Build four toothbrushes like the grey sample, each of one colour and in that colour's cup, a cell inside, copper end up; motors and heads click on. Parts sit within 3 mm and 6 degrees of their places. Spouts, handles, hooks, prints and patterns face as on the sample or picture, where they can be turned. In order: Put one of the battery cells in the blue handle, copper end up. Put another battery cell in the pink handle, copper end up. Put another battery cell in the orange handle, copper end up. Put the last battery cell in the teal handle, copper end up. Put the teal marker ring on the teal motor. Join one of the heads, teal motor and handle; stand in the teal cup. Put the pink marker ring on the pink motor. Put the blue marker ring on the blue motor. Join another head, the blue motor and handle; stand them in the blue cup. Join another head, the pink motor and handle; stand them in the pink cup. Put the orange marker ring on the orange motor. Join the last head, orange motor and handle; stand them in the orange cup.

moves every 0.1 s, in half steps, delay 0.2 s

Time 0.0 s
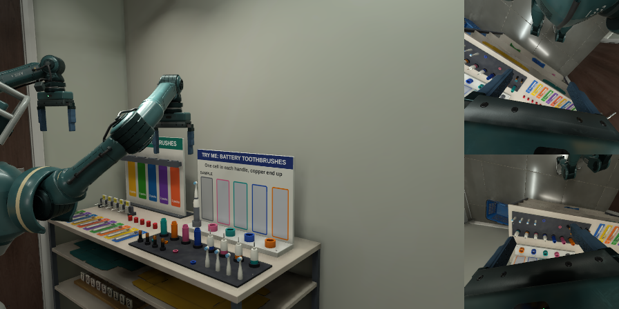C507 R455533532500600500405500530110e441512466 L354514551500600500404500530110e283486543

hold
R500496500 L500496500
R500484500e500484500 L500484500e500484500
R500468500e500468500 L500468500e500466500
R500454500e500454500 L500454500e502456499
R500446500e497450502 L500446500e504456500
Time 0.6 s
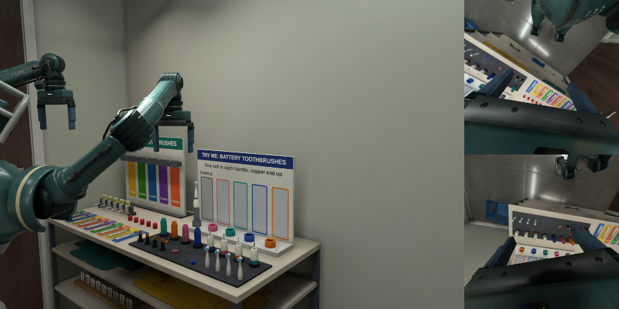C507 R455528532500600500405500530110e441508466 L354510551501600500404501530110e283483543

R500446500e497450502 L500446500e504456500
R500456500e500456500 L500456500e500458500
R500460500e500458500 L500460500e500458500
R500460500e500460500 L500460500e500458500
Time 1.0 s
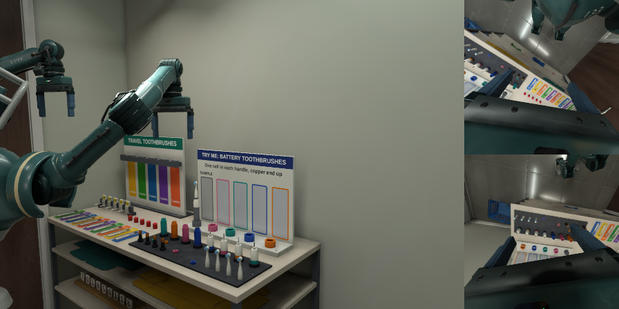C507 R455517532500600500405500530110e440498467 L354499551500600500404500530110e284474542

R500458500e500460500 L500458500e500458500
R500460500e502460499 L500460500e500458500
R500468500e503464498 L500468500e496458500
R500482500e504476495 L500482500e494468501
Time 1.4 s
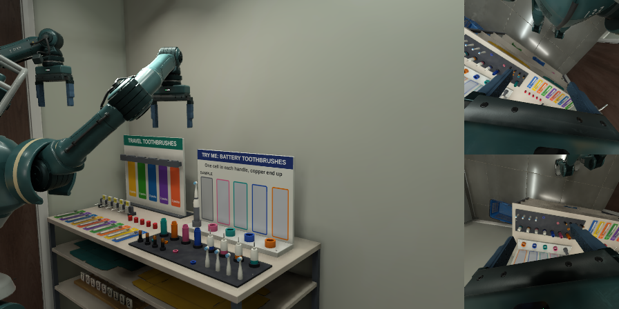C507 R455509532500600500405500530110e441489467 L354490551500600500404500530110e284465542

hold
L500500500
hold
hold
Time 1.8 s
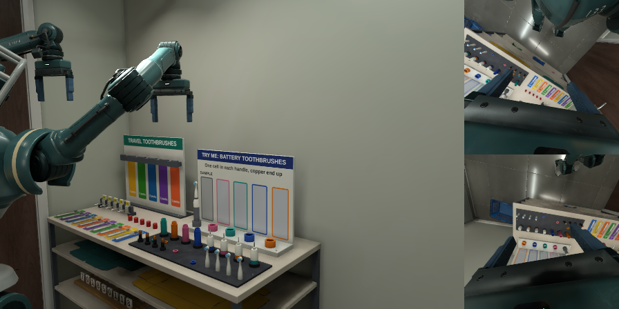C507 R455507532500600500405500530110e441487466 L354489551500600500404500530110e283461543

hold
B501499498
B503496494
B506492487
B509488480
B511483473
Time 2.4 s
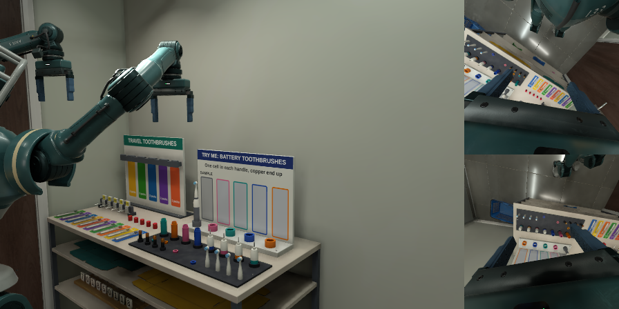C507 R457507531501600500405501531110e443486465 L355489551501600500405501531110e286461544

B514479467
B516476461
B519473456
B520469452
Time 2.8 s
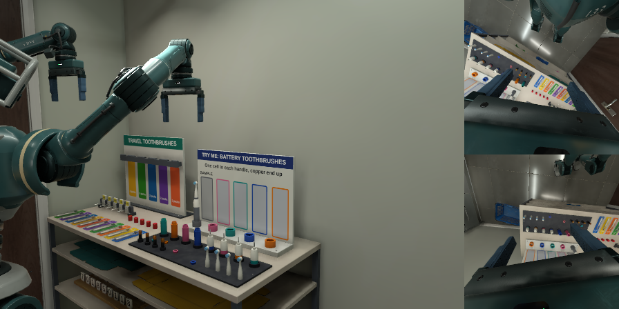C507 R469507521501600500408501539110e450486456 L369489551501600500408501539110e301461550

B522466447
B523465444
B525463440
B526461437
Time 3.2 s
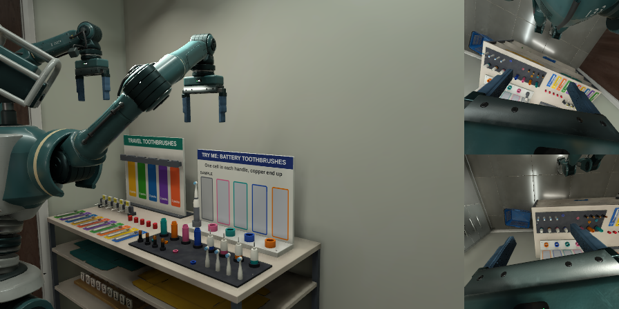C507 R491507501500600500416500554110e460486441 L398489546500600500415500553110e327461556

B526460437
B526458435
B526458435
B526459435
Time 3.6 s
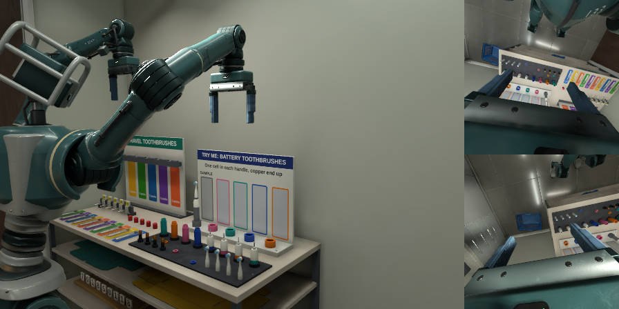C507 R508507478500600500426500567110e468486421 L423489538500600500425501566110e360461559

B526460436
B526462439
B525463441
B523465444
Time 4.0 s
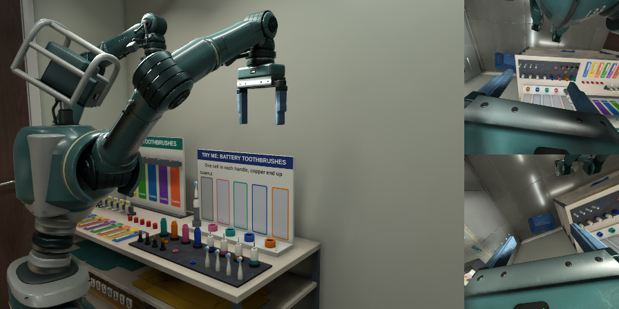C507 R524507444500600500441500581110e473487400 L454489520500600500441500581110e392461555

B521467448
B519470453
B518474458
B515478464
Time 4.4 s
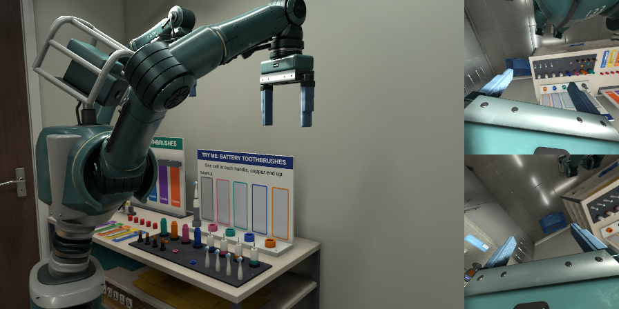C507 R531507420500600500453500588110e474487381 L472489505500600500453500588110e419461547

B513481469
B510485476
B508489482
B505493489
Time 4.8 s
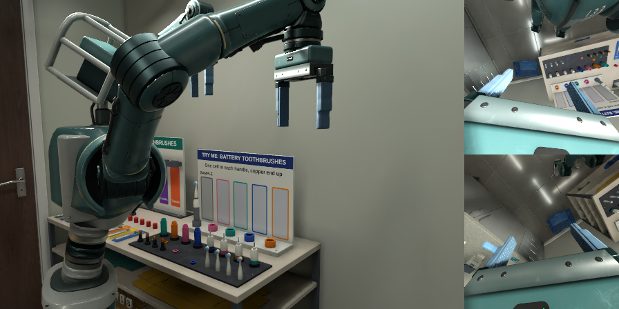C507 R534507402500600500462500593110e474486370 L484489493500600500462500592110e434461541

hold
hold
hold
L495518519500496500460
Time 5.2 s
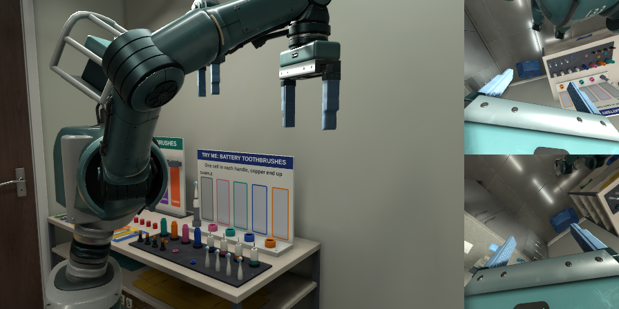C507 R534507397500600500465500594110e473486368 L487489489500600500465500593110e437461539

L494536536500494500460
L492544547500492500460
L492542547500494500460
L492540545500496500460e481504545
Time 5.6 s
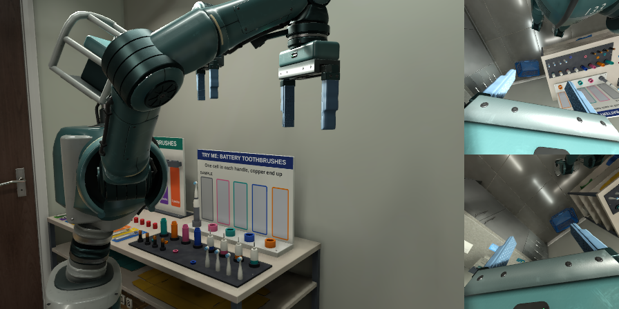C507 R534507397500600500465500594110e473486368 L486494494500600500462500592092e434461547

L491540543500496500460
L490540544500496500460e493516554
L491540546500496500464e501522558
L492540545500496500500e495518550
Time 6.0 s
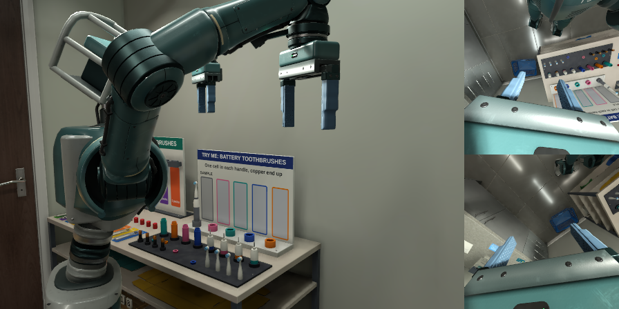C507 R534507397500600500465500594110e473486368 L484503504501600500458500591056e431463558

L491540543500496500500e486514542
L490540541500494500500
L490542541
L491542543500496500500
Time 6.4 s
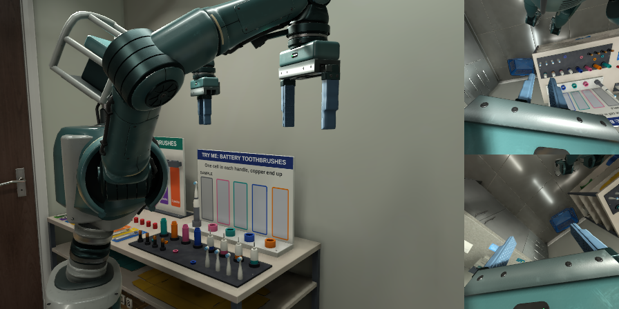C507 R534507397500600500465500594110e473486368 L482511513501600500456501590024e429467568

L490540541500496500500
L490540541501496502500
L487540541501494502500
L489540540500494500500e491532543
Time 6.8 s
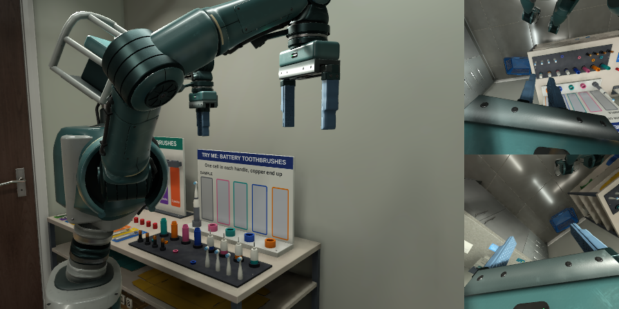C507 R534507397500600500465500594110e473486368 L480520522501600499453501588024e426471576

L487544543500496500500
L482558555500494500500
L476572569500492500500
L472582576500492500500e456552558
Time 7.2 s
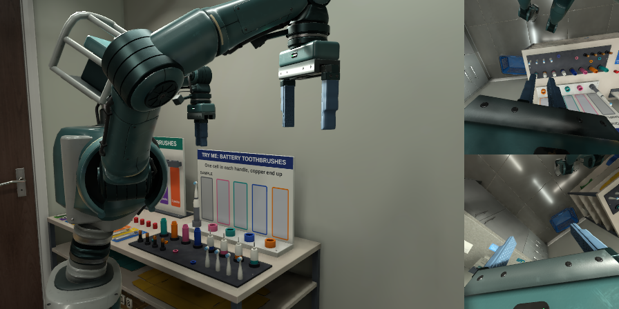C507 R534507397500600500465500594110e473487368 L477529531500600500450500586024e423478586

L471582574500492500500e453554553
L468582569500490500500e456572555
L467580565500490500500e458586554
L465582566502492499500
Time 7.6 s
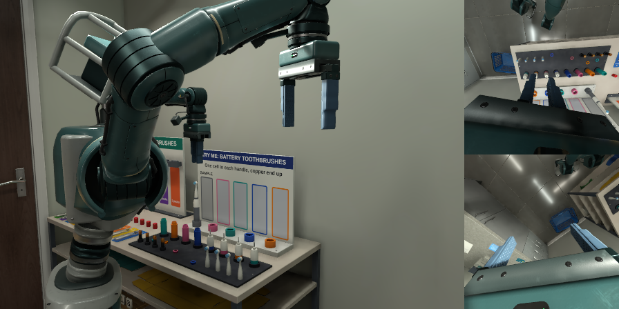C507 R534507397500600500465500594110e473486368 L471549548500600499443501582024e413491598

L462582564502492499500
L460582560500490500500e439596531
L460580557501490502500e438604524
L457580557501492502500
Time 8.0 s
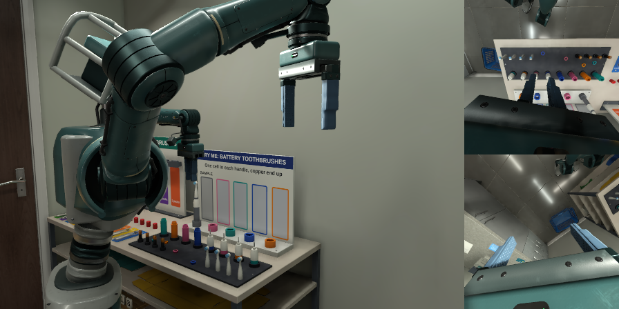C507 R534507397500600500465500594110e473486368 L463566562501600499438501578024e401511607

L455580553500492500500
L453580550500490500500
L451582547502490499500
L449582548502492499500e421556467
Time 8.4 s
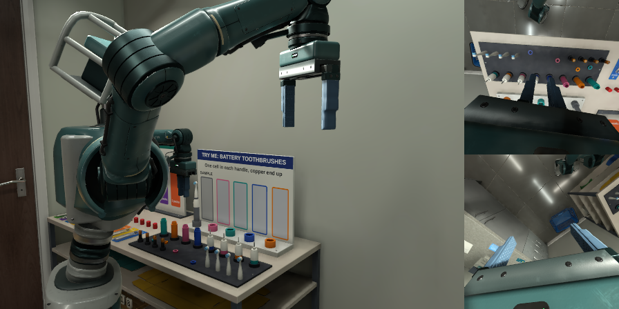C507 R534507397500600500465500594110e473486368 L454581572500600499434501575024e385531607

L451582547500492500500
L448582546501490502500
L451582542500490500500e441508466
L451586539500492500500e453490473
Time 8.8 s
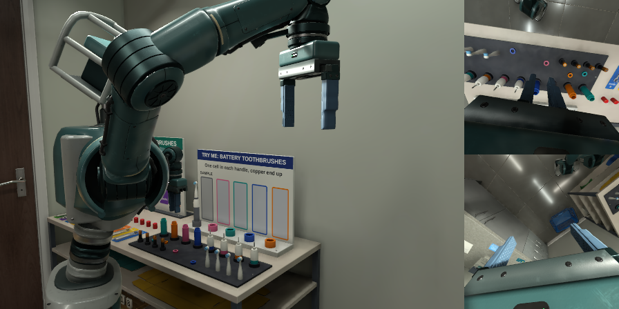C507 R534507397500600500465500594110e473486368 L444599582501600499429501570024e369540599

L453584538502492499500e470478481
L464570529502494499500e486478492
L478552518500496500500e502482503
L491530508e509488506
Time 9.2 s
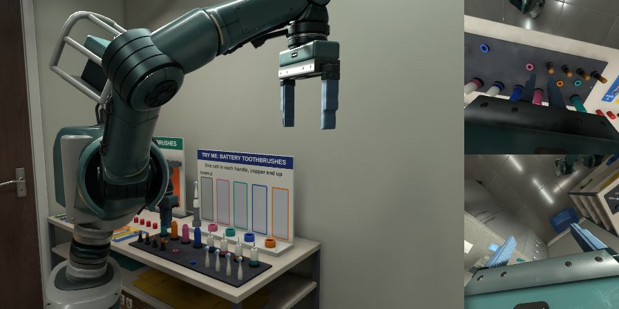C507 R534507397500600500465500594110e473486368 L433617590501600499425501566024e362537595

L498512501e509490506
L500504500
hold
hold
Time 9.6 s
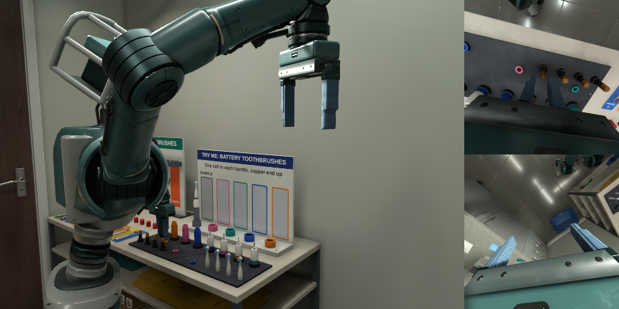C507 R534507397500600500465500594110e473486368 L431622592501600499424501565024e363535596

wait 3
L502500496
hold
L502500499
hold
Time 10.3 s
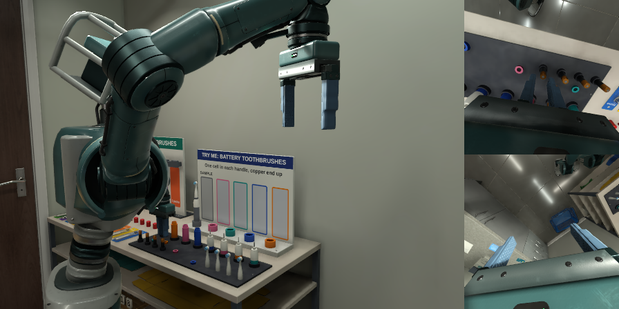C507 R534507397500600500465500594110e473486368 L432622591501600499424501565024e364535597

hold
L497510502
L493522504
L493526504
L497522502
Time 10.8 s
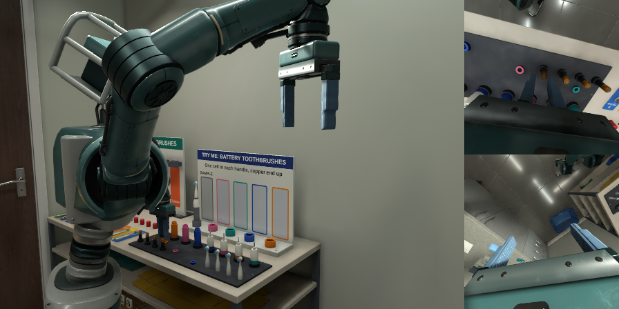C507 R534507397500600500465500594110e473486368 L432624592501600499424501565024e364535597

L500514500
hold
hold
L498500501501498502484
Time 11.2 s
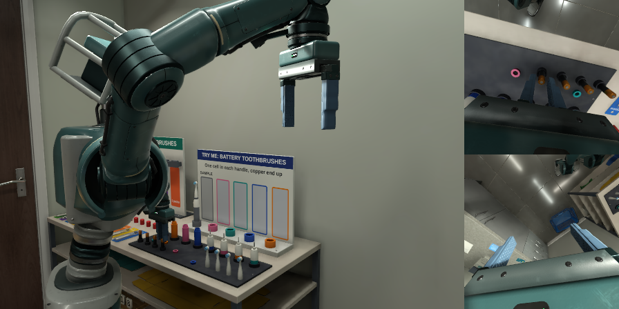C507 R534507397500600500465500594110e473486368 L431628592501600499424501565024e366535598

hold
L500500500500500500500
hold
hold
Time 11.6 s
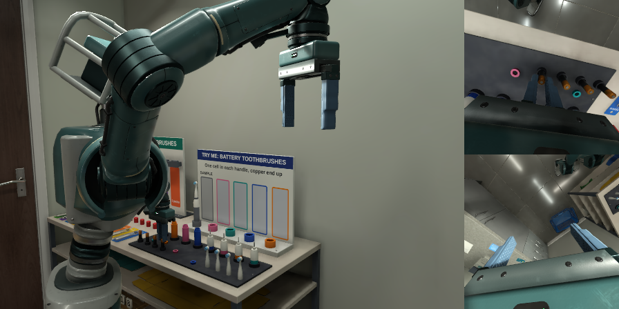C507 R534507397500600500465500594110e473486368 L431628592500600500424500564013e366535598

L500500500500500500495
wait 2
L500482500
L504462500
L528444504
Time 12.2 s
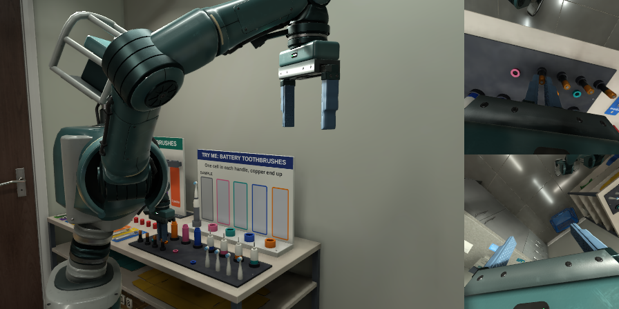C507 R534507397500600500465500594110e473486368 L431625592500600500424501565013e365535598

L554436511
L572434514
L575440515
L580442516
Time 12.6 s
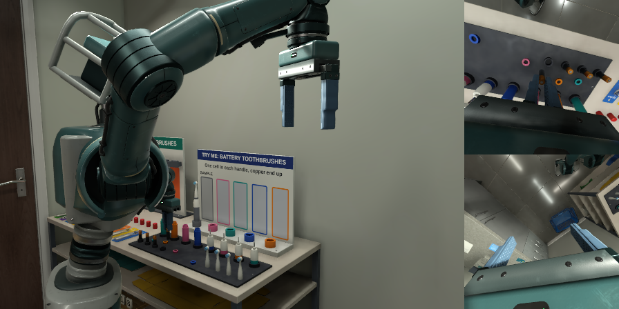C507 R534507397500600500465500594110e473486368 L440614594500600499424501565013e369535600

L582448515
L585458516
L580472516
L558496514
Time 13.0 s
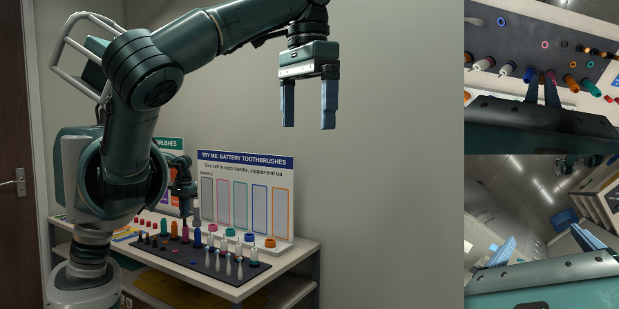C507 R534507397500600500465500594110e473486368 L458603597500600499424501565013e384533606

L532516506
L511522503
L503514501
hold
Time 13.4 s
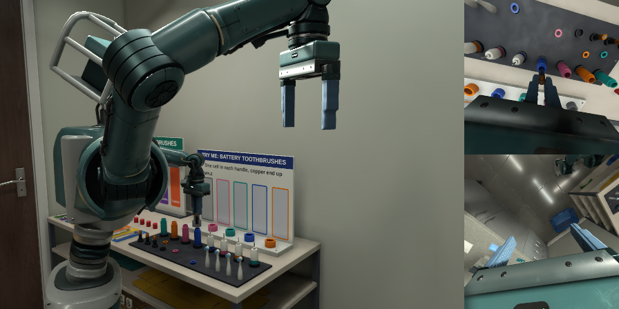C507 R534507397500600500465500594110e473486368 L466604599500600499424501565013e393533609

hold
hold
L498510501
L496520500
L497528499
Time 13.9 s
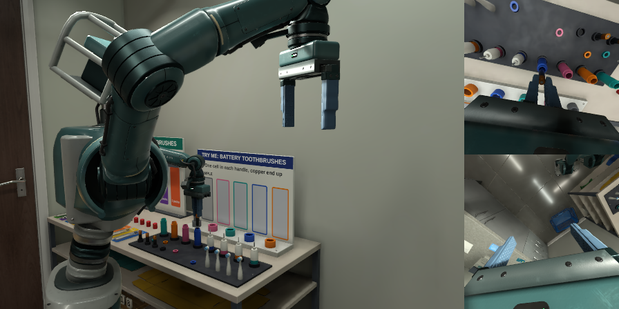C507 R534507397500600500465500594110e473486368 L466606599500600499424501565013e393533609

L500532500
L501538502
L500542500e515500505
L500534500
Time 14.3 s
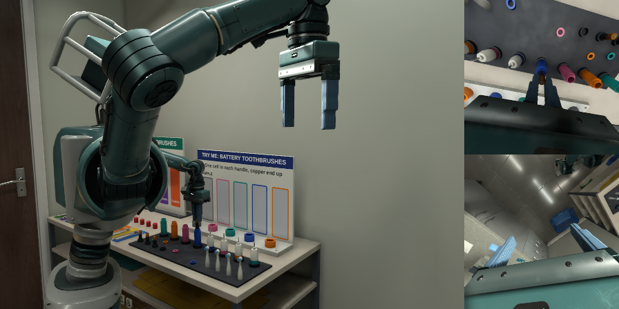C507 R534507397500600500465500594110e473486368 L466613599500600499424501565013e395534609

L500520500502500499512
L500510500500500500500
hold
L500500500
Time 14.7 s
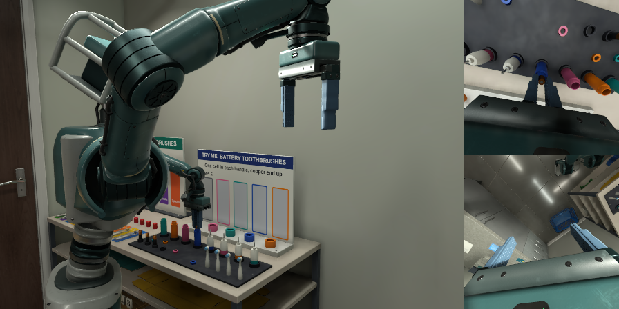C507 R534507397500600500465500594110e473486368 L466618599500600500424501565025e396534609

hold
hold
L496482500
L486468499
L453472501
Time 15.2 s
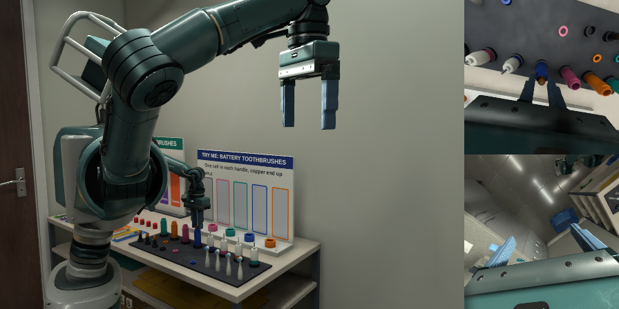C507 R534507397500600500465500594110e473486368 L465616599500600499424501565025e396534609

L419488503
L402502504
L401510502
L402514501e402506452
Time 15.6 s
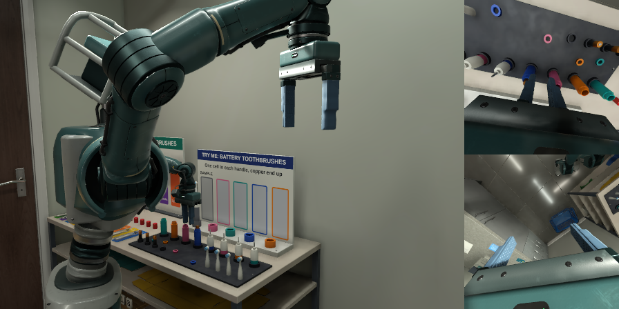C507 R534507397500600500465500594110e473486368 L451613600501600500424501565025e379534605

L402518501
L409524502
L414530501
L436532502
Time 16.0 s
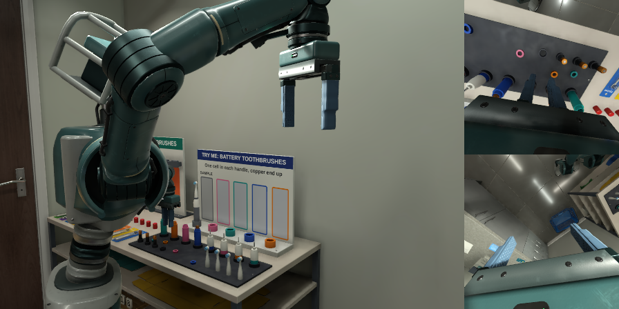C507 R534507397500600500465500594110e473486368 L431617600501600499424501565025e361534595

L462528500e479498480
L485520502e491504494
L496512500
hold
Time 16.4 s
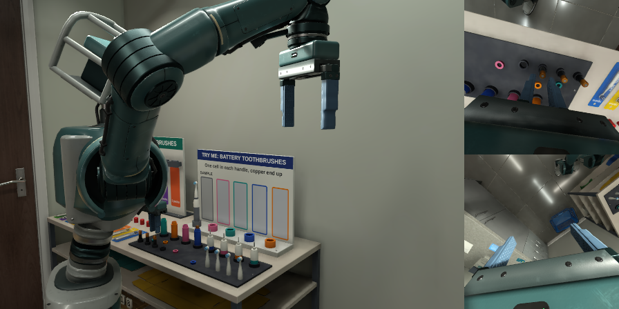C507 R534507397500600500465500594110e473486368 L421622600500600499424501565025e355533590

hold
hold
L501510502
L501520502
L500524500
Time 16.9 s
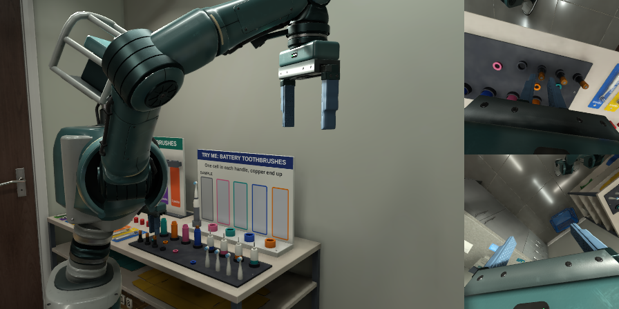C507 R534507397500600500465500594110e473486368 L421623600500600499424500565025e355534590

L500522500
L500512500
L500504500
hold
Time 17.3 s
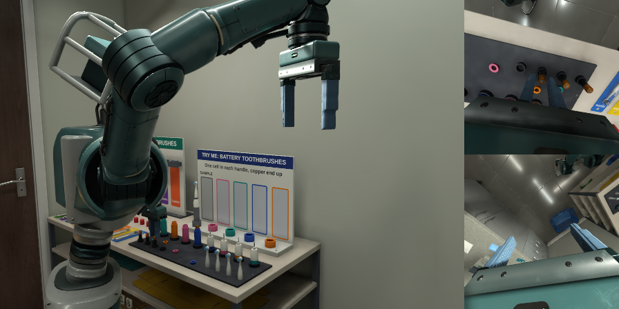C507 R534507397500600500465500594110e473486368 L421628600500600499424500565025e358534592

L500500500500500500483
hold
hold
hold
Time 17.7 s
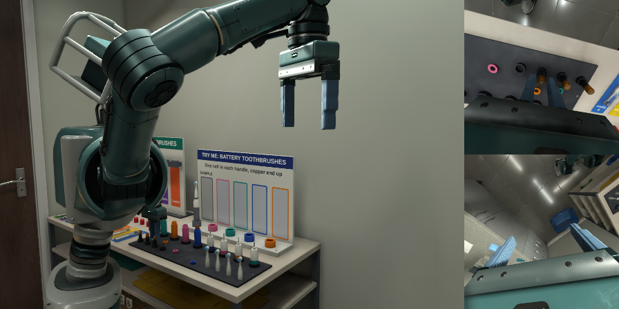C507 R534507397500600500465500594110e473486368 L421628600500600499424500565015e358534592

hold
hold
L500482500
L503462501
L517440504e483502487
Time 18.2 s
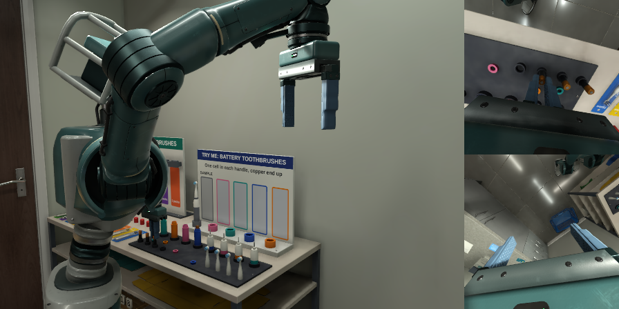C507 R534507397500600500465500594110e473487368 L421627600500600500424500565013e357533592

L532426511e496508498
L551426518
L565436521
L577444526
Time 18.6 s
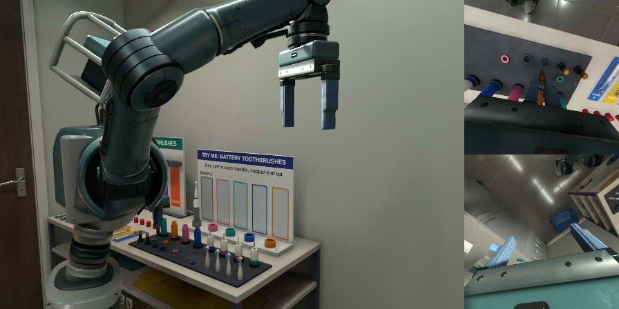C507 R534507397500600500465500594110e473487368 L428613602500600499424501565013e357534591

L581452528
L581466528
L578482527
L556506519
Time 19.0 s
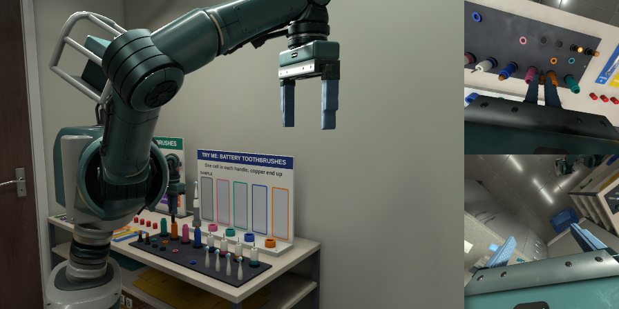C507 R534507397500600500465500594110e473486368 L444603608500600499424501565013e370534601

L530524510
L508524505
L501512502
hold
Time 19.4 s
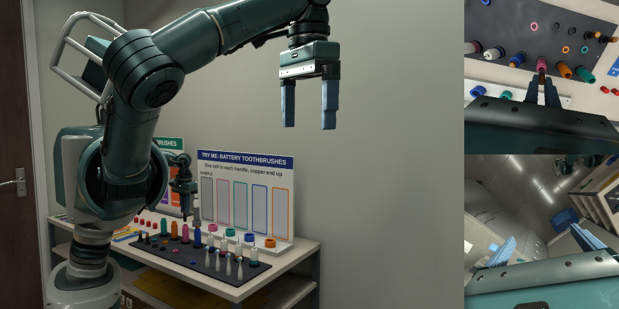C507 R534507397500600500465500594110e473486368 L452605611500600499424501565013e379533605

L499502498
hold
hold
L500508500
L499514498
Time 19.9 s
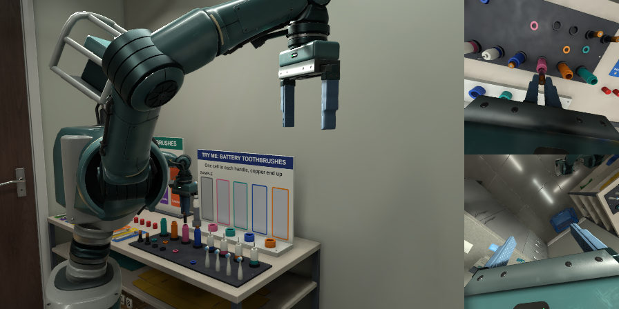C507 R534507397500600500465500594110e473486368 L452606611500600499424501565013e379533605

L499524498
L500530500
L501538502
L500542500
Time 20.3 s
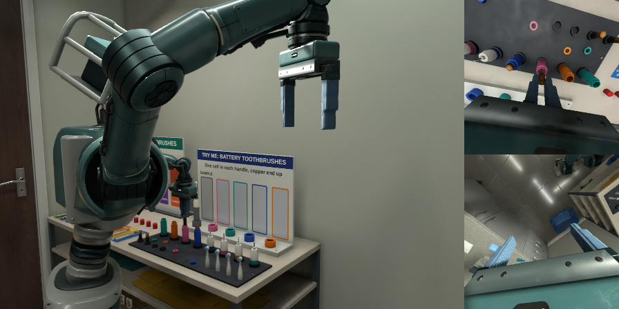C507 R534507397500600500465500594110e473486368 L452611610500600499424501565013e380534605

L500534500
L500520500500500500512
hold
hold
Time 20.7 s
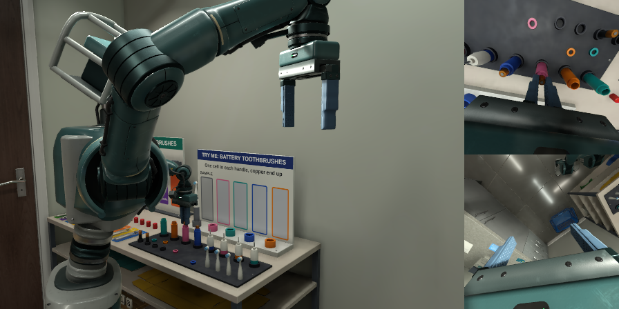C507 R534507397500600500465500594110e473486368 L452618611500600499424501565015e382534606

hold
hold
L500502500
hold
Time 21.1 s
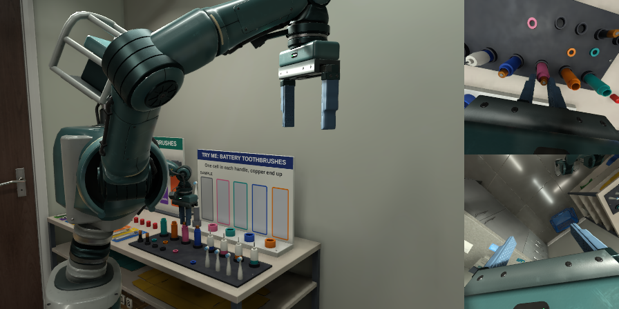C507 R534507397500600500465500594110e473486368 L452618610500600499424500565025e382534606

hold
L498486501
L493468500
L466462498
Re500498500 L433470494e423502467
L410490494
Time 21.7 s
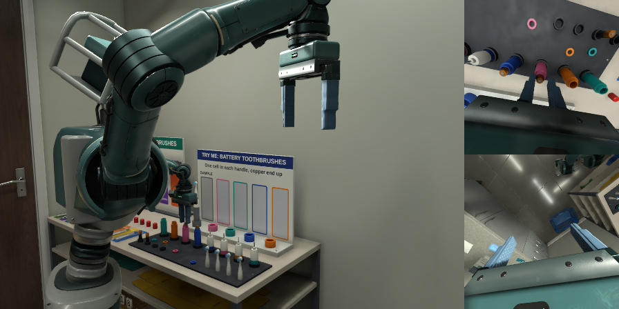C507 R534507397500600500465500594110e473486368 L451614610500600499424500565025e378533604

L407508494
L405522495500500500500
L408528496e428496444
L410532494e438498444
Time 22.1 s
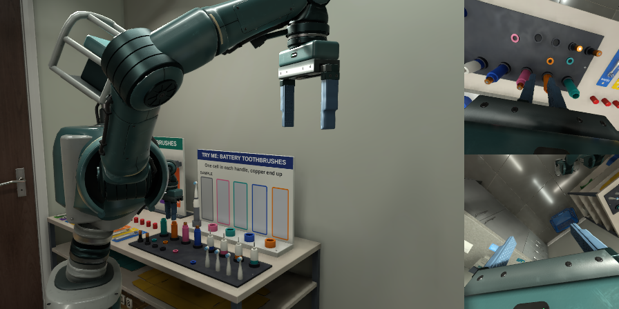C507 R534507397500600500465500594110e473486368 L432612609500600499424501565025e360533594

L421536494e453496454
L441536496
L467532499
L487522501
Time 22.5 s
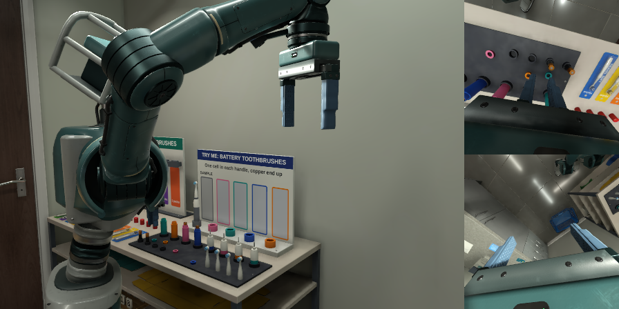C507 R534507397500600500465500594110e473486368 L414619608501600500424501565025e349532584

L498512501
L500504500
hold
L500500500
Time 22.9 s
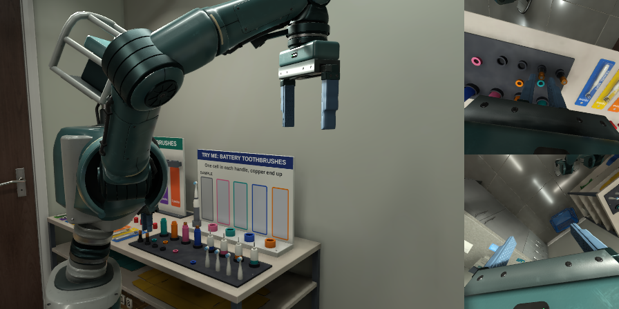C507 R534507397500600500465500594110e473486368 L411623608500600500424501565025e350532585

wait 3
L500510500
L501518502
L501522502
L500520500
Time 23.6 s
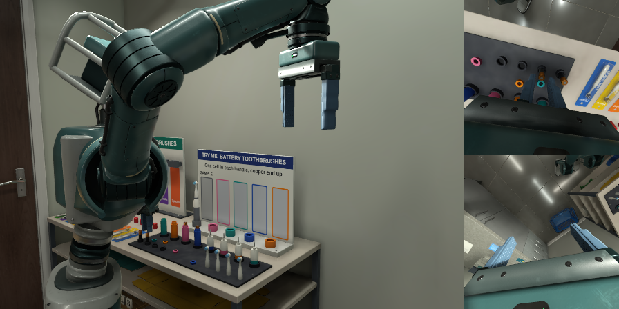C507 R534507397500600500465500594110e473486368 L412625608500600500424501565025e350532586

hold
hold
L500500500
L500500500500500500483
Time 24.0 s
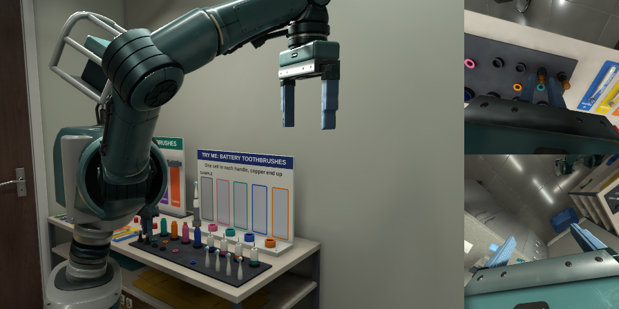C507 R534507397500600500465500594110e473486368 L412628608500600500424500565025e352532587

hold
hold
hold
hold
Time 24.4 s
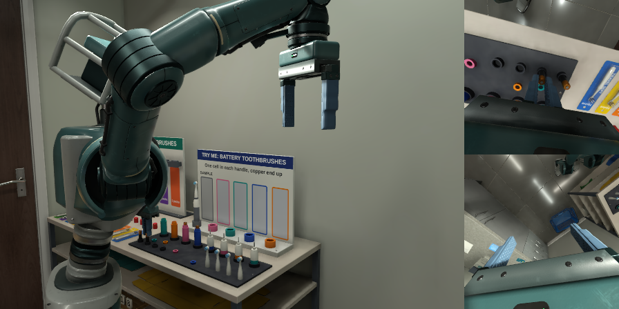C507 R534507397500600500465500594110e473486368 L412628608500600500424500565013e352532587

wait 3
L502476499e488502488
L506450501e480498482
L522426512500498500500e493502493
L542416523500494500500e508504509
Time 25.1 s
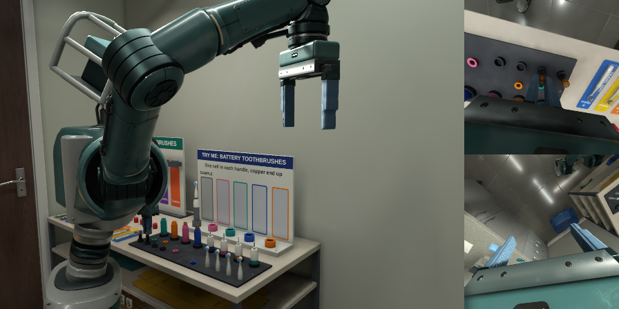C507 R534507397500600500465500594110e473486368 L412623608501600500424501565013e350532585

L563420534500494500500
L576430540500494500500
L584446545498494501500
L585460546500492500500
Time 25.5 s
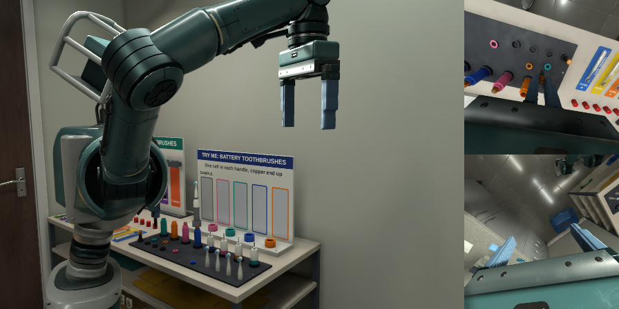C507 R534507397500600500465500594110e473486368 L424606615501600500421501561013e355533590

L563492534500494500500
L535522518
L514526508502498499500
L504514502
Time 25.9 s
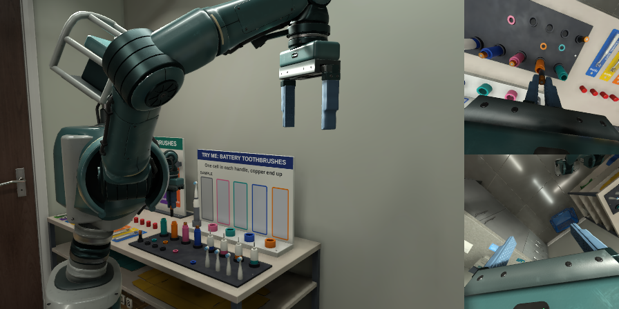C507 R534507397500600500465500594110e473486368 L437604622500600499419501558013e367533599

L500504500
hold
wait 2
L500508500
L500514500
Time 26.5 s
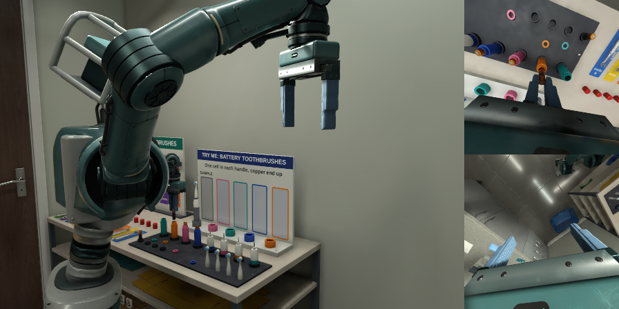C507 R534507397500600500465500594110e473486368 L438606622501600500418501558013e368533599

L500524500
L500530500
L500538500
L500540500
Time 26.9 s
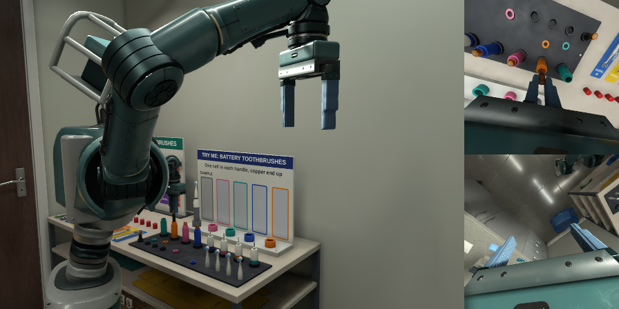C507 R534507397500600500465500594110e473486368 L438610622500600500418501558013e369533600

L500532500
L499522498500500500512
L499510498
hold
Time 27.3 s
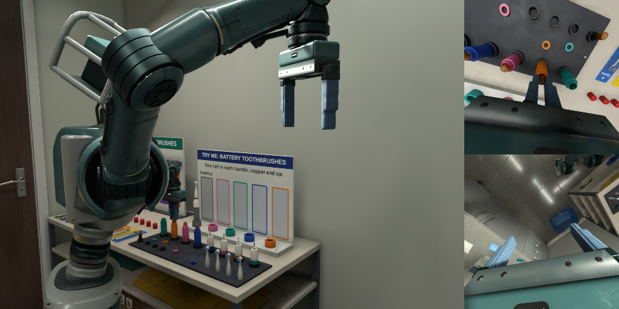C507 R534507397500600500465500594110e473486368 L438617622500600500418500558014e371533601

hold
hold
hold
L496480500500498500500e489504493
L485464498500496500500e474504485
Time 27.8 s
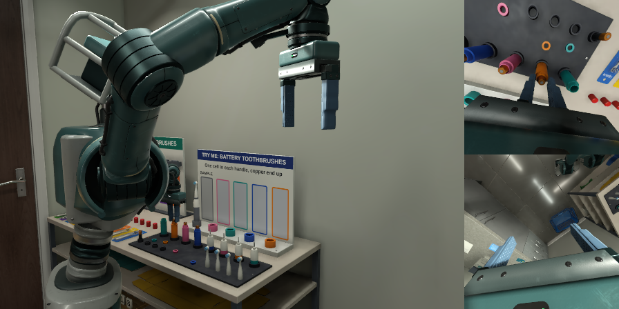C507 R534507397500600500465500594110e473486368 L438618622500600500418500558025e372533601

L451468493500494500500e450502468
L416488486500494500500e427500451
L398508483500494500500e422496442
L395520482500494500500e426492437
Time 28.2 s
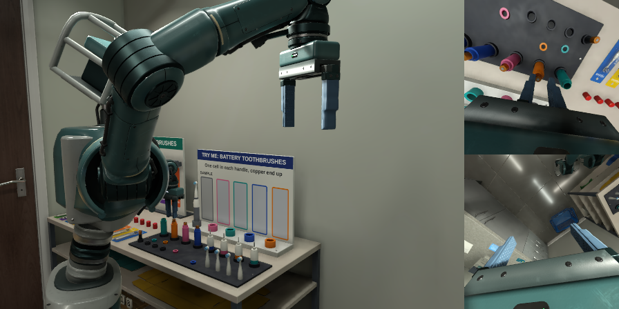C507 R534507397500600500465500594110e473486368 L431612621500600500417500555025e361533595

L398530483498494501500e437490440
L409534486e452492449
L434536489500496500500e473496467
L461536494e485498483
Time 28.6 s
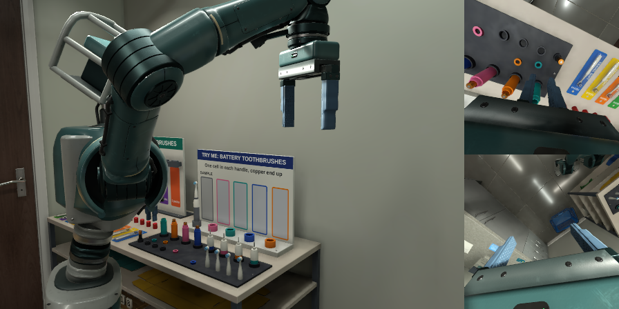C507 R534507397500600500465500594110e473486368 L410617618500600500414501552025e348531583

L482526497
L496512500
hold
hold
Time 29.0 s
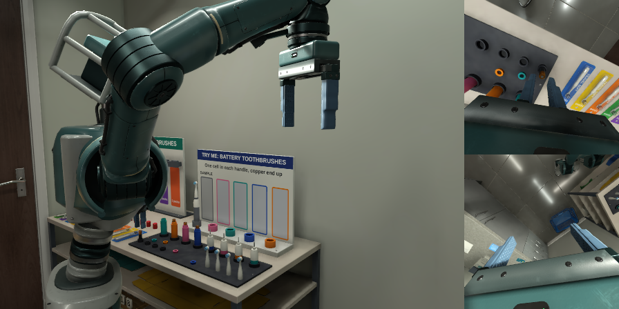C507 R534507397500600500465500594110e473486368 L402623616501600500414501550025e346531581

L500500500
hold
L500502500
L500510500
L499520498
L500522500
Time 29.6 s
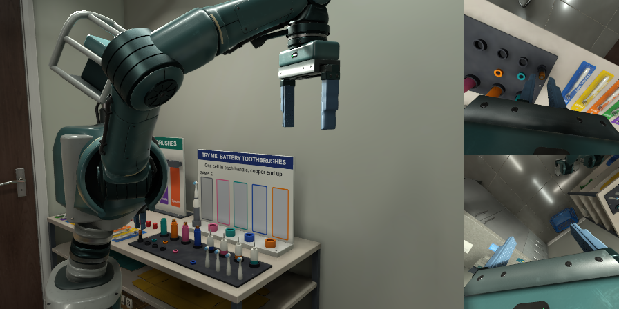C507 R534507397500600500465500594110e473486368 L402624616501600500414500551025e347531581

L500518500
L500512500
hold
hold
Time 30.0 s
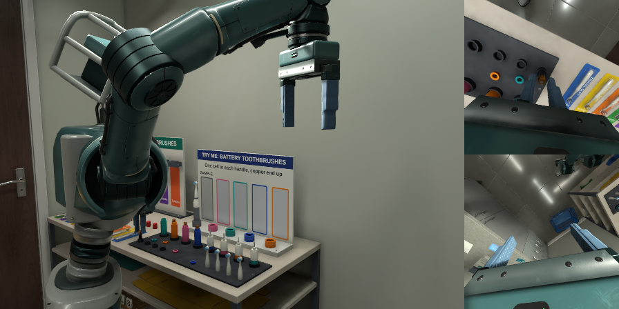C507 R534507397500600500465500594110e473486368 L402628616501600500414501551025e348532583

L500500500500500500483
hold
hold
hold
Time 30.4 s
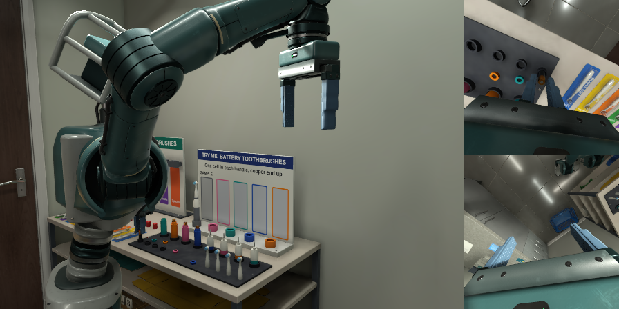C507 R534507397500600500465500594110e473486368 L402628616501600500414501551014e348532583

hold
hold
L500478500
L505454504e487498482
L522432517e494500494
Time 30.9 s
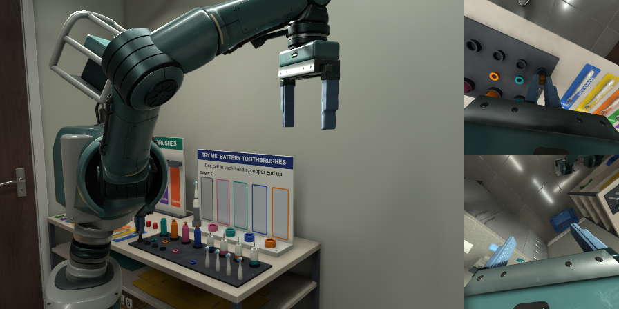C507 R534507397500600500465500594110e473486368 L402628616500600500414500551013e348531582

Re502498499 L540422531e511500514
L556422545e528500534
L562432551e539506544
L570440556e549508552
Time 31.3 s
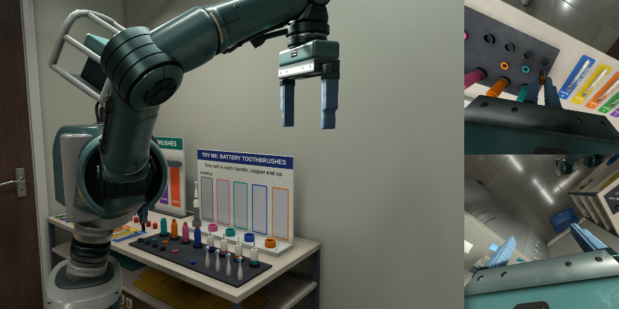C507 R534507397500600500465500594110e473486368 L408613621501600500414501550013e349531584

L567456552
L550486540
L528516523500500500500
L511524510
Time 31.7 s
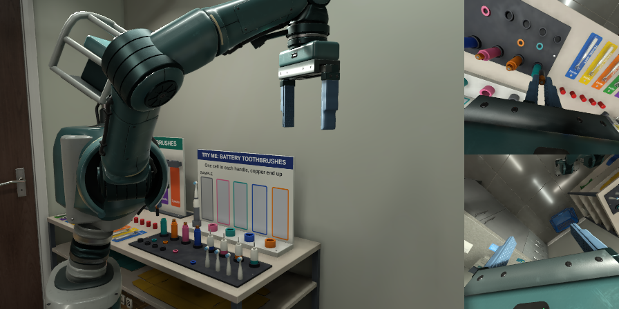C507 R534507397500600500465500594110e473486368 L422602632501600500414501551013e359532594

L504514502
L500506500
hold
hold
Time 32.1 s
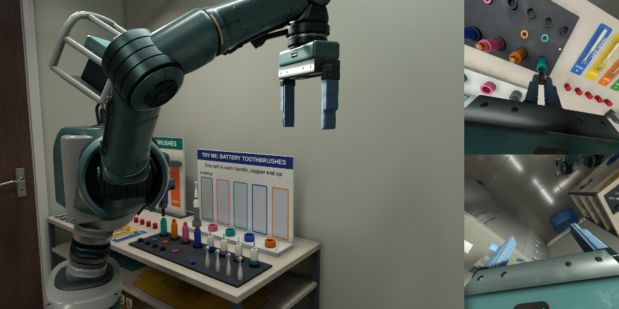C507 R534507397500600500465500594110e473486368 L424605634501600500414501551013e362532595

hold
L500506500
L500514500
L500524500
L500532500
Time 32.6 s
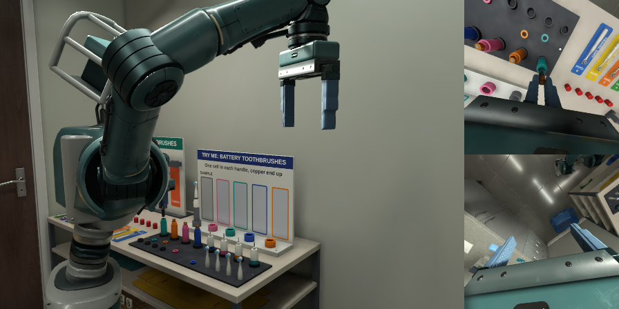C507 R534507397500600500465500594110e473486368 L424607634501600500414501551013e362532596

L500540500
L500540500
L500532500
L500522500500500500512
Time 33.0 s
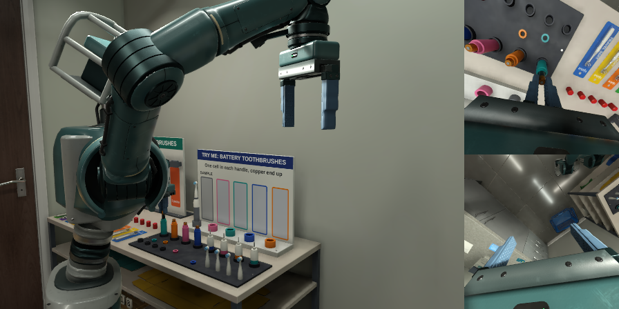C507 R534507397500600500465500594110e473486368 L424614634500600499414501551013e364532597

hold
hold
hold
hold
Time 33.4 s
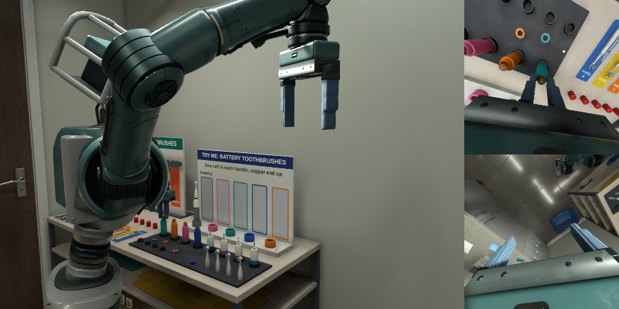C507 R534507397500600500465500594110e473486368 L424617634500600499414501551025e365532598

L500500500
hold
hold
L496480493500500500507
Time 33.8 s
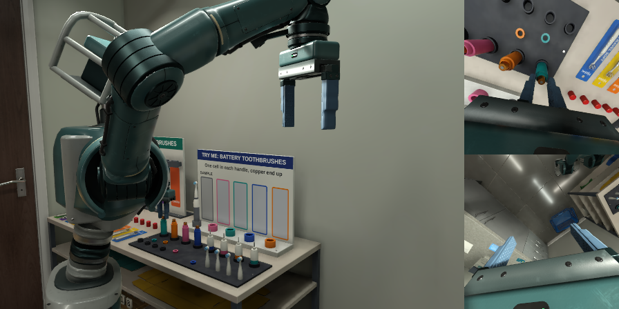C507 R534507397500600500465500594110e473486368 L424617634500600500414501551025e365532598

L490464480e470500481
L479484450e459500471
L468520426e457498468
L469560427e474496481
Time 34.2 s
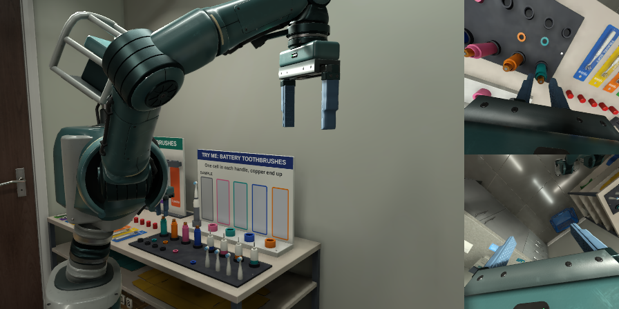C507 R534507397500600500465500594110e473487368 L422613629501600500414501551032e360532594

L477582448e501500502
L488578472
L495558489
L498534497
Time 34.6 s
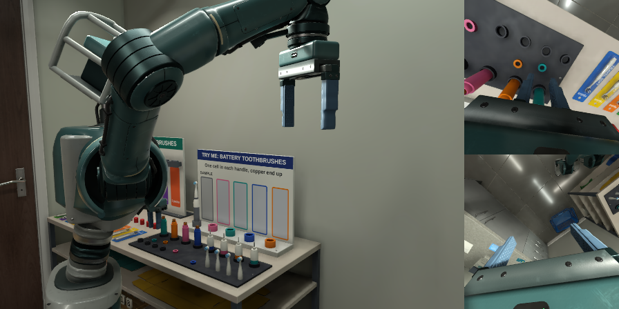C507 R534507397500600500465500594110e473486368 L417628617500600500414501551032e358532593

L499516498
hold
hold
L500512500
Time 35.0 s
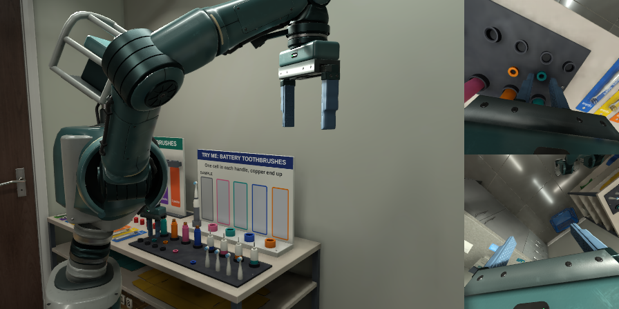C507 R534507397500600500465500594110e473486368 L417632617500600499414501551032e361532595

L500522500
L500524500
L500520500
L498512501
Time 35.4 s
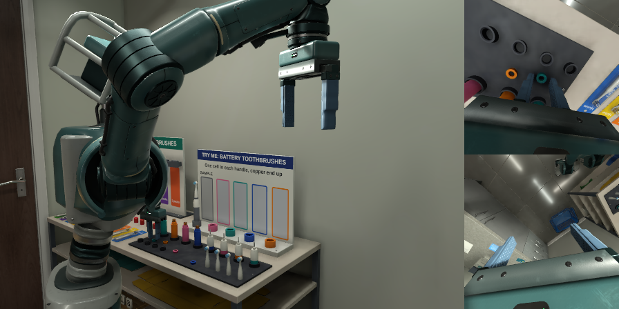C507 R534507397500600500465500594110e473486368 L417636617501600499414501551032e363532596

L500504500
hold
L500500500500500500483
L500500500
hold
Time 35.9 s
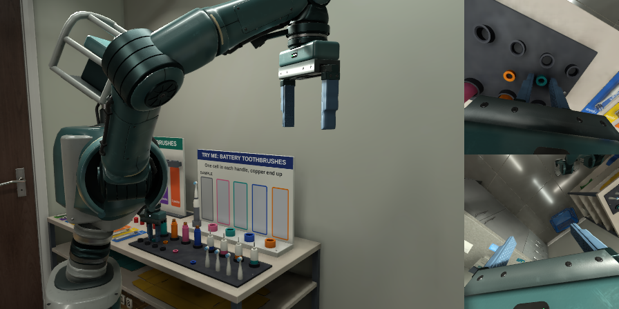C507 R534507397500600500465500594110e473486368 L416637617500600499414501551031e364532597

hold
hold
hold
L500500500500500500494
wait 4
L503480498
L512458493
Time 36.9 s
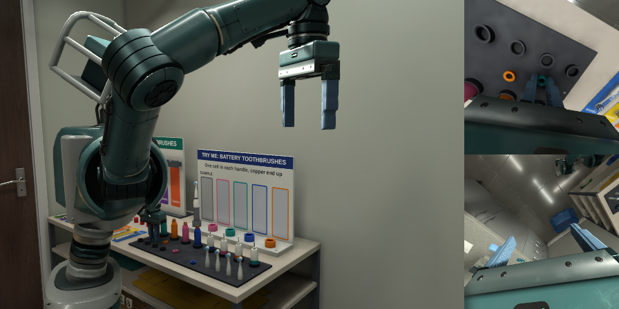C507 R534507397500600500465500594110e473486368 L416637617500600499414501551019e364532597

L536442478e485502491
L561442462500502500500e504508502
L578454452e528508518
L589466445500502500500e548506532
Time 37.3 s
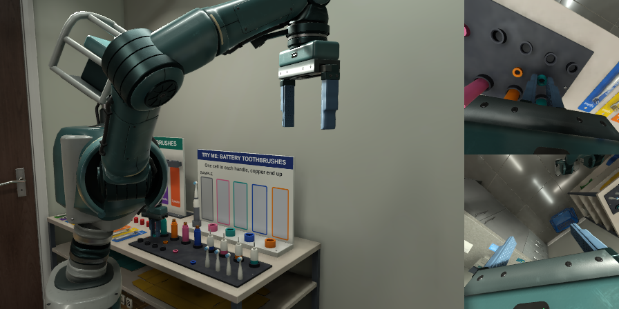C507 R534507397500600500465500594110e473486368 L423627613501600500414501551019e362532595

L590474444500502500500e562508537
L592474443500502500500
L590474444500502500500
L589476445
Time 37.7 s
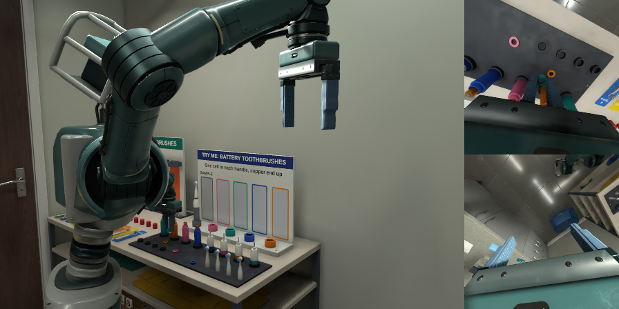C507 R534507397500600500465500594110e473486368 L440621602500600500415500552019e374534603

L589476445500502500500
L590476444500504500500
L590476444
L590474447499502498500
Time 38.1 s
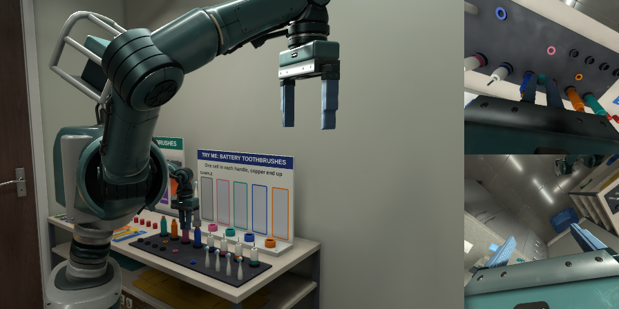C507 R534507397500600500465500594110e473486368 L459616591500600500415500553019e393534609

L591474446499502498500e605490503
L590476444
L590476444500502500500
L589476445
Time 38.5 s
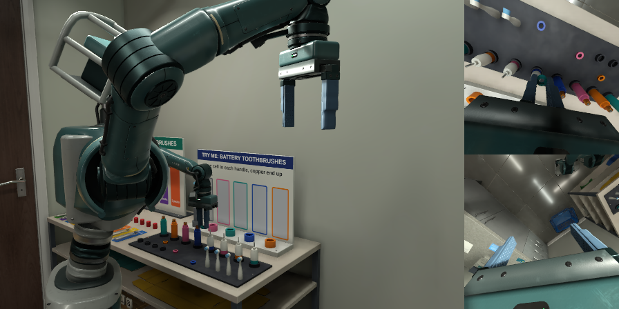C507 R534507397500600500465500594110e473486368 L478611579500600500416500555019e416533609

L591476446500502500500
L591480446500502500500
L592484443499504498500
L590492444
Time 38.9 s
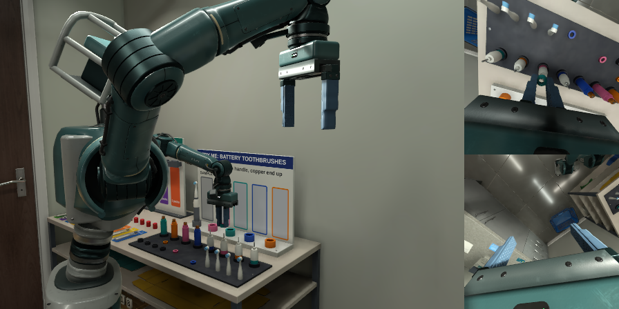C507 R534507397500600500465500594110e473486368 L497606567500600500417500556019e437532604

L587510447
L580528451500502500500e577510446
L553540468e552516459
L527540486
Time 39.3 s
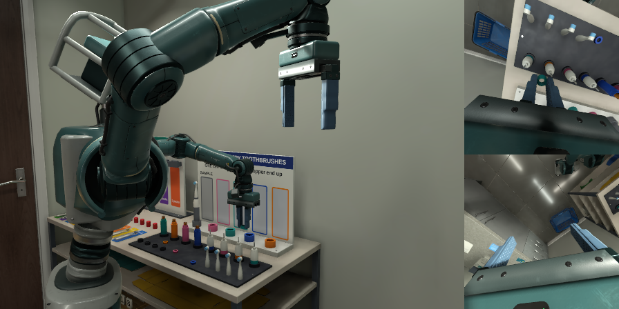C507 R534507397500600500465500594110e473487368 L516606555500600499418500557019e456534593

L508530498
L501516502
L500504500
hold
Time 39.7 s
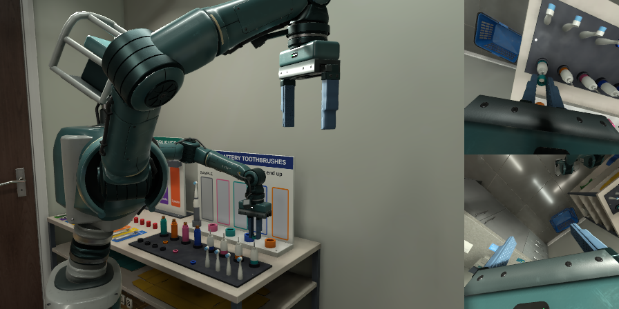C507 R534507397500600500465500594110e473486368 L522613552500600499418500558019e459537590

hold
hold
L498510501
L497522502
L496534500
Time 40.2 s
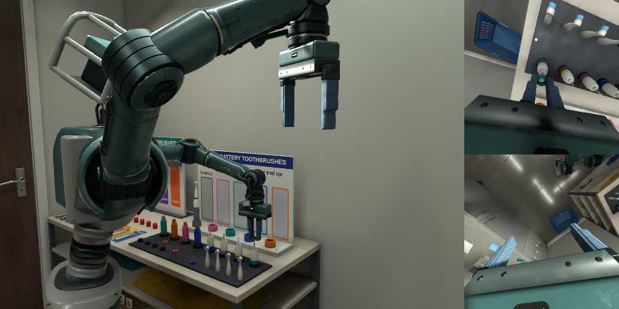C507 R534507397500600500465500594110e473486368 L522614552500600499418501558019e459537590

L498538501
L500534500
L500524500500500500511
L500512500
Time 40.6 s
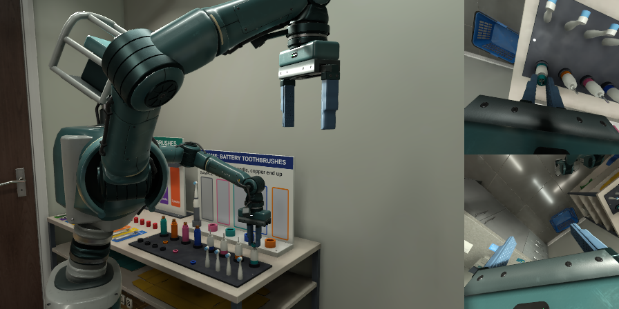C507 R534507397500600500465500594110e473486368 L521621552500600499418500558019e459541589

hold
hold
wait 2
L500484500
L497466495500502500494
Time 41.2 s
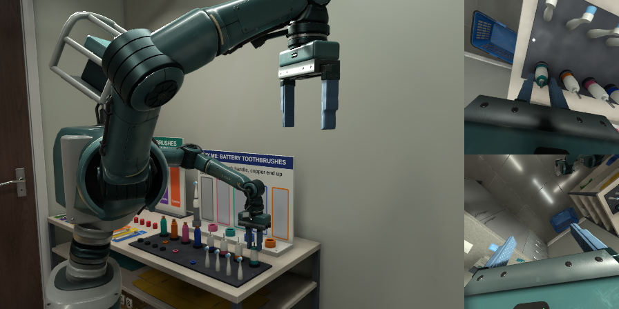C507 R534507397500600500465500594110e473486368 L521623552500600499418500558030e460542589

L486452473500504500500
L474450450502506499500
L465466432502506499500
L462484423500506500500
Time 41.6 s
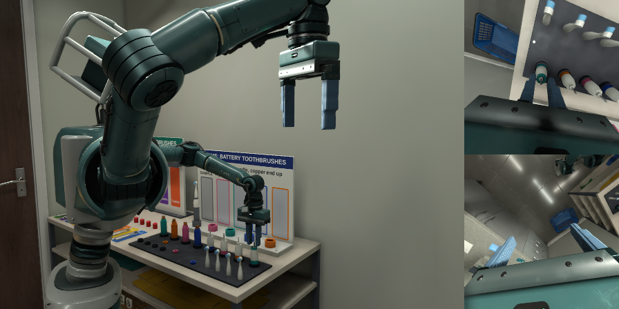C507 R534507397500600500465500594110e473486368 L519615549500600499419501559024e459538590

L458502420498508501500
L463512429500508500500
L473522449
L485526472
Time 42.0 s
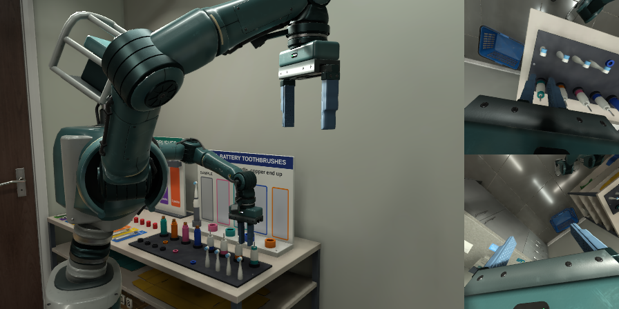C507 R534507397500600500465500594110e473486368 L511613533501600500423501563024e462537587

L494522490498502501500
L498512497
hold
hold
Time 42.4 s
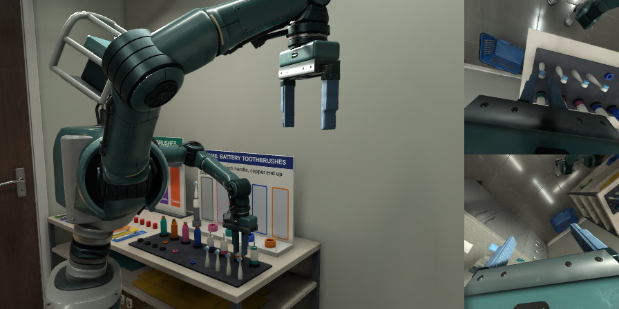C507 R534507397500600500465500594110e473486368 L508617527500600499424501565024e464540585

hold
L500514500500498500500
L500530500
L499552498e505522490
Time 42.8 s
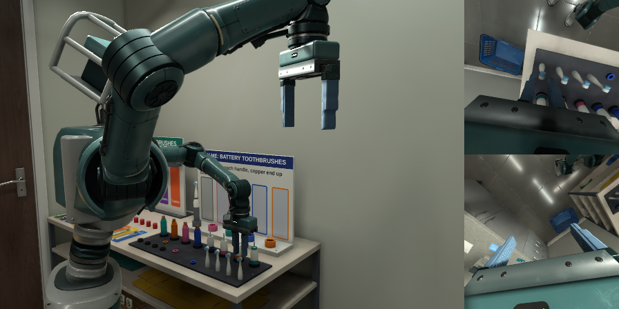C507 R534507397500600500465500594110e473486368 L508619527500600499423501564024e464540585

L500564500e506528487
L498558501
L498538501
L500516500
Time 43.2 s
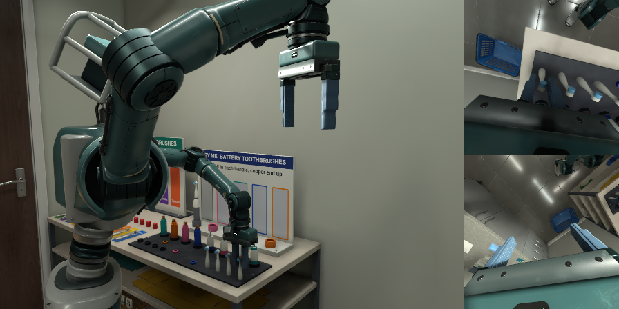C507 R534507397500600500465500594110e473486368 L508630527500600499423500564024e464546583

hold
hold
L500500500500498500476
hold
L500500500500500500500
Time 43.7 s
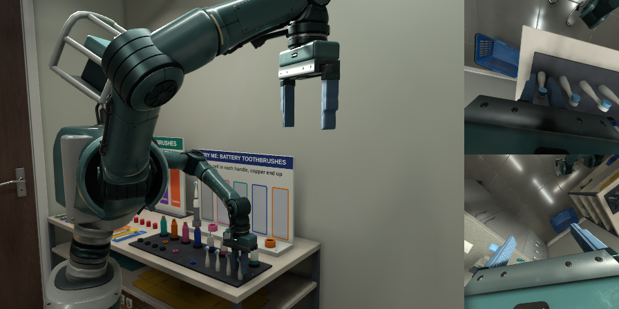C507 R534507397500600500465500594110e473486368 L508632527500600499423501564024e465547582

hold
hold
hold
L501476502
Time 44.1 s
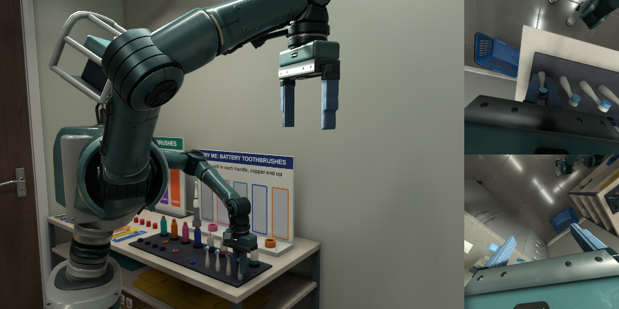C507 R534507397500600500465500594110e473486368 L508632527500600499423501564013e465547582

L503450505
L514428522
L524420544
L533418564
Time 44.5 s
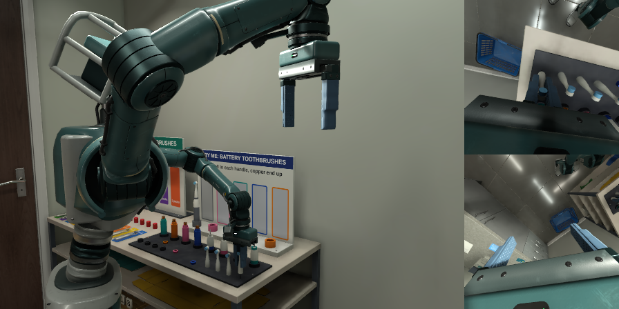C507 R534507397500600500465500594110e473486368 L510621530501600500423501564013e464542584

L537424571
L540432576500502500500
L540446576
L531480558
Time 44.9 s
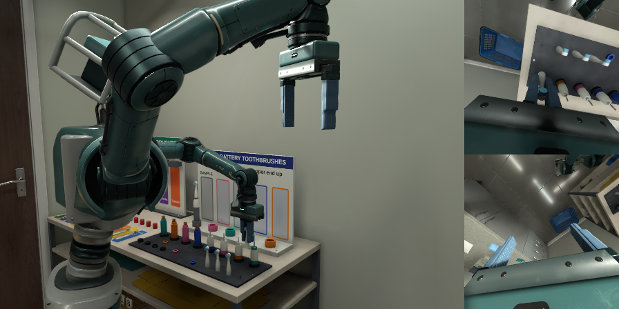C507 R534507397500600500465500594110e473486368 L516607543501600499424501564013e459534590

L519514535
L507524515
L502514503
L500504500
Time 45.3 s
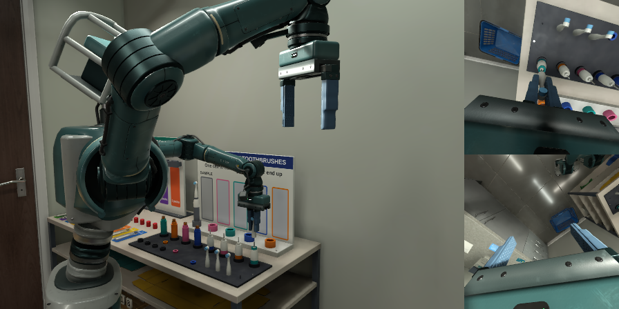C507 R534507397500600500465500594110e473486368 L521606552500600499424501565013e458534591

hold
hold
L500508500
L500518500
L500528500
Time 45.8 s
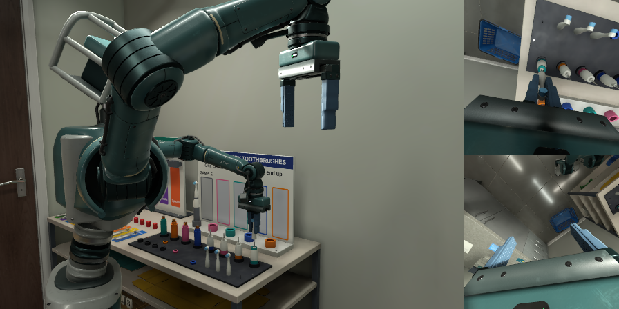C507 R534507397500600500465500594110e473486368 L521607552501600499424501565013e458535591

L500532500
L500536500
L500544500
L500544500
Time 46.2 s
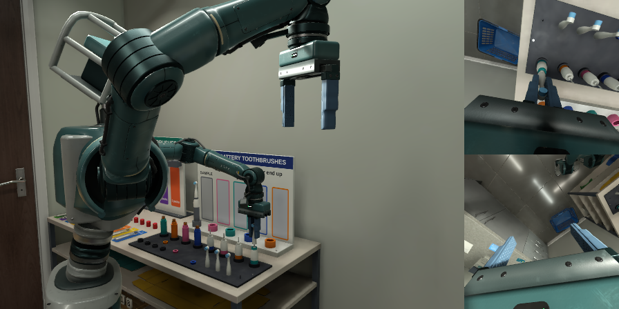C507 R534507397500600500465500594110e473486368 L521613552501600499424501565013e458537590

L498548501
L498544501
hold
hold
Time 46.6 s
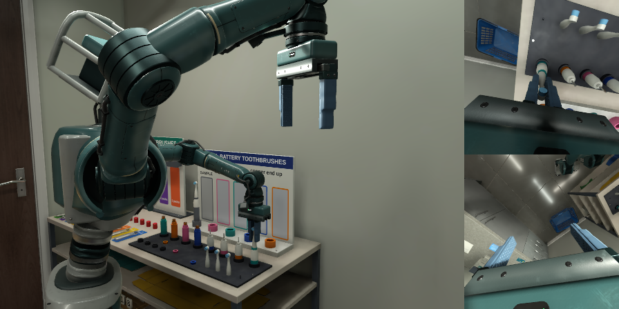C507 R533507397501600500465500594110e473486368 L521615552501600500424501565013e459539589

hold
L498520501
L497490502e498488504
L498446504e494466509
L496400505e488448515
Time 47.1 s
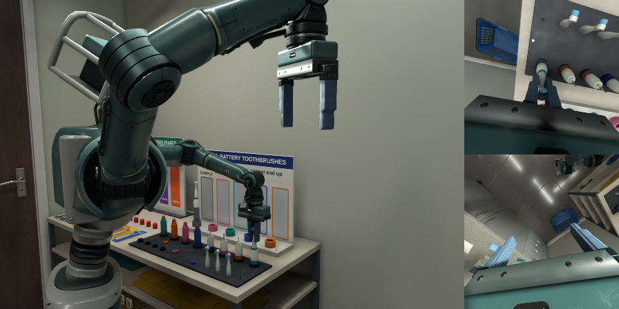C507 R534507397500600500465500594110e473486368 L521613552500600500424500565013e459538590

L481384512e477442519
L468392524
L447416544
L431442559
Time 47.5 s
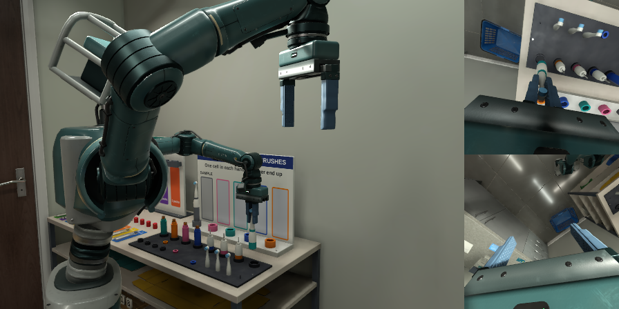C507 R534507397500600500465500594110e473487369 L517591556501600500424501565013e453527594

L415468569
L413484572
L412490575
L411490573e392502531
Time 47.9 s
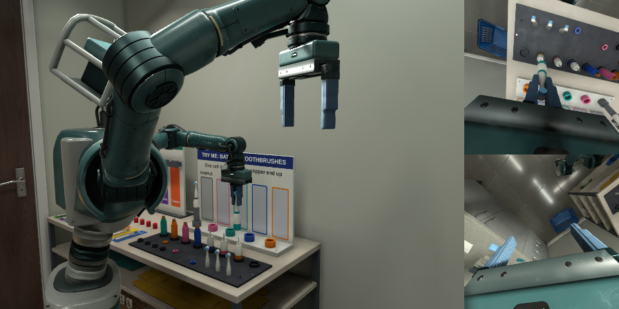C507 R534507397500600500465500594110e473487369 L501584569501600499424501565013e434525604

L410490574e392502522
L411490573
L413490572
L411488573
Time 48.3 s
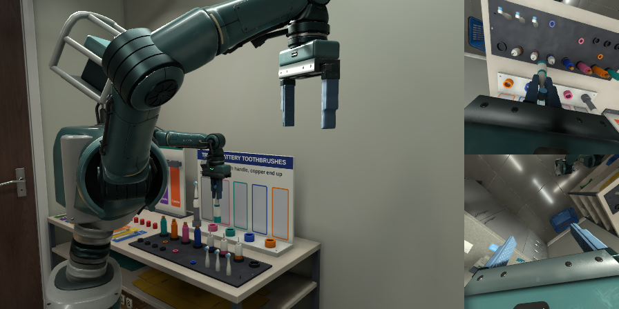C507 R534507397500600500465500594110e473486368 L480582586501600499424501565013e411526610

L411490573
L411490573
L412488575500498500500
L414488574
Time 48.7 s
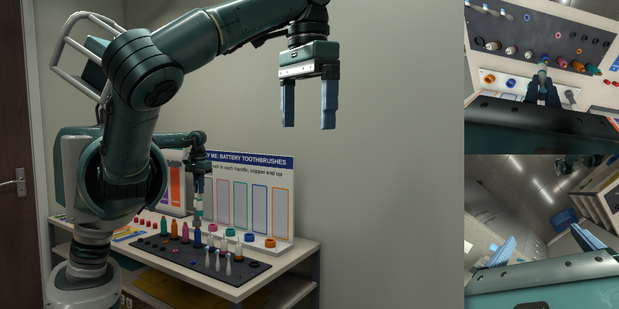C507 R534507397500600500465500594110e473486368 L464580600501600499424501565013e388531608

L411490573
L411494573
L411500573e440526467
L413506572
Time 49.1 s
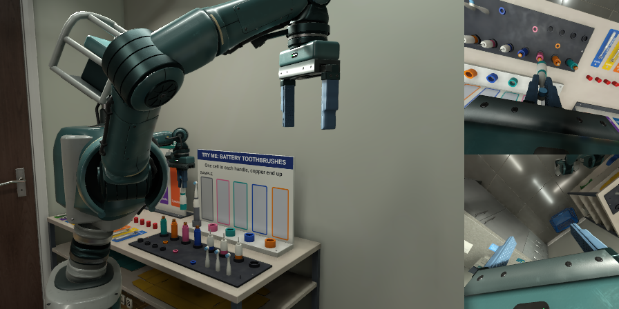C507 R534507397500600500465500594110e473486368 L443578618501600499423501564013e372535601

L416524570
L422540564
L449548543
L476546522
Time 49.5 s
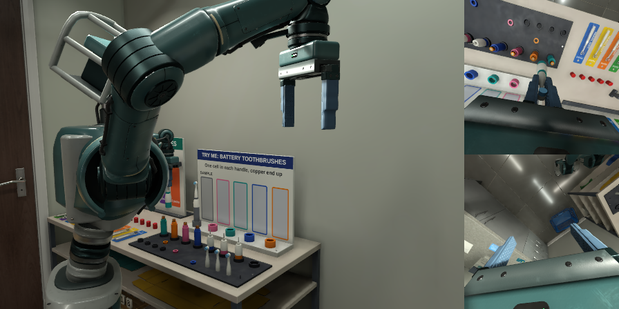C507 R534507397500600500465500594110e473486368 L427582631501600499423501564013e362538595

L494532509e495506496
L498516501
hold
hold
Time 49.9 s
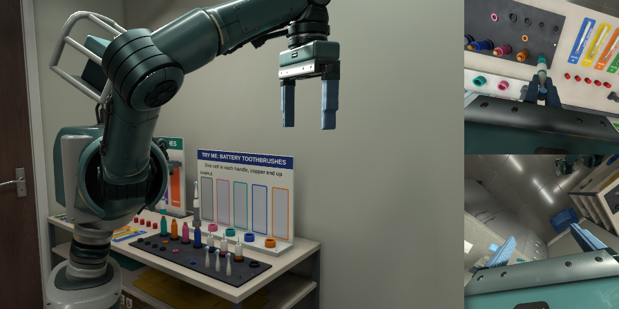C507 R534507397500600500465500594110e473486368 L424589634501600500423501564013e360539594

hold
L501508502
L501518502
L501524502
L500526500
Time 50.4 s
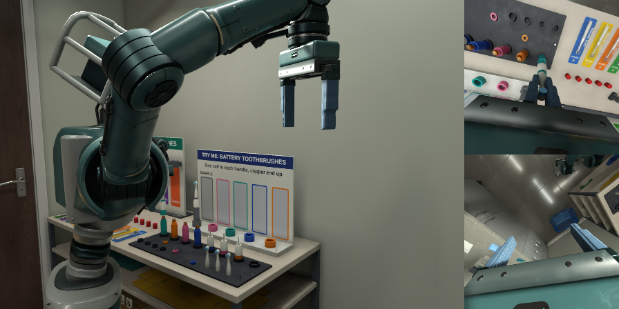C507 R534507397500600500465500594110e473486368 L424591634501600500423501564013e360539594

L500532500
L500536500
L500538500
L499540498
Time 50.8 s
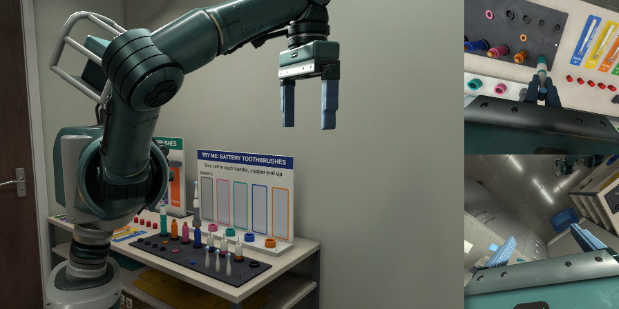C507 R534507397500600500465500594110e473486368 L424597634501600500423501564013e360539594

L498542501
hold
hold
hold
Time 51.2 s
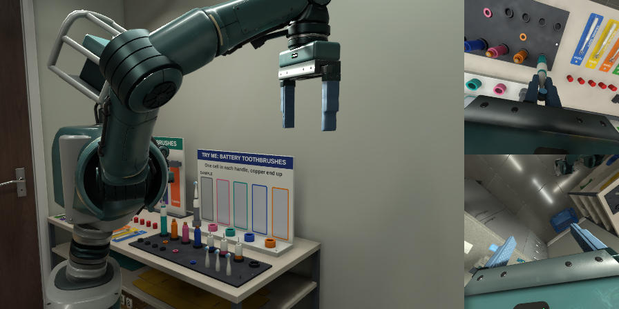C507 R534508396500600500465500594110e473486368 L425597634501600501423500564013e360538594

L496520500e499508498
L496496500e499508498
L498456501e500502500
L503416498e509496506
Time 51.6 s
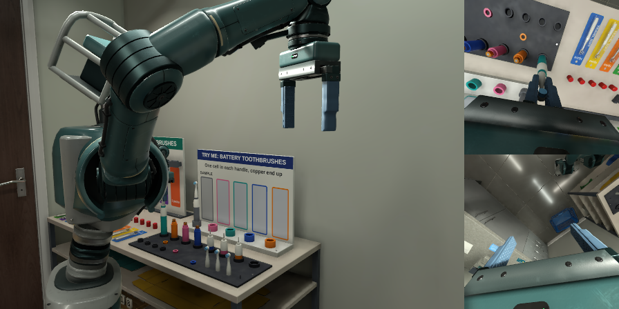C507 R534507397500600500465500594110e473487368 L424597634501600500423501564013e360539594

L531408493e526492519
L560428491e546486533
L586458491
L597480490
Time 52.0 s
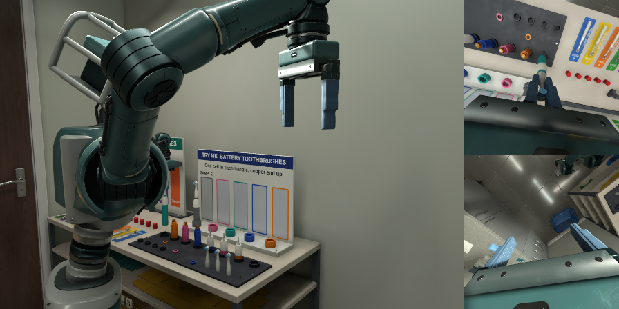C507 R534507397500600500465500594110e473486368 L433580633501600500423501564013e365538597

L605492487
L603496488
L603496488
L603496488
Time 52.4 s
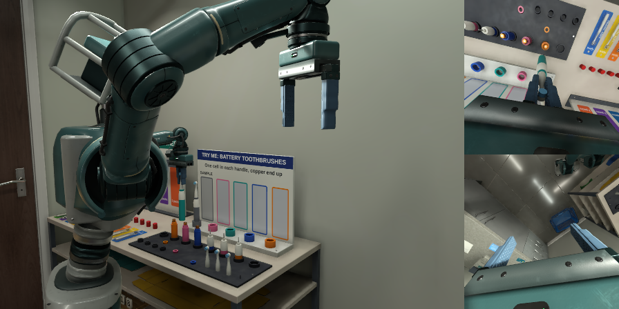C507 R534507397500600500465500594110e473486368 L452578631500600499423501564013e381532605

L605496487
L603498488
L603502488500502500500e597478506
L603506488e600476499
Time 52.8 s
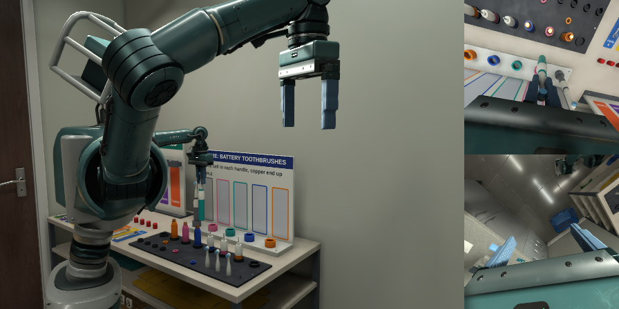C507 R534507397500600500465500594110e473486368 L476578628500600499423501564013e400528610

L600512488e595488493
L593522490e591496488
L564532493e566504490
L536532497
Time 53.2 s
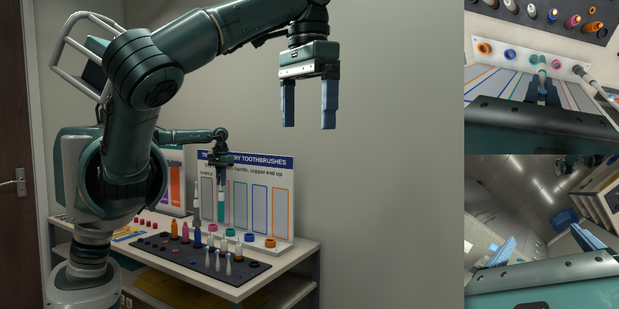C507 R534507397500600500465500594110e473486368 L497581625500600499424501565013e421525608

L513524499
L502512499
L498504501
hold
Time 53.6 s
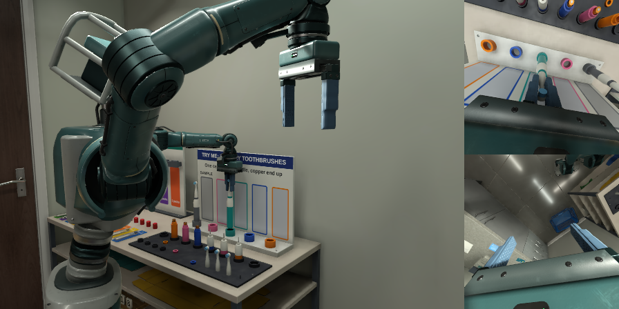C507 R534507397500600500465500594110e473486368 L499586625500600499424501565013e426527607

L500500500
hold
L500500500
L498506501502500499500
L497514502502500496500
L497528502
L498538501
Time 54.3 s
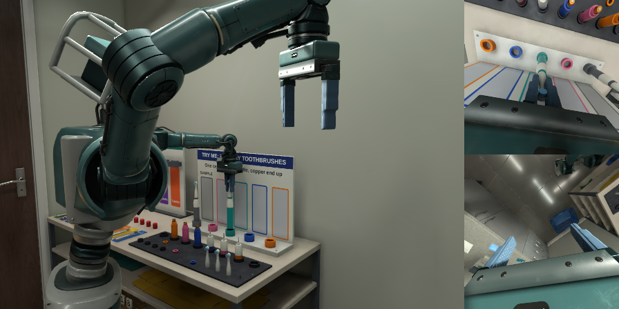C507 R534507397500600500465500594110e473486368 L499587625501600500424501565013e425527608

L500536500
L500526500500498500511
L500514500
hold
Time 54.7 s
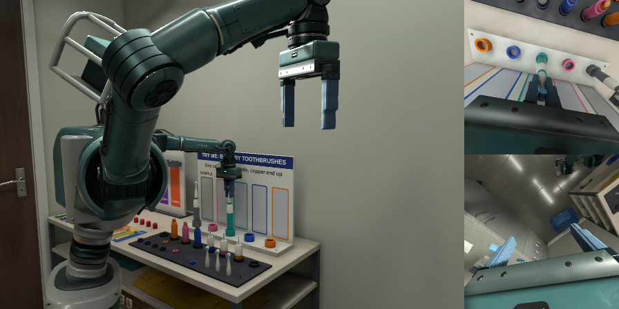C507 R534507397500600500465500594110e473486368 L499594625502600500424501565013e425530608

hold
hold
hold
L485498479
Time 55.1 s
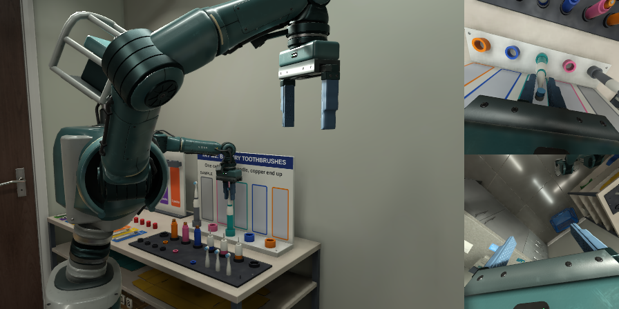C507 R534507397500600500465500594110e473486368 L499595625502600500423501564024e425530608

L466500460500500500507
L442512449
L426528445
L418540443499502503500
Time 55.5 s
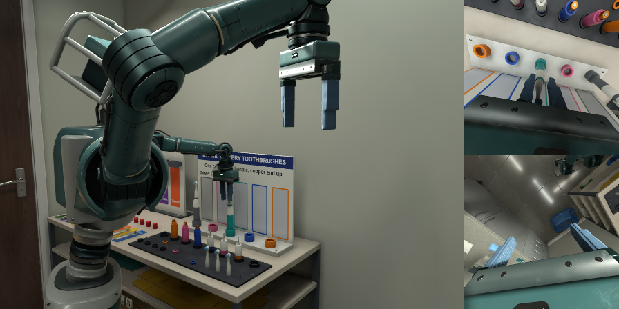C507 R534507397500600500465500594110e473486368 L492595618502600501423501564031e417530609

L418542443
L416542439
L416542439
L417544441
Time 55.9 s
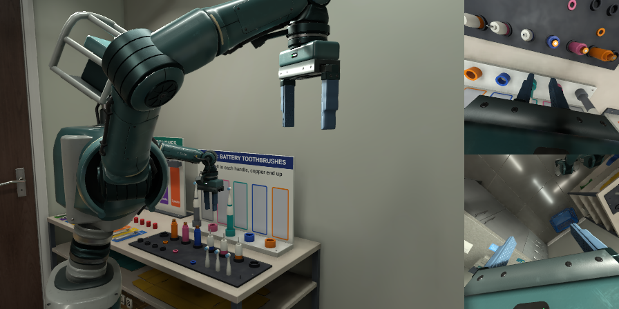C507 R534507397500600500465500594110e473486368 L475604606501600501424501565031e400533610

L418546443
L422550445498500501500
L425558447
L433570452
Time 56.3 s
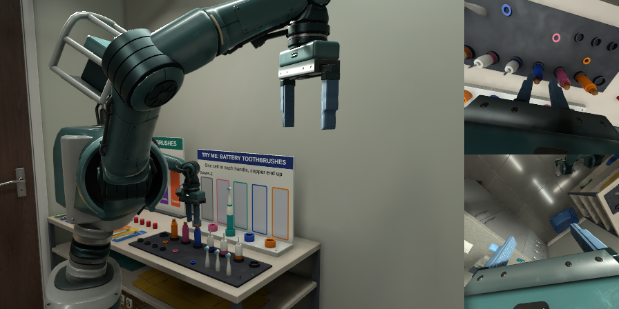C507 R534507397500600500465500594110e473486368 L458614594501600500424501565031e387534607

L444574459498500501500
L465566474
L483554487
L493532497
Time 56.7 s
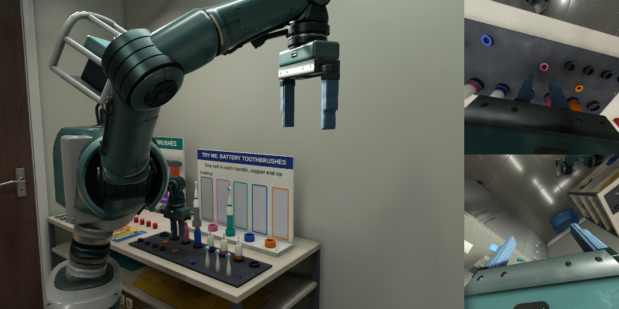C507 R534507397500600500465500594110e473486368 L445630585501600500424501565031e384535606

L497514499
L500504500
hold
hold
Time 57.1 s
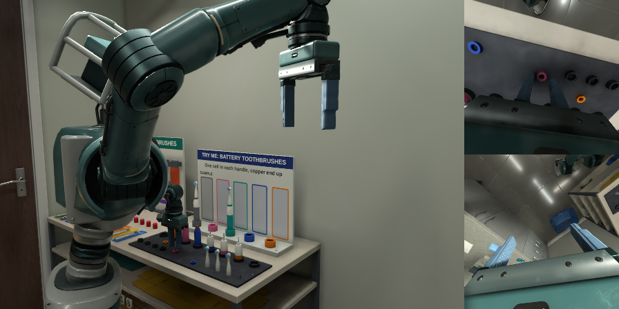C507 R534507397500600500465500594110e473486368 L445633585501600499424501565031e385536607

hold
L501510502
L501520502
L500524500
L500520500
hold
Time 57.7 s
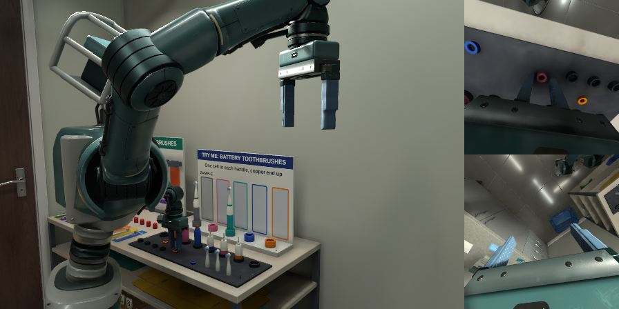C507 R534507397500600500465500594110e473486368 L445635585501600499424501565031e387537607

L500504500
L500500500
L500500500500500500483
hold
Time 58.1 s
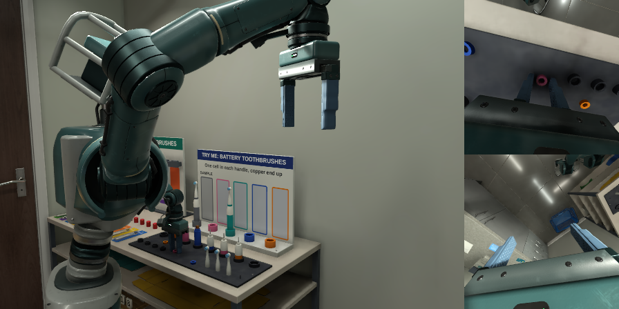C507 R534507397500600500465500594110e473486368 L445638585501600499424501565031e388538607

hold
hold
hold
L500500500500500500493
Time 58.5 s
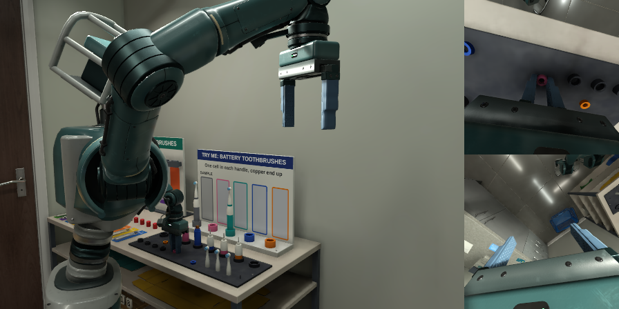C507 R534507397500600500465500594110e473486368 L445638585501600499424501565020e388538607

L500500500500500500504
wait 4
L502480499
L508460498
L529440494
L553432491
L574434487e553494514
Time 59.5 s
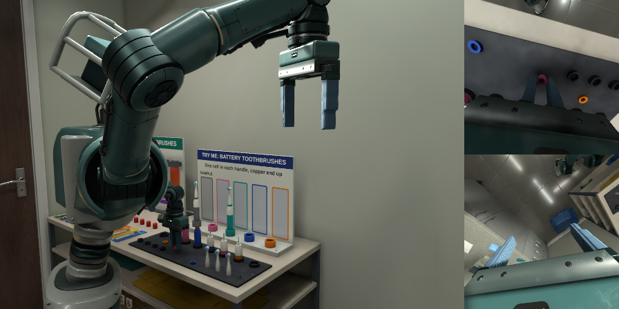C507 R534507397500600500465500594110e473486368 L447630585501600499424501565020e386536607

L586446483
L590454482
L590456482
L591456484
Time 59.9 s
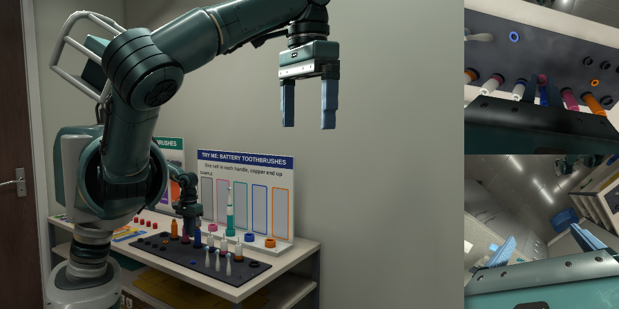C507 R534507397500600500465500594110e473486368 L464618581501600500424501565020e400535610

L593460483
L593470483e594486492
L588482483
L564504489
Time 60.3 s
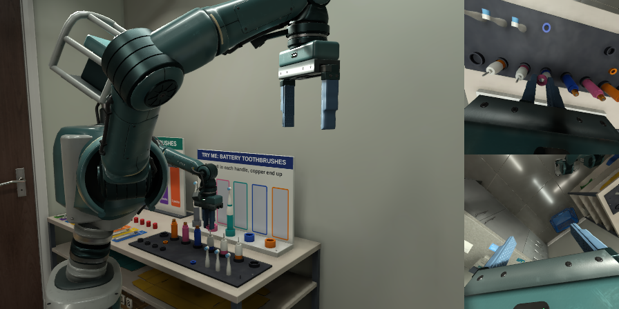C507 R534507397500600500465500594110e473486368 L484610578500600499424501565020e418533609

L537522491
L514522496
L504512500
L501504502500500500500
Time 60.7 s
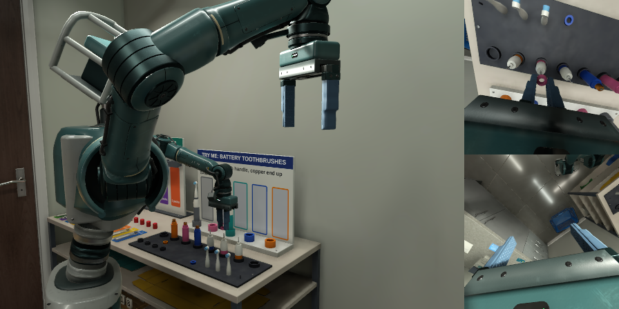C507 R534507397500600500465500594110e473486368 L493612575500600499424501565020e428534607

L498502501
hold
hold
L500512500
L498524501
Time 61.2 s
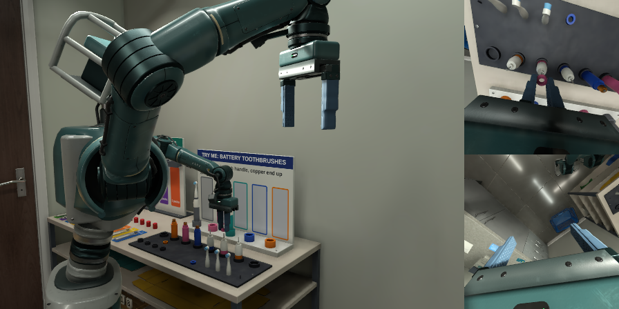C507 R534507397500600500465500594110e473486368 L493613576501600499424501565020e428534607

L498534501
L500538500
L500534500
L500524500500500500510
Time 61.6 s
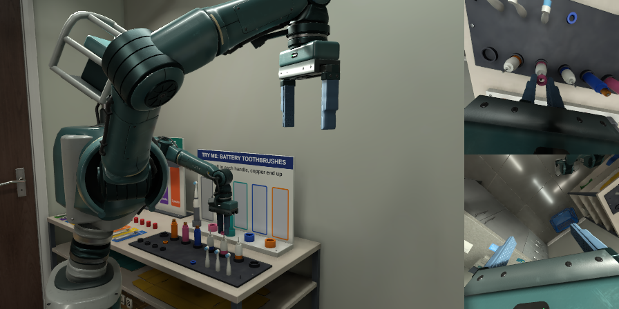C507 R534507397500600500465500594110e473486368 L493618576500600499424501565020e429537606

L500514500
hold
L500500500
hold
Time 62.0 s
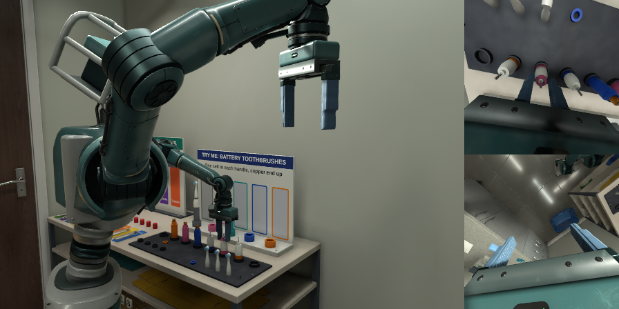C507 R534507397500600500465500594110e473486368 L493623576500600499424500565030e430538606

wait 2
L496482498
L487470490
L458480474
L432504458
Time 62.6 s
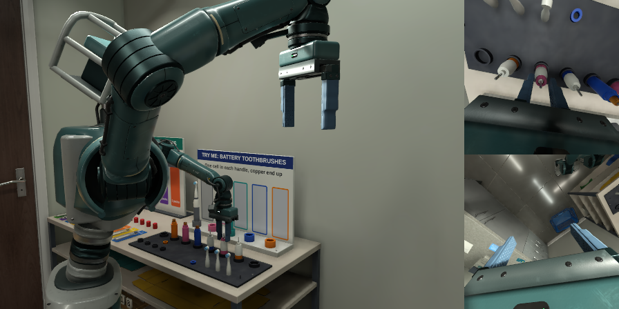C507 R534507397500600500465500594110e473486368 L492619575500600499424501565030e429537607

L419522452
L419530449
L424538453500500500500e478514502
L431544456e487514501
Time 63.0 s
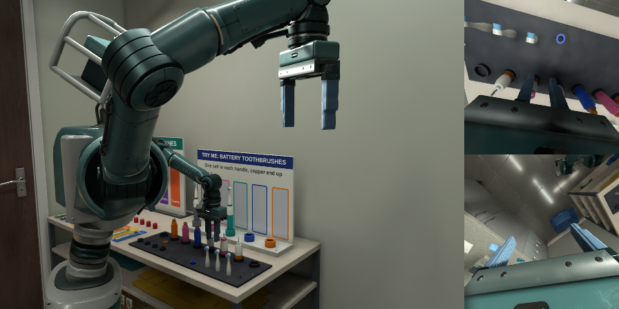C507 R534507397500600500465500594110e473486368 L479622567500600500424501565030e421539608

L451542469
L472536482
L489524493
L496514498
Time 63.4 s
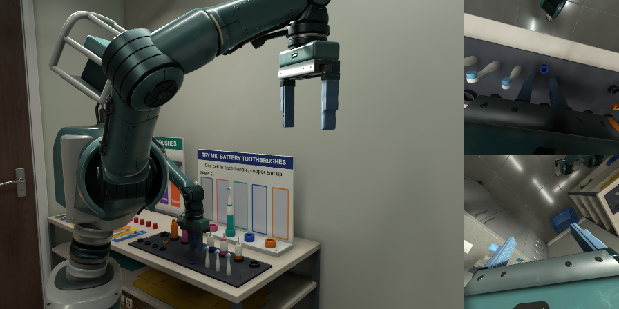C507 R534507397500600500465500594110e473486368 L466630559501600500424501565030e420542608

hold
hold
hold
L501510502
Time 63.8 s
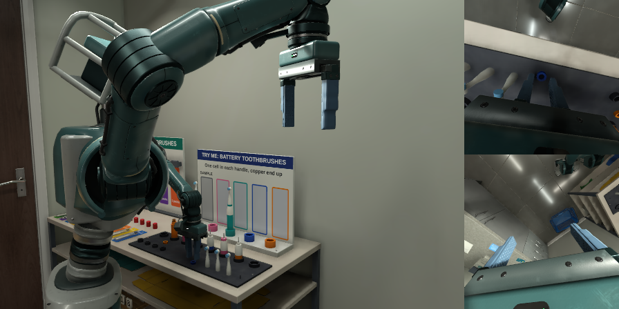C507 R534507397500600500465500594110e473486368 L465633558500600499424501565030e420543608

L501520502
L500524500
L500522500
hold
L500504500
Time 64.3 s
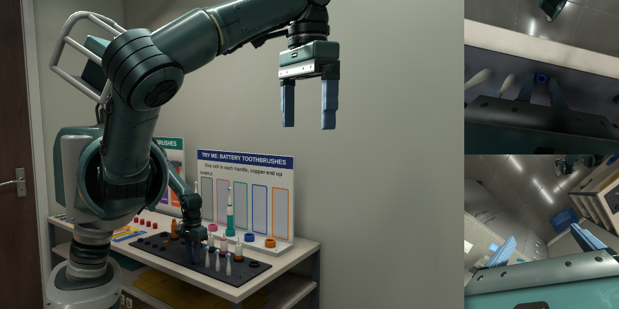C507 R534507397500600500465500594110e473486368 L465637558500600499424501565030e421545608

hold
L500500500500500500484
hold
hold
hold
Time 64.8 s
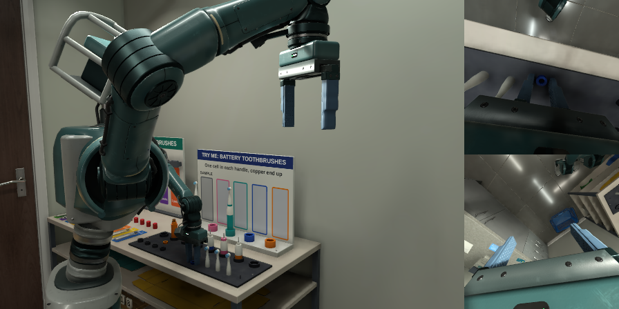C507 R534507397500600500465500594110e473486368 L465638558500600499424501565026e421545607

hold
L500500500500500500493
L500500500500500500504
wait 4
L501482502
L503462505
L510440520
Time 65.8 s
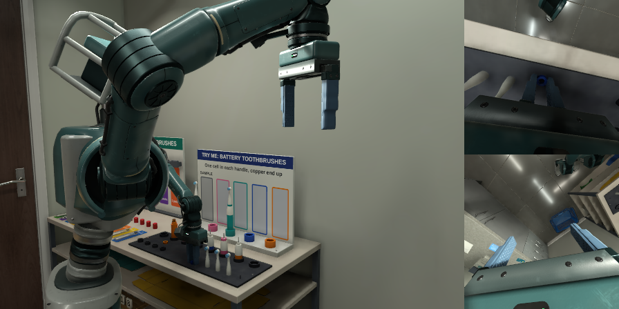C507 R534507397500600500465500594110e473486368 L465637558500600499424501565020e421545608

L518428536
L525428553
L531434561
L534440566
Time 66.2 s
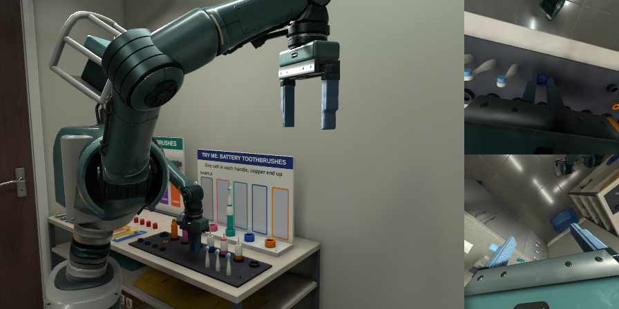C507 R534507397500600500465500594110e473486368 L468624564501600499424501565020e414538609

L534444571
L535454572
L534468571
L524496551
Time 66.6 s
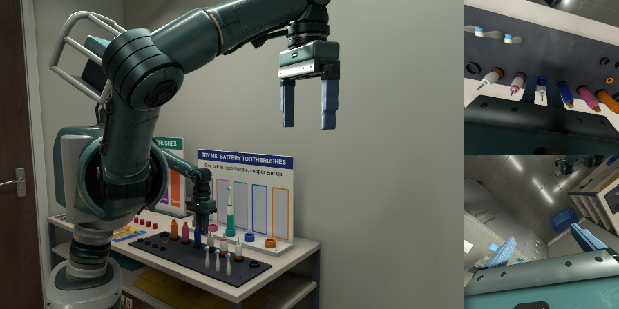C507 R534507397500600500465500594110e473486368 L475612578500600499424501565020e410534610

L515518528e510496501
L506522510
L502512503
hold
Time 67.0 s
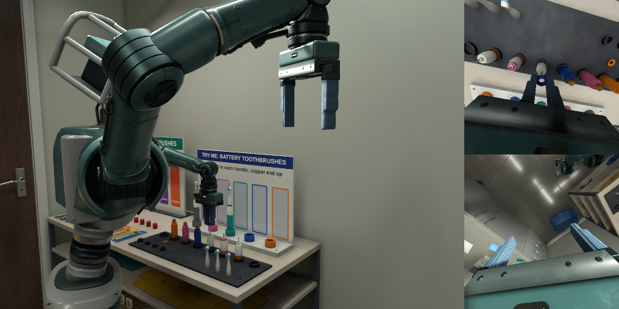C507 R534507397500600500465500594110e473486368 L480612587500600499424500565020e411533610

hold
hold
L499512498
L498526497
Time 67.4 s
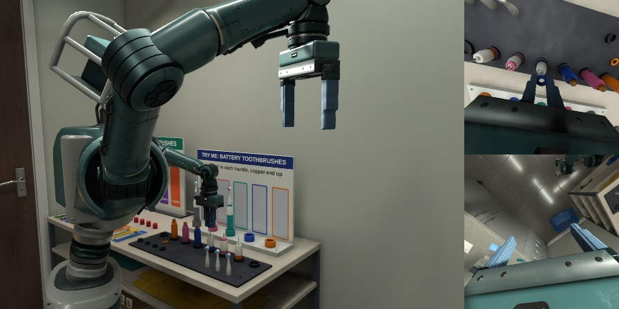C507 R534507397500600500465500594110e473486368 L480613587500600500424501565020e411533610

L499536498
L500538500
L500534500
L500522500500500500510
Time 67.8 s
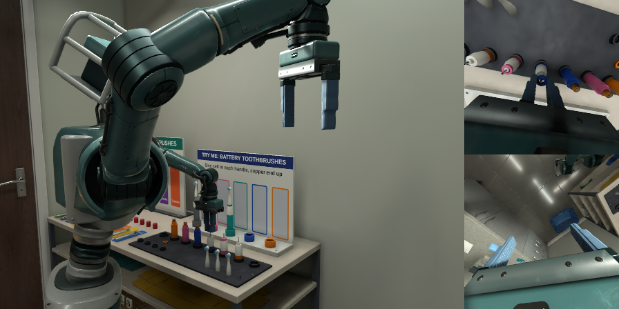C507 R534507397500600500465500594110e473486368 L479619587500600500424500565020e413535610

L498514501
hold
hold
hold
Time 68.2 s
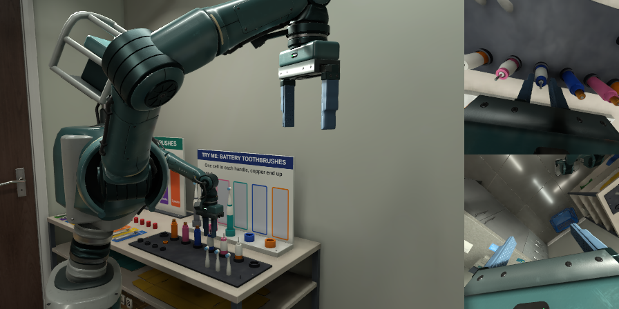C507 R534507397500600500465500594110e473486368 L479623587500600500424500565030e414537609

hold
L502482499
L501462494500500500494
L501440478
L498432459
L499444433
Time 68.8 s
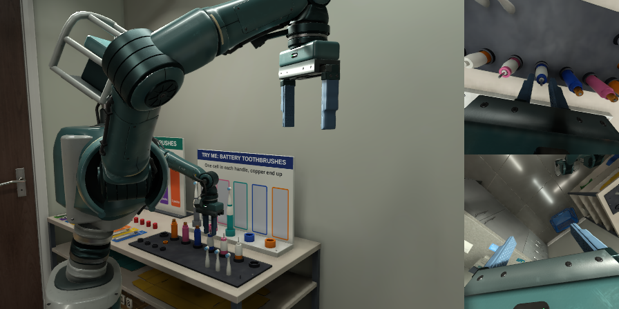C507 R534507397500600500465500594110e473486368 L479617586500600500424500565024e412535610

L500468413
L500492404e551496495
L500506404e560498491
L499522411e564508486
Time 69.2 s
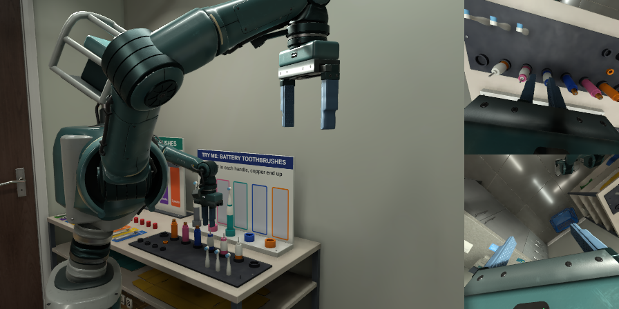C507 R534507397500600500465500594110e473486368 L479608569500600500424500565024e418533609

L500534420e562516486
L500540446
L500536474
L500524493
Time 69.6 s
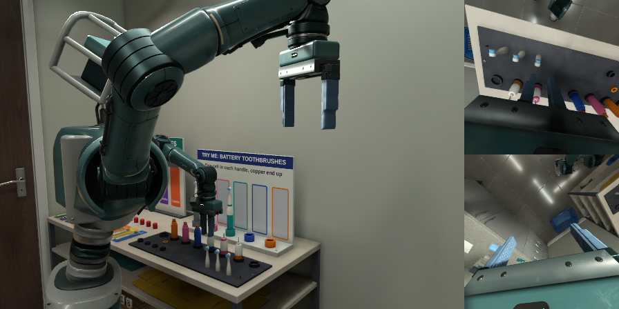C507 R534507397500600500465500594110e473486368 L479613553500600500424500565024e431536606

L499514498
hold
hold
hold
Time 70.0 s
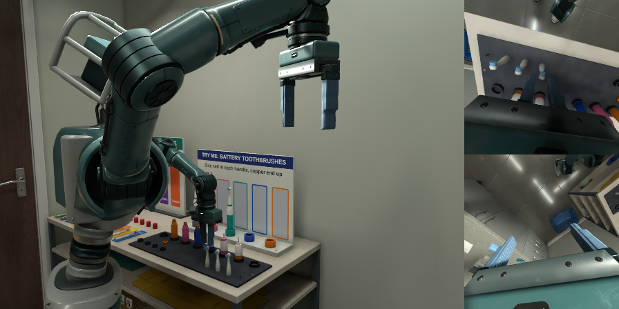C507 R534507397500600500465500594110e473486368 L479617551500600499424500565024e432537606

L501512502
L501530502
L498554501
L498566501
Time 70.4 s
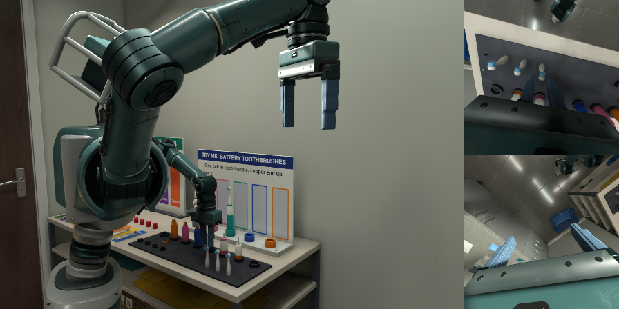C507 R534507397500600500465500594110e473486368 L479622552500600499424500565024e433539605

L500556500
L500536500
L500516500
hold
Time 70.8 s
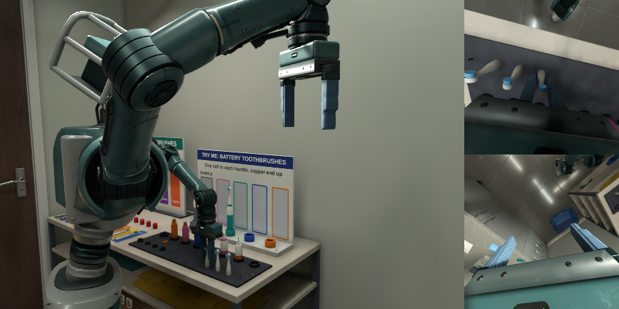C507 R534507397500600500465500594110e473486368 L479631552500600499424500565024e434544604

hold
L500498500500500500476
hold
hold
hold
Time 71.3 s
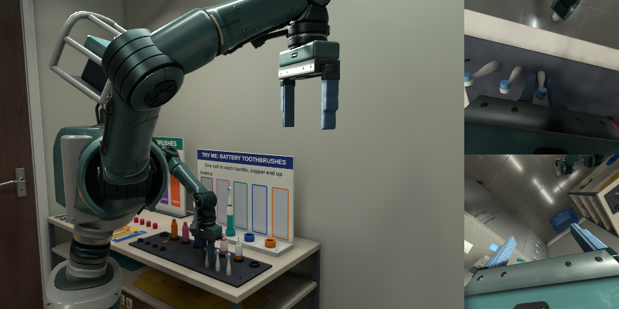C507 R534507397500600500465500594110e473486368 L479632552500600499424500565015e434544604

hold
hold
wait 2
L500482500
L500462504
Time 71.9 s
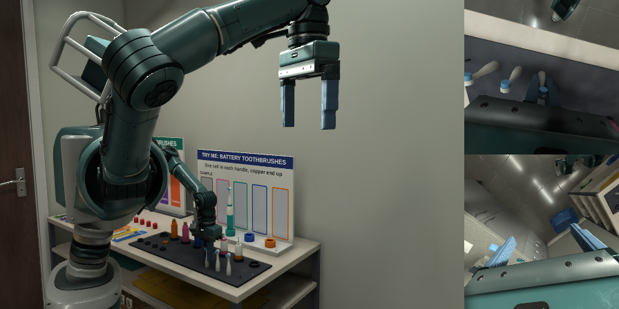C507 R534507397500600500465500594110e473486368 L479632552500600499424501565013e434544604

L501444528
L500436554
L499432571
L499434575500500500500e439462516
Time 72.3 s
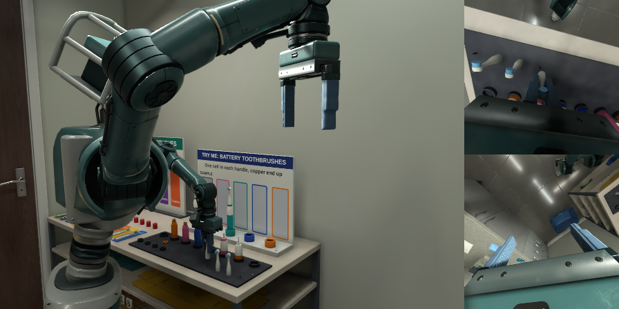C507 R534507397500600500465500594110e473486368 L479621558500600499424501565013e428539607

L502438579e442468512
L503442581e447478509
L501452582e453486503
L500466580e459486502
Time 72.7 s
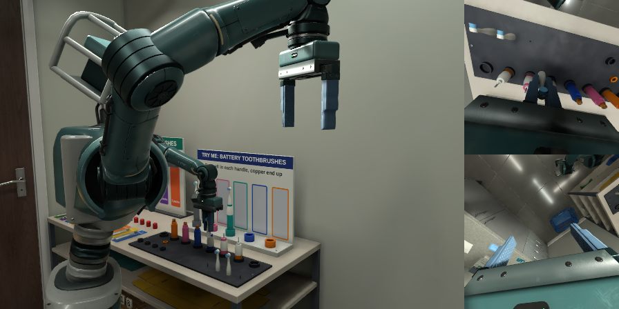C507 R534507397500600500465500594110e473486368 L479608574500600499424501565013e415532609

L500492561e473494502
L501516532
L501522513
L502514503
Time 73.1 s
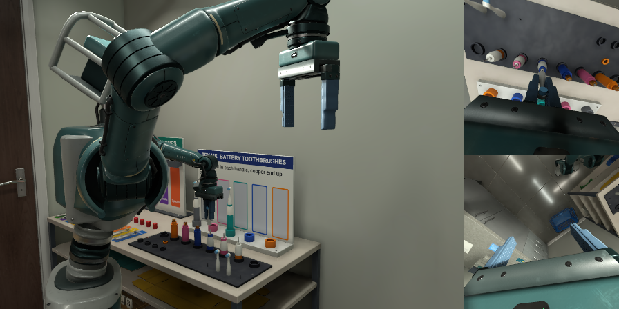C507 R534507397500600500465500594110e473486368 L479605587500600499424501565013e410531610

hold
hold
hold
L500508500
L501516502
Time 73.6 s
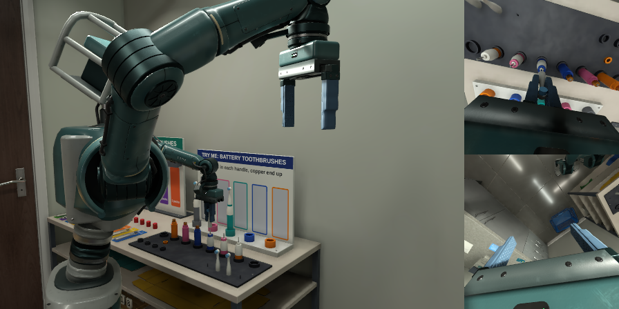C507 R534507397500600500465500594110e473486368 L480607587500600500424500565013e410532610

L501526502
L500532500
L500538500
L498542501
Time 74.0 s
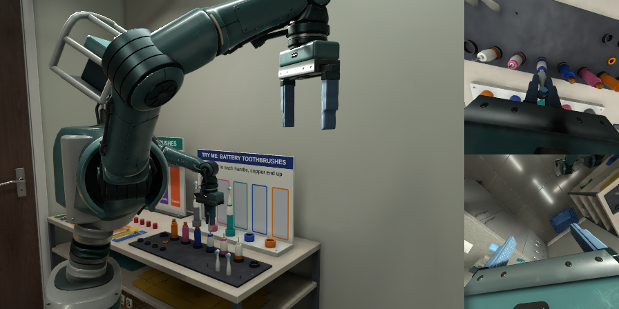C507 R534507397500600500465500594110e473486368 L480611587500600500424501565013e411533610

L498544501
L498550501
L498544501
hold
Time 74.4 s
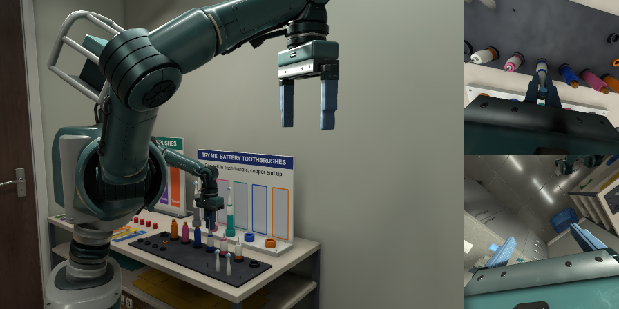C507 R533507396501600500465500594110e473486368 L480615587500600500424500565013e413534610

hold
hold
L497518502
L497490502
L498446501
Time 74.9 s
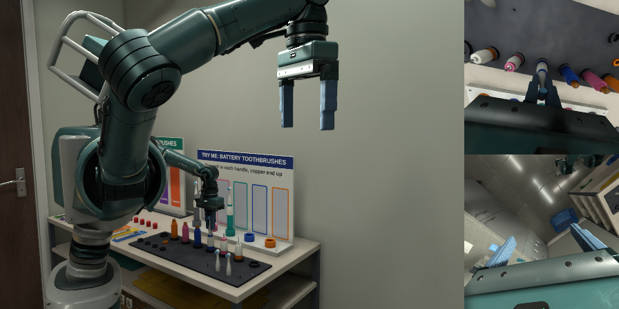C507 R533507396501600500465500594110e473487368 L480615587501600501424500565013e412534610

L497400502
L480388513
L464400529
L447416544500502500500
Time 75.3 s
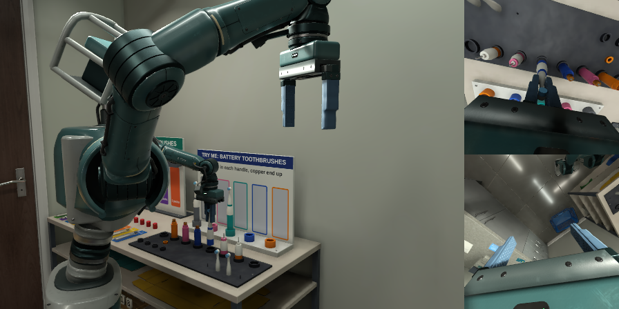C507 R534507397500600500465500594110e473486368 L479601588501600500424501565013e407531610

L439436549
L451478539
L471516525
L490528511
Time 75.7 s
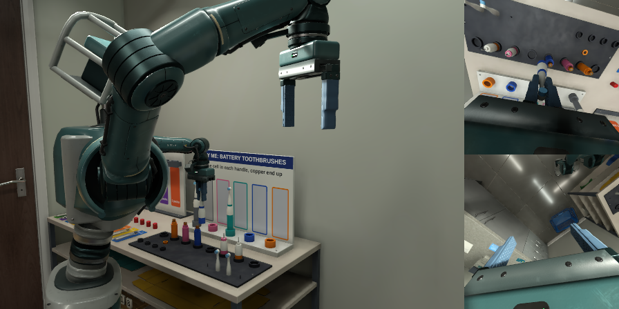C507 R534507397500600500465500594110e473486368 L468585597501600500424501565013e392531608

L498516504
hold
hold
hold
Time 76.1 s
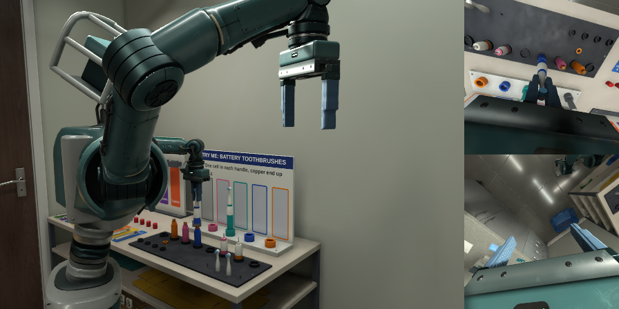C507 R534507397500600500465500594110e473486368 L466589599501600500424500565013e391531608

L502510499
L503518501
L503524501
L500528500
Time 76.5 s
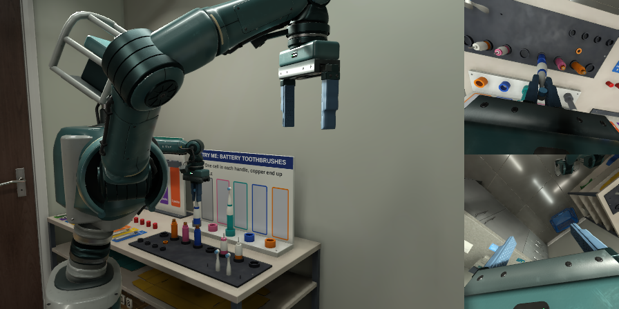C507 R534507397500600500465500594110e473486368 L466591599500600500424500565013e391531608

L500534500
L500538500
L500538500
L497544499
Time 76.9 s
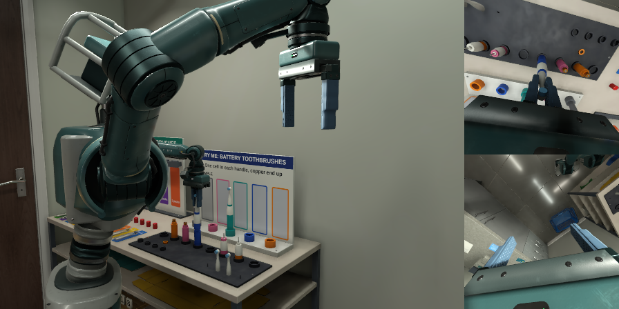C507 R534507397500600500465500594110e473486368 L466597599501600500424501565013e392532608

L498546501
hold
hold
hold
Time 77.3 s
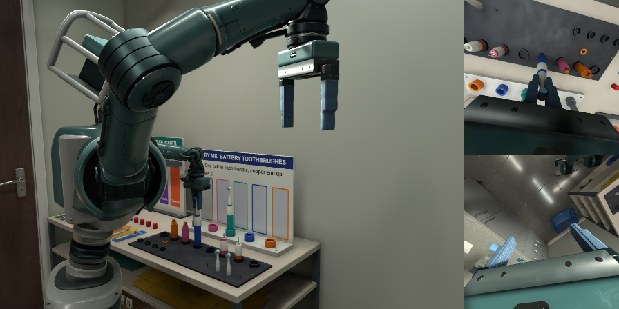C507 R533507396501600500465500594110e473486368 L467597599501600501424500565013e392532609

L497524502
L497498502
L497458502
L503418501
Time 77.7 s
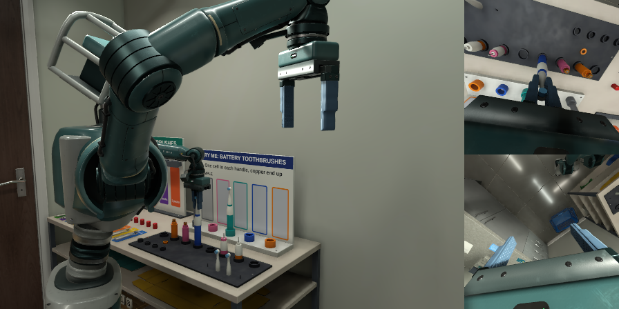C507 R534507397500600500465500594110e473487368 L466596599500600500424500565013e392532608

Re500496500 L530410503e531474504
L565430510
L588458517
L600480518
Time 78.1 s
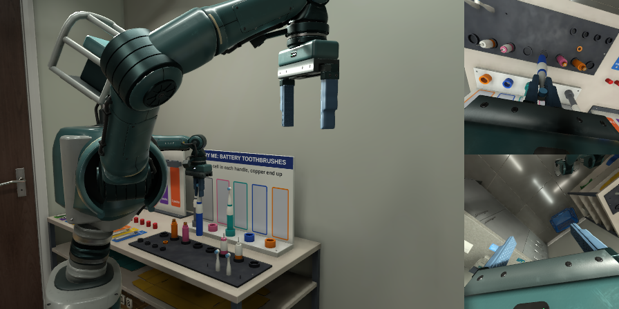C507 R534507397500600500465500594110e473486368 L475580601500600500424501565013e397528609

L603490519
L605492518
L605496518e602486482
L606502519e604486474
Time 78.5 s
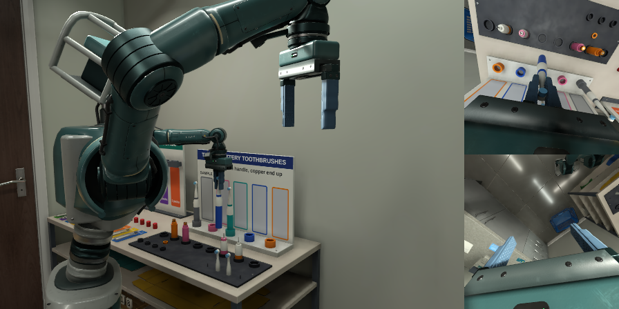C507 R534507397500600500465500594110e473486368 L494578604500600500424500565013e419524609

L603512519
L595524517
L566534511
L536536509
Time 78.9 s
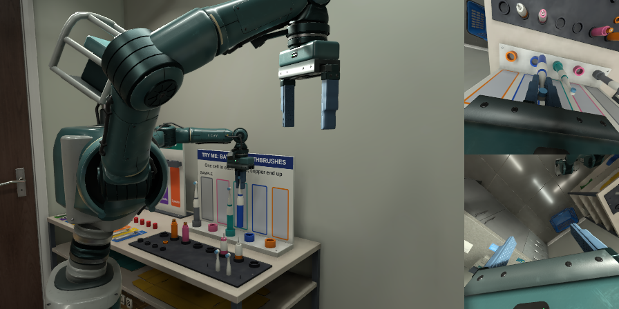C507 R534507397500600500465500594110e473486368 L515580607500600500424500565013e440524602

L513526506
L504514502
hold
hold
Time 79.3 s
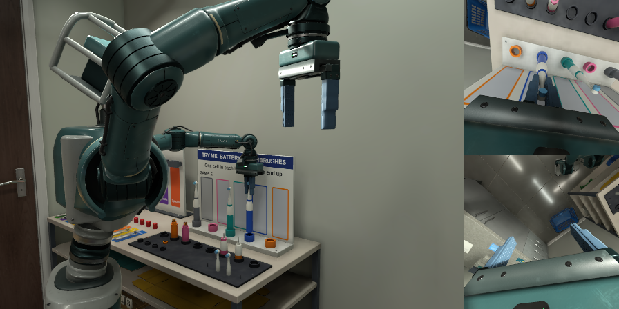C507 R534507397500600500465500594110e473486368 L520586608501600500424500565013e445526600

hold
L498506501
L498516501
L498530501
L500538500
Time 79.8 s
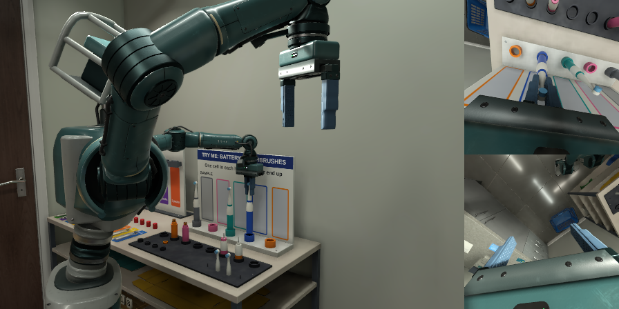C507 R534507397500600500465500594110e473486368 L520587608501600500424500565013e445527600

L499534498
L500526500500500500511
L500514500
L500506500
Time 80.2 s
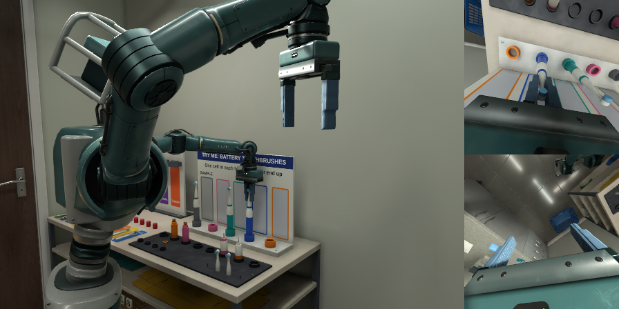C507 R534507397500600500465500594110e473486368 L520594608501600500424500565013e445530600

hold
hold
hold
hold
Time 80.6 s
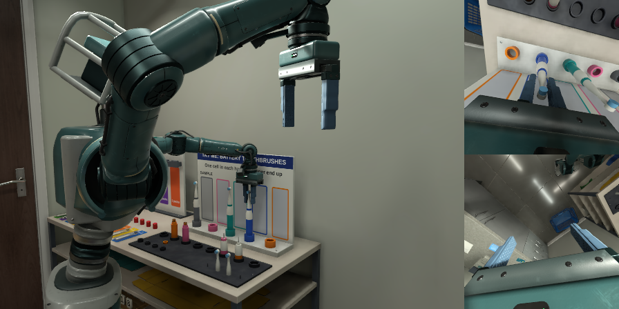C507 R534507397500600500465500594110e473486368 L520595608500600500424500565024e445530600

L484498482
L468498459
L459504434
L459514417
L458522409
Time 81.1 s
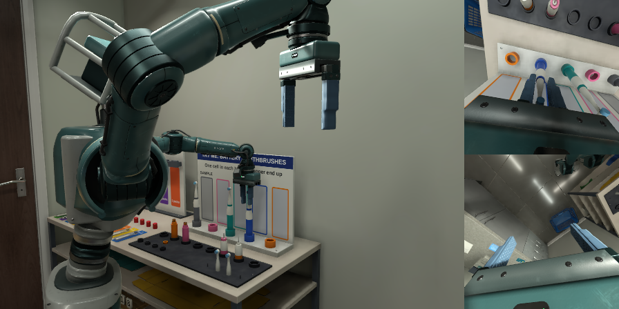C507 R534507397500600500465500594110e473486368 L515595601501600500424500565024e439529603

L457524407e479496508
L458522406
L457520404
L457524404
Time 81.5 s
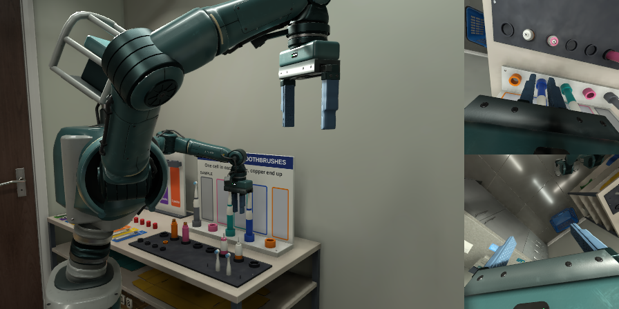C507 R534507397500600500465500594110e473486368 L506599581501600500424500565024e435529605

L458526406
L458528406
L461530409
L460540412498498501500
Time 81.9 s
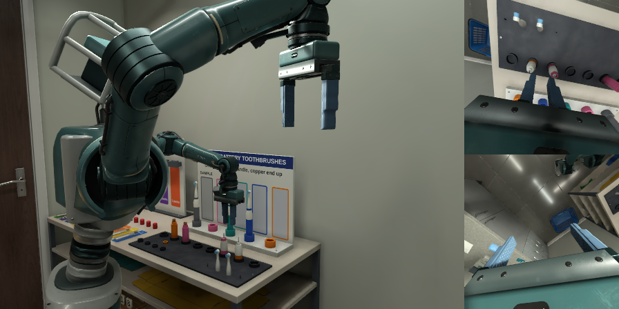C507 R534507397500600500465500594110e473486368 L497605561501600500424500565024e437531604

L463546422
L475546445
L488540470
L495528489
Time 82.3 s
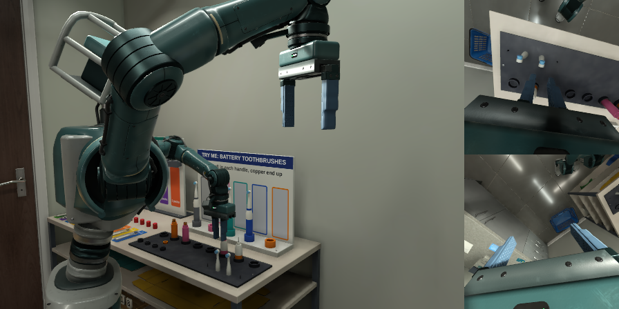C507 R534507397500600500465500594110e473486368 L490614545500600500424501565024e443536601

L499514498
L500504500
hold
hold
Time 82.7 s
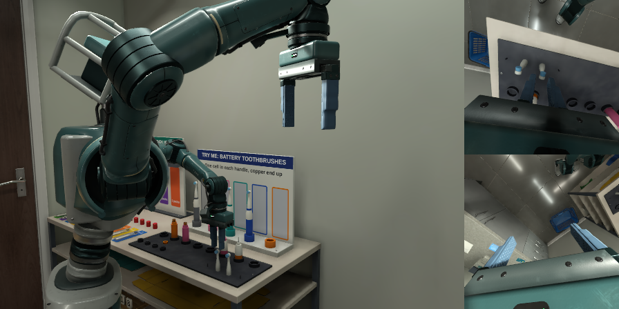C507 R534507397500600500465500594110e473486368 L489617543500600499424501565024e444538600

hold
L498514501
L498530501e505506497
L498552501500498500500
L500564500
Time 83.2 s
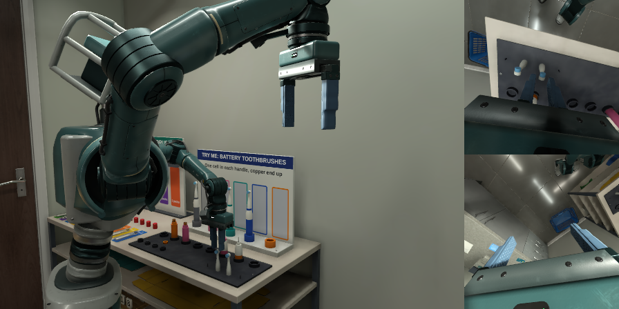C507 R534507397500600500465500594110e473486368 L488620544500600499424501565024e445539600

L500556500
L500534500
L500516500
hold
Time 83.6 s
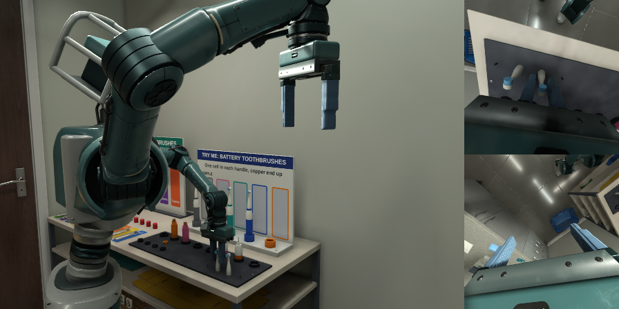C507 R534507397500600500465500594110e473486368 L488631544500600499423501564024e446544598

hold
L500500500500500500476
hold
hold
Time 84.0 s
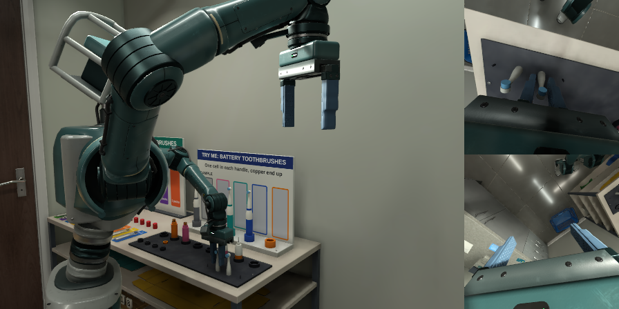C507 R534507397500600500465500594110e473486368 L488632544500600499423501564022e446545598

hold
hold
hold
L500482500
L500462504
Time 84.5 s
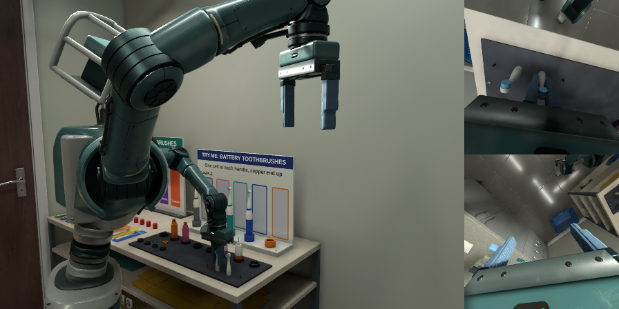C507 R534507397500600500465500594110e473486368 L489632544500600499423501564013e446545598

L504440521
L506430541
L509428560
L510432569500502500500
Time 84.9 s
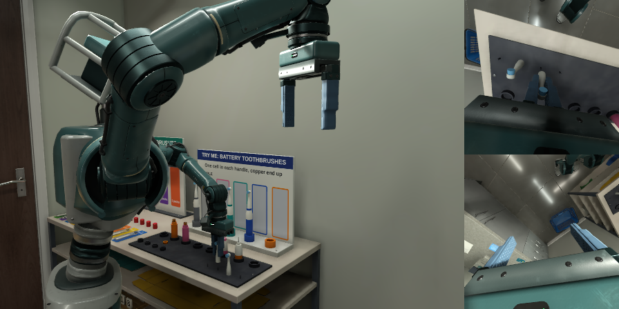C507 R534507397500600500465500594110e473486368 L489621548501600499423501564013e442539601

L510438574
L512444577
L513454581
L511468575
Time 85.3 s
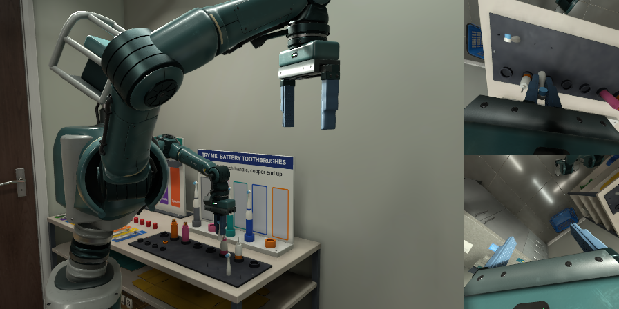C507 R534507397500600500465500594110e473486368 L492606565501600499424501565013e432532606

L509494556e480492505
L504518530e497500502
L502522511
L501514502
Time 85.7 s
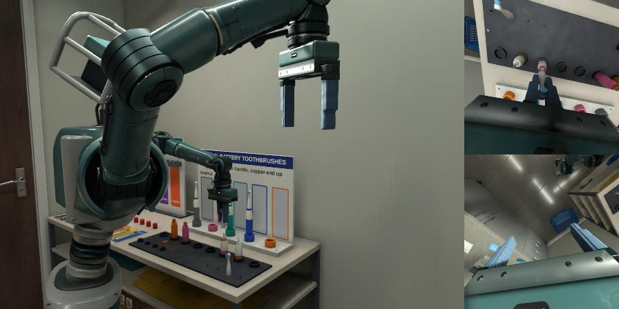C507 R534507397500600500465500594110e473486368 L493605575500600499424501564013e427531607

hold
hold
hold
L501508502
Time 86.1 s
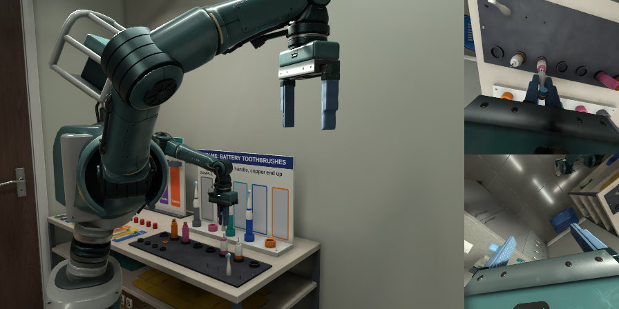C507 R534507397500600500465500594110e473486368 L493607575501600500424501565013e427531607

L501518502
L500526500
L500532500
L500538500
L498542501
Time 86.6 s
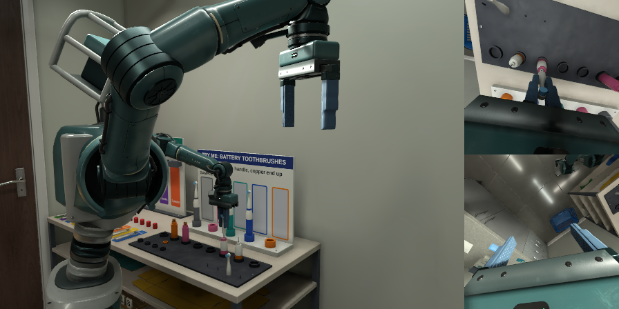C507 R534507397500600500465500594110e473486368 L494611576501600500424501565013e428533607

L498544501
L498552501
L498544501
hold
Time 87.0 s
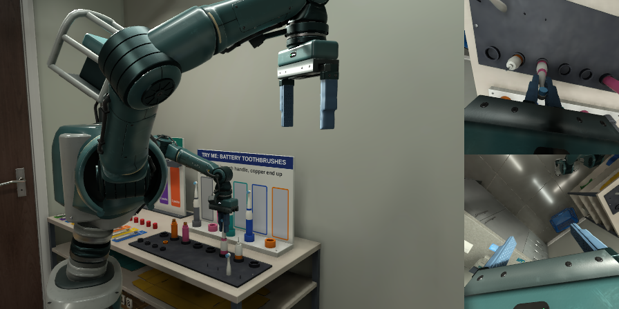C507 R533507397501600500465500594110e473486368 L494615576501600500424501564013e430535606

hold
hold
L498522501
L498496501
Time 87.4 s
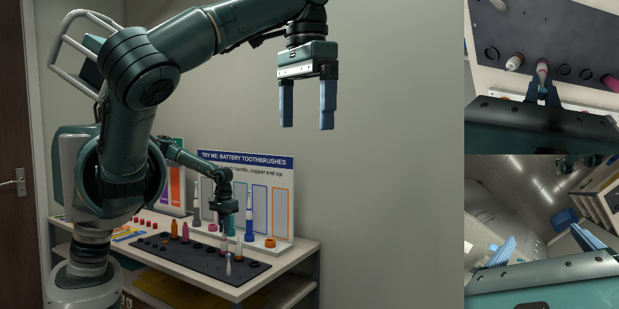C507 R533507396501600500465500594110e473486368 L494615576501600500424500565013e430535606

L498456501
Re501498502 L497412502e483462506
L477400516
L454420536
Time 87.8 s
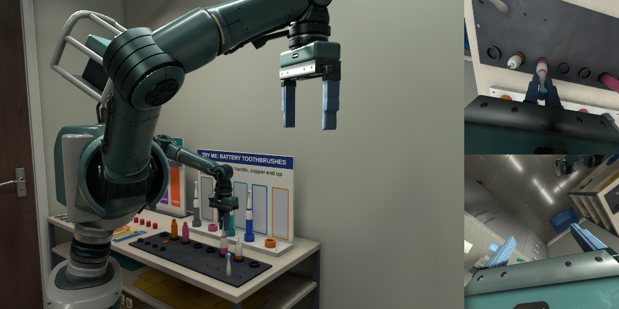C507 R534507397500600500465500594110e473486368 L493603576501600500424501565013e427531607

L435442554
L427456561
L422464564
L420468565
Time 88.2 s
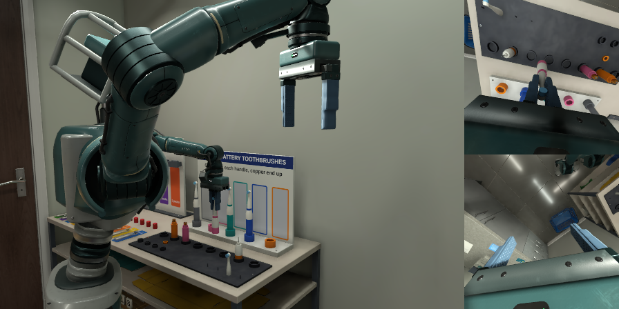C507 R534507397500600500465500594110e473486368 L481592586501600499424501564013e410528610

L420472568
L420474568
L420484565
L426498562
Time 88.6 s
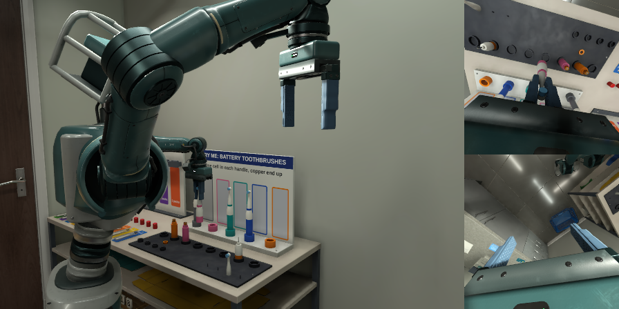C507 R534507397500600500465500594110e473486368 L464586600501600499424501565013e389530608

L446514545e448518480
L469526526e471514487
L489524509e492506495
L499514503e499502498
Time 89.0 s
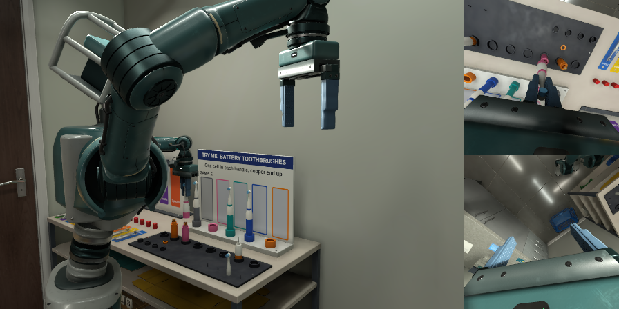C507 R534507397500600500465500594110e473486368 L452588610501600499424501564013e377534604

hold
hold
hold
L499508503
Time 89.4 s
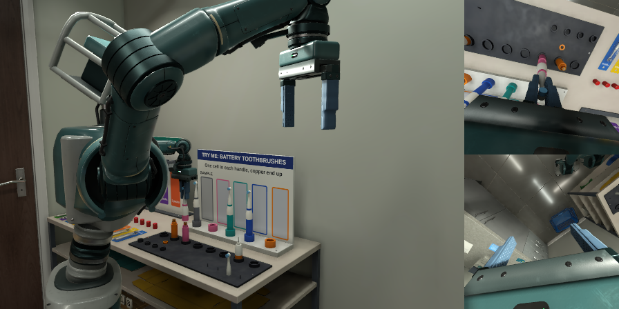C507 R534507397500600500465500594110e473486368 L452589610501600500424501564013e377534604

L500518504
L499524503
L500528500
L500532500
L500538500
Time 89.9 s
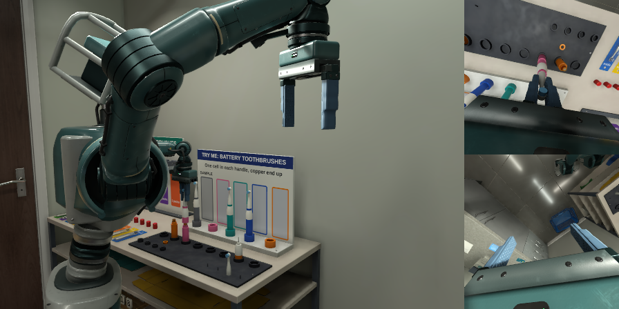C507 R534507397500600500465500594110e473486368 L452593611500600500424500565013e377534604

L500538500
L497542499
L498544501
L497544502
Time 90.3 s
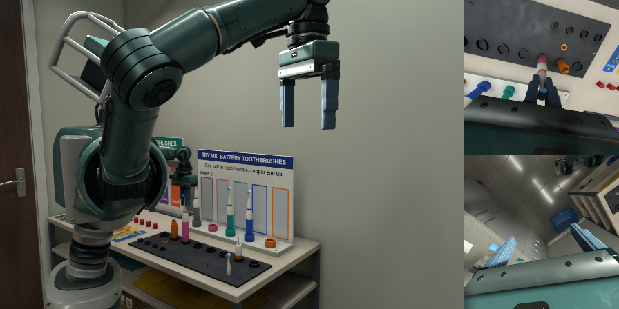C507 R534507396500600500465500594110e473486368 L453597611501600501424500565013e378534604

hold
hold
L494524501
L494502501
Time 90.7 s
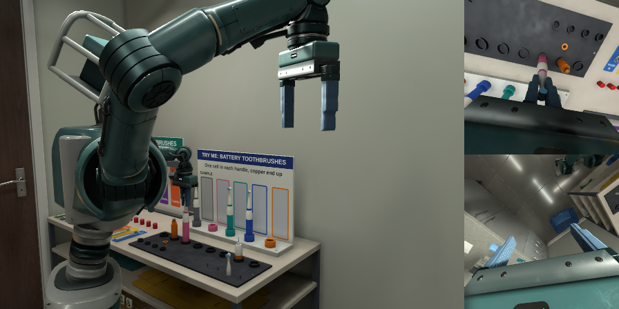C507 R534508396501600500465500594110e473486368 L453597611501600501424500565013e378534604

L497464502
L502424503
L519410519
L537426541
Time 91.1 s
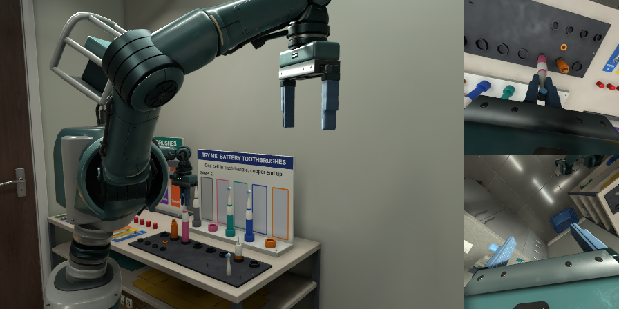C507 R534507398500600500465501594110e473486368 L452593611501600500424501564013e377534604

L554458561
L563484572
L565498575e575478515
L566504577e580474512
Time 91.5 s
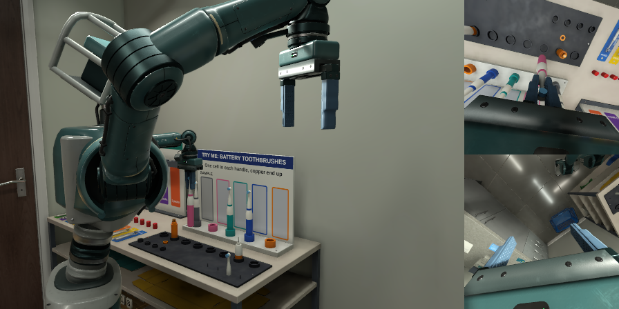C507 R534507397500600500465500594110e473486368 L461580621500600499424501564013e389531608

L565510575
L559516569
L543522551
L526526531
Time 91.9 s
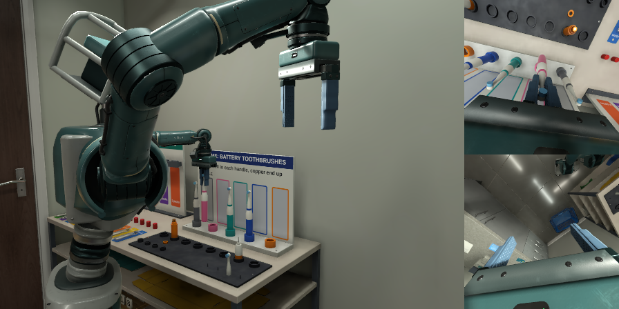C507 R534507397500600500465500594110e473486368 L475581636500600499424501564013e406527610

L511522514
L503512505
L500506500500498500500
L500502500
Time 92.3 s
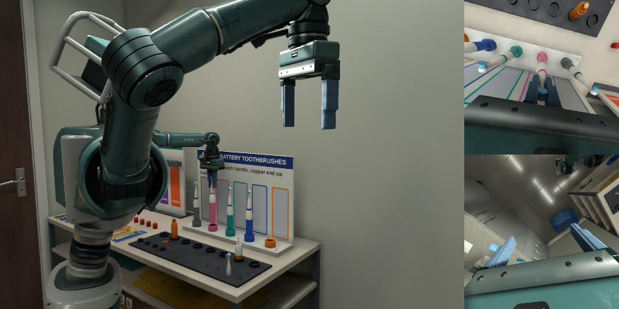C507 R534507397500600500465500594110e473486368 L480585642500600500424500564013e411527610

L500500500
hold
hold
L497506499501500497500
L496514498502500496500
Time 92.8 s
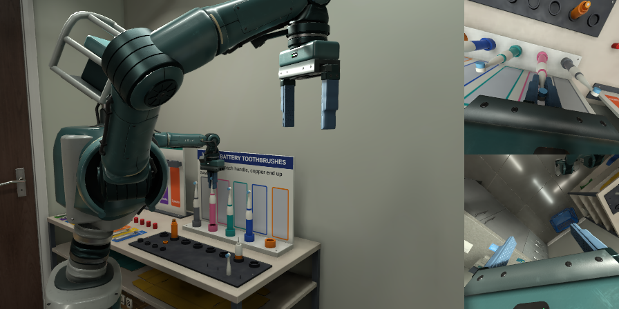C507 R534507397500600500465500594110e473486368 L480586642500600500423500564013e411527610

L496528498
L497536499
L500536500
L500528500500500500511
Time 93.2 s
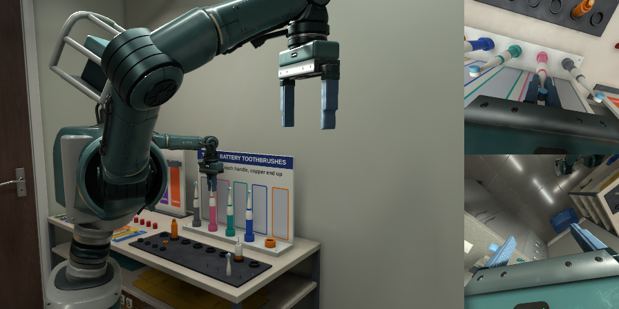C507 R534507397500600500465500594110e473486368 L479591642502600501423501564013e410529610

L499514498
hold
L498504501
hold
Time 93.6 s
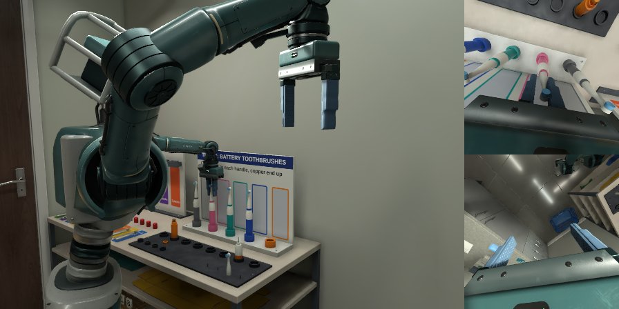C507 R534507397500600500465500594110e473486368 L479594642502600501423501564024e410530610

hold
hold
hold
hold
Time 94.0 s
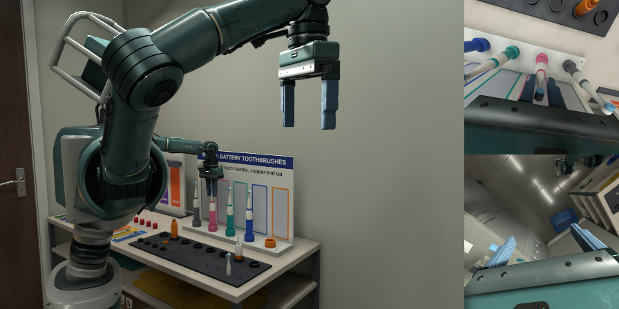C507 R534507397500600500465500594110e473486368 L479595642502600501423501564024e410530610

hold
hold
hold
L486498481
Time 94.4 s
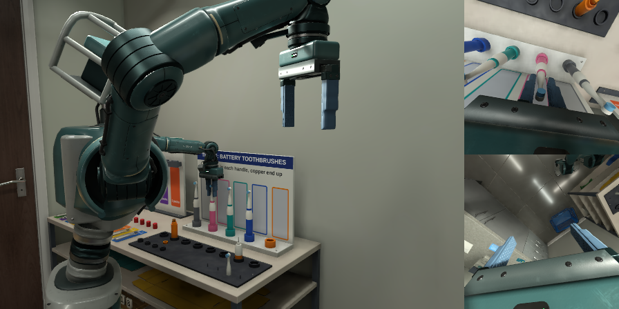C507 R534507397500600500465500594110e473486368 L479595642502600501423501564024e410530610

L467500462500500500507
L443510453
L427524451
L417534450
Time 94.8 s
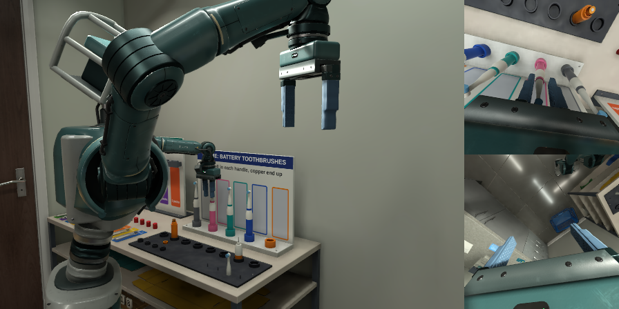C507 R534507397500600500465500594110e473486368 L473595636502600501423501564031e401531610

L415536449498502501500
L414534447
L416534448498500501500
L416536448e421510464
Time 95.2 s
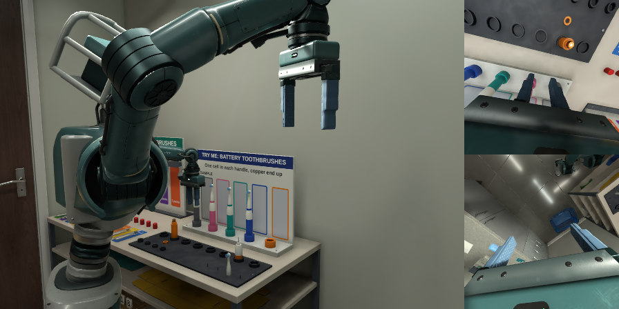C507 R534507397500600500465500594110e473486368 L455602625502600501424501565031e382533606

L417540450e425512462
L428554455498500501500
L438570463
L455584473
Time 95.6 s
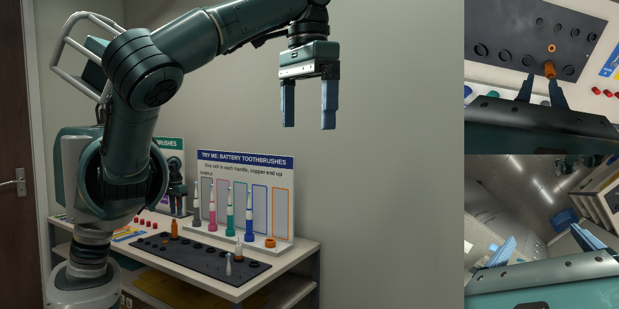C507 R534507397500600500465500594110e473486368 L436613614501600500423501564031e366535598

L470588481
L486574492
L493554497498502501500
L497530499
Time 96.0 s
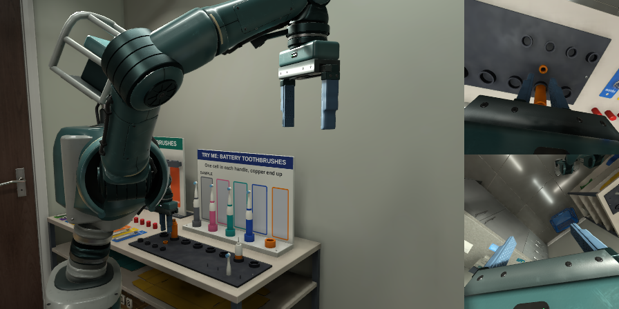C507 R534507397500600500465500594110e473486368 L431630610501600500424501564031e367534599

L500512500500500500500
L500504500
hold
hold
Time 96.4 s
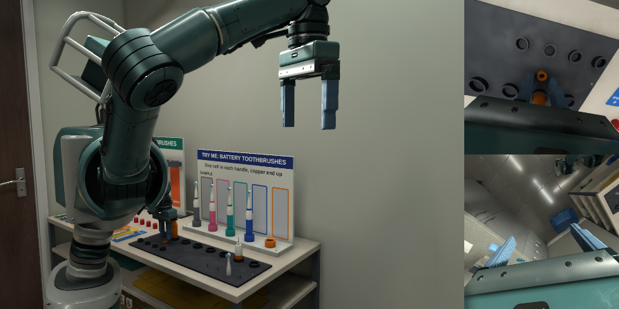C507 R534507397500600500465500594110e473486368 L430633610501600500424501565031e369534600

hold
L500508500
L498518501
L498522501
L498518501
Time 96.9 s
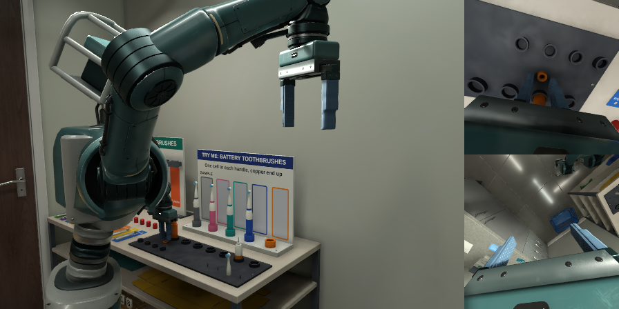C507 R534507397500600500465500594110e473486368 L430635610501600499424501565031e371534601

L500510500
hold
hold
L500500500500500500483
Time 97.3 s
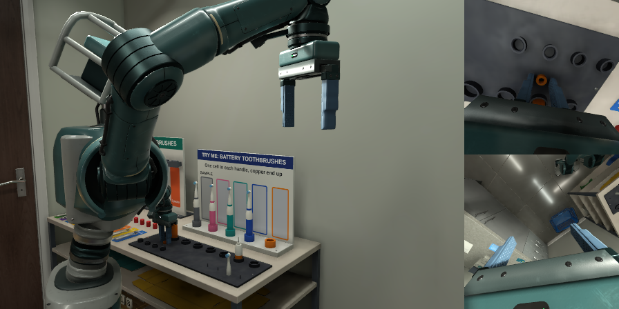C507 R534507397500600500465500594110e473486368 L430637610501600500424501565031e372534602

hold
hold
hold
hold
L500500500500500500493
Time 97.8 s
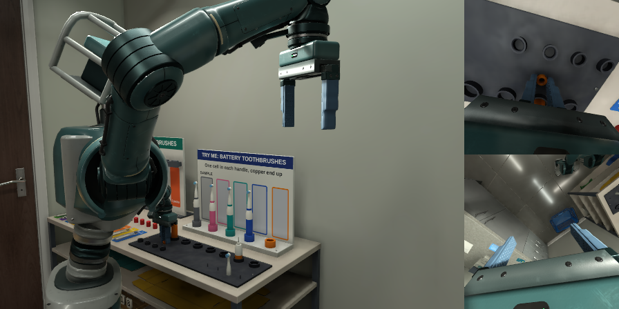C507 R534507397500600500465500594110e473486368 L430637610501600500424501565020e372534602

L500500500500500500504
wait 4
L503478498
L512456493
L536440478
L561436462
L579446453
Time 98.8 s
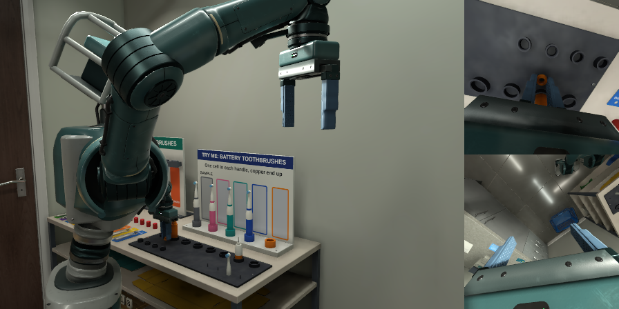C507 R534507397500600500465500594110e473486368 L435628607501600500424501565020e370534601

L588456448
L590464447
L591466446
L590466447
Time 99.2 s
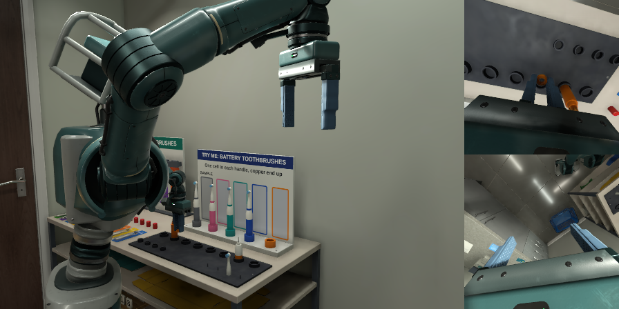C507 R534507397500600500465500594110e473486368 L451619598501600500424501565020e382534606

L591466446
L591466446500500500500e603490514
L590466447
L590466447
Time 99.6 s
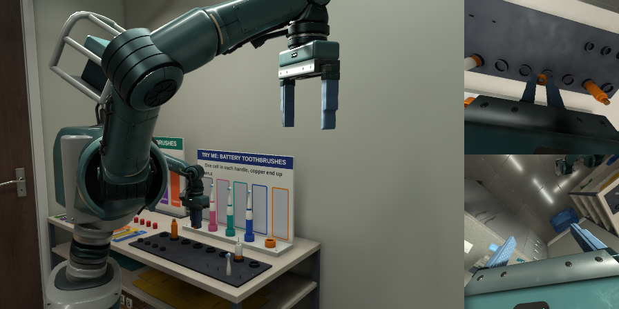C507 R534507397500600500465500594110e473486368 L470612586500600499424501565020e402534610

L593470445
L591476446
L591482446
L590498447e602498468
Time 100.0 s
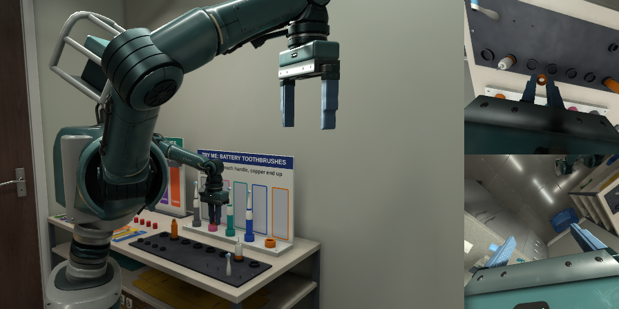C507 R534507397500600500465500594110e473486368 L490606575500600500424500565020e424532608

L585516450e596504465
L559532466e564514470
L529540482e534516483
L509530495e514512492
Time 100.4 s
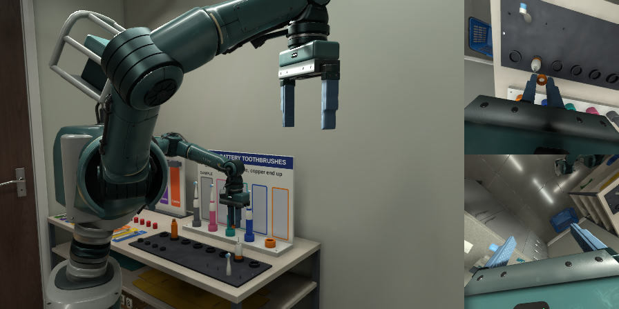C507 R534507397500600500465500594110e473486368 L506608565500600500424500565020e443533601

L501514502
hold
L498504501
hold
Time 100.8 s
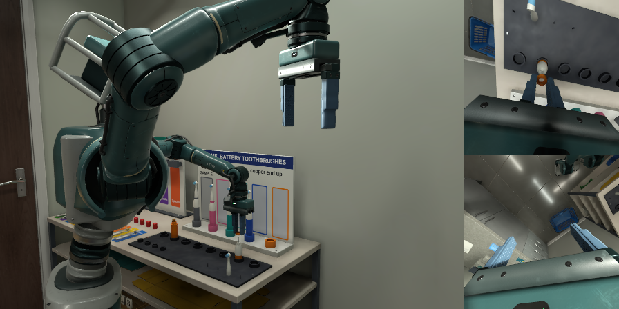C507 R534507397500600500465500594110e473486368 L508612564501600499424501565020e445534600

hold
L498512501
L497524499
L497536499
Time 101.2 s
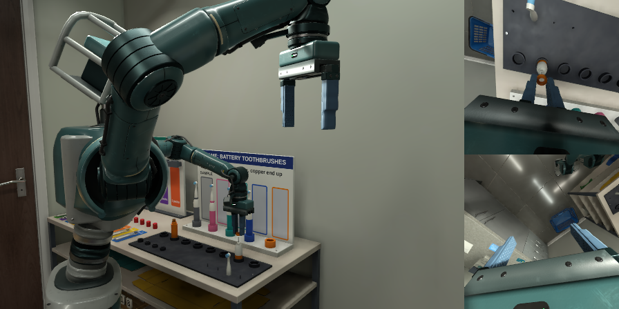C507 R534507397500600500465500594110e473486368 L507613564501600499424501565020e445535600

L500538500
L500532500
L500524500500500500510
L500514500
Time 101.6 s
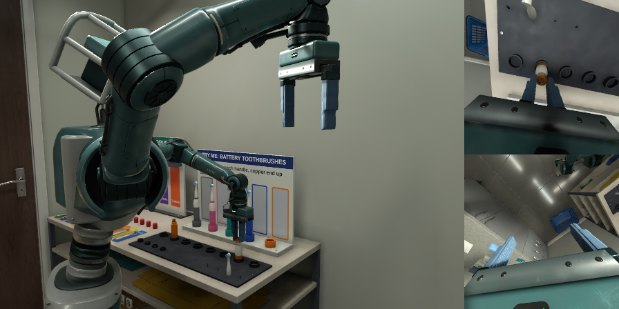C507 R534507397500600500465500594110e473486368 L507621564501600499424501565020e446538599

hold
hold
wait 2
L500480500
L497460495500500500494
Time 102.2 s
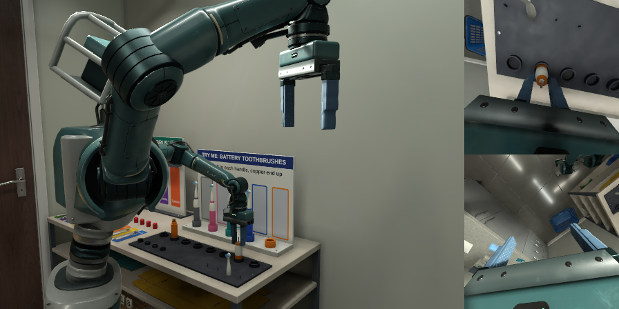C507 R534507397500600500465500594110e473486368 L507622564501600499424501565030e446539599

L492444472
L485442448
L479460424
L473488411
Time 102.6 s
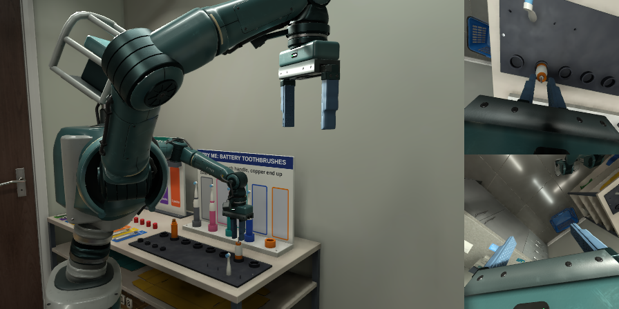C507 R534507397500600500465500594110e473486368 L506614560501600499424501565024e445535600

L474512408
L476522416e540506473
L482530441e532514476
L489530467e520516483
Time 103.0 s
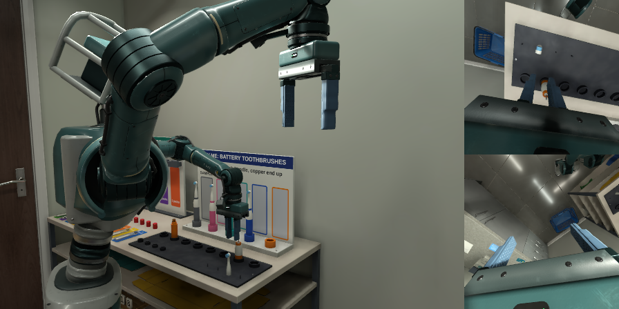C507 R534507397500600500465500594110e473486368 L501612542501600500424501565024e453535595

L495524484
L498512497
hold
hold
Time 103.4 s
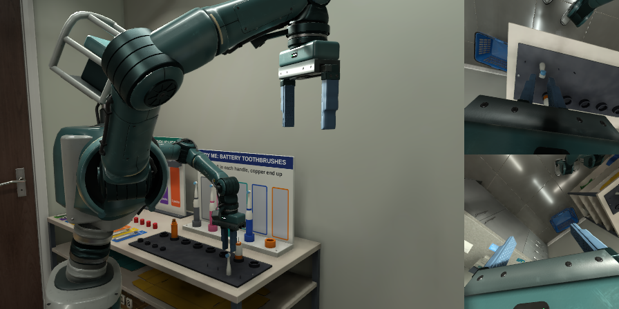C507 R534507397500600500465500594110e473486368 L499617535501600499424501565024e455538593

L500500500
hold
L500502500
L500514500
L497530499
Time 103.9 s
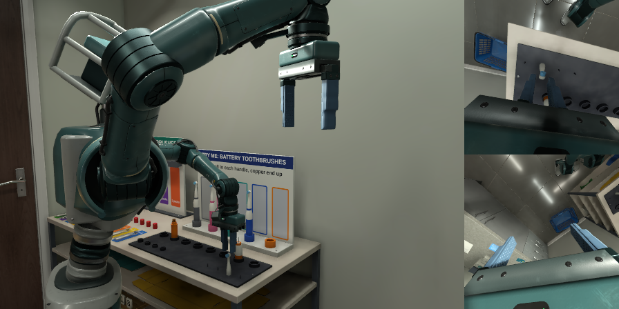C507 R534507397500600500465500594110e473486368 L499617535501600499424501565024e455538593

L497550499
L498564501500498500500
L500554500
L500536500
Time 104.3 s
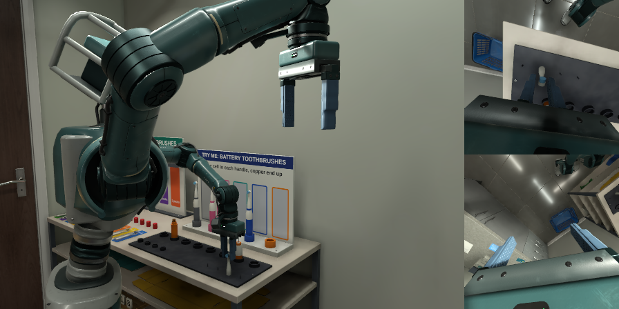C507 R534507397500600500465500594110e473486368 L498627535500600499423501564024e456543592

L500516500
hold
L500500500
L500500500500500500476
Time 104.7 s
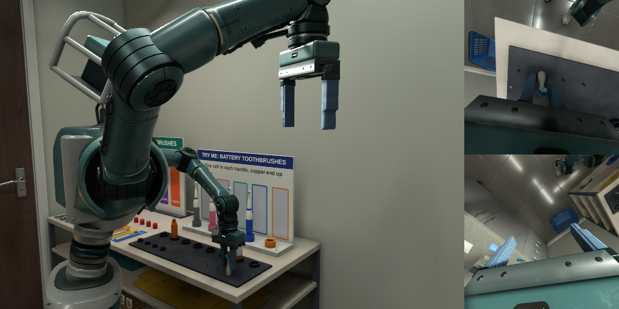C507 R534507397500600500465500594110e473486368 L498632535501600499423501564024e456546591

hold
hold
hold
hold
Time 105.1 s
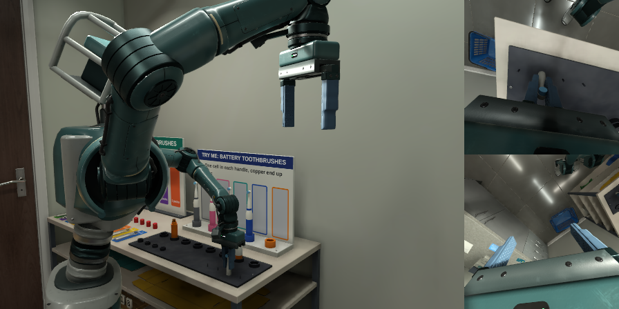C507 R534507397500600500465500594110e473486368 L498632535501600499423501564013e456546591

hold
L500482500
L501462502
L506438513
L510422527
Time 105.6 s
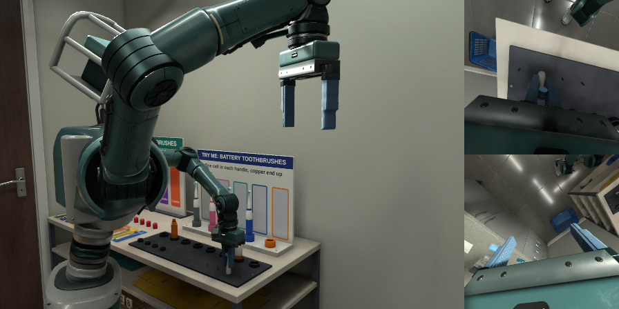C507 R534507397500600500465500594110e473486368 L498628536501600499423501564013e456544592

L514420545
L518430559
L522438571
L524446574500502500500
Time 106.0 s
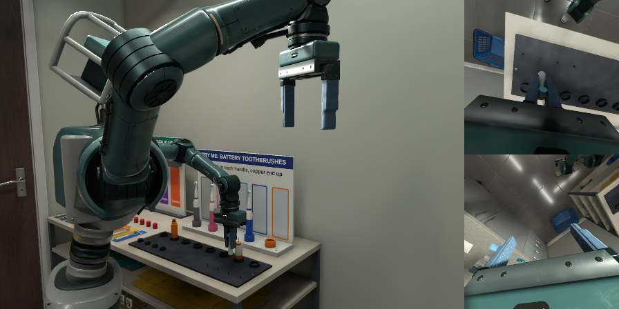C507 R534507397500600500465500594110e473486368 L501612544501600499423501564013e450535597

L524460577
L523474575e477480512
L516500553e491494505
L510520527
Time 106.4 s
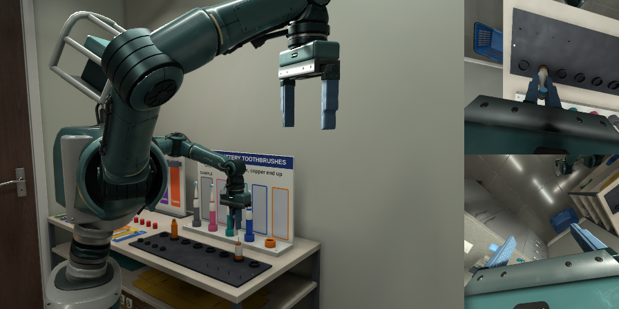C507 R534507397500600500465500594110e473487368 L506603560501600499424501565013e444531601

L504524510
L499514503
L500504500
hold
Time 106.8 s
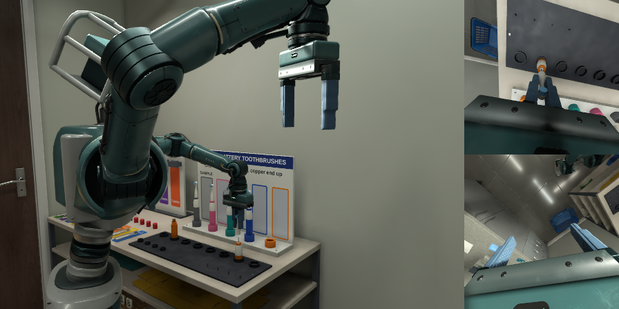C507 R534507397500600500465500594110e473486368 L507607564501600499424501565013e444532601

hold
hold
L502506499
L502516499
L500526500
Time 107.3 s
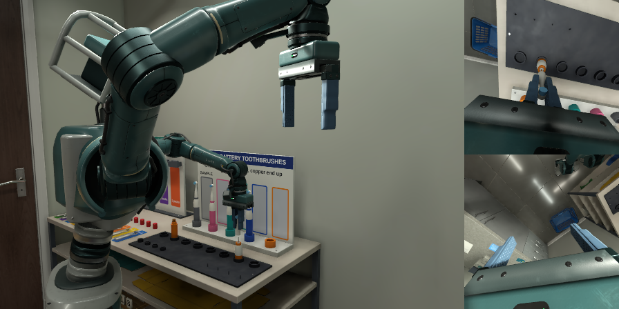C507 R534507397500600500465500594110e473486368 L507608564501600499424501565013e444532601

L498532501
L500536500
L500544500
L498546501
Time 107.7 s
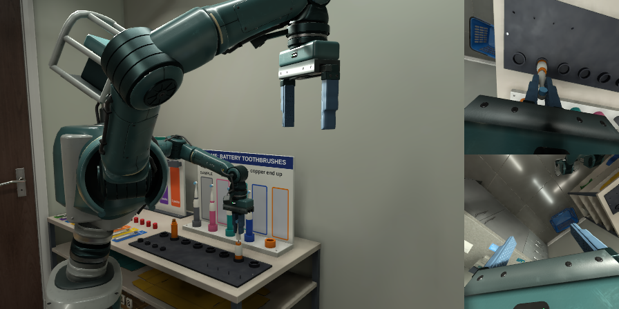C507 R534507397500600500465500594110e473486368 L507613564501600499424501565013e445535600

L496552500
L497544499
hold
hold
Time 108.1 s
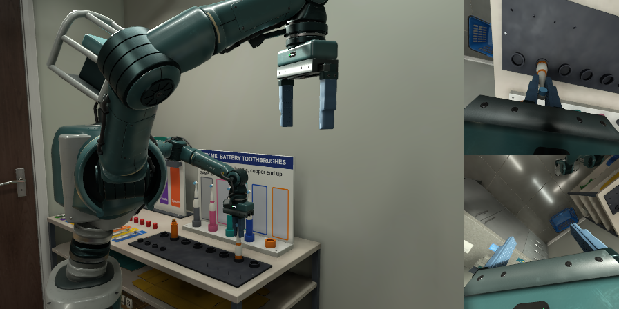C507 R533507397501600500465500594110e473486368 L507615564501600500424501565013e445536600

hold
L498522501
L498496501
L498454501
L495412503
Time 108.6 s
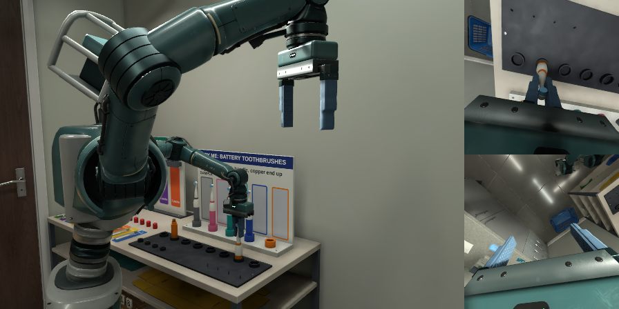C507 R534507397500600500465500594110e473486368 L507614564501600500424501565013e445536600

L475404517
L451424539e437460527
L432450558
L420466565
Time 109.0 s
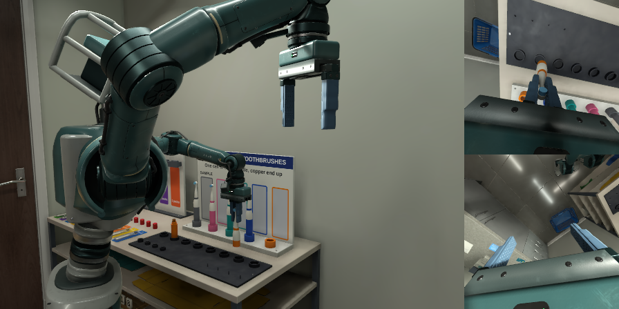C507 R534507397500600500465500594110e473486368 L503597568501600500424501565013e437528604

L417476567
L420480568
L420480568
L418482569
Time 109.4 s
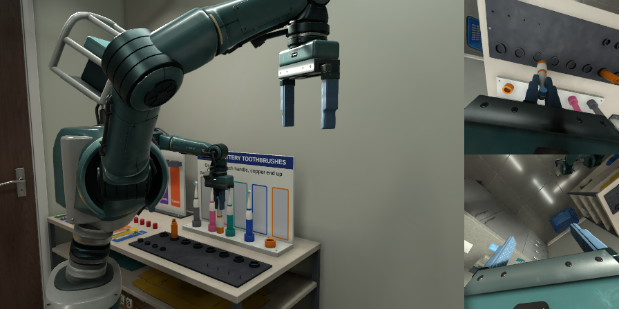C507 R534507397500600500465500594110e473486368 L486591582501600499424501565013e415528609

L418480569
L419480566
L419482566
L420484568
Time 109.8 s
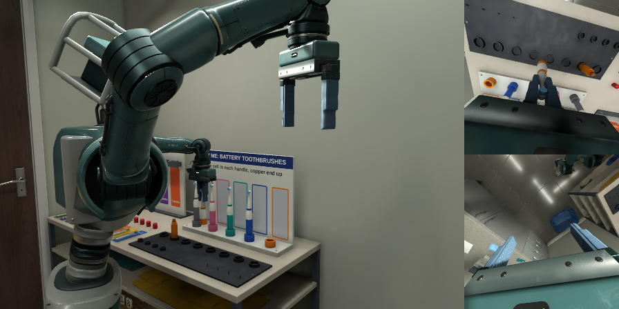C507 R534507397500600500465500594110e473486368 L468587597501600499424501565013e393530609

L418486569
L416490570
L418498569
L425508565e447518471
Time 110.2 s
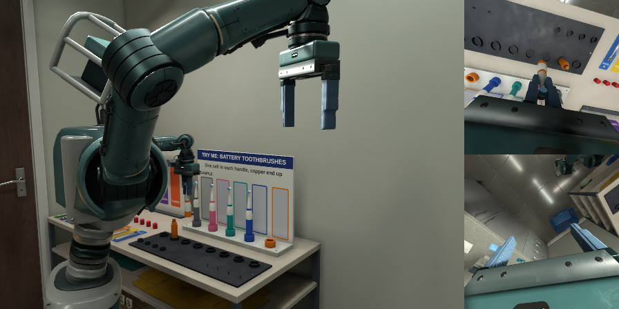C507 R534507397500600500465500594110e473486368 L449584613501600499424501565013e375534603

L445522548e463518478
L469530526
L487524510
L497514502
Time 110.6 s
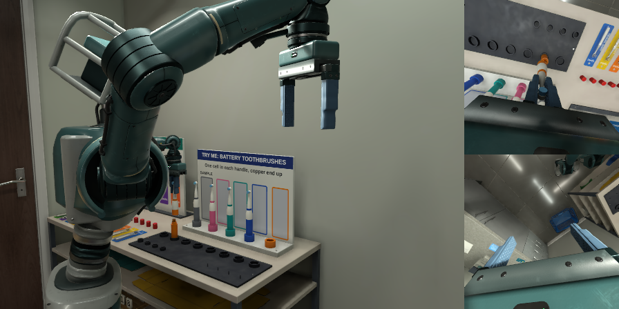C507 R534507397500600500465500594110e473486368 L439587622501600499424501565013e367537599

hold
hold
hold
L500508500
L499516503
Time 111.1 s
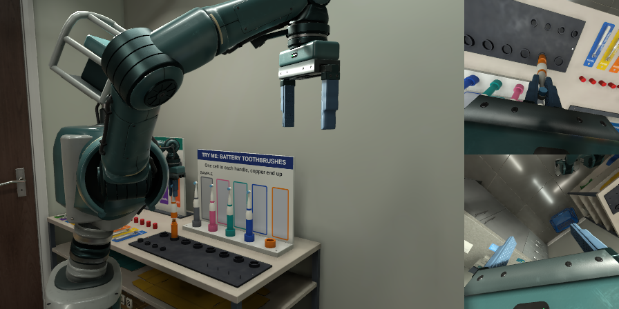C507 R534507397500600500465500594110e473486368 L438589622500600500424501565013e367537598

L499524503
L500526500
L499532498
L500536500
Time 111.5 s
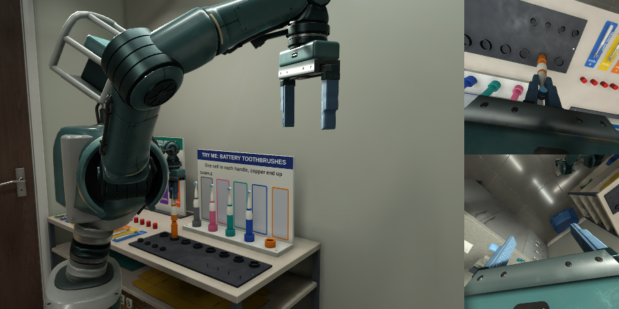C507 R534507397500600500465500594110e473486368 L438594622500600500424501565013e367537598

L500538500
L500540500
L498542501
L497542502
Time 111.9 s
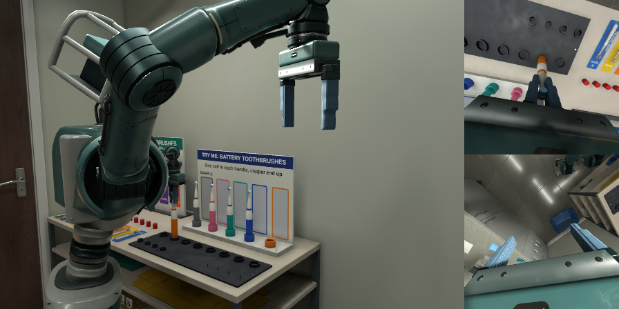C507 R534507396500600500465500594110e473486368 L439597622500600501424500565013e367536599

hold
hold
L496518500
L496492500
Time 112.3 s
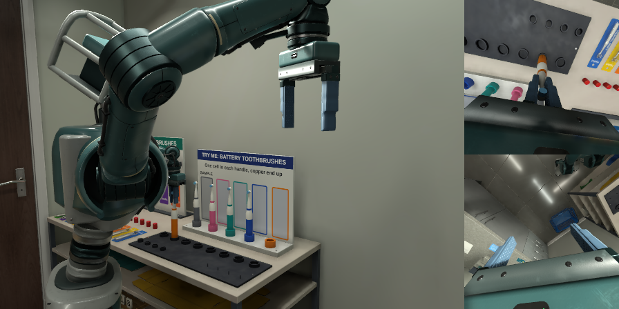C507 R534508396500600500465500594110e473486368 L439597622501600501424500565013e367536599

L498448501e496506498
L507408496e508502505
L538410486e533492520
L574438478
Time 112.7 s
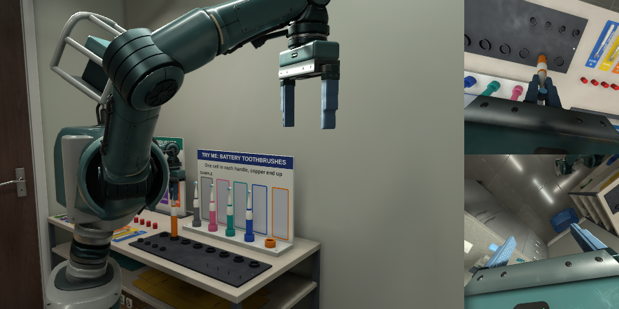C507 R534507397500600500465500594110e473486368 L439587622501600499424501565013e367537599

L596468474
L602486468
L604494467
L605496468
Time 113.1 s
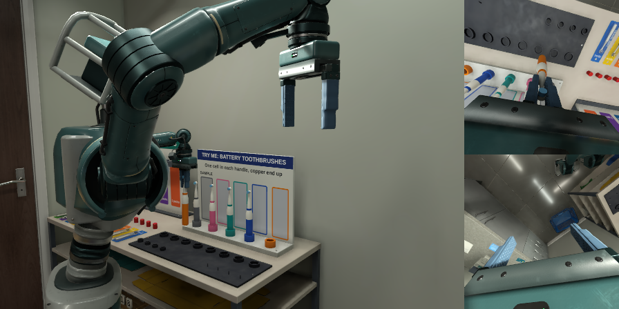C507 R534507397500600500465500594110e473486368 L457579617500600499424500565013e383532606

L605498468
L607496467e601472508
L607494467
L605494468
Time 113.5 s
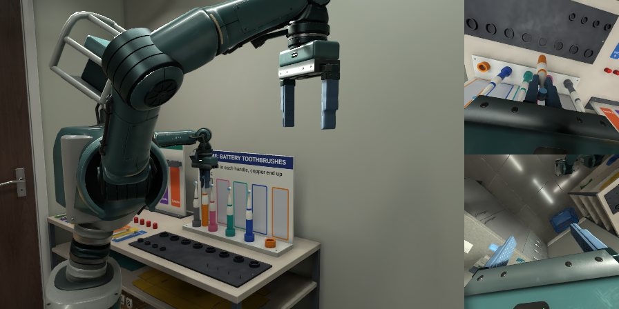C507 R534507397500600500465500594110e473486368 L479578609500600499424501565013e404527610

L607496467
L605496468
L605496468
L605498468
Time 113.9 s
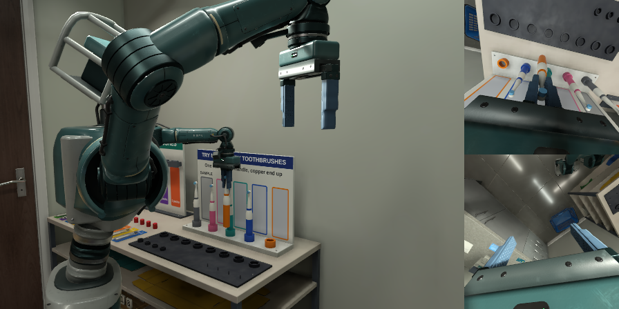C507 R534507397500600500465500594110e473486368 L502577603500600499424501565013e426523607

L607502467
L605506468
L603514469
L595524472
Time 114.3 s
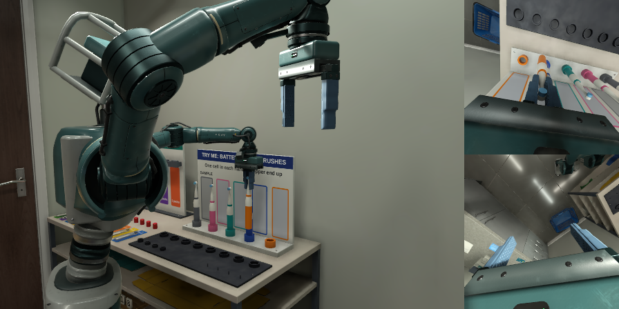C507 R534507397500600500465500594110e473486368 L524578596500600499424501565013e449523597

L567532480
L540534489
L516526499
L504514502
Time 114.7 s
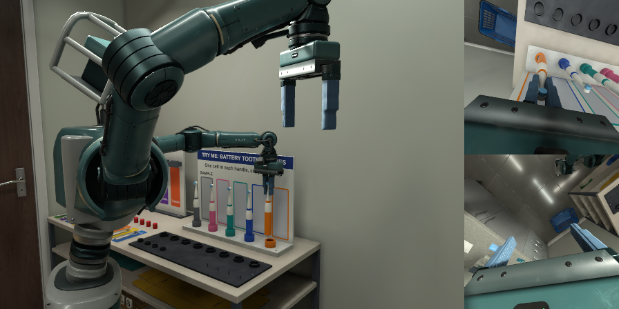C507 R534507397500600500465500594110e473486368 L539584591500600499424501565013e464527585

hold
hold
L500500500
hold
hold
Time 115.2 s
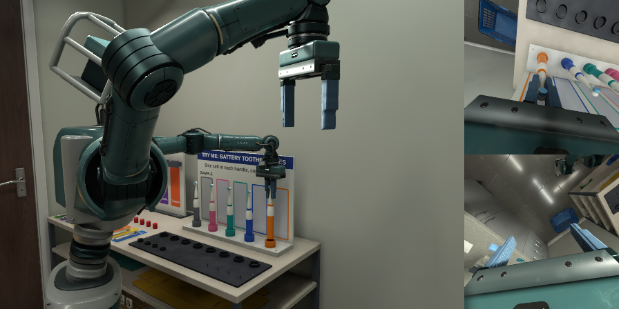C507 R534507397500600500465500594110e473486368 L540586591501600500424501565013e464528584

L499506503
L499516506
L500530504
L501536502
L500534500
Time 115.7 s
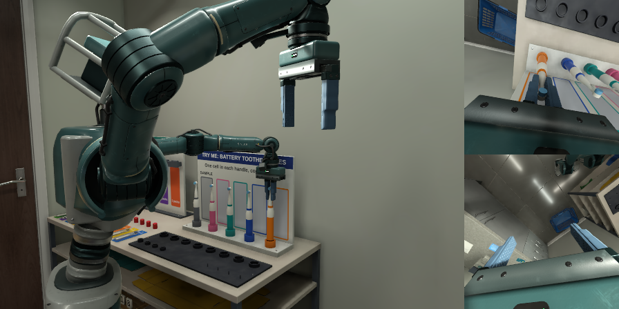C507 R534507397500600500465500594110e473486368 L540589592501600500424501565013e465530584

L500526500500500500511
L500514500
hold
hold
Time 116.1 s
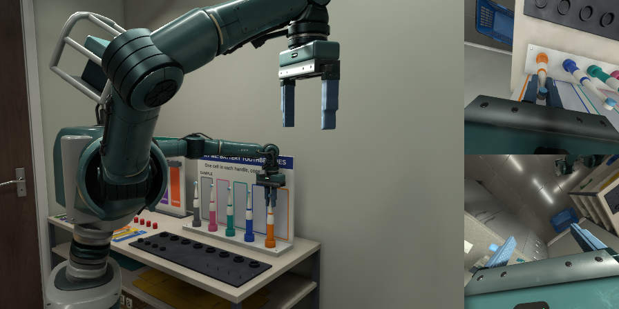C507 R534507397500600500465500594110e473486368 L540595591501600500424501565024e465532584

hold
hold
hold
hold
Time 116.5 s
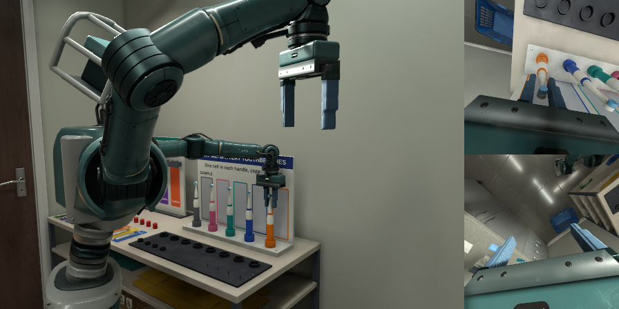C507 R534507397500600500465500594110e473486368 L540595592501600500424501565024e465532584

L484498482
L466496460
L448490438e455478544
L437482424e451470542
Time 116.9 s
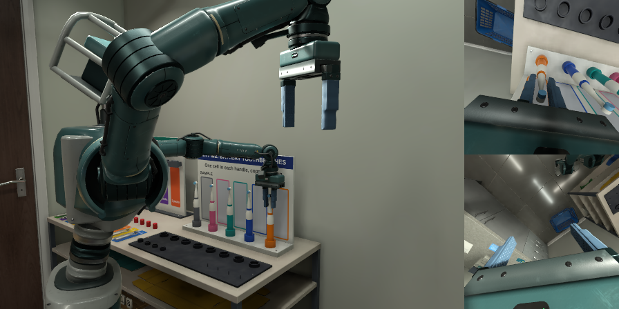C507 R534507397500600500465500594110e473486368 L537594588501600500424501565024e461531588

L433472417
L434466419
L450466437
L467472457
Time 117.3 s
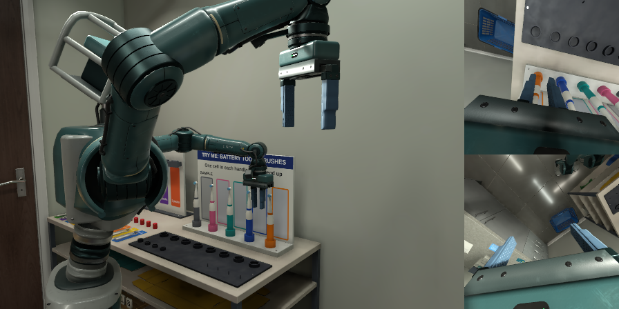C507 R534507397500600500465500594110e473486368 L523589571501600500424501565024e452525596

L484484477
hold
hold
hold
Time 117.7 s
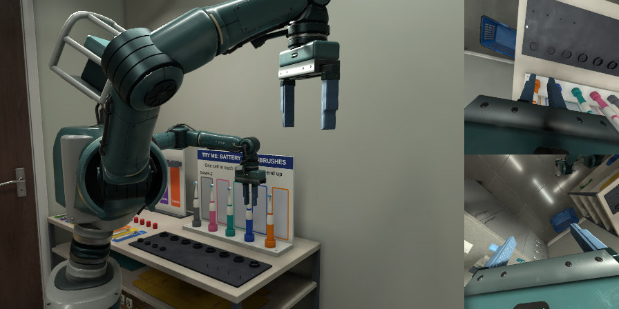C507 R534507397500600500465500594110e473486368 L519585565501600499424501565024e449524597

hold
hold
hold
hold
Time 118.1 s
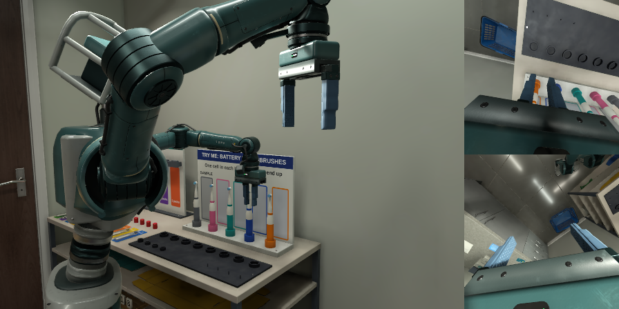C507 R534507397500600500465500594110e473486368 L519585565501600499424501565024e450524597

hold
hold
hold
hold
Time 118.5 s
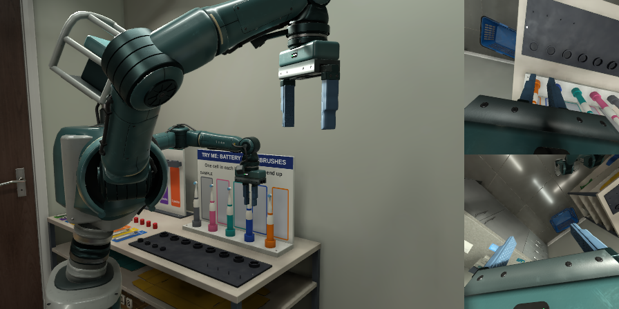C507 R534507397500600500465500594110e473486368 L519585565501600499424501565024e450524597

done
